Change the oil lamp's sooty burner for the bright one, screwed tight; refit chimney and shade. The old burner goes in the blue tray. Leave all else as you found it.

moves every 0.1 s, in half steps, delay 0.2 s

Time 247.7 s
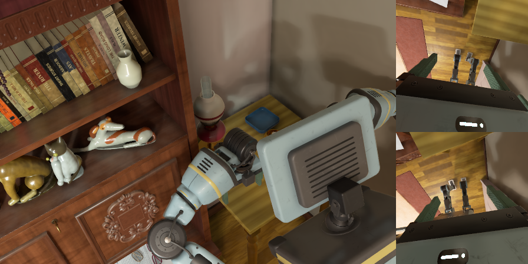C547 R578766455499600499586501551110e643737488 L510768439500600499586500552110e460735384

hold
R500496500e494504504 L500496500
R500488500e484512513 L500488500e496512514
R500476500e476512516 L500476500e494516524
R498466499e472504514 L500466500e497504523
R501456498502500501500e474492511 L501454498502500501500e501490518
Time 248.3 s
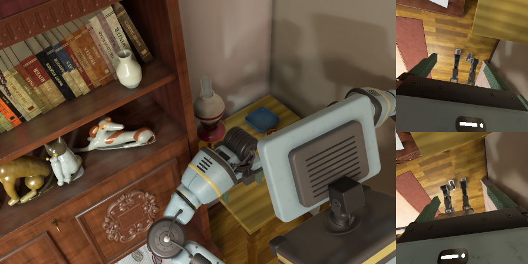C547 R578765455499600500586501551110e642738489 L510766438500600500586500552110e460736385

R501448498e475486507 L501446498e504482517
R501446498e480478502 L500446500e507476514
R500454500e490472498 L500454500e507474509
R500462500e497468497 L500462500e505472504
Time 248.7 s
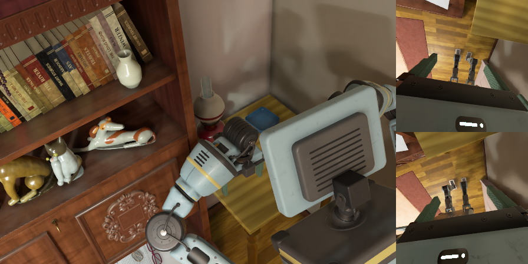C547 R578754455499600500586501551110e636736492 L510755438500600500586500552110e460734389

R500462500e502462494 L500460500e504466500
R500460500e504460495 L500460500e505462498
R500458500e505458493 L500458500e504458495
R500456500e505456493 L502456501502500501500e505456493
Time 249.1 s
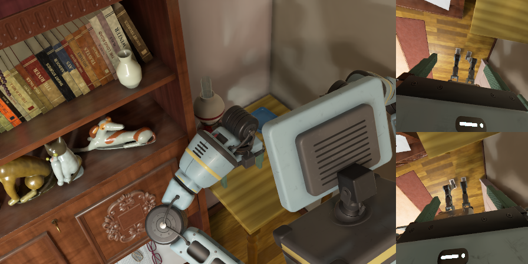C547 R578745455499600500586501551110e635729491 L510746438500600500586500552110e461728390

R501456498e505456493 L503456499e507456494
R501458498e506458492 L501456498e507456494
R500464500502500501500e505464493 L500464500e505462493
R500464500e505464493 L500466500e504464495
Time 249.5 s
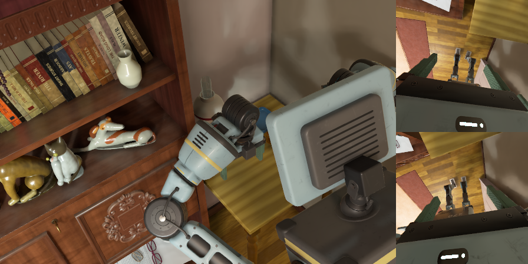C547 R578736455499600500586501551110e636720489 L510737438500600501586500552110e462719389

R500460500e506458492 L500460500e507458494
R500456500e507454488 L500454500e508454492
R500456500e507456488 L500456500e509454493
R500462500e507460488 L500462500e508458491
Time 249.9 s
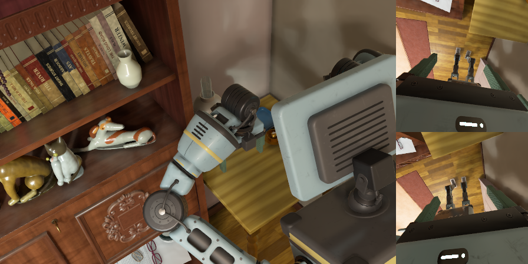C547 R578727454498600501586501551110e637711488 L510727438500600501586500552110e463710388

R499470502498500499500e509466489 L499472502e509464489
R498482504e511474489 L498484504498500499500e507472488
R498496504498500499500e505488493 L496496505
L497504503498500499500
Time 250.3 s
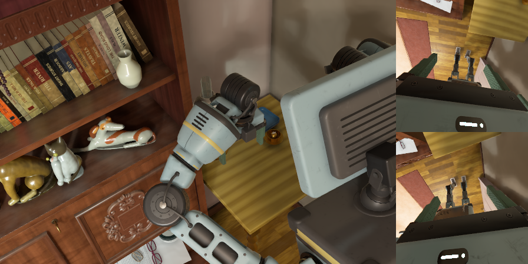C547 R578719455499600500586501551110e639702485 L510720438500600501586500552110e465701386

R499504502
hold
hold
R486500492493502501500e497490497 L506502496500494496500
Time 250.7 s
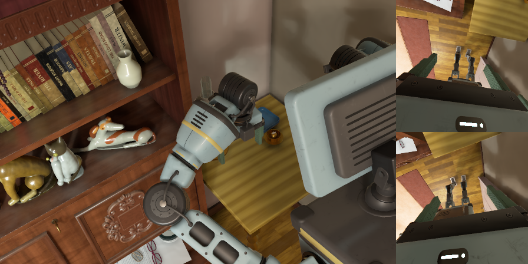C547 R578719455499600499586501551110e640701485 L509721439500600499586500552110e466700385

R467506486485506504500e498484495 L509508493498488488500e492500488
R450508481475510509500e496484494 L510512491497482481500e485496474
R441508475467510510500e487496499 L511514489497476477500e483496469
R440508472465510511500e479516504 L513516490496474474500e479500467
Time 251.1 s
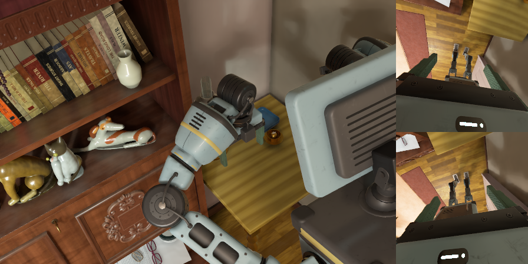C547 R573720453497600492587507548110e639700484 L511722438506600498582496557110e465700384

R445506472465510511500 L511514494493474475500e482510475
R449500472465508511500 L510512496493476475500e484520482
R455500472464508513500 L510514496493476475500e483526484
R457498473462508512500 L510512498493476475500e484524482
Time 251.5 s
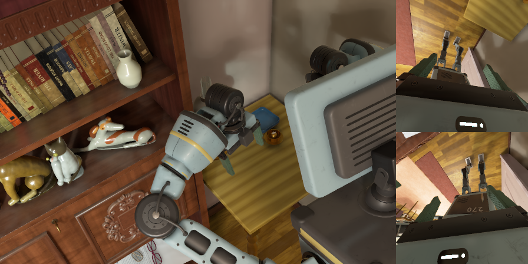C547 R561722447488594467589525537110e635702485 L513725436524597498568485572110e461700378

R462496473463506510500e483548510 L511510500491478475500
R465492474465506511500e483552508 L508508501491478476500
R467494480463506510500e491550507 L508512501491478476500
R471488481462506512500 L510506502491478476500
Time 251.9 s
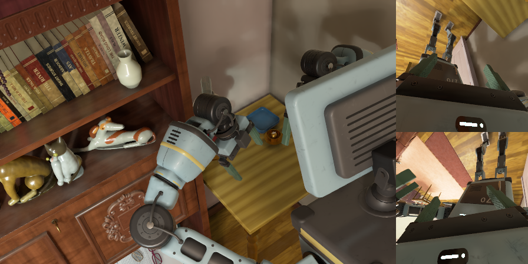C547 R552721442479580443588541524110e632710486 L515728436542591498551478583110e458706374

R473492482463506510500 L509512504489478476500
R476488485463506510500 L508508506489478476500e489534491
R477486488463506510500 L508508506489480476500
R480488491463506510500 L509508508488480477500
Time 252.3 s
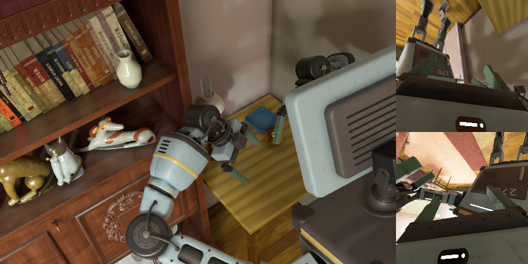C547 R546719438470559425585552507110e630720488 L517730437558582500532478592110e455711371

R483484493463506510500 L509506508488480477500
R484488496464508508500 L509510508486480477500
R486488498464508508500 L509510508486480477500
R487488501462508508500 L511508511486480477500
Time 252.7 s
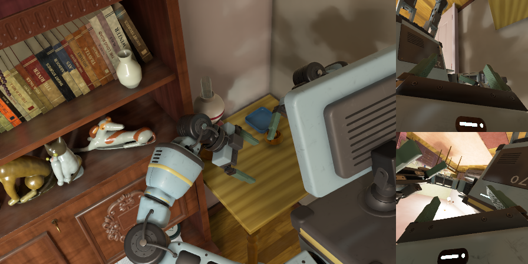C547 R541716436462534414581557487110e630732488 L519732438571570502514483598110e453717369

R490488504463508506500 L511508511487480475500
R493490506465508507500e513548490 L511508511485480474500
R492490508463510506500e515548489 L510508513484480476500
R493492510463510506500 L511508515484482476500
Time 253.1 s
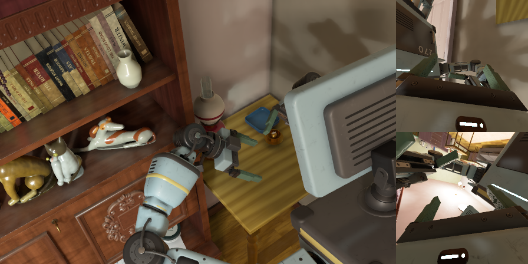C547 R539713437456507411577555467110e631743487 L521734441582557507496493600110e452723367

R496494514463510506500 L513508516484482476500
R497494516464510504500 L513506516484482476500
R499496517462510503500 L513508514482482475500
R499498517462510503500 L515510515483482473500
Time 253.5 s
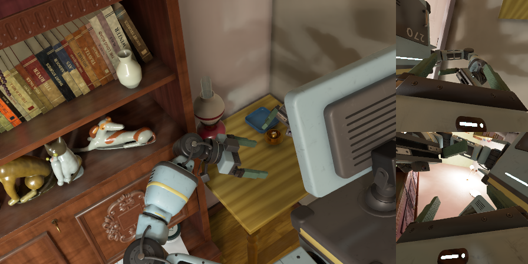C547 R538712440449481416571546447110e634754484 L524736444590543513482507598110e451729365

R500498522462512501500 L514508517483482473500
R501500522462512501500 L514508519481482474500
R503502523462510501500 L514508519481484474500e502518496
R504502526463510500500 L514508517481484474500
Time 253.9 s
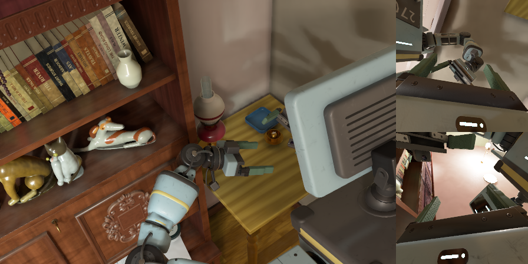C547 R537711444443458429565529430110e637766478 L527738447594527521472524593110e451734363

R505502528463510500500 L514506519481484474500
R505506528463510500500 L516508520481484474500
R507506529463510500500 L516508520481484472500
R508506532462510497500 L516508520481484472500
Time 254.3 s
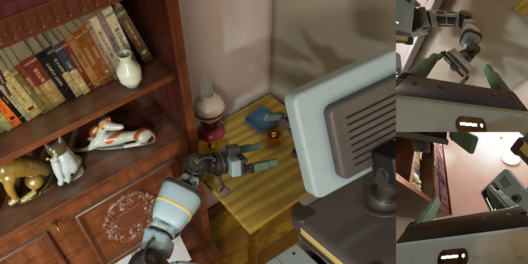C547 R538712449439443445560511421110e641778471 L530740451595514529468541585110e452739363

R509508534462510497500 L516508520481484474500
R511510535462510497500 L516506520481484474500
R509510534466510498500 L514506519480486476500
R507506520478506500500 L508506512487492484500
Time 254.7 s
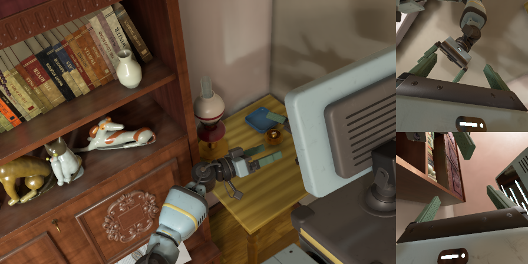C547 R540714457434431471553484417110e643788462 L534742456591499541469561572110e453745363

hold
R499500502 L500500500500500500500
hold
R500500500498500499500
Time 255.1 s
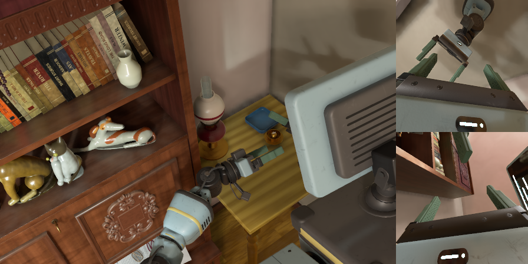C547 R542715461433428483550473418110e644793455 L535743458589493545471570566110e454750363

R504502506492502499500 L503500503497498497500
R506504516484504497500 L506502507492494492500
R510510528476506496500 L508506512486490487500
R512512538467506497500 L511510515481488483500
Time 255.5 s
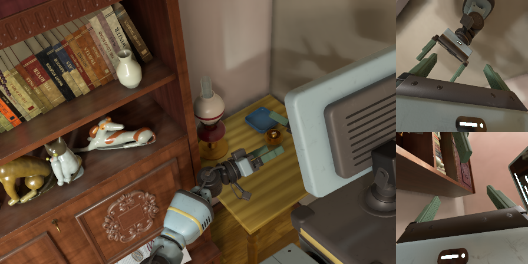C547 R542716462432428486549469419110e644794454 L536743458588493546472571564110e454749363

R512516542462506497500 L512512518480486481500
R514518543462506497500 L511512520480486481500
R514518543464506498500 L511512520480486481500
R516520544464506498500 L512512518480486481500
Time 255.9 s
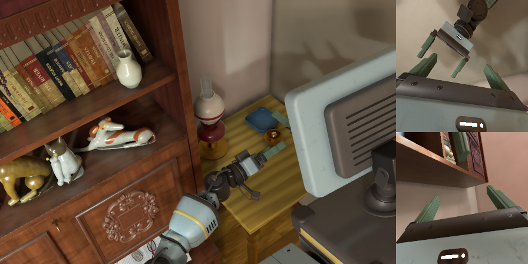C547 R545719470430429507545449427110e645799447 L538745462582489556476582551110e455753363

R517522542461506499500 L512514518480488481500
R517524542461506499500 L511514520480488481500
R517526542463504500500 L511514520480486481500
R519528543463504500500 L514514519479486478500
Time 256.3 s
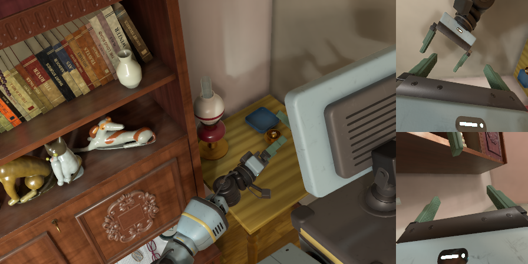C547 R548724479430435530541429443110e644803437 L541748466575487565484592536110e457757365

R521530542461504499500 L514516519479486478500
R522530540461504499500e481512459 L512516518478486480500
R524532541463504500500e477510462 L510516517476488479500
R524534541462504501500e479508467 L510516517477488477500
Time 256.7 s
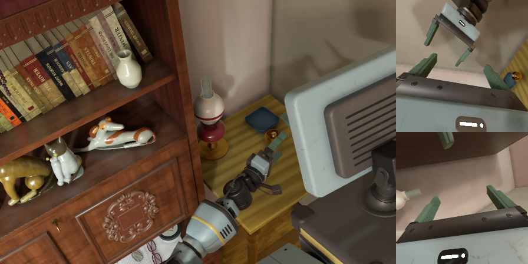C547 R552729487430445546540417461110e641807429 L543751470566487574495597522110e461764367

R524536541462504501500e481506472 L510516517477488477500
R526536537462502501500e480504476 L511516515477488477500
R526538535462502501500e483504480 L509516515477488477500
R528540536462504501500e484502482 L509516515477488477500
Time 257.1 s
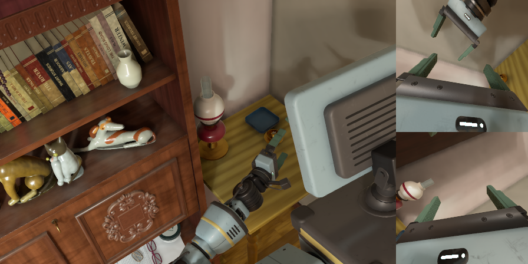C547 R558737497432462563539409487110e637808422 L546754474556491582512599503110e466770369

R529540534462504501500e482500486 L507516514478488475500e536538507
R530542532462504503500 L507518514476488475500
R531542529464504504500 L507520514476488475500
R532540527464504504500 L505516513477486473500
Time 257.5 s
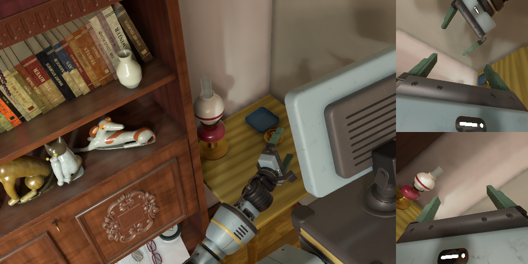C547 R564746504434480572541410513110e634809418 L547758477547496588531594488110e472776371

R533542525462504503500 L504518510477486473500
R534542521464504504500 L505518509479488474500
R536544518464504504500 L505518509479488474500
R535544515463506506500 L504518510477488473500
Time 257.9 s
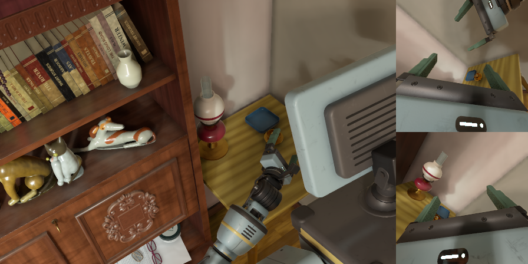C547 R571755510436499577544418536110e631809417 L549762480538504592550583476110e480784373

R536542513463506506500e482498501 L505518509478488471500
R535544510463506506500 L505520509479488472500
R534544506465506507500 L506520507479488474500
R535542504464508508500 L504520506479486474500
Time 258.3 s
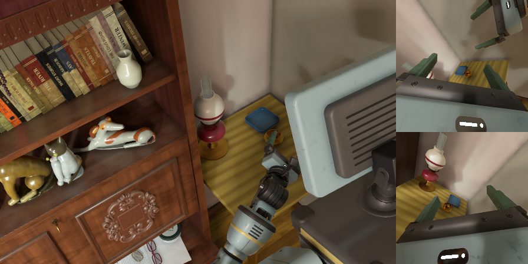C547 R579765513439518577549433555110e629809417 L550766481532512594569565469110e488790374

R535542500464508508500 L505520504479486472500
R535544495464508508500 L505520504479488472500
R534544493464510508500 L505518504479488472500
R533542490466510509500e487500495 L507518503481486474500
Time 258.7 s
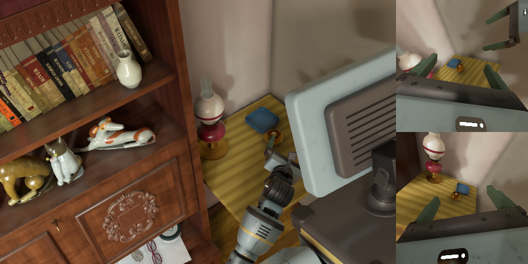C547 R587774513441535573557453568110e628808418 L551770483526521594584544467110e497795375

R532540486466510509500 L508518501481486474500
R532542481465512511500 L508518501481486472500
R531540478467512512500 L506518501481486472500
R527540477469512513500 L506518501481488474500
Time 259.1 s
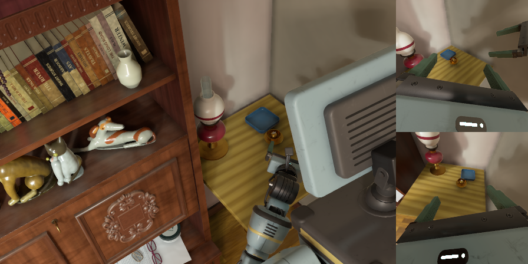C547 R594783510443549566565476573110e626808417 L553775483522530593593521471110e506798376

R524532480474510511500 L504514500484490480500
R517524486482506507500 L503510499489492485500
R508512491490504502500 L503506499
hold
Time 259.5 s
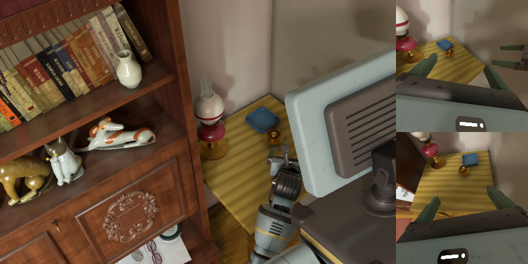C547 R600791506444557560572498570110e625809414 L554778483520538590598502478110e515800376

R500500500500500500500
hold
hold
hold
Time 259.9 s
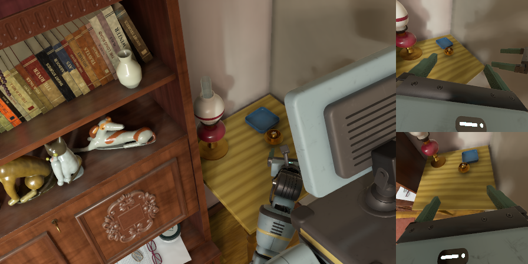C547 R600792505444558559572500569110e625809413 L554778483519539590598499479110e516801376

B501498503
B505491512
L499500502 B510483523
B514477530
B515477531
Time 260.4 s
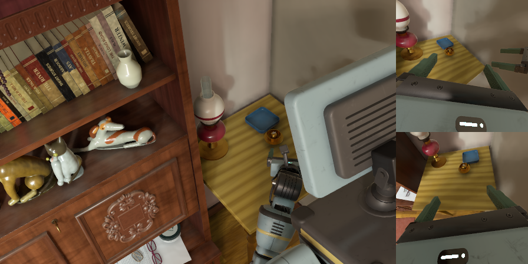C547 R599792505444558558572500569110e625809415 L554778483519538590598499480110e517801376

B512481526
B506490515
R498496495 B504495507
B508494509
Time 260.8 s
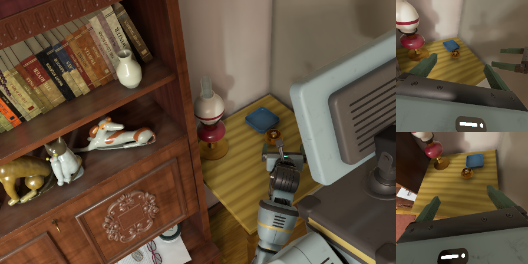C547 R592792517438558553565500576110e626809427 L548779491510539592599500489110e521801380

B517487519
L501504509498498499500 B527480529
B535474537
B540470543
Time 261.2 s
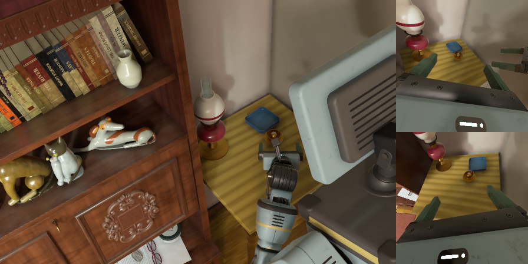C547 R588791519437558551563500578110e624809434 L545778491508538592600500492110e521801382

B543468546
B543469546
B542470545
B538473541
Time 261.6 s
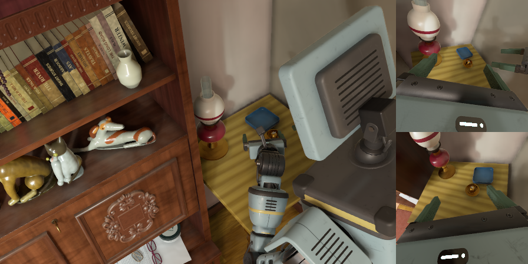C547 R568792540431558542552500585110e616809458 L530778507495539592600499506110e521801394

B531477534
B523482526
B515488517
hold
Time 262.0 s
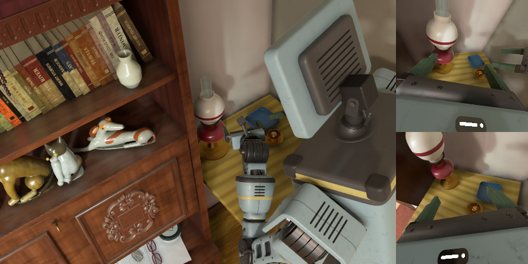C547 R547792556426559533541500591110e605809480 L513779519484539591598499518110e519801405

hold
hold
hold
hold
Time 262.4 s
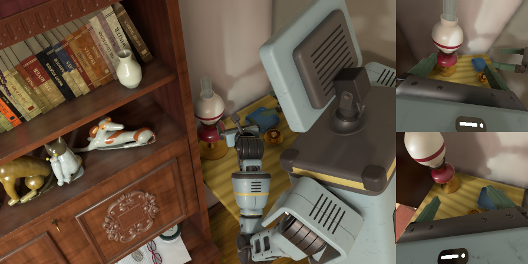C547 R542792559425558531538500592110e602809485 L509778521481539590598499521110e518801408

hold
hold
hold
L488496517504496502476
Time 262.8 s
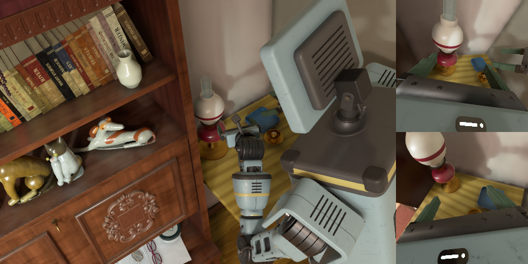C547 R543792559425558531539500592110e602809485 L509778521481539590598499521110e518801408

L474490535508490501500
L459484554514484504500
L450480566517480507500
L444480570518478508500
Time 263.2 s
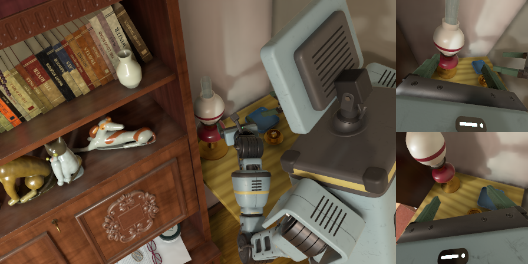C547 R542792559425558531539500592110e602809485 L507777524477536590597499525092e519800410

L446480566518478508500
L460484553513482505500e504478541
L474490537509488504500e486478527
L483494519e488488512
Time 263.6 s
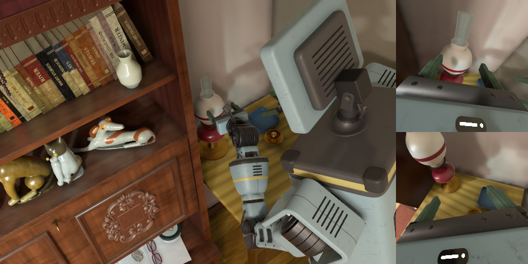C547 R542792559425558531539500592110e602809485 L495773539462523590592500539086e523796421

Le496496505
hold
hold
hold
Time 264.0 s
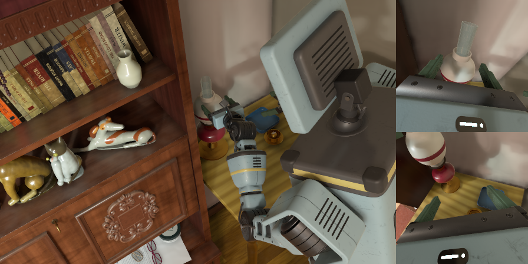C547 R542792559425558531538500592110e602809485 L492772544457519588590500544086e521793425

L493504517
L484506532
L480506542e482472527
L479510545500498500500e473466528
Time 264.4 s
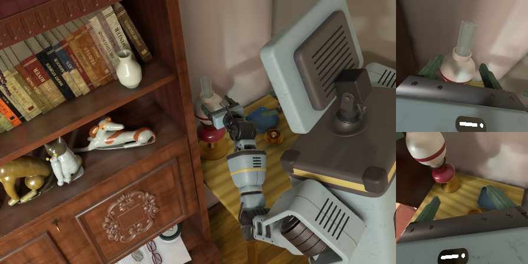C547 R542792559425558531538500592110e602809485 L492772544457519588590500543086e521793426

L476510546e478464532
L479508545e480464531
L482506542e477462527
L483506534e478464521
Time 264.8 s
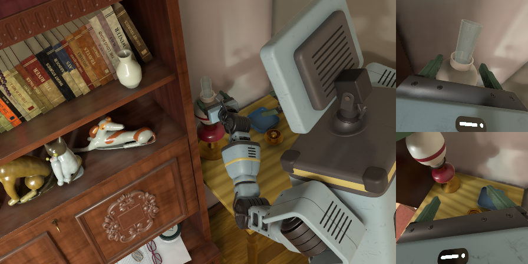C547 R542792559425558531539500592110e602809485 L486774554456519588590500544086e517786432

L490504518e486478512
hold
L500502500
L500500500499500502468
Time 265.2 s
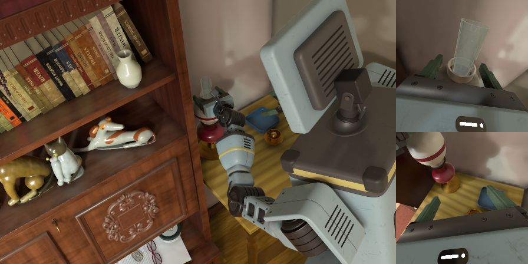C547 R542792559425558531539500592110e602809485 L483775562456518588590500544086e513779437

hold
hold
hold
hold
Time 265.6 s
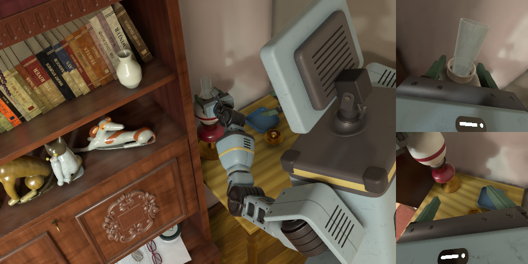C547 R542792559425558531538500592110e602809485 L483775561456519588590501544072e513779437

hold
L500486500
L500470500
L500452500
L501442498
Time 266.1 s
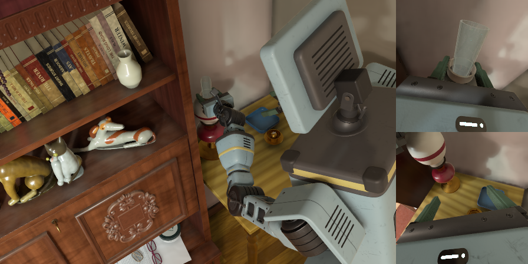C547 R542792559425558531538500592110e602809485 L483774561456519588590501544058e513778438

L501420498
L500402500e466454514
L502392501e456440516
L500392500e466440518
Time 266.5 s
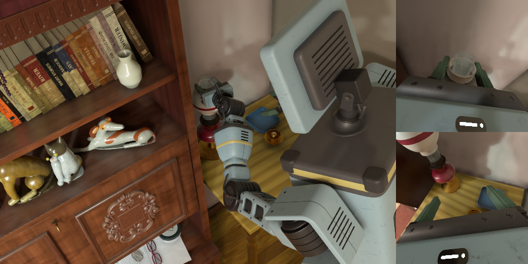C547 R542792559425558531538500592110e602809485 L483762561456519588590501544058e510774439

L500392500e476440520
L502390501e471428518
L503392499e471424516
L506396492502502501500e481434514
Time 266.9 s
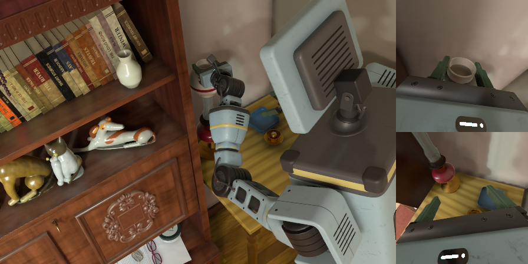C547 R542792559425558531538500592110e602809485 L483736562456519588590501544058e503761444

L526414470502504501500
L547438446500506500500
L560472430500508500500
L568498422502510501500
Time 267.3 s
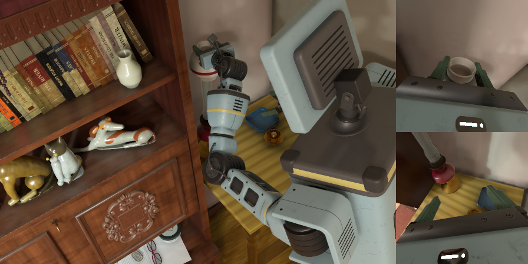C547 R542792559425558531538500592110e602809485 L486716557458518589590501543058e498748446

L568524422500510500500e488554467
L566542426500510500500e490558463
L557562437500510500500e497566457
L548582449500508500500e507578453
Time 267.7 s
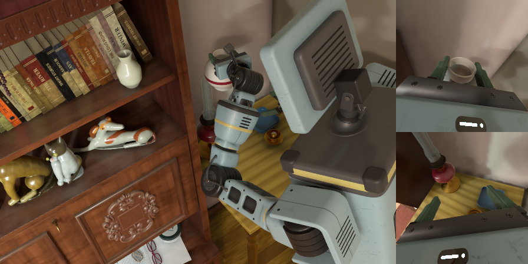C547 R542792559425558531538500592110e602809485 L499715543463518591593501537058e495756440

L536592461501508498500e519586450
L526602470501506498500
L521606476500506500500
L520608478500506500500
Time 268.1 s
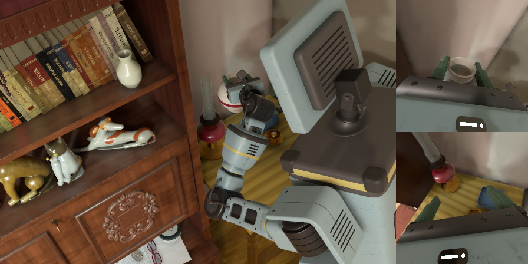C547 R542792559425558531538500592110e602809485 L510733531471518594595500530058e496772431

L519606480500506500500e515558435
L519604480500506500500e517550435
L518602479498506499500e521546435
L518602479e523542436
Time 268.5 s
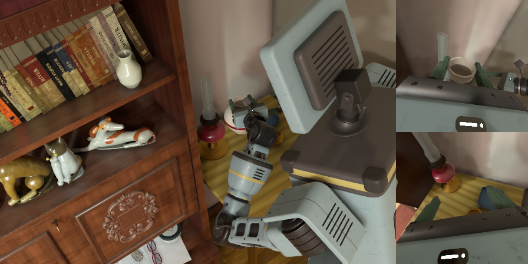C547 R542792559425558531538500592110e602809485 L515757526474518595597501526058e500787417

L519604482500504500500e525538437
L519604482500506500500e529536438
L518604479500506500500e530532441
L518604479500506500500e532528446
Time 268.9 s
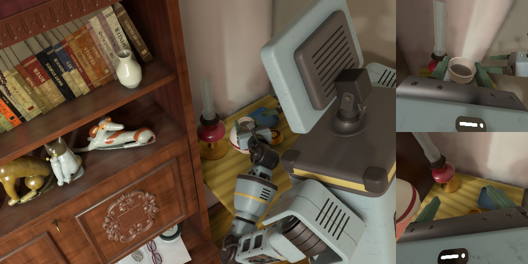C547 R542792559425558531538500592110e602808485 L519779522478518596597500522058e505796403

L517604481e538526451
L516602483498504499500
L513596486498504499500
L508586491
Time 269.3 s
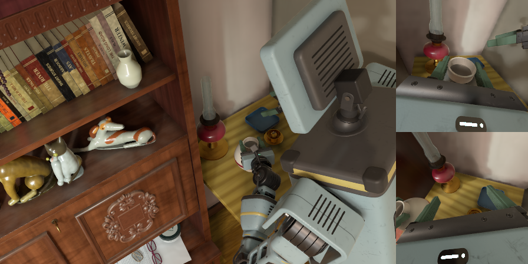C547 R542792559425558531538500592110e602809485 L522799518482518597598500519058e513803391

L504564495
L501542498500500500500
L499526502
L500522500
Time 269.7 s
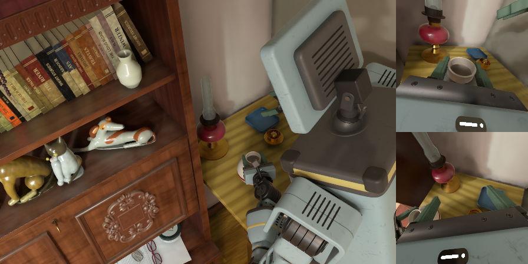C547 R542792559425558531538500592110e602809485 L525819515484519597599500517058e522807386

L500512500
hold
hold
hold
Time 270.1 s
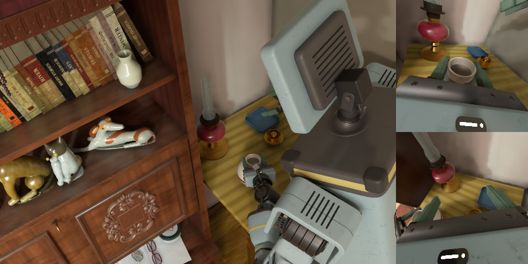C547 R543792559425558531538500592110e602808485 L525822516484518597599500516058e526807386

L499508497498500499529
hold
hold
hold
R496498500500500500464 L502498496
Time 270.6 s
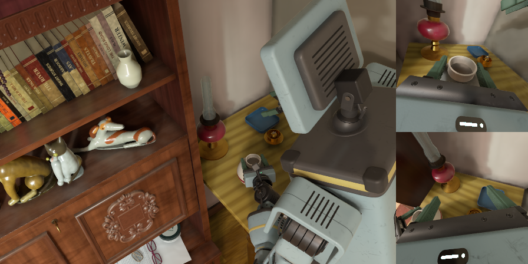C547 R542792559425558531538500592110e602809485 L525823515484519597599500516075e526808386

R477492499502498501500 L503494477
R454484496501496503500 L505492457
R428474491500494504500 L509488439
R407468489502492505500 L506480435e489494439
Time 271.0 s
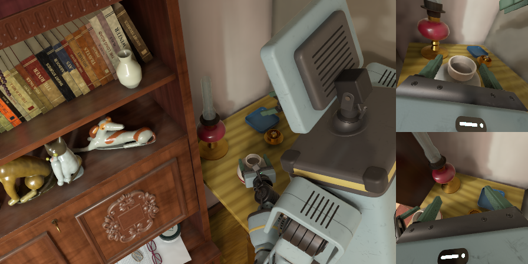C547 R540791559425558531538500593094e601808485 L525822514484519597599500516087e525808384

R399466487502490505500 L484468465496496498500e462488471
R397464486501490507500e460484533 L462458501494494499500e443484512
R398464489501490507500e463482536 L459462526494494499500
R404468490502492505500 L467476527494496498500
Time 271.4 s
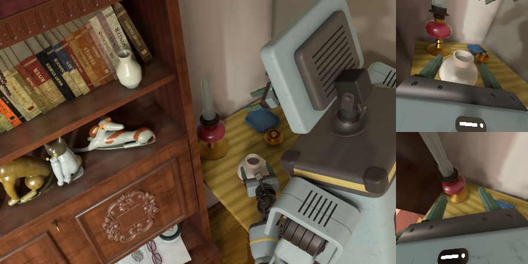C547 R525786557422555528533500594074e591805489 L526819502484519597599500517087e522806373

R424472489502492505500 L482486516
R446480490502494505500 L493496506
R472490495
hold
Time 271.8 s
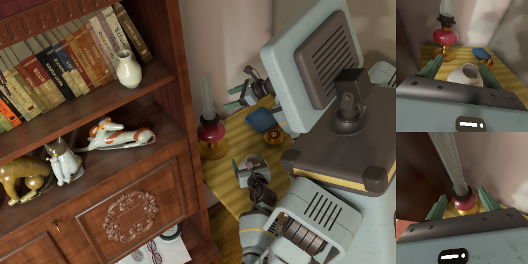C547 R502778555417551522526500596074e582801495 L518812507480524595598500521087e513804379

hold
hold
hold
R487510505
R470518509
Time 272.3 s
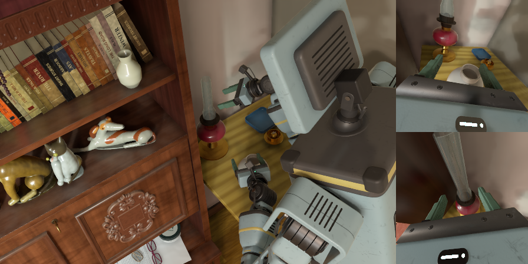C547 R498777554416550522525500597074e580800496 L518812507480523595598500521087e513804379

R461522510 L500500500
R459524511
R458526512
R459526511
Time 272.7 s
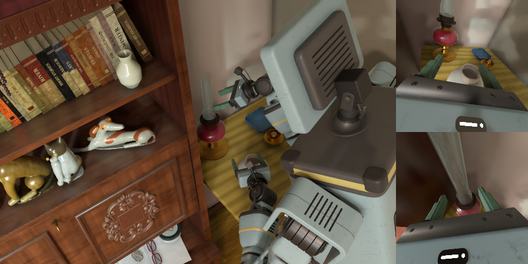C547 R494779555416550522525500597074e578799496 L518812507480523595598500521087e513804379

R464522508
R468516508
R482510506
hold
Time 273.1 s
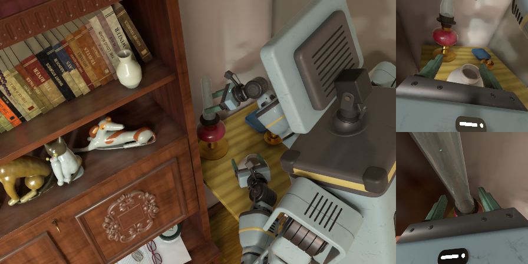C547 R484785558416550522525500597074e576797497 L518812507480524595598500521087e513804379

hold
R500500500500500500462
hold
R500500500
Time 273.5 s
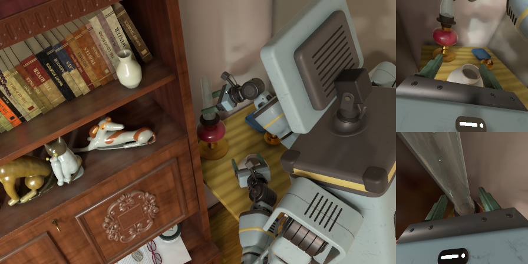C547 R482786559416550522525500597074e575796498 L518812507480523595598500521087e513804379

hold
hold
hold
hold
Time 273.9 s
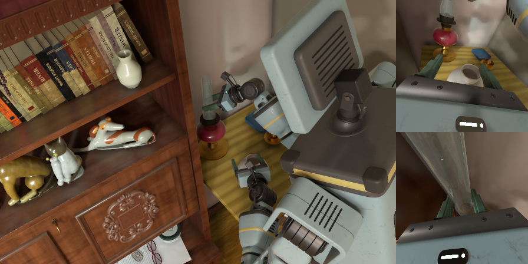C547 R482786558416550522525500597039e575796498 L518812507480523595598500521087e513804379

R500500500500500500496
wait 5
Re517506522
Re530508541
Re535506545
Re533504545
R502494501e527500544 L492498508497500501524
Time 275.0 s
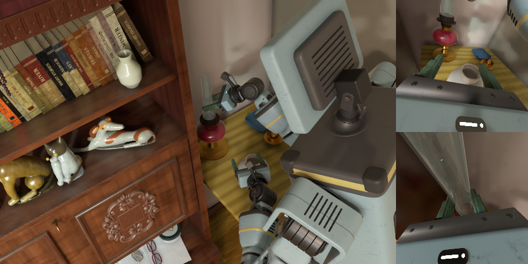C547 R482786558416550521525501597039e578797502 L518812507480523595598500521087e513804379

R502480501e513494536 L479496524496498500500
R500460500e496488524 L461492544494498499500
R500444500 L445494562492496499500
R516438503502504501500 L437494571491494496500
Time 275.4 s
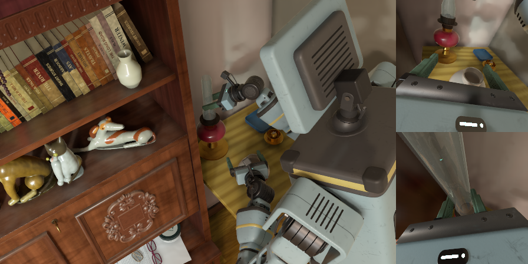C547 R482784558416550521525501597039e584797511 L514811511479525594598500521110e511803382

R547440507500510500500 L436496575491494496500
R577462513498516499500 L437500575490494498500e468462580
R596496515500522500500 L440502574490494498500e475460579
R595536517500524500500 L449504563492494499500e486464568
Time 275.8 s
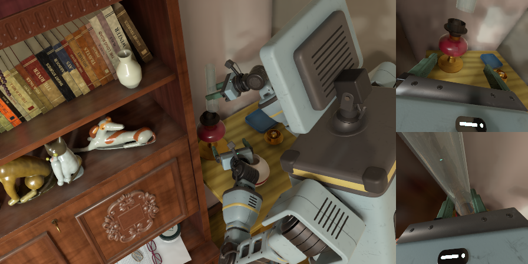C547 R488771559417550526530500595039e582795514 L501810526476532592597500525110e504797397

R579568514500526500500 L463502547496494498500e494474550
R556590511500524500500 L479502528498496499500e497484532
R534604506500520500500 L491502511e501494513
R520606504500518500500
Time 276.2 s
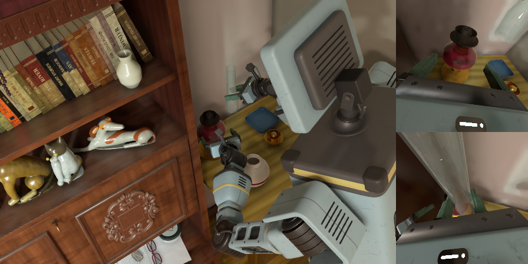C547 R507781563423550540547500588039e594803508 L491811539472536589596500530110e500790412

R516610504500518500500
R514610504500518500500
R514610504500516500500
R512606503500514500500
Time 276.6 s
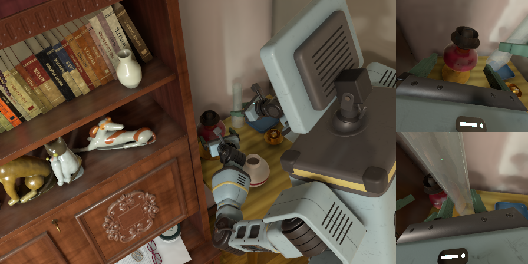C547 R511801564429550549557500582039e605808494 L490811539472537589595500530110e500789414

R508598501500510500500
R504578500
R503554499
R502534501
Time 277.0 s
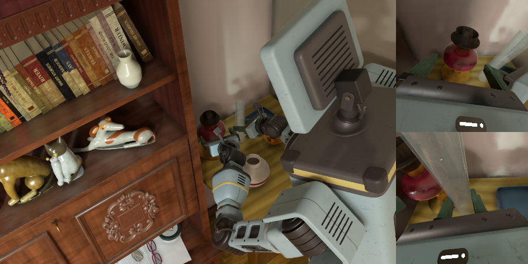C547 R513826565434550557566500575039e608809485 L490811539472537589595500530110e500789414

R500524500
R500516500
R501510498
hold
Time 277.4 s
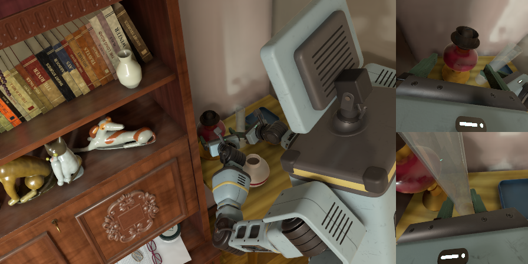C547 R514833565434549557566500575039e609810484 L490811539472536589595500530110e500789414

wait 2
R501506498
R501504498499502497540
R501504498499502497540
R498498499498500499535
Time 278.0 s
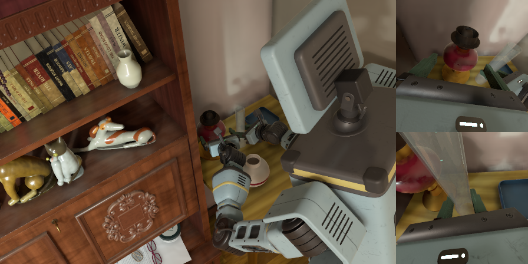C547 R514833565434549557566500575039e609810484 L490811539472537589595500530110e501789413

hold
hold
hold
R503498497 L499502502500500500495
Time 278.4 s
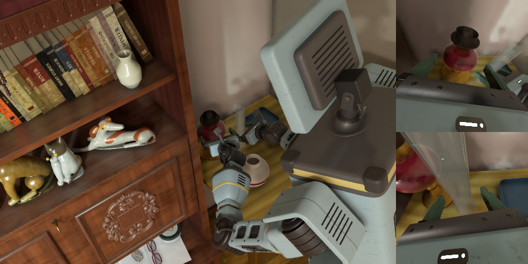C547 R513833565435551557566500575083e608810484 L490811539472537589595500530110e500789414

R517488486 L495504517
R533476473 L490506535
R544464464 L487506547
R544452462499502502500 L484508552
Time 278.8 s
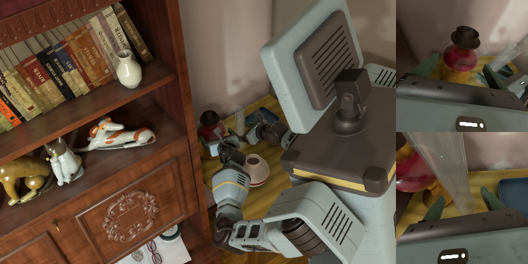C547 R515832563435551557566500575084e610810483 L490811541472537589595500530105e501788415

R528430475495508507500e519500480 L484508554
R510410491493512510500e492500499 L482508551
R492396508491516511500e468500523 L485508539
R481392514486518512500e453498545 L491510527
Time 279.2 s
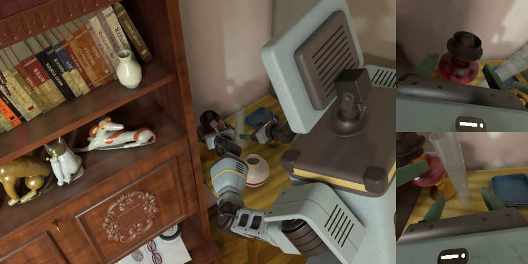C547 R523821556435550558568503573084e617810476 L487813552472536589596500530105e504783426

R474392515483518510500e432494553 L496514516
R468398514480518507500e404484542 L499516508
R460412511475518502500e377470534 L498518504
R455426509469518496500e371456536 L497518501
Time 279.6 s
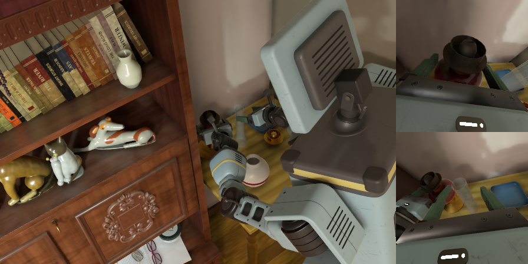C547 R520799558439551561576515564084e607809484 L484815558472536589596500530105e508778434

R454454506465514490500e394452555 L497520501
R453474508467510486500e414450559
R456500505467508481500e425450542
R457508499467506481500e429448528
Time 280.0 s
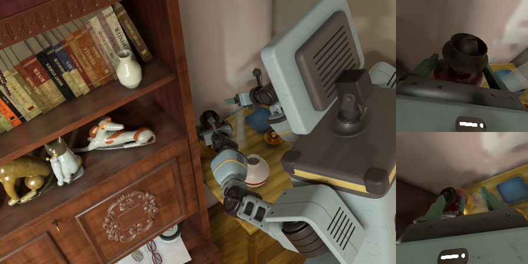C547 R511782559447564556583526549084e582801493 L485816559472535589596501529105e510778436

R458514497467506480500
R459522500469504476500
R459522500471504477500
R461520499471506477500
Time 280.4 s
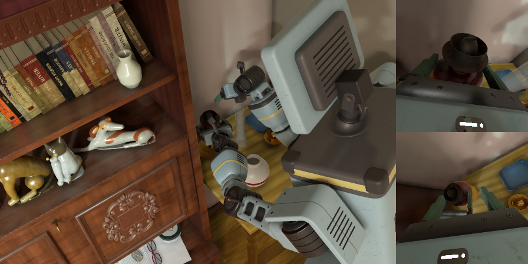C547 R502783559460583540589524538084e567790500 L485816559472535590596501529106e510779436

R461520499472506475500
R460520498472506475500
R462518497473506476500
R466516498475504476500
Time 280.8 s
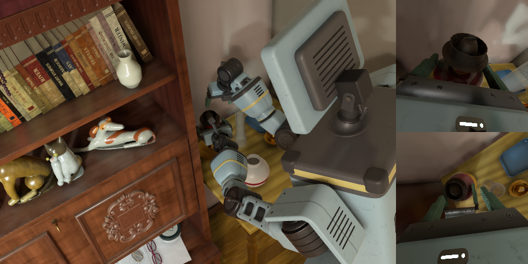C547 R494788559478595521594515530084e556777506 L485816559472535590596501530106e510779435

R471514501480504481500
R478512501485506485500
R487508501491532492500
R495504502496568498500
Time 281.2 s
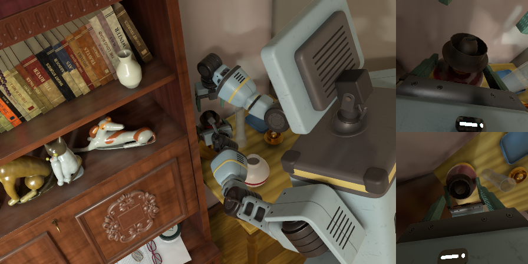C547 R487791558494600505597504525084e548760513 L485816559472535590596501530106e510779435

R497502501500588500500
R499502502500592500500
R498502504500592500500
R500502504500590500500
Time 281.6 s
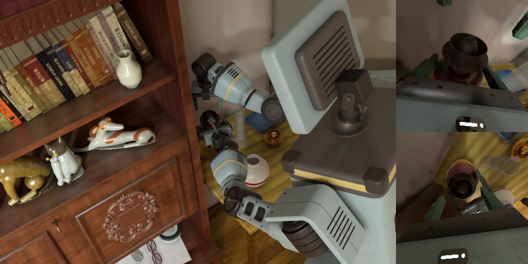C547 R485792557500600499598500482084e546754514 L485816559472535590596501530106e510779436

R498502504500560500500
R497502501500524500500
hold
hold
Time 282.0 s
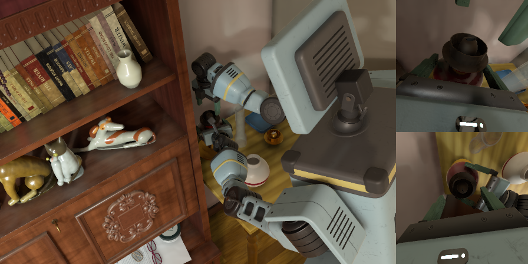C547 R485792557500600499573499432084e545753513 L485816559472535590596501530106e510779436

hold
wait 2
R499504506
hold
R498504506
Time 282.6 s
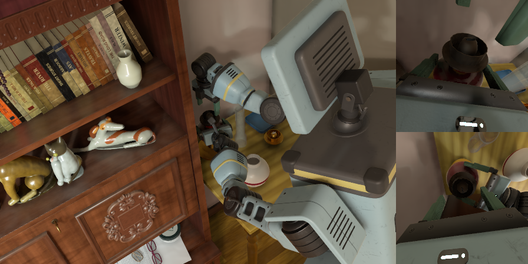C547 R485792557500600499570500429084e545753512 L485816559472535590596501530106e510779436

hold
hold
R499516502 L497516501
R500530500 L497514503
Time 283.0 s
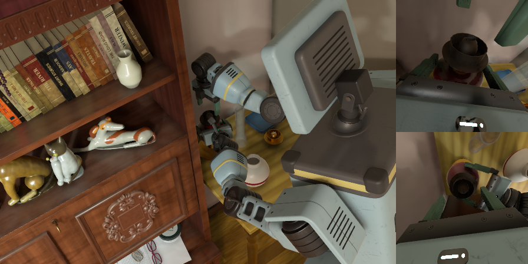C547 R485792558500600499570499429084e545753513 L485816559472535590596501530106e510779436

R499538497500500500500
R498536499 L497514503496500498492
R500536500
R500534500
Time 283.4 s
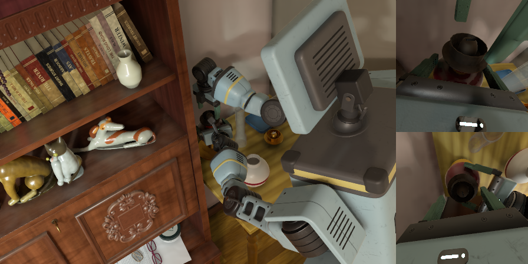C547 R485798557500600500570500429084e546755512 L485816559472535589596501529106e510778436

R499522502
hold
hold
R499502502500500500460 L498518499496500498496
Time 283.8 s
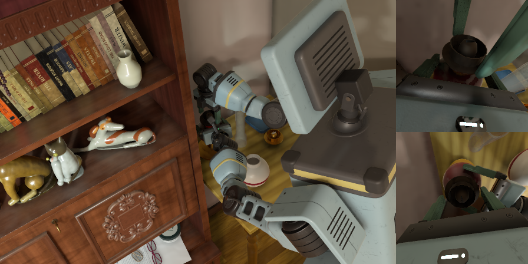C547 R485803557500600500570500429084e546758512 L484816559472535589596500529100e509778436

R499502502500500500460 L498518499496500498509
R499502502500500500460
R499502502500500500460
R499502502500500500490
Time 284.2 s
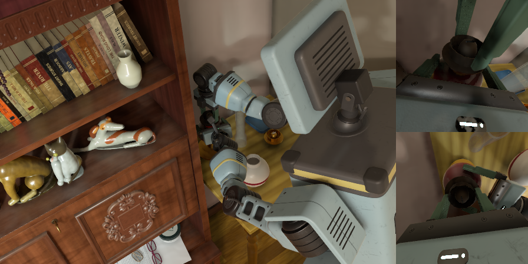C547 R485803557500600500570500429060e546758512 L484815559473535590596501529099e509778436

R499502502500500500490
R499502502500500500490
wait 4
R499502502500454500500
R499502502500408500500
R499502502500390500500
R499502502501396498500
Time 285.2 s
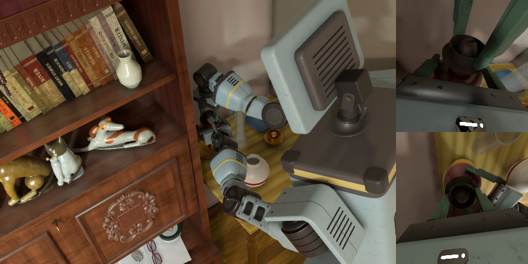C547 R485803557500600500578500438059e547758512 L484815559472535590596501529099e510778436

R499502502501434498500
R499502502500476500500
hold
hold
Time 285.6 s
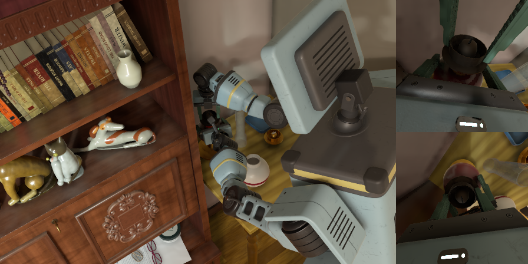C547 R485803557499600500600501502059e548759514 L484815559472535590596501529099e510778436

R500502500501456498500
R500502500501412498500
R500502500501394498500
R500502500501394498500
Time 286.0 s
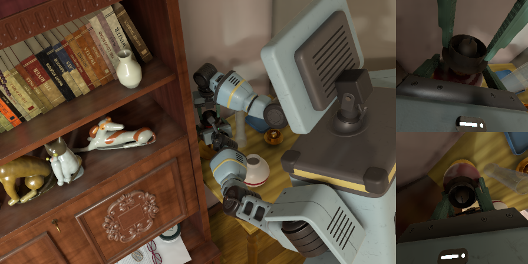C547 R485803557499600500597501524059e548759514 L484815559472535590596501529099e510778436

R500502500502394496500
R500502500502392496500
R502502501502392496500
R501502503503392497500
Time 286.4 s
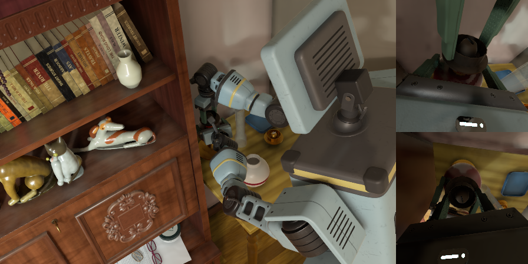C547 R485803557498600499551501586059e550760517 L484815559472535590596501529099e509778436

R501502503503394497500
R501502503503394497500
R501502503505394498500
R501502503504392500500
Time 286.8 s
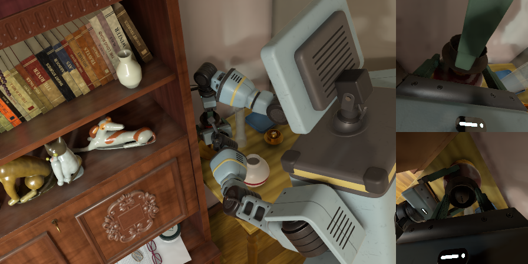C547 R485803557499600498474501597059e551760520 L484815559472535590596501529099e510778436

R501502503504394500500
R501502503504394500500
R498502504504394502500
R498502504502392501500
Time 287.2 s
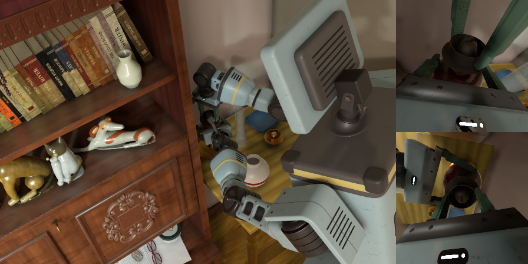C547 R485803557500600499413501549059e553759523 L484815559472535590596501529099e510778436

R498502504502392501500
R498502504502394501500
R498502504500394500500
R498502504500400500510
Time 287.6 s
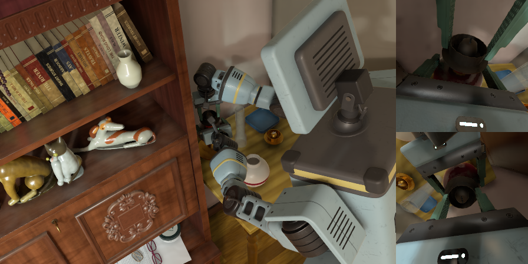C547 R485802557500600500404500472059e554759526 L484815559472535590596501529099e510778436

R498502504500438500509
R499502502500478500500
hold
R499502502500508500500
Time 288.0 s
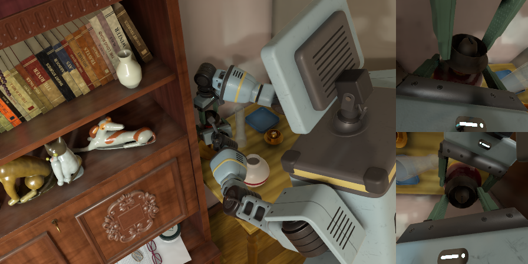C547 R485803557500600500434500425068e556758528 L484815559472535590596501529099e510778436

R498502504500544500500
R499502502500584500500
R497502501499604502500
R497502501499608502500e491506481
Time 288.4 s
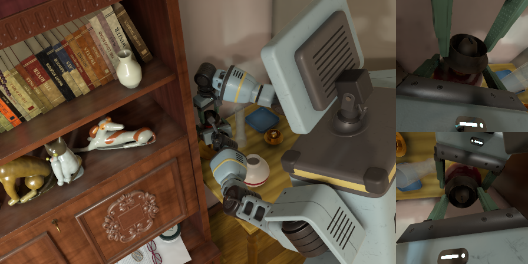C547 R485802557500600500420500440068e556759528 L484815559472535590596501529099e510778436

R499502502500608500500
R499502502498606499500
R499502502500606500500
R499502502500606500500
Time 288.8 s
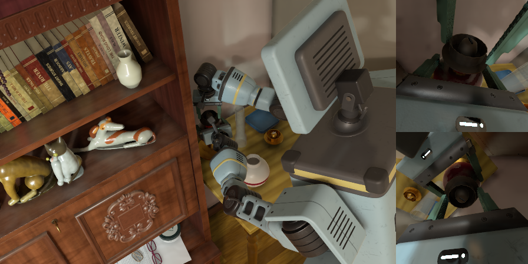C547 R485802557500600500401500516068e554760525 L484815559472535590596501529099e510778436

R499502502499608502500
R499502502499608502500
R497502501500606500500
R499502502500606500500
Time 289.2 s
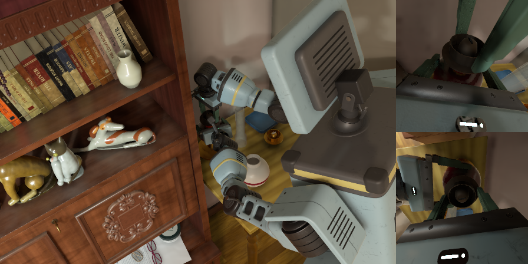C547 R485802557499600500443500582068e553760522 L484815559472535590596501529099e510778436

R499502502499606502500
R499502502499608502500
R498502504498608499500
R497502503498606499500
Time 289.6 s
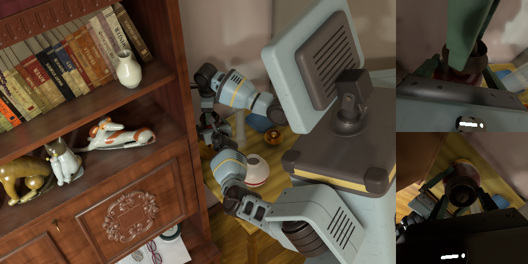C547 R485802557499600500518500598068e551761519 L484815559472535590596501529099e510778436

R499502502500606500500
R499502502499606502500
R499502502499606502500
R498502504500608500500
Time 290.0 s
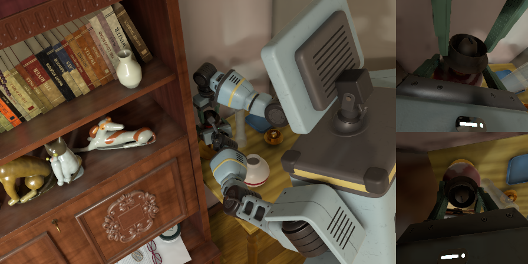C547 R485802557500600500583500555068e549759517 L484815559472535590596501529099e510778436

R497500501500608500500
R497500501500606500500
R499502502500606500500
R499502502499600502500
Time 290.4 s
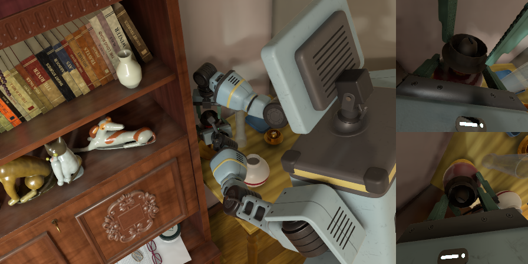C547 R485802557500600500598500479068e548759514 L484815559472535590596501529099e510778436

R498502504500562500500
R498502504500522500500
R499502502
R500504500500500500460
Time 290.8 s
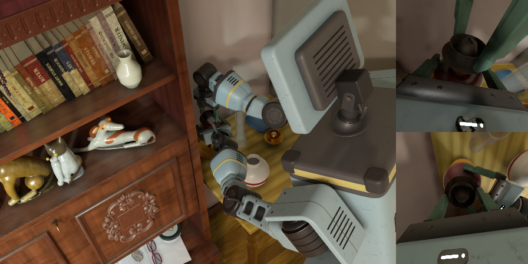C547 R485802557500600500570500429068e547758512 L484815559472535590596501529099e510778436

R499502502500500500460
R499502502500500500460
R499502502500500500490
R499502502500500500490
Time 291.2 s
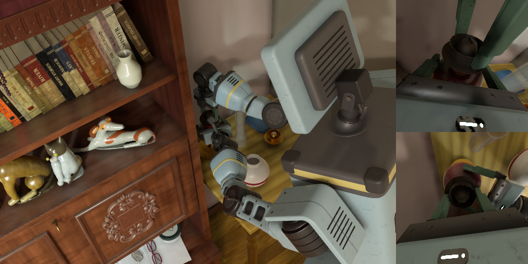C547 R485802557499600500570500429059e547758512 L484815559472535590596501529099e510778436

R499502502500500500490
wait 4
R499502502500456500500
R499502502501410498500
R499502502501394498500
R499502502501394498500
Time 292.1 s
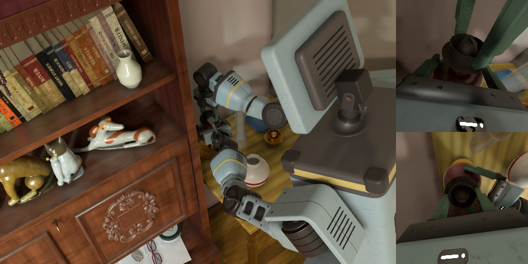C547 R485802557499600500578500438059e547758512 L484815559472535590596501529099e510778436

R499502502501392498500
R499502502501392498500
R499502502501392498500
R500502500501392498500
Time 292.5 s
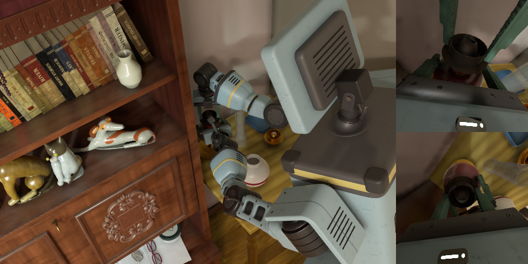C547 R485802557499600500600501502059e549759515 L484815559472535590596501529099e510778436

R500502500502394496500
R499502502502394496500
R501502503502392496500
R501502503503392497500
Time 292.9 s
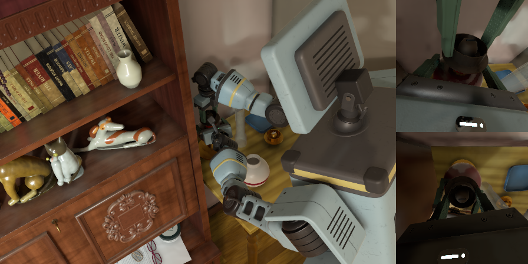C547 R485802557498600499568502574059e550760518 L484815559472535590596501529099e510778436

R501502503503394497500
R501502503503394497500
R501502503505392498500
R501502503504392500500e505508504
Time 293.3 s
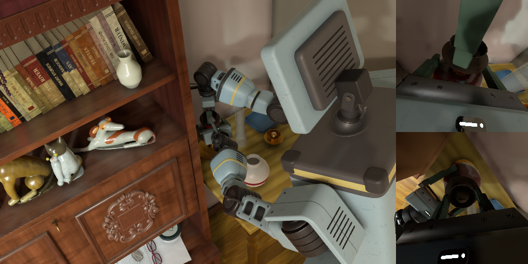C547 R485802557499600498485502599059e552760521 L484815559472535590596501529099e510778436

R499502502504392500500
R499502502504394500500
R499502502502394501500
R499502502502394501500
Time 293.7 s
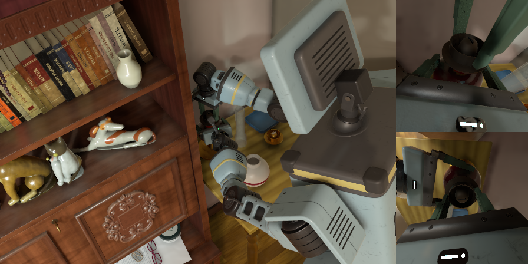C547 R485802557500600499418501558059e552759523 L484815559472535590596501529099e510778436

R499502502502392501500
R499502502500392500500
R499502502500392500500
R499502502500400500510
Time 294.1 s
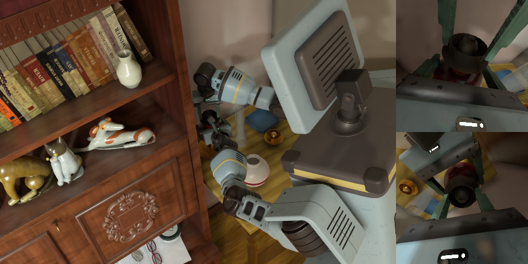C547 R485802557500600500402500482059e554759525 L484815559472535590596501529099e510778436

R499502502500438500509
R499502502500478500500
hold
R498502504500508500500
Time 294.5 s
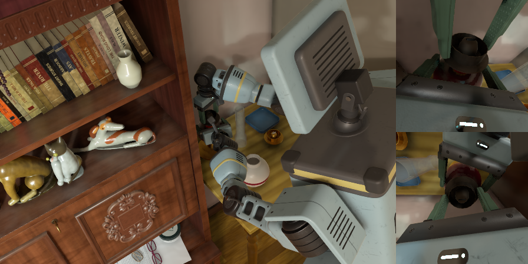C547 R485802557500600500432500427068e556759528 L484815559472535590596501529099e510778436

R498502504500544500500
R497502501499584502500
R497502501499604502500
R499502502500608500500
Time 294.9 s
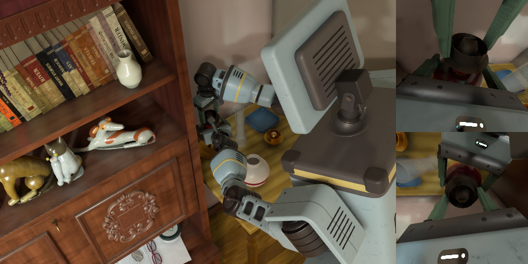C547 R485802557500600500426500433068e555759528 L484815559472535590596501529099e510778436

R499502502498608499500
R499502502497606501500
R498502504500606500500
R499502502500606500500
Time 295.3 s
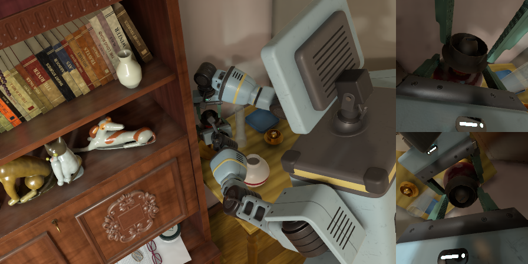C547 R485802557500600500400500506068e554759525 L484815559472535590596501529099e510778436

R497500501500606500500
R499502502500608500500
R499502502500608500500
R499502502499608502500
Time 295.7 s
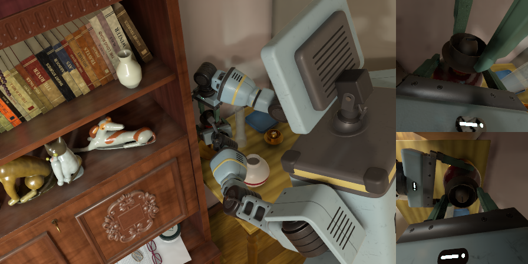C547 R485802557500600500427500568068e553760522 L484815559472535590596501529099e510778436

R498502504499606502500
R499504502500606500500
R499502502500608500500
R499502502500608500500
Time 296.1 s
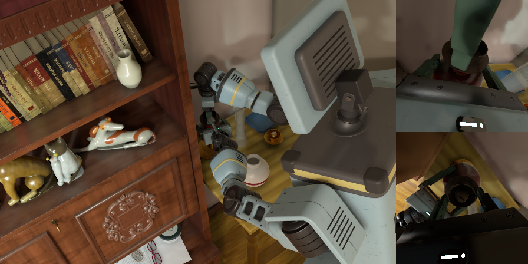C547 R485802557499600500508500600068e551760520 L484815559472535590596501529099e510778436

R499502502500606500500e488496482
R498502504499606502500
R497502501499606502500
R499502502500606500500
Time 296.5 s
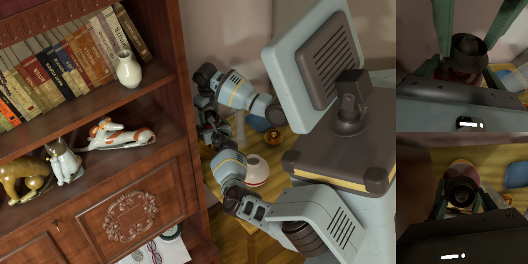C547 R485802557500600500577500563068e549760516 L484815559472535590596501529099e510778436

R497502501500606500500
R498500504499608502500
R499500502499608502500
R499502502499600502500
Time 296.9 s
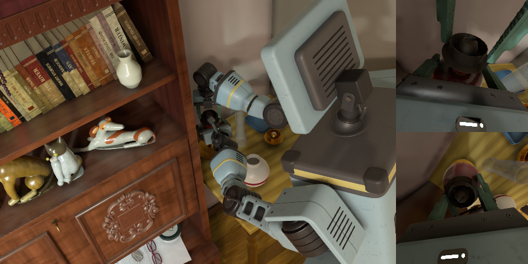C547 R485802557500600500600500499068e548759514 L484816559472535590596501529099e510778436

R497502501500562500500
R497502501500522500500
hold
R501504503500500500460
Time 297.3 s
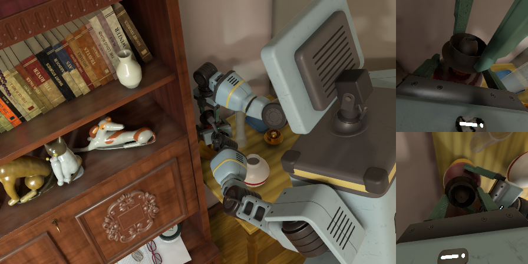C547 R485802557499600500571500430068e546758511 L484816559472535590596501529099e510778436

R499502502500500500460
R499502502498500499460
R499502502498500499490
R499502502498500499490
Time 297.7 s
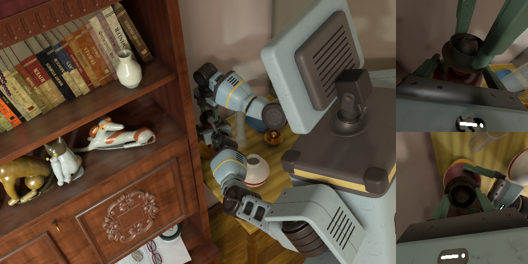C547 R485802557499600500570501428059e546758511 L484816559472535590596501529099e510778436

R499502502498500499490
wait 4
R499502502499454497500
R499500502499410497500
R499500502499394497500
R499500502499394497500
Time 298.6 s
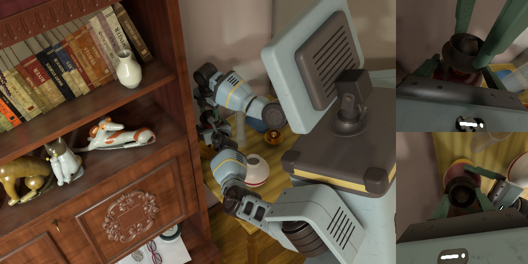C547 R485802557499600500579501438059e547758512 L484816559472535590596501529099e510778436

R499500502501394498500
R500500500501394498500
R500500500502392496500
R500498500502392496500
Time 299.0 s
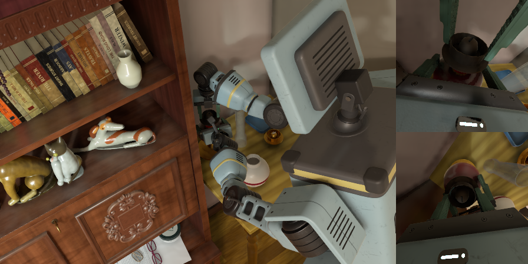C547 R485802557499600500599501512059e548760514 L484816559472535590596501529099e510778436

R500498500502394496500
R500498500502394496500
R502498501502392496500
R501498503503392497500
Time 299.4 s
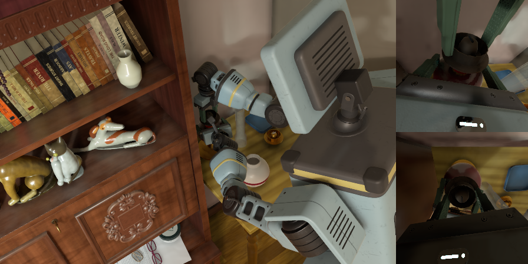C547 R485802557498600499560502580059e550760517 L484816559472535590596501529099e509778435

R501498503503392497500
R501498503505394498500
R501498503505394498500
R501496503505392498500
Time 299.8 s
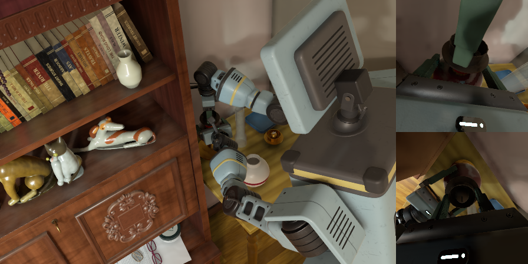C547 R485802557499600498484502599059e552760520 L484816559472535590596501529099e509778436

R501496503504392500500
R501496503504394500500
R499496502504394502500
R498496504504392502500
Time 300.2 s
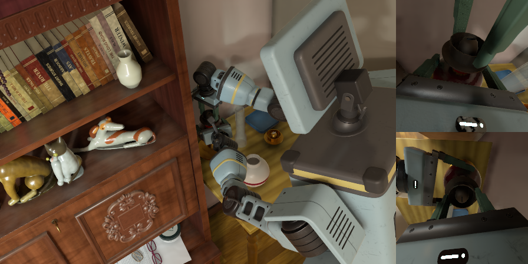C547 R485801557500600498424501565059e553759523 L484816559472535590596501529099e509778435

R498496504502392501500
R501500503500394500500
R499500502500394500500
R499502502500400500500
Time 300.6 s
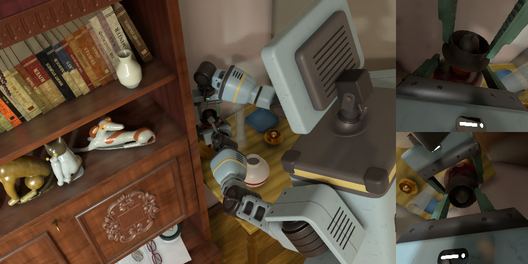C547 R485801557500600500402500481059e555759526 L484816559473535590596501529100e510778436

R497500503500438500500e497496501
R498500504498478499500
hold
R499500502
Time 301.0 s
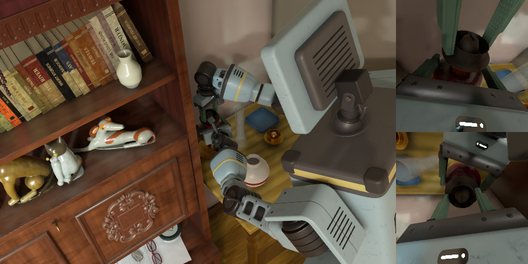C547 R485801557499600500434500425059e556758528 L484816559473535590596501529100e510778436

R499498502
R499484502
R498468504502502501500
R501460518508506508500
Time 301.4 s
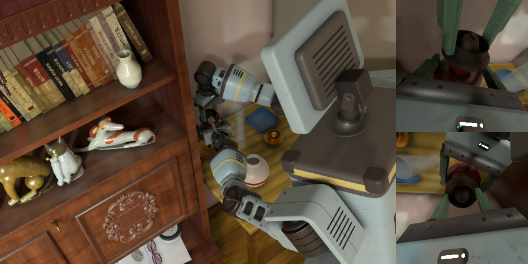C547 R485801557499600499435499424059e555758528 L484816559473535590596501529100e510778436

R506464533511510515500
R510484548514512523500e546534535
R508502551514514528500e555542534
R510510552513516531500
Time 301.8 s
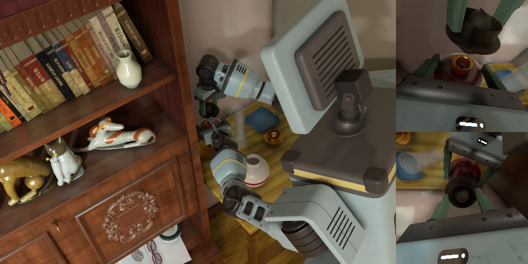C547 R486793560494600505432499427059e558759531 L484816559473535590596501529100e510778436

R508508551510516533500
R514510554506516531500
R518512554502518531500
R526520552498522530500
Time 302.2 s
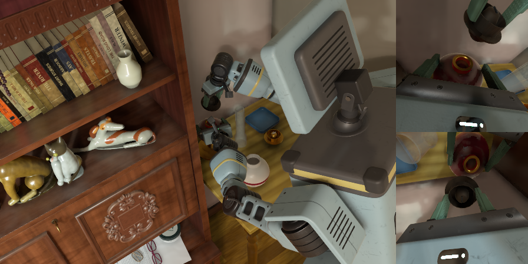C547 R488794571473595516425490434059e570769536 L484816559473535590596501529100e509778436

R536526548493526525500
R545532543488530517500
R552536537486532507500
R555538528483532499500e527524494
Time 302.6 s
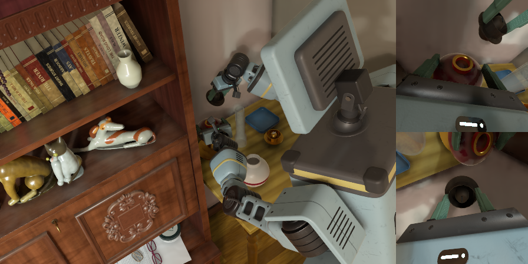C547 R494797582456587521419473447059e582778538 L484816559473535590596501529100e509778436

R559540521483532495500e521520492
R558540516482532490500
R558538516483532488500
R557542514484530487500
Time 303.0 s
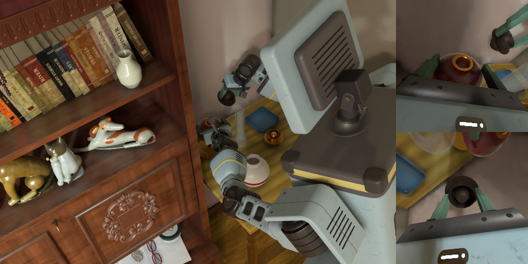C547 R506805588460589521410466472059e588783537 L484816559473535590596501529100e509778436

R556540511483532488500
R556538511483532488500
R555538513485532489500
R557538514486532487500
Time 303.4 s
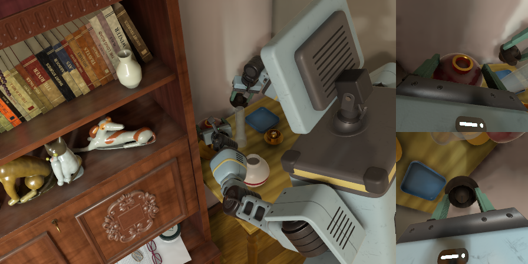C547 R519814591472595518404472498059e592785536 L484816559473535590596501529100e510778436

R558540512486532487500
R556540511486532487500
R550544510486530487500
R534548506488520488500
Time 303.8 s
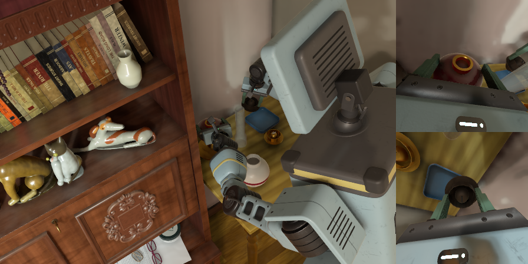C547 R530821593483598513404481521059e595787537 L484816559473535590596501529100e509778436

R518550503491510490500
R506532501
hold
R499500502500500500500
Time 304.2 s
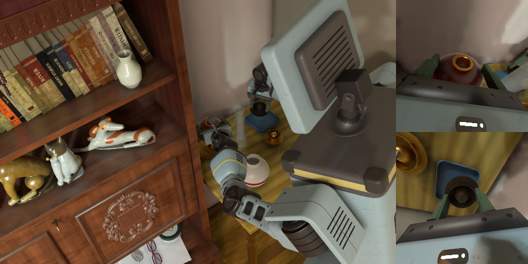C547 R539830594493600505409492540059e596786537 L484816559473535590596501529100e509778436

hold
hold
R497500501
hold
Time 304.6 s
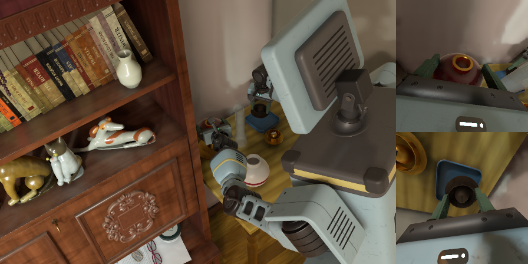C547 R540833594495600504409494541059e595786537 L484816559473535590596501529100e510778436

hold
hold
hold
R497500501
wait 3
R505516498497500497500
R510530496493500495500
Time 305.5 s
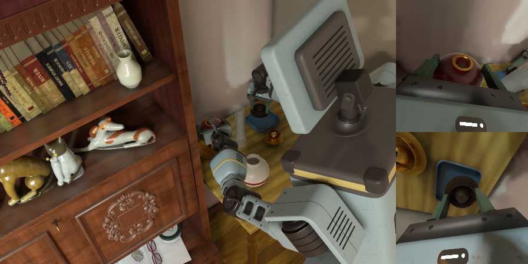C547 R539833594495600504409494541059e595786537 L484816559473535590596501529100e510778436

R510532496493500495500
R510526498495500496500
R504522500
R499518502
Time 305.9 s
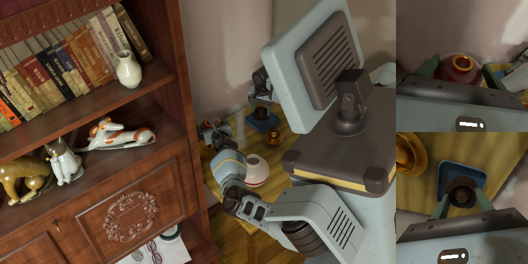C547 R541837593497600501409497541059e595786537 L484816559473535590596501529100e509778436

R499510502
hold
hold
R500506500
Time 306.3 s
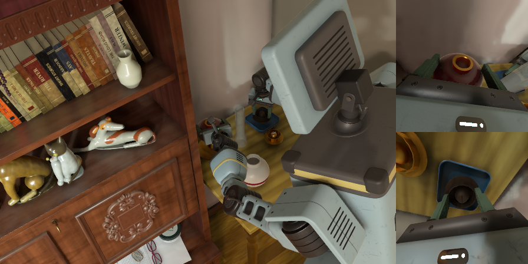C547 R542840593499600500409499541059e595786537 L484816559473535590596501529100e510778436

R500502500500500500525
hold
hold
hold
R498498504
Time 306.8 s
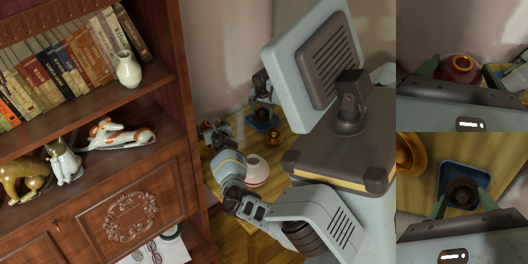C547 R542840593499600500409499541079e595786537 L484816559473535590596501529100e510778436

R498478504503500503500e502506494
R497456503506500507500
R491446496511504511500
R483448488512510514500
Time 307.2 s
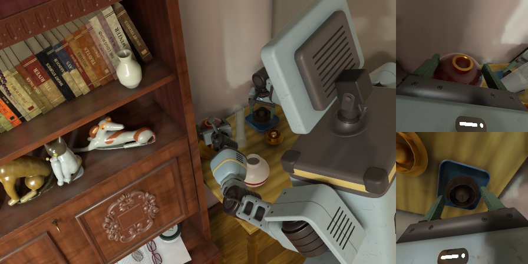C547 R542838593498600501409498541084e595787536 L484816559473535590596501529100e510778436

R475472472510518517500
R470496459509526519500
R476508450507530518500
R490506448504532517500
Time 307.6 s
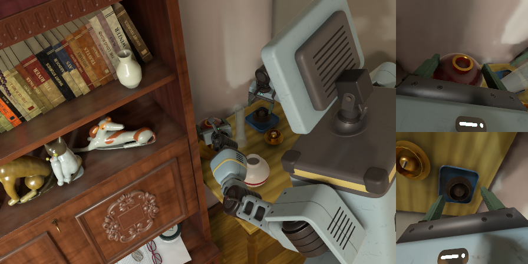C547 R538828590488599510413485547084e598791532 L484816559473535590596501529100e510778436

R508504445502534516500
R525500441498534514500e524540428
R541498439495534511500e530536426
R551494441494532508500e534530432
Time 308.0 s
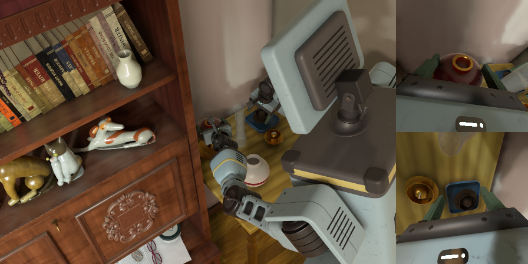C547 R536828580480596517427473563084e602800519 L484816559473535590596501529100e510778436

R548494453495526507500e530522445
R538496466494518504500
R520500484
R506502496498502499500
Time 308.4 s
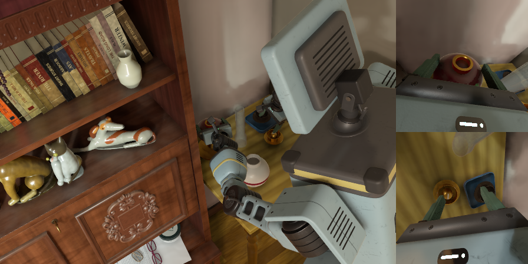C547 R547827566476595521449469580084e609807505 L484816559473535590596501529100e510778436

R499502502
hold
hold
R500512500496500494500
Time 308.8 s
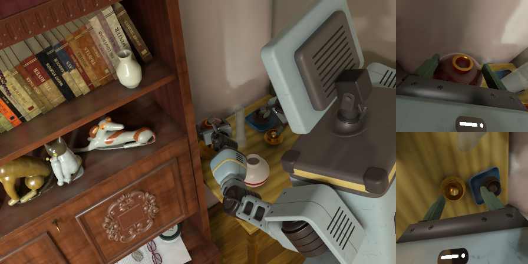C547 R549826564476595520452470583084e610808502 L484816559473535590596501529100e509778436

R503524499491500490500
R503536497487500484500
R504542495483500480500
R505546493483500480500
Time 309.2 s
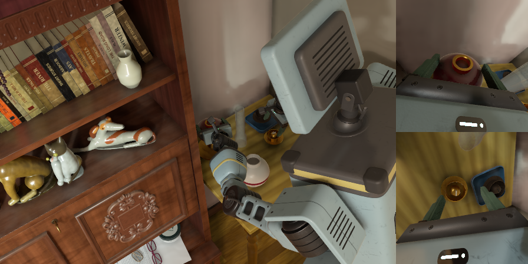C547 R550830563481597516451476584084e610807503 L484816559473535590596501529100e509778436

R505542493483500480500
R504534495486500483500
R503524499489500489500
R501514498
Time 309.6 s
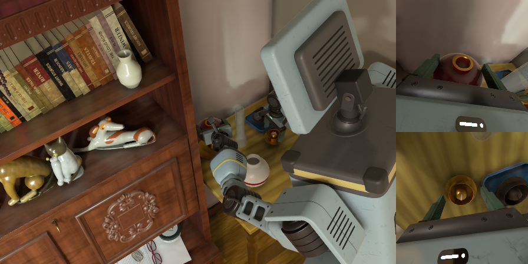C547 R551839562496600503449495586084e606806507 L484816559473535590596501529100e509778436

hold
R499502502
R499502502500500500460
R499502502500500500460
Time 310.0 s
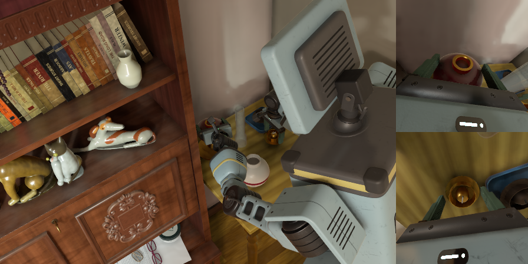C547 R551841561499600500448499586084e604805508 L484816559473535590596501529100e509778436

R499502502500500500460
R499502502500500500460
R499502502498500499490
R499502502500500500490
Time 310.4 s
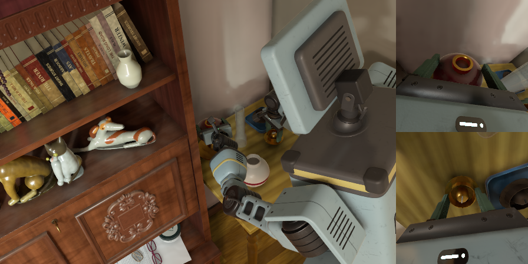C547 R551841561499600500448499586059e604805508 L484816559473535590596501529100e509778436

R499502502500500500490
hold
hold
hold
hold
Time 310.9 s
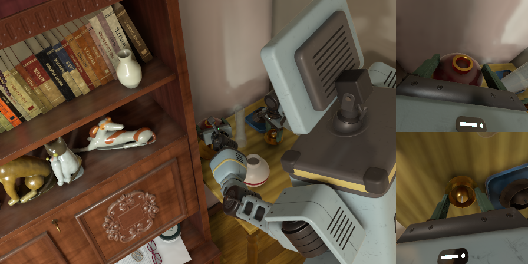C547 R551841561499600500448500586059e604805509 L484816559473535590596501529100e509778436

R497488503506500507500
R496472505512500514500
R488454512517498520500e512508481
R477442523523494523500
R454438541523486517500
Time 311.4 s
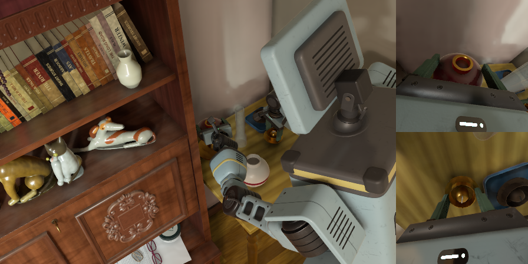C547 R551838562494600504449493586059e606806507 L484816559473535590596501529100e509778436

R434440559522480509500
R424444570520478504500
R424446570519476502500e451462559
R424446570522476500500e450458557
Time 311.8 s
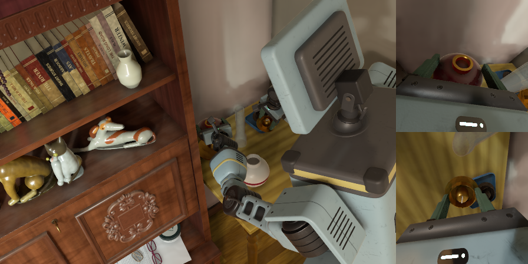C547 R542825570481596520443473577059e604804511 L484816559473535590596501529100e509778436

R423448569522476499500e450454555
R423448569523476497500e449448552
R423446567522476494500e448442550
R426448557521472492500e448440545
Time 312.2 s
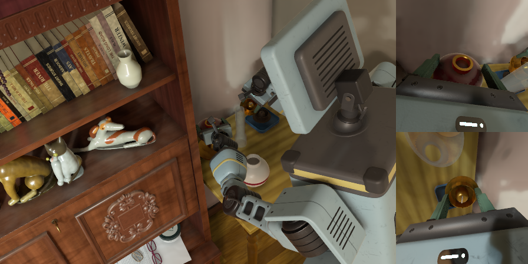C547 R525813585477592530430462561059e593795524 L484816559473535590596501529100e509778436

R428452546518470488500
R435458529515468485500
R444464513512466483500
R455474494505466483500
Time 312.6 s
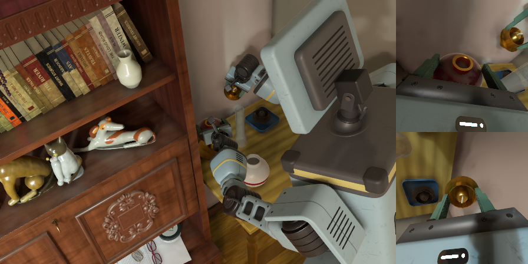C547 R510802597475589539418460540059e582782534 L484816559473535590596501529100e509778436

R463482480501466483500
R468486469497464486500
R473492460494466484500
R480496455492466483500
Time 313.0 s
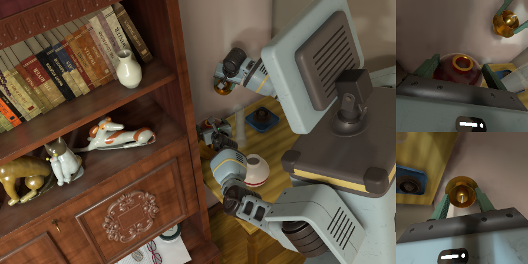C547 R500796596477590537406470516059e574772538 L484816559473535590596501529100e510778436

R482494455494466484500
R484496456494466484500
R482494455492466483500
R483496454492466483500
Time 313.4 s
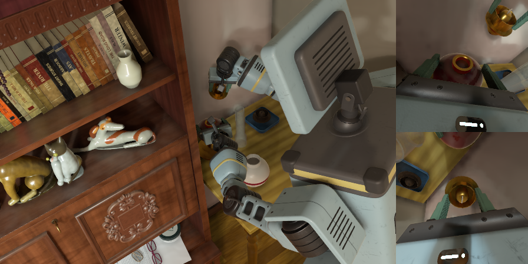C547 R496794588479594528402480494059e570768537 L484816559473535590596501529100e510778436

R483496454493466486500
R484496456493466486500
R484494456491466485500
R484494456491466485500
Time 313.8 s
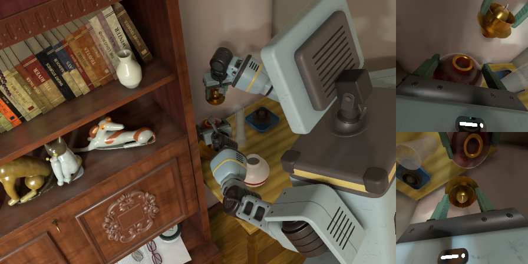C547 R492793577485597518406491467059e566764536 L484816559473535590596501529100e509778436

R482494455490466487500
R484494456492466488500
R484496456492466488500
R485506459491468490500
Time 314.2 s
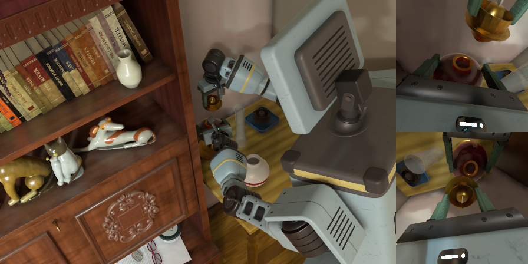C547 R489791568491599509416497447059e561759534 L484816559473535590596501529100e509778436

R487516469491472490500
R493534482494482493500
R496542494
R498532499
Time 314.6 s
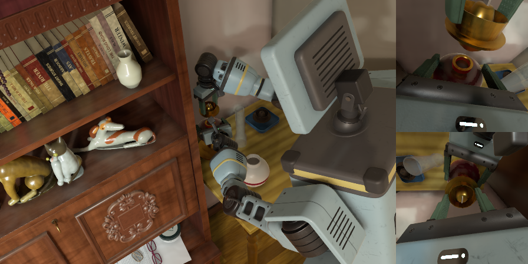C547 R485792557499600501433500426059e556755531 L484816559473535590596501529100e510778436

hold
hold
hold
hold
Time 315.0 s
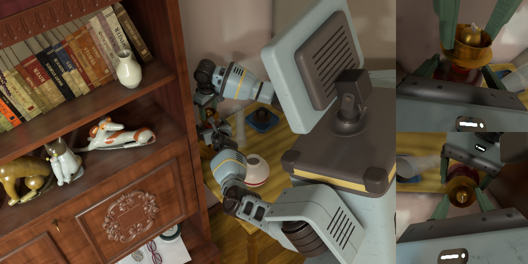C547 R485798556500600500435500424059e556757529 L484816559473535590596501529100e509778436

R501508503
R503514503
R503520503
R499518502
R499512502
hold
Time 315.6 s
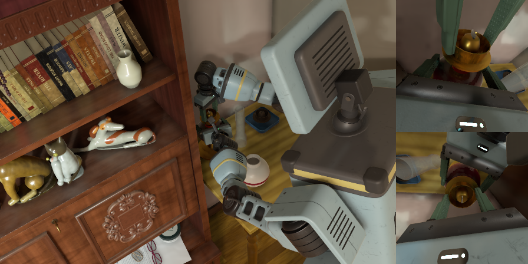C547 R485800557500600500435500424059e557758530 L484816559473535590596501529100e509778436

hold
hold
L496518498
hold
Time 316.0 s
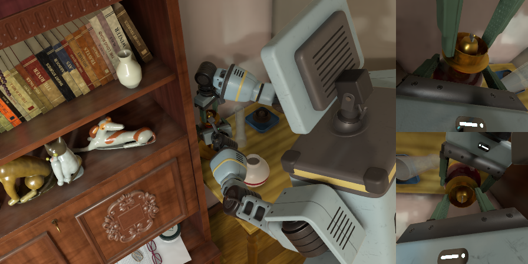C547 R485801557499600500435499424059e557758529 L484816559473535590596501529100e509778436

R500506500
hold
R500506500501506498500
R500506500500544500500
R498506499500584500500
R498506499498604499500
R498506499497608501500
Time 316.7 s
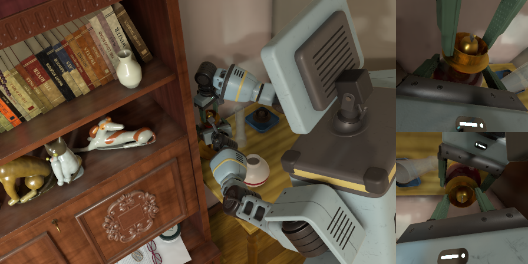C547 R485801557499600500426499433059e556759529 L484816559473535590596501529100e509778436

R498506499499608502500
R498506499499608502500e492508479
R497506501499610502500
R499506502498610504500
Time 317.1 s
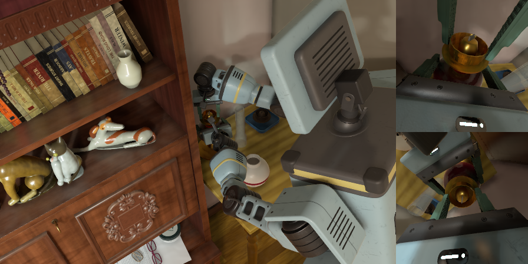C547 R485801557500600501400500504059e555759526 L484816559473535590596501529100e509778436

R499506502498608504500
R499504502498608504500
R499504502501610503500
R499504502501610503500
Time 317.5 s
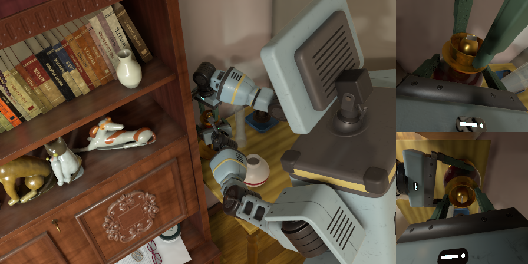C547 R485801557501600500427500568059e552759523 L484816559473535590596501529100e510778436

R499504502501608503500
R501504503502608501500
R501504503500610500500
R501504503500610500500
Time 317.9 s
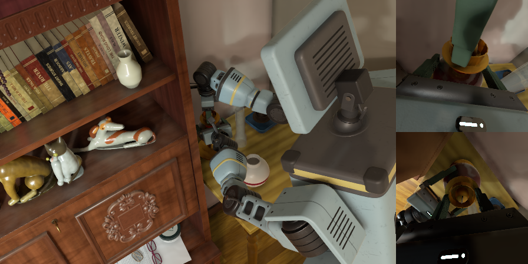C547 R485801557499600499507501600059e551759520 L484816559473535590596501529100e510778436

R501504503500608500500
R501504503500608500500
R502504501500608500500
R502504501499610502500
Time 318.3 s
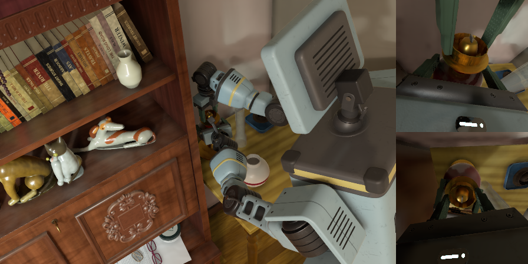C547 R485801557499600500577500564059e550759517 L484816559473535590596501529100e510778436

R502504501499608502500
R502504501499608502500
R502504501499608502500
R502506501498600504510
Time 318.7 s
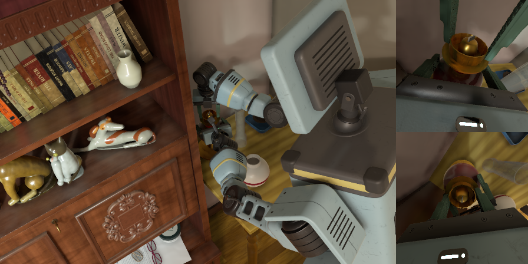C547 R485802557500600500599500489059e548759515 L484816559473535590596501529100e510778436

R502506501499564502509
R499504502501524503500
R497502503 L498520499
R499502502500492500500
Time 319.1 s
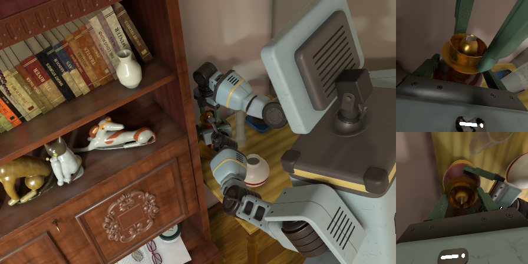C547 R486802557501600499571499430068e547758513 L484816559473535590596501529100e510778436

R499502502500454500500
R497502503500416500500
R497504501501398498500
R499502502501394498500
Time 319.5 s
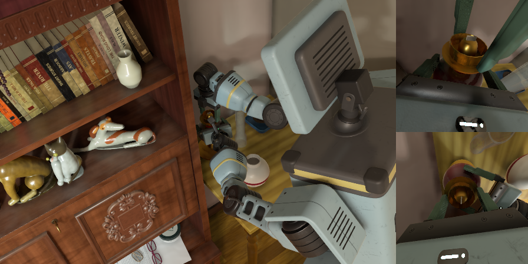C547 R486802557500600500579500439068e547759512 L484816559473535590596501529100e510778436

R499502502499392497500
R498502504498392499500
R499502502498392499500
R499504502501394498500
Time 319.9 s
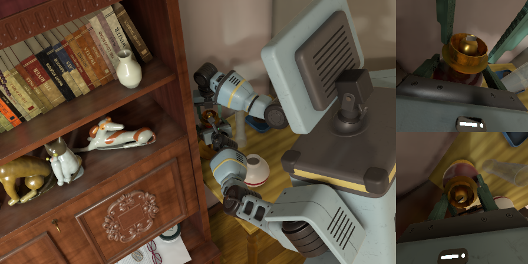C547 R485802557500600500599500512068e549760515 L484816559473535590596501529100e510778436

R497502501501394498500
R497502501500392500500
R499502502500392500500
R499504502501394498500
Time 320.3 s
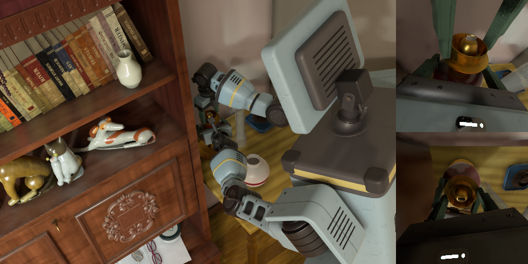C547 R485802557500600500560500580068e551760518 L484816559473535590596501529100e510778436

R498502504501394498500
R497502503499394497500
R497502501499392497500
R499502502500392500500
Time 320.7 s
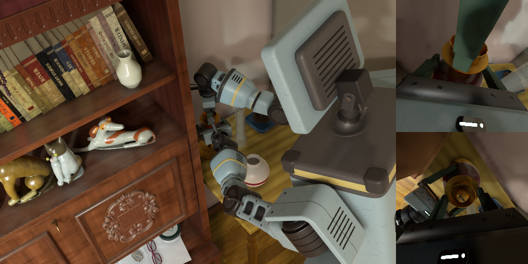C547 R485802557499600501495499600068e552761521 L484816559473535590596501529100e510778436

R499502502500394500500
R499502502501394498500
R497502501501392498500
R499502502500392500500
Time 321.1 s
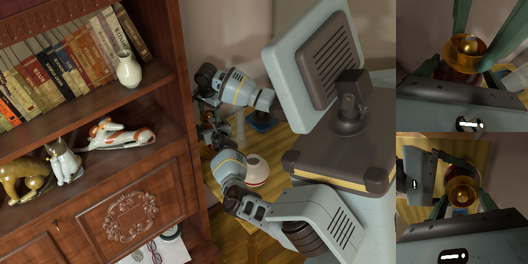C547 R485802557500600500418499558068e554760524 L484816559473535590596501529100e510778436

R499502502498394499500
R499502502499394497500e501496507
R497502503501394498500
R497504501500400500500
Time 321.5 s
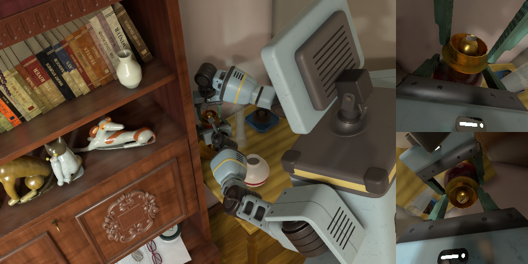C547 R485802557499600500402499481068e556759527 L484816559473535590596501529100e510778436

R499502502500438500500
R499502502500478500500
R499502502500496500500
R498502504500500500460
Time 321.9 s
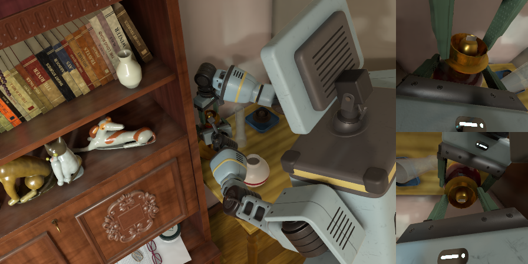C547 R485802557500600500434500425068e556759529 L484816559473535590596501529100e509778436

R498502504498500499460
R497502501498500499460
R497502501500500500490
R497502501500500500490
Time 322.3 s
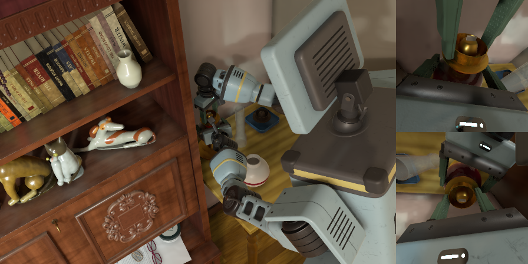C547 R485802557500600500435500424059e556759529 L484816559473535590596501529100e510778436

R497502501500500500490
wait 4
R497502501499546502500
R497502501499590502500
R497502501499606502500
R497502501499606502500
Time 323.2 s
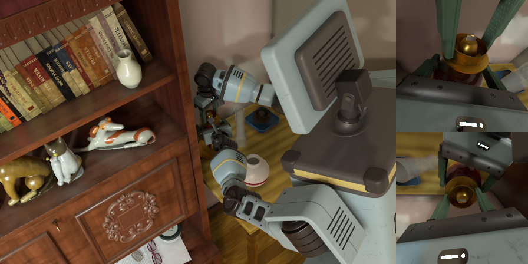C547 R485802557500600500426500433059e556759528 L484816559473535590596501529100e509778436

R499502502498606504500
R499502502498608504500
R499502502498608504500
R499502502500608504500
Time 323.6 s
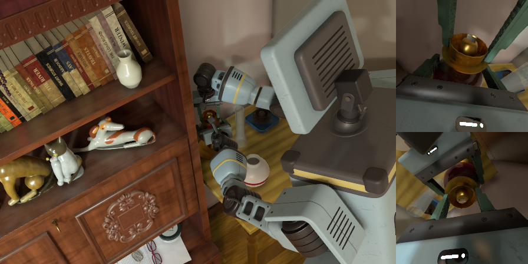C547 R485802557501600500400501505059e554759526 L484816559473535590596501529100e509778436

R499500502500608504500
R501500503500608504500
R501500503503606503500
R502500501503606503500
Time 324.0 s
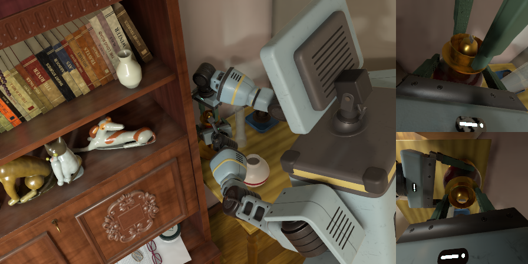C547 R485802557501600499434501576059e553759523 L484816559473535590596501529100e509778436

R502500501504608502500
R502500501502608501500
R502500501502606501500
R502500501502606501500
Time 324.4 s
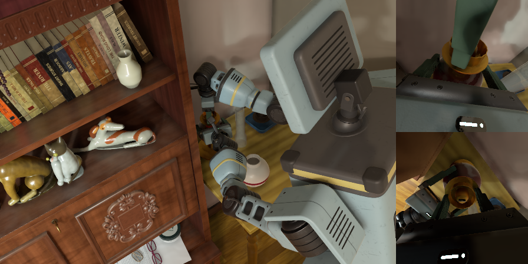C547 R485802557499600499508501600059e552760520 L485816559473535590596501529100e509778436

R503500499500608500500
R503500499500608500500
R501500498498608499500
R501500498498608499500
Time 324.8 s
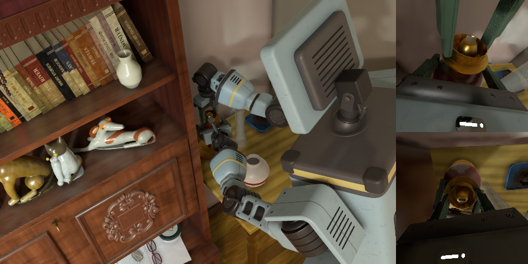C547 R485803557499600500570501571059e550761517 L485816559473535590596501529100e509778436

R501500498497606501500
R501500498499606502500
R499500497499606502500
R499500497498600504500
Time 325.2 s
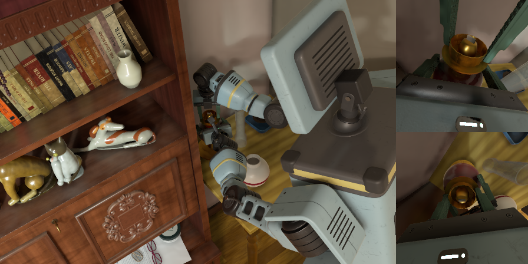C547 R485803557500600501600500498059e548759515 L485816559473535590596501529100e509778436

R498500499498564504500
R498500499
hold
hold
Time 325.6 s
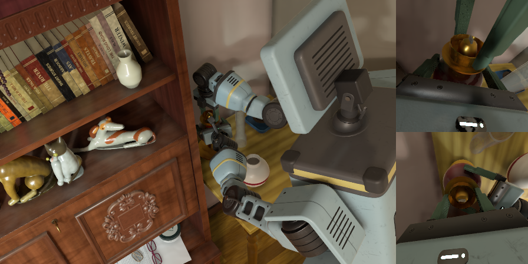C547 R485803557501600500571500430059e547758513 L485816559473535590596501529100e509778436

R498500499499500502510
R498500499499500502509
R497500501501498503500
hold
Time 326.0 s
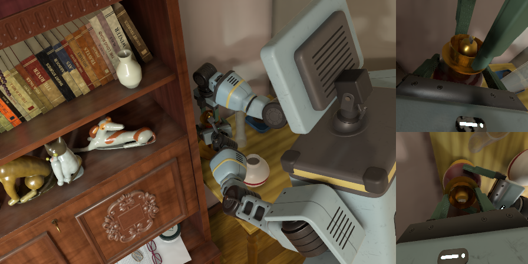C547 R485803557500600499570499428066e547758513 L485816559473535590596501529100e509778436

R498502504500476500500
R499502502500436500500
R499502502501406498500
R499504502501396498500
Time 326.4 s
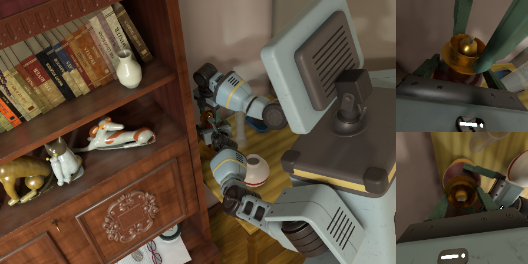C547 R485802557499600500575500433068e547759512 L485816559473535590596501529100e509778436

R499502502501394498500
R499502502499396497500
R498502504498396499500
R499502502500394500500
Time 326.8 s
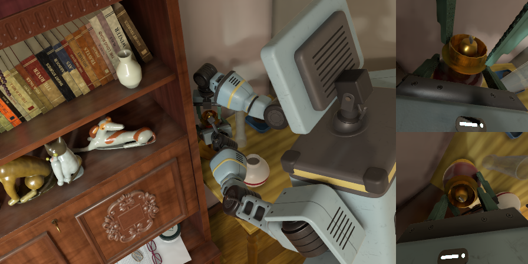C547 R485803557500600500600501491068e549760515 L485816559473535590596501529100e509778436

R499502502501396498500
R499502502501396498500
R498502504500396500500
R499504502498396499500
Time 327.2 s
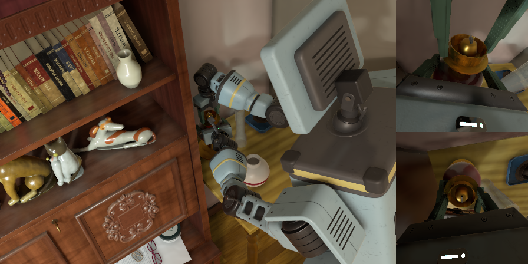C547 R485803557500600500570500571068e550761517 L485816559473535590596501529100e509778436

R497502501501394498500
R499502502501394498500
R499502502501396498500
R499502502500396500500
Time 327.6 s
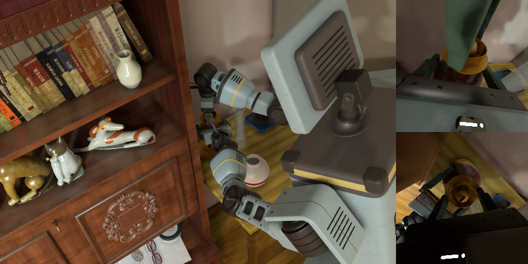C547 R485802557499600500499500600068e552761521 L485816559473535590596501529100e509778436

R497502501498396499500
R499502502499396497500
R498500504501396498500e504498506
R499502502500394500500
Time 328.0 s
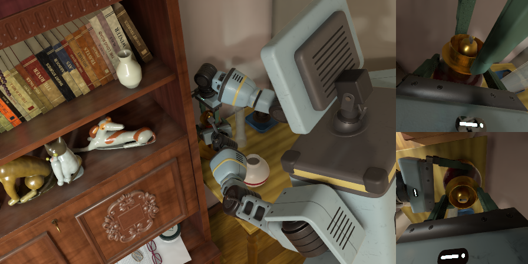C547 R485803557499600500429500571068e554761524 L485816559473535590596501529100e509778436

R497502501500418500500
R498502504500460500500
hold
hold
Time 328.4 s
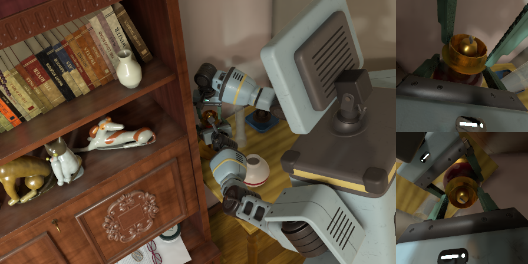C547 R485803557499600500400499506068e555760526 L485816559473535590596501529100e509778436

R499502502500502500460
R499502502500502500460
R499502502500500500460
R499502502500500500490
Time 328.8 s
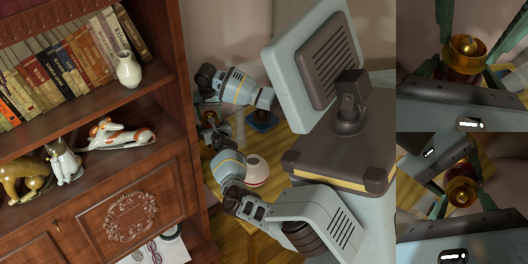C547 R485802557499600500400499502068e555760526 L485816559473535590596501529100e509778436

R499502502500524500490
R499502502500566500490
R499502502500596500500
R499502502499604502500
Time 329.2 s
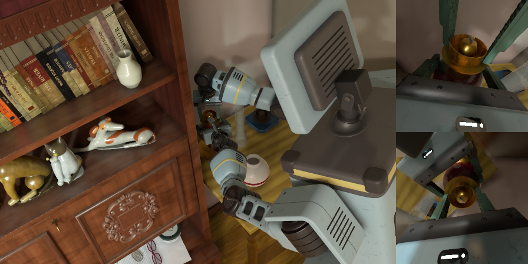C547 R485803557499600500400499509059e555760525 L485816559473535590596501529100e509778436

R499502502499606502500
R499502502499606502500
R500502500499606502500
R502502501499606502500
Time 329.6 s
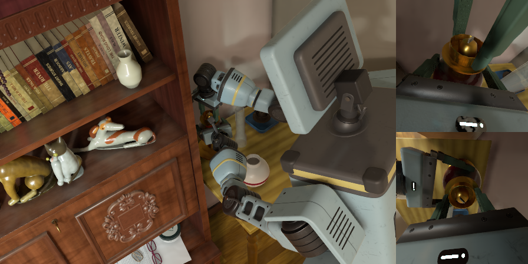C547 R485803557500600500432500574059e553760523 L485816559473535590596501529100e509778436

R502502501499606502500
R502502501499606502500
R502502501500606500500
R503502499500606500500
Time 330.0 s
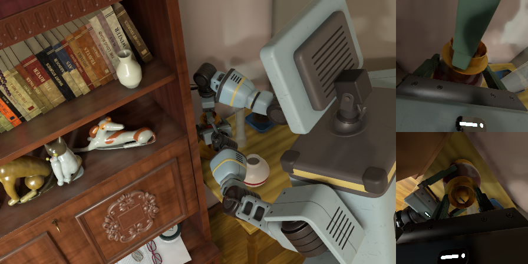C547 R485803557499600500505500600059e551761520 L485816559473535590596501529100e509778436

R501502498500582500500
R501502498500540500500
hold
R501502498498502499500
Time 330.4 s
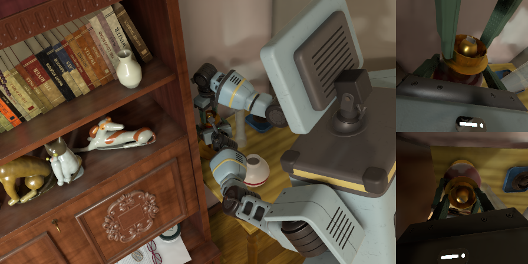C547 R485803557499600500570500571059e550761517 L485816559473535590596501529100e509778436

hold
hold
R501502498498530499500
R501502498498564499500
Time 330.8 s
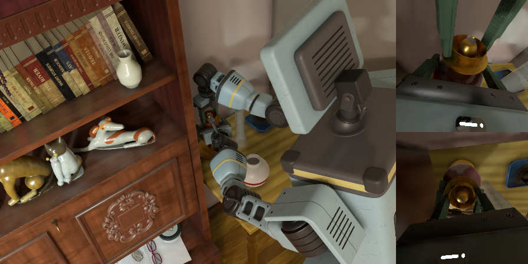C547 R485803557499600501574500567059e550761517 L485816559473535590596501529100e509778436

R501502498497576501500
R501502498497578501500
R501500498497578501500
R501500498497572501500
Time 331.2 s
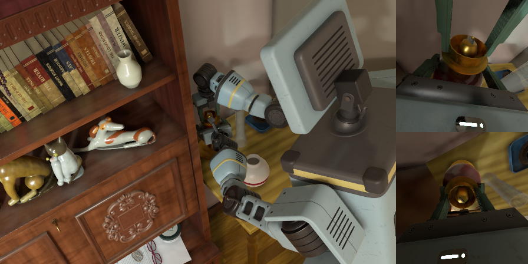C547 R485803557500600501593500536059e549760516 L485816559473535590596501529100e509778436

R499500497499546502500
hold
hold
hold
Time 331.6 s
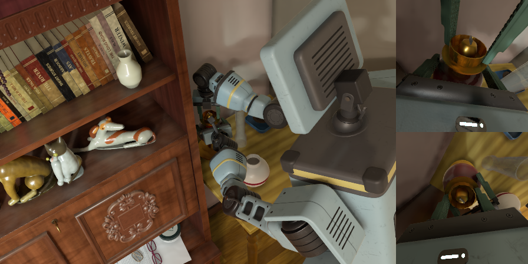C547 R485803557501600501599500488059e548759514 L485816559473535590596501529100e509778436

R499500497498540504500
R499500497498572504500
R499500497498554504500
R498500499498522504500
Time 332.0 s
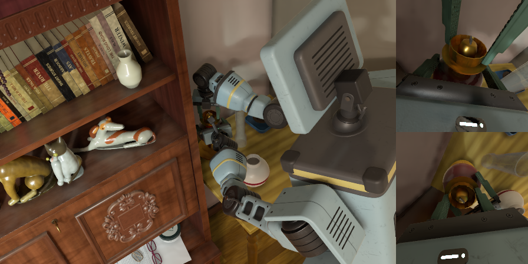C547 R485803557501600501597500476059e548759514 L485816559473535590596501529100e509778436

hold
hold
R499500502499522502500
R499500502499536502500
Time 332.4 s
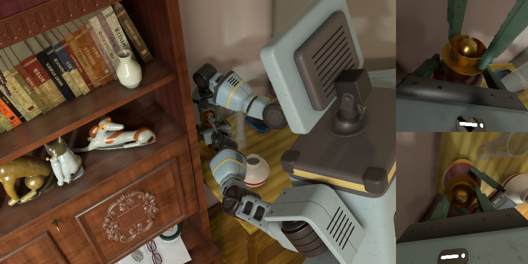C547 R485803557500600500589500455059e548759513 L485816559473535590596501528100e509778436

R499500502499528502500
L496518494
R498500504500508500500
hold
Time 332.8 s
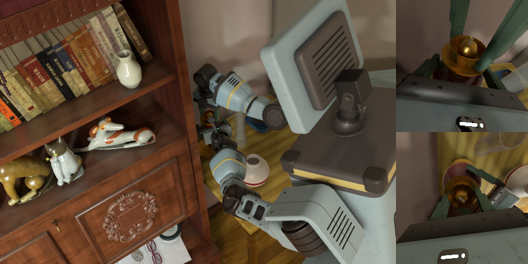C547 R485803557500600500582500443059e547759513 L485816560474534590596501528100e509778436

hold
R498500504500506500510
hold
hold
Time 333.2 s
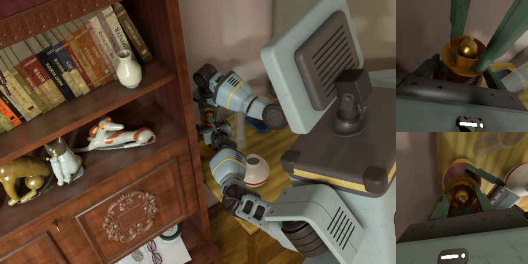C547 R485803557500600500582500442058e547759513 L485816560474535590596501528100e509778436

R500502500500502500500
R500502500500494500500
R500502500500456500500
R499502502500418500500
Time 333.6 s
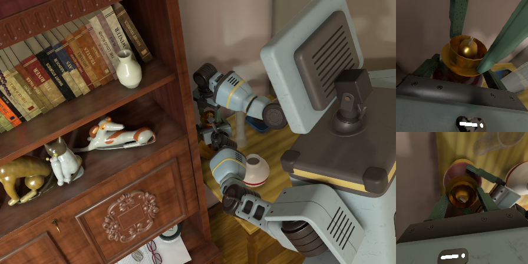C547 R485803557500600500580500440068e547759513 L485816560474535590596501528100e509778436

R499502502500400500500
R498502499501396498500
R498502499501396498500
R500502500499396497500
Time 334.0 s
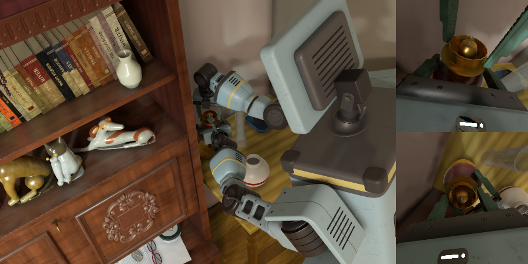C547 R485803557499600500599501487068e548760514 L485816560474535590596501528100e509778436

R500502500499396497500
R499502502500396500500
R499502502500396500500
R500502500501404498500
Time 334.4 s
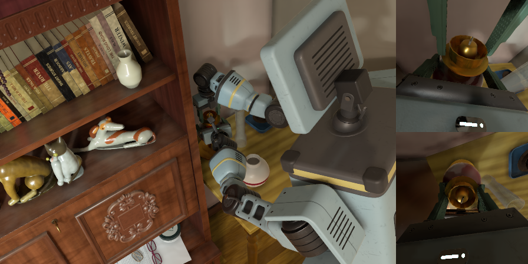C547 R485803557500600500580500560068e550761517 L485816560474535590596501528100e509778436

R498500499501440498500
R498502499500478500500
hold
R499502502500500500460
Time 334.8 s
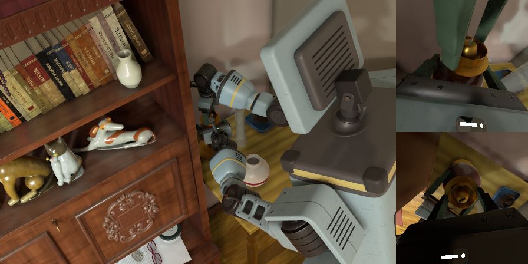C547 R485803557500600500527500596068e551761519 L485816560474535590596501528100e509778436

R499500502500500500460
R499500502500500500460
R499500502500502500490
R499500502500504500490
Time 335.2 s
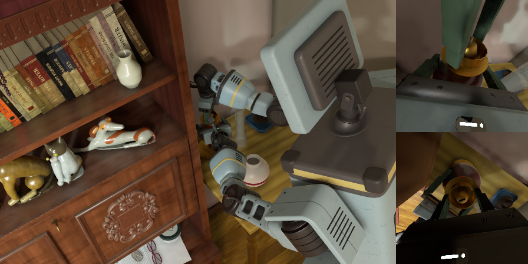C547 R485803557500600500525500597059e551761519 L485816560474535590596501528100e509778436

R499500502500518500490
R499500502500532500500
R499500502500530500500
R499500502
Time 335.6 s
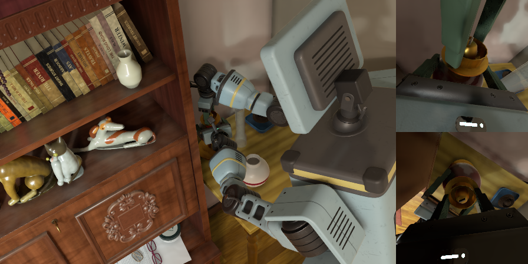C547 R485803557500600500531500595059e551761519 L485816560474535590596500527100e509778436

hold
hold
R499500502500524500500
R499500502499538502500
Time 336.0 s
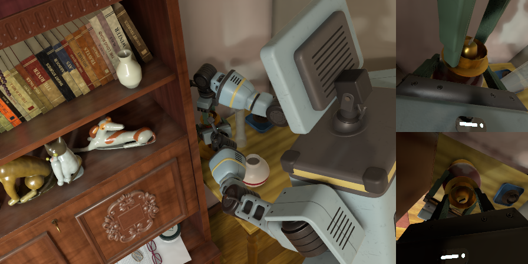C547 R485803557500600500538500592059e551761519 L485816560474535590596500527100e509778436

R499500502499532502500
hold
hold
R498500504500506500515
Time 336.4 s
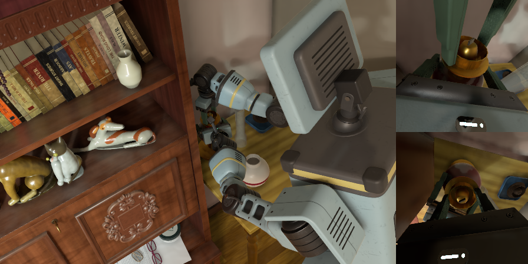C547 R485803557500600500551500586059e551761518 L484816560474535590596501527100e509777436

hold
hold
hold
hold
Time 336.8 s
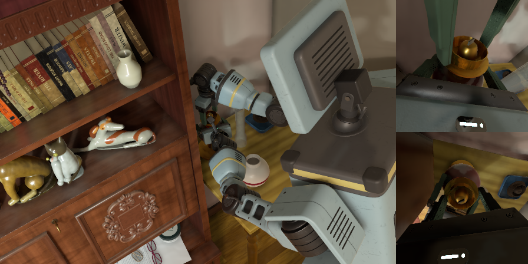C547 R485803557500600500554500584074e551761518 L484816560474535590596501527100e509777436

hold
Re511502515
Re515500526
Re517498527
Re514496523
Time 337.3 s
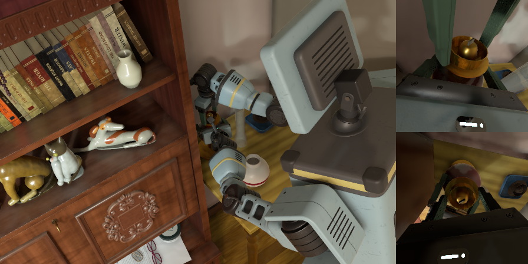C547 R485803557500600500554500584074e551761520 L484816560474535590596501527100e509778436

Re514496523
Re513494525
Re513492525
Re512490523
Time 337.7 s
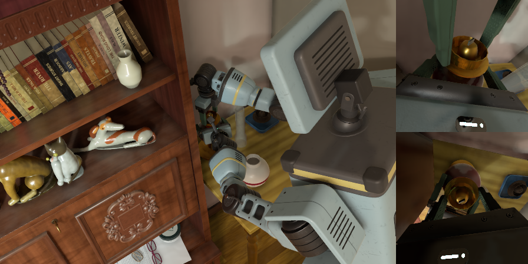C547 R485803557500600500554500584074e554760525 L484816560474535590596501528100e509777436

Re512488523
Re512486523
R500502500e510484522
R500500500e509484519 L497516492496496498511
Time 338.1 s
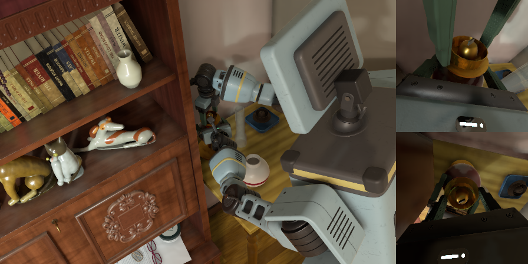C547 R485803557500600500554500584074e557758530 L484816560474535590596501528100e509778436

R500484500e506484516 L497514492
R498468499 L501504494
R500460500 L501494494
R500462500 L501484492
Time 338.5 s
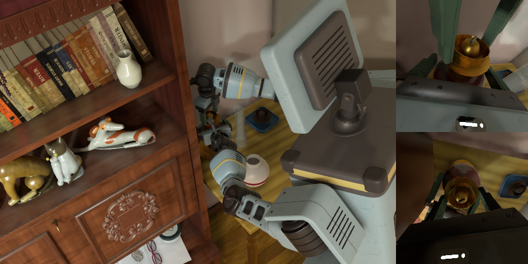C547 R485802557500600500554500584074e558755534 L484816559473535590596500529110e510778436

R500478500 L507482473
R500494500499500502500 L516486446498500499500
R508500501504498506500 L523490425
R516498503511494511500 L526484420500502500500
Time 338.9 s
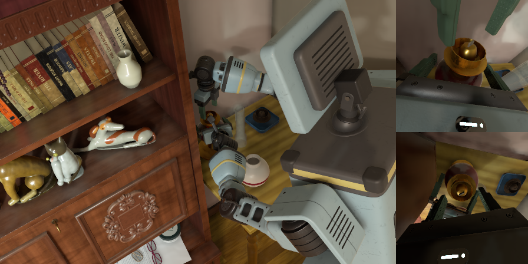C547 R485794557500600500554500584074e558752535 L485813557473536589596501529110e506780432

R527496507514492519500 L525468421504506502500e463524414
R535494510518490525500e581548543 L522452427507510503500e457508418
R537494509519488528500e589544542 L517452440508512501500
R537494505519488528500e587542535 L511460459508512501500
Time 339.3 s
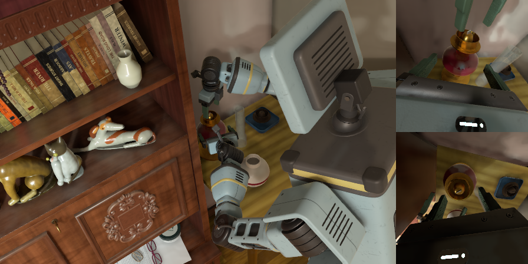C547 R488793558491599507551499586074e566759540 L490809540474536590596500528110e499788414

R537492505518488529500e588538529 L505478478
R538490508518488529500
R538488508517488531500
R537492505515486530500e589536505
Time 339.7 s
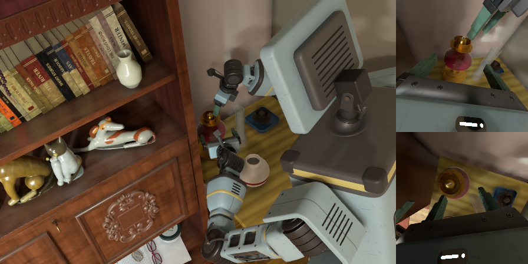C547 R495792560472594518545496589074e586768548 L492801531480531593598500521110e492787403

R537490505514486532500
R537488505513488531500 L500500500
R501500503500500500500 L502500501
hold
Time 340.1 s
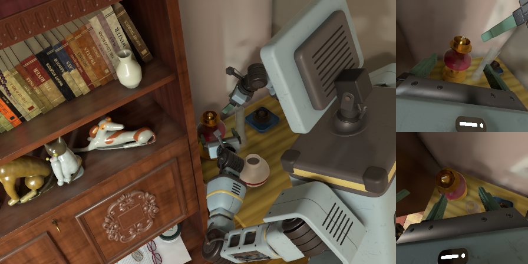C547 R503789560447581526537494593074e604774550 L492800530480531593598500521110e493787403

hold
hold
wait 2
Re493518486
Re482538466
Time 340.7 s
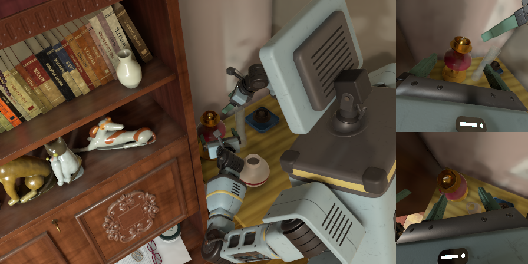C547 R503789560447581526537494593074e604774550 L492800530480531593598500521110e493787403

Re475548452
Re472544449
R498500499e470542448
Re467540445
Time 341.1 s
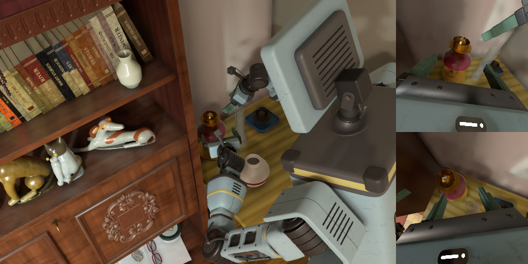C547 R504789561447581526537494593074e601781544 L493800531480531593598500521110e493787403

Re466536442
Re464530441
Re462526440
Re464520446
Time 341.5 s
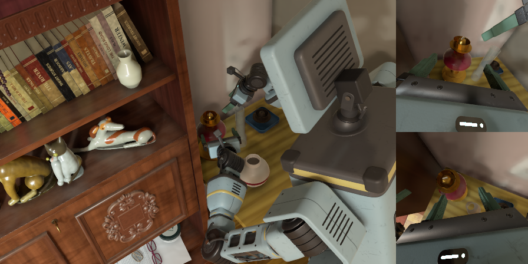C547 R504789561447581525537495593074e594789532 L492800530480531593598500521110e493787403

hold
hold
hold
hold
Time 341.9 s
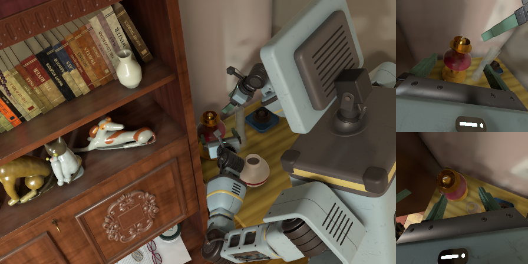C547 R504789561447581525536495593074e587793522 L492800530480531593598500521110e493787403

hold
hold
Re507498509
Re516494524
Re522490531
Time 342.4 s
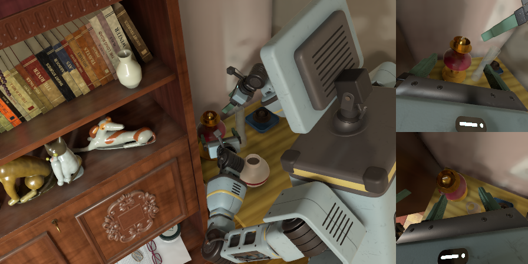C547 R504789561447581526537494593074e587793522 L492800530480531593598500521110e493787403

R508498501504498506500
R518494503507496514500
R529494504508492523500
R539490506511488531500
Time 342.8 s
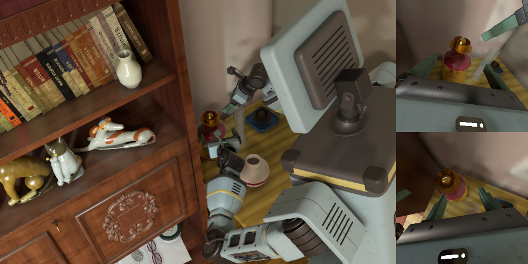C547 R504789561446580527536494593074e592792527 L492800531480531593598500521110e493787403

R544494504511490535500
R548502501511492535500
R550528495509500534500
R552554490508510532500
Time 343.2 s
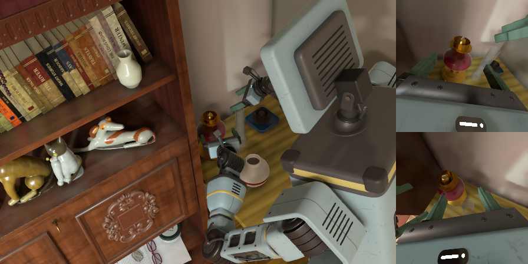C547 R511787562431567528532493595074e607799523 L492800530480531593598500521110e493787403

R546580483503522523500
R537594479499530513500
R525604476495534502500
R515604476493534497500
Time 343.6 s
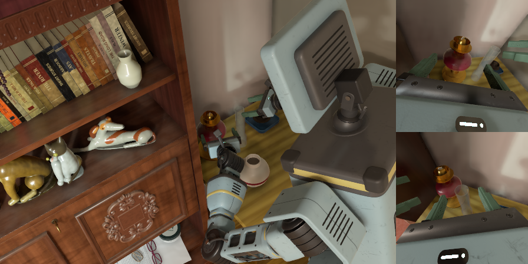C547 R523798560419546536539496592074e627807505 L492800530480531593598500521110e493787403

R509586480493530495500
R506562485493522495500
R503534493495512496500
R501514498498506499500
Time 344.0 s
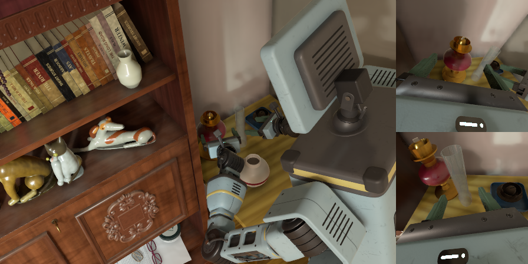C547 R527819555430548552560500580074e625810480 L492800530480531593598500521110e493787403

R500502500
hold
hold
hold
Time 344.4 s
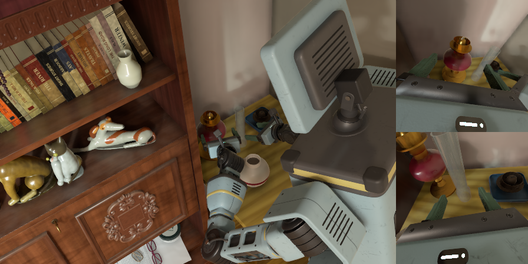C547 R527823554434550556565500576074e623809475 L492800530480531593598500521110e493787403

hold
hold
R501498498
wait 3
R489508511
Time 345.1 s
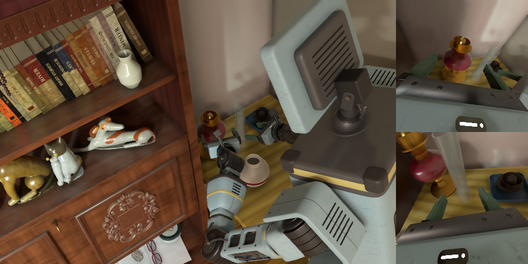C547 R528823554434550556564500576074e623809475 L492800530480531593598500521110e493787403

R477516518
R467522525
R467526527
R467524527
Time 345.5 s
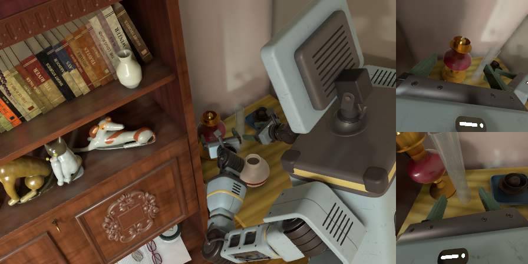C547 R524825556434550556564501576074e620810477 L492800530480531593598500521110e493787403

R467524525
R471522522
R475518518
R486510512
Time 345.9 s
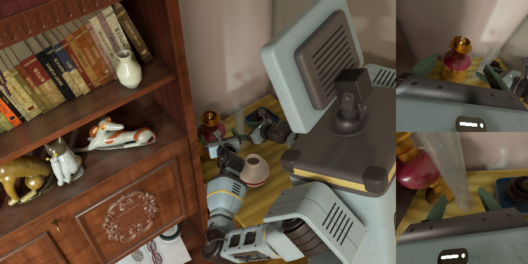C547 R517831562434550556565501576074e614810482 L492800530480531593598500521110e493787403

hold
R500500500
R501498498500498500461
hold
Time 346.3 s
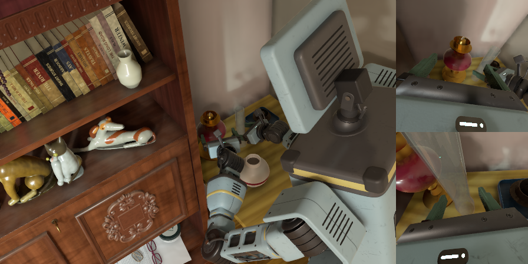C547 R514833564434550556565501576074e611810485 L492800530480531593598500521110e493787403

R500500500
hold
hold
hold
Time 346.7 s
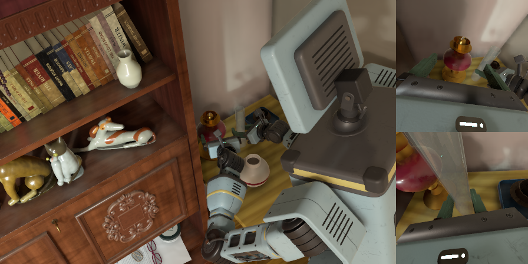C547 R515832564433550555564501577039e611810485 L492800530480531593598500521110e493787403

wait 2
R500478500 L503494488506506501476
R500452500e491500496 L503490477512510503500
R498424499500498500500 L501488472514510504500
R494408498500494500500 L504488476513510501500
R492398499502490501500 L504492486
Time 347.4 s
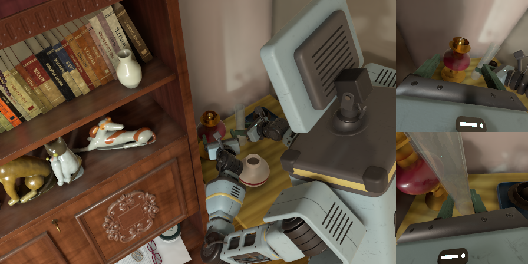C547 R515828564433550555564501577039e610810485 L493799528483527595598500517090e492788399

R490398498500488500500 L500498496502502501500
R490398498500486500500
R488398497500486500500
R486398496500486500500
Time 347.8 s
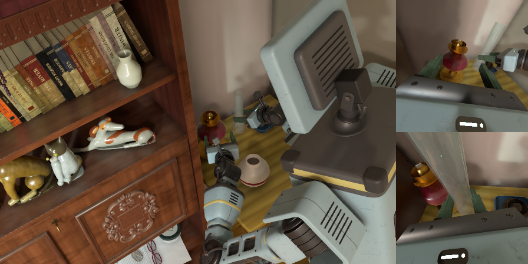C547 R513810563430550551560500580039e607809491 L493798525487521597599500513086e491788395

R484398496500484500500
R472404495500482500500
R456412492500480500500
R431432488502478501500
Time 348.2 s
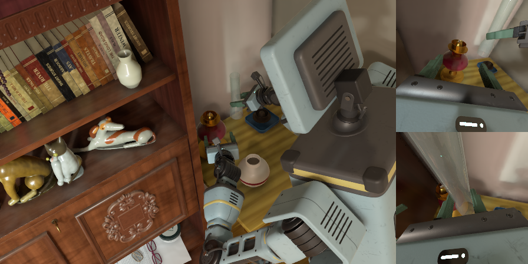C547 R510785563425550542549500587039e600805504 L493798525487521597599500513086e491788395

R414454487502478501500
R410482486499480502500e442466514
R419504487499482502500e455476503
R443526491500488500500
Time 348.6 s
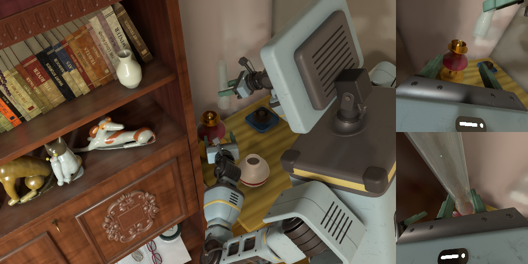C547 R496770560419550530535500594039e587797515 L493798525487521597599500513086e491788395

R469540496
R488544497
R498540499
R502524501 L500500500
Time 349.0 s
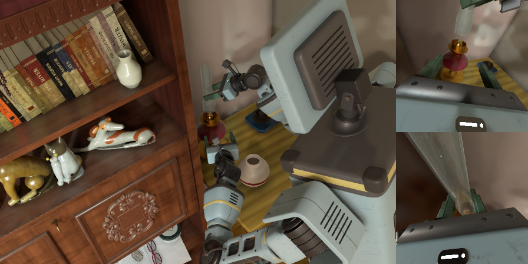C547 R484773559417551523526500597039e581794515 L493798525487521597599500513086e491788395

hold
hold
R500500500500498500500
hold
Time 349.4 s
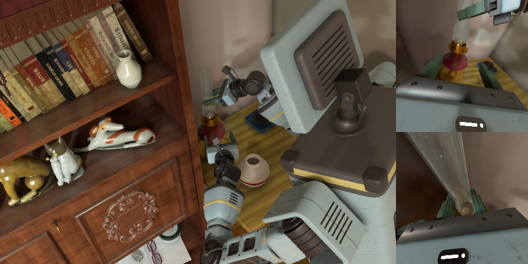C547 R483779559417550523526500596039e583796513 L493798525487521597599500513086e491788395

hold
hold
R501504494
R500508489
R501514492
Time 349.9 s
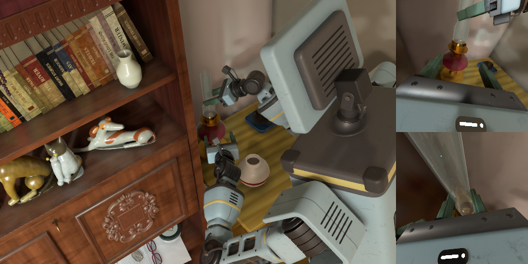C547 R483779559416550522526500597039e583796514 L493798525487521597599500513086e491788395

R501516498
R500512500
hold
hold
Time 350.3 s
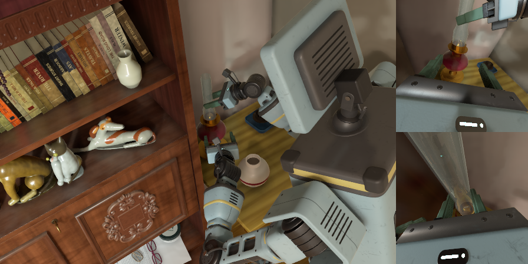C547 R483782557416550522526500597039e585797512 L493798525487521597599500513086e491788395

hold
R500508500
R500516500
R500520500
R500516500
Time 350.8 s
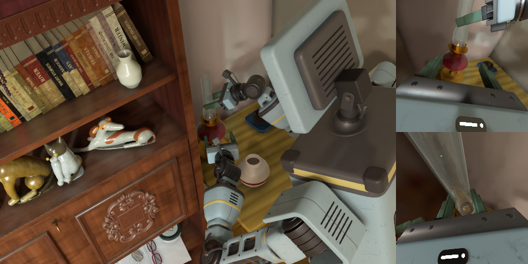C547 R483784557416550522526500597039e585797512 L493798525487521597599500513086e491788395

R498508499
hold
R498506499
hold
R498506499500500500535
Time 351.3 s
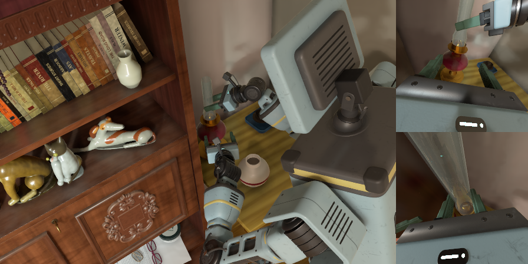C547 R483786557416550522526500597039e586798511 L493798525487521597599500513086e491788395

hold
hold
hold
R504496500 L503500499
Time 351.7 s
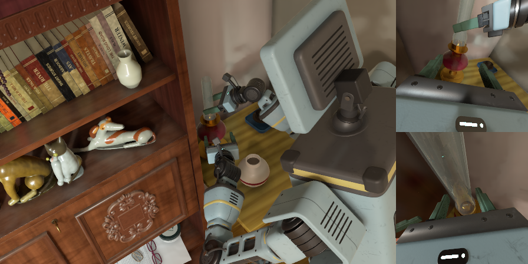C547 R483787557416550522526500597069e586799511 L493798525487521597599500513086e491788395

R519488497 L514508488502500501500
R535480493 L528518475503498499500
R550472491 L548528459504498500500
R560468493 L560536452504498502500
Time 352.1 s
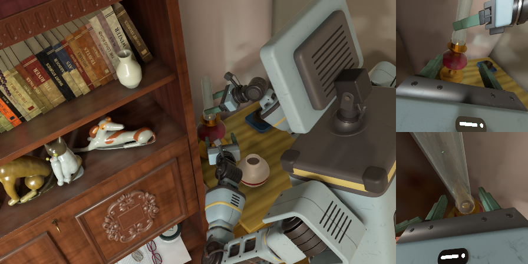C547 R486785557416550522526500597074e587799511 L495799523487520597599500513086e492789394

R566480509501502503500e539514499 L564540447502496501500
R567498526501502507526e551518498 L565540445502496501500
R561520546502502510500e562518498 L566540443502496501500
R554532556503502512500e564514499 L567542446502494501500
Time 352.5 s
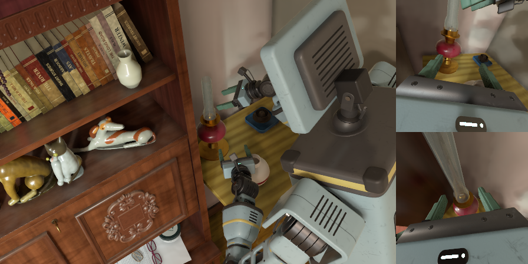C547 R499780557416548523526500596074e594801511 L508807512485519597599500515086e505799384

R542530549504502510500 L565538449502494501500
R529522534501502507500 L562536451500494500500e588518453
R514512517 L549528462
L533520473501496498500
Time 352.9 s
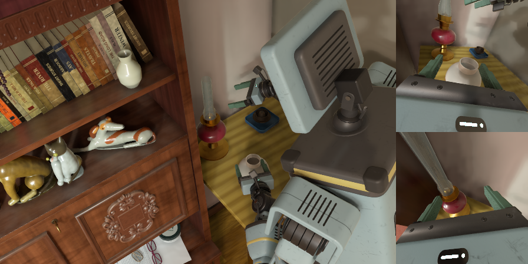C547 R509785566413542525527500596100e607804511 L521814502482518597598501518086e524807372

L516512487
hold
hold
L500500500
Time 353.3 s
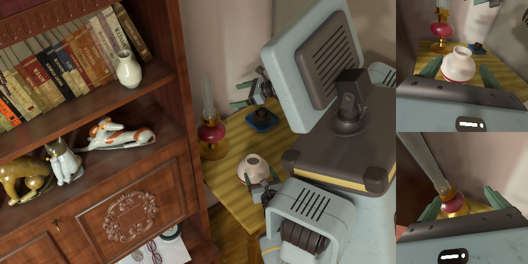C547 R511786569412540526528500596100e609805511 L529819496480518596598500521086e536808366

hold
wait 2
L497502518
L493506536
L490508548
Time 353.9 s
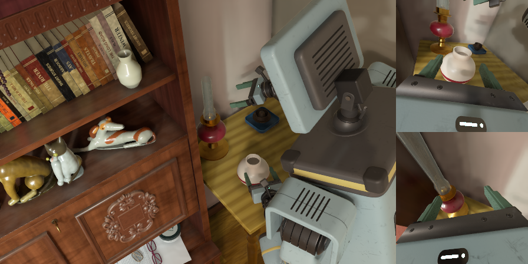C547 R511786568412540526528500596100e609805511 L529819496480518596598500521086e536808366

L490508550
L489508552
L491508551
L492508544
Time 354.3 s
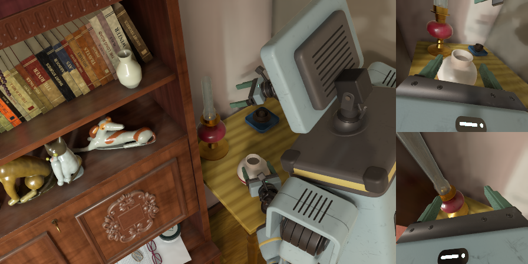C547 R511787569412540526528500596100e609805511 L527820505480518596598500521086e535809375

L493506536
L495504522497500501500
hold
hold
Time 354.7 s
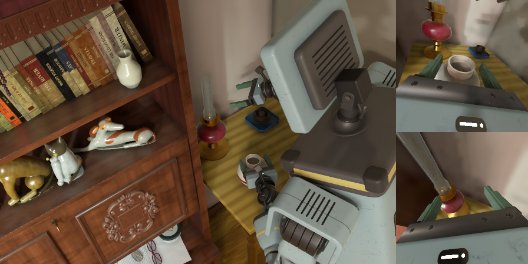C547 R511787569412540526528500596100e609805511 L525822515480518596598500521086e535809385

L503500499501500498468
hold
L500500500
hold
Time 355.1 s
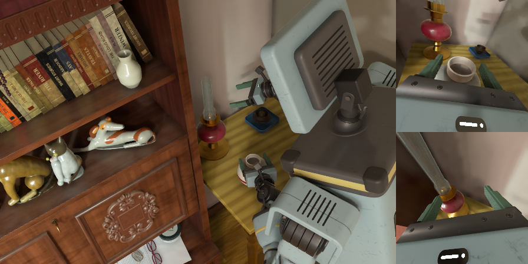C547 R511786568412540526528500596100e609805511 L525822516480518596598500521079e534809386

R500500500502500501500
hold
L500500500500500500496
hold
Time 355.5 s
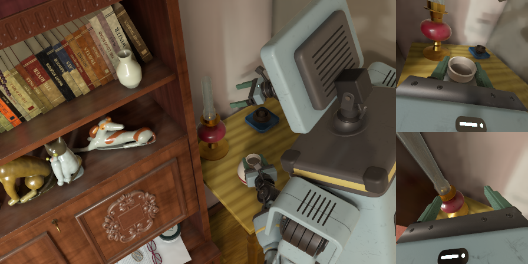C547 R511786569412540526528500596100e609805511 L525822516480518596598500521057e534809386

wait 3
L500474500
L499444502
R500498500 L495412507e444488515
L492396509e440484524
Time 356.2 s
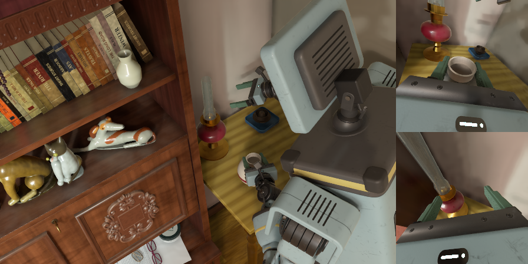C547 R511787569412540526528500596100e609805511 L525818516480519596598500521057e533809386

L487388514502498501500e447482538
L483390519502496501500e458480547
L482388521500494500500e465478557
L482388521500494500500e467474562
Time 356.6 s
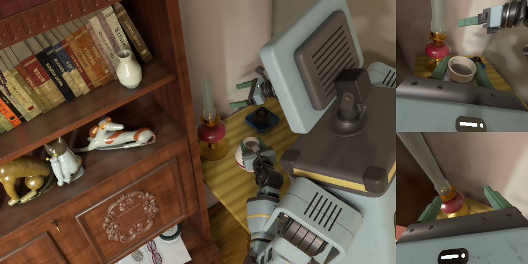C547 R511786569412540526528500596100e609805511 L522797518478518596598500522057e521806391

L482390521502496501500
L480388522502496501500
L481388520502494501500
L482390521500494500500e477454575
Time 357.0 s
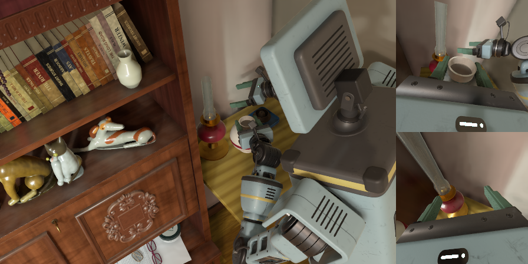C547 R511786569412540526528500596100e609805511 L518773523474518595597500526057e514800404

L482390521500496500500e475448574
L481388520502496501500e478442573
L481390520502494501500e483438571
L480390522500494500500
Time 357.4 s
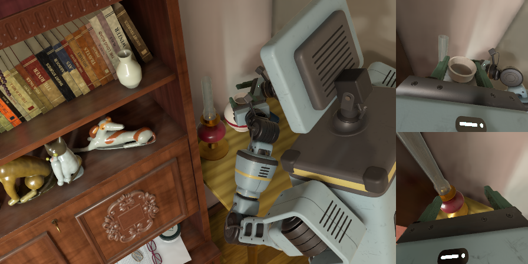C547 R511786569412540526528500596100e609805511 L514749528471519594596500529057e509790420

L475394528500494500500
L466402538502494501500e472414555
L454416552502492501500e459404541
L442432564500492500500e454398531
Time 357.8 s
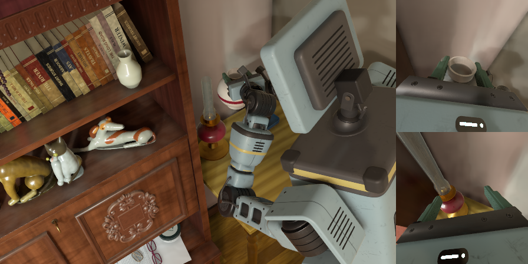C547 R511786569412540526528500596100e609805511 L509726534467519592594500534057e506776435

L432454573500492500500e472414525
L428478578500492500500e482428521
L427498580502492501500e488436517
L429514574502492501500e501452518
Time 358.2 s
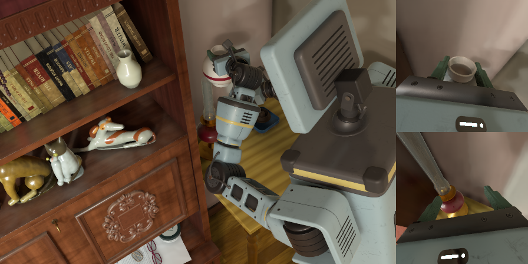C547 R511786569412540526528500596100e609805511 L498714546462518591592501539057e498755443

L450532550500494500500e510484513
L476546525e507512503
L493534506
hold
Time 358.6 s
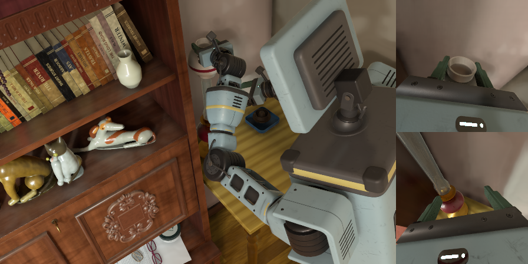C547 R511787569412540526528500596100e609805511 L484718562457518588590500544057e498746447

hold
hold
L499524502
L499550502
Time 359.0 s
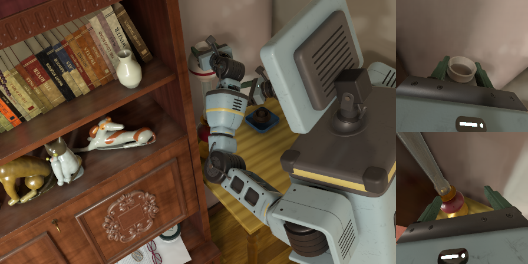C547 R511786569412540526528500596100e609805511 L483720562457518588590500544057e498748446

L500570500
L501576498
L500582500
L500582500e507542483
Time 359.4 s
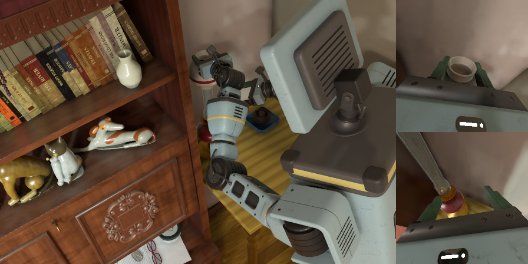C547 R511786569412540526528500596100e609805511 L483732562457518588590501544057e499754445

L500576500e507536483
L500570500e510534487
L501562498e511530489
L501556498e511526489
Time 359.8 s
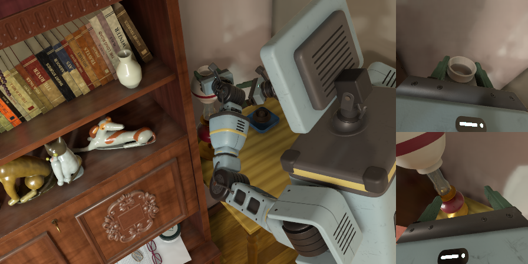C547 R511786569412540526528500596100e609805511 L483747562457518588590501544057e501763441

L500552500e510522491
L500552500e509522493
L500548500e511520494
L501540498e511516494
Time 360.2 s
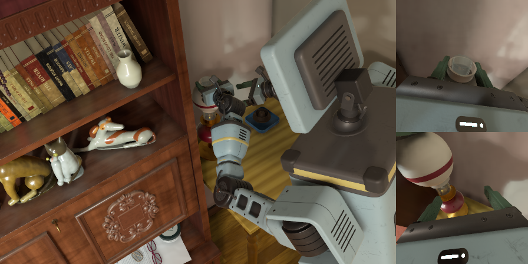C547 R511787569412540526528500596100e609805511 L483762562457518588590501544057e504769439

L501522498e506510496
Le502504501
hold
hold
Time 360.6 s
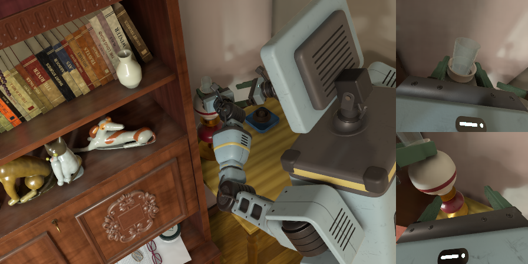C547 R511787569412540526528500596100e609805511 L484769562457518588590501544057e506773437

L502498501
hold
hold
hold
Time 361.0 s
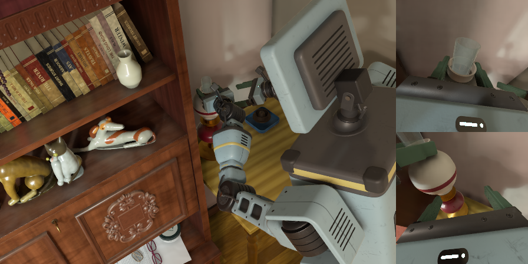C547 R511786569412540526528500596100e609805511 L484769562457518588590501544057e506773437

R500500500 L499504497
L497512497
L497518497
L499518497
L501512498
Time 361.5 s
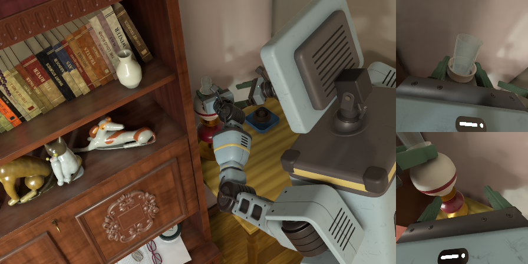C547 R511786569412540526528500596100e609805511 L483771561457518588590501543057e506774437

hold
hold
hold
L498508499
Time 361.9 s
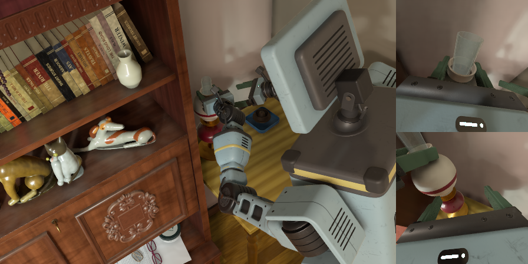C547 R511786568412540526528500596100e609805511 L483771561457517589590501543057e506774436

L498504499
L500492500
hold
hold
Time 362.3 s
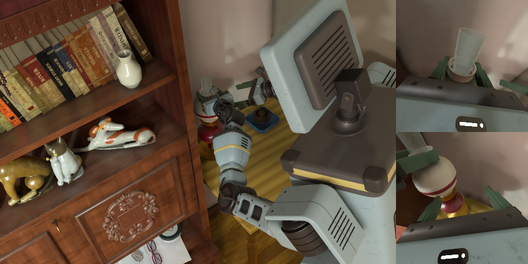C547 R511787569412540526528500596100e609805511 L483772561457518588590501544057e506775436

hold
L502498501
L504500502
L502504501
L500510500
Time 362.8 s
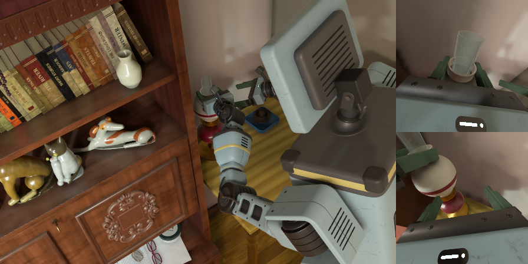C547 R511786569412540526528500596100e609805511 L483771561457518588590501544057e506774437

L500508500
hold
hold
L502506501
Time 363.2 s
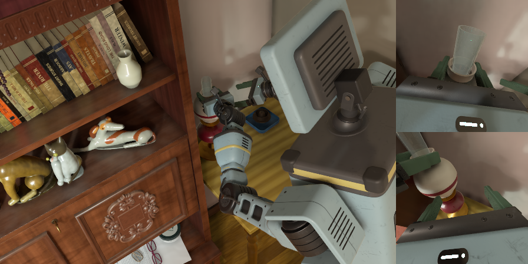C547 R511786569412540526528500596100e609805511 L483773561457518588590501544057e507775437

L502512501
L500516500
L500514500
hold
L502508501
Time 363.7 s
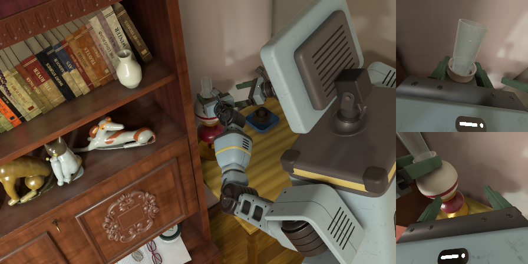C547 R511786569412540526528500596100e609805511 L484775561457518588590501543057e508776436

hold
hold
L500508500498500499529
hold
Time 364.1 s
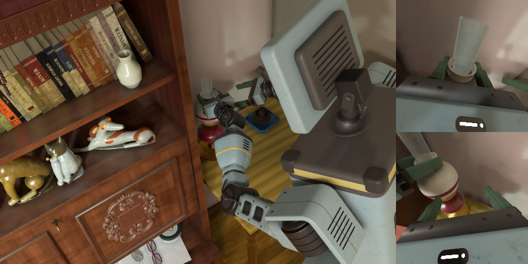C547 R511786568412540526528500596100e609805511 L484776561457517589590501544057e508776436

hold
L500500500
hold
hold
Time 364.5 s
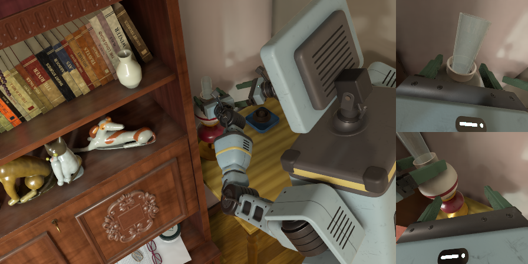C547 R511786569412540526528500596100e609805511 L484777561457518588590501543086e508776436

L504498491
L514494473e488516477
L522490453e483528462
L530484439e485534452
L534484432e489536450
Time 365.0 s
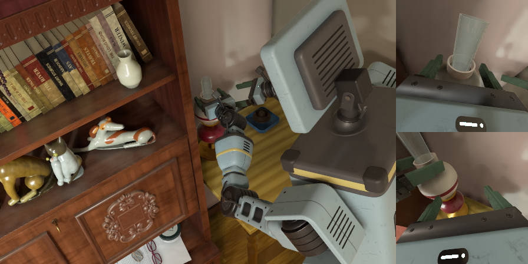C547 R511786569412540526528500596100e609805511 L485776559457518588590501543086e507778434

L534484430e493534449
L531488437e495530456
L526490450e497520466
L516496468e499512478
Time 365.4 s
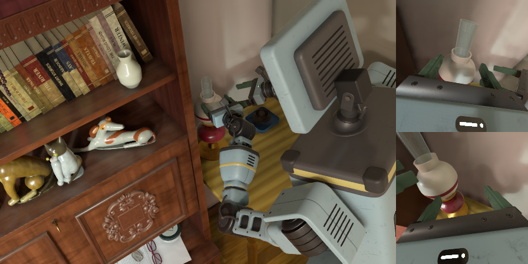C547 R511786569412540526528500596100e609805511 L491773547457518588590501544086e505785423

L505496487
hold
hold
hold
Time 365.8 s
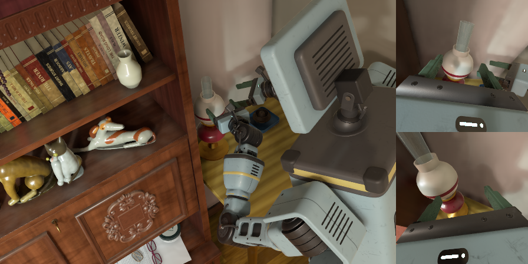C547 R511786569412540526528500596100e609805511 L496771537457518588590501544086e504788418

hold
hold
hold
hold
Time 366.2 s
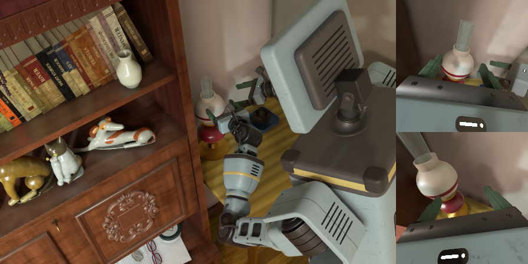C547 R511786569412540526528500596100e609805511 L495771537457518588590501544086e504788418

hold
hold
hold
hold
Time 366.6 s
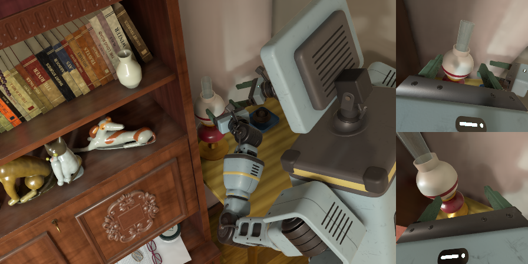C547 R511786569412540526528500596100e609805511 L495771537457518588590501544086e504788418

done
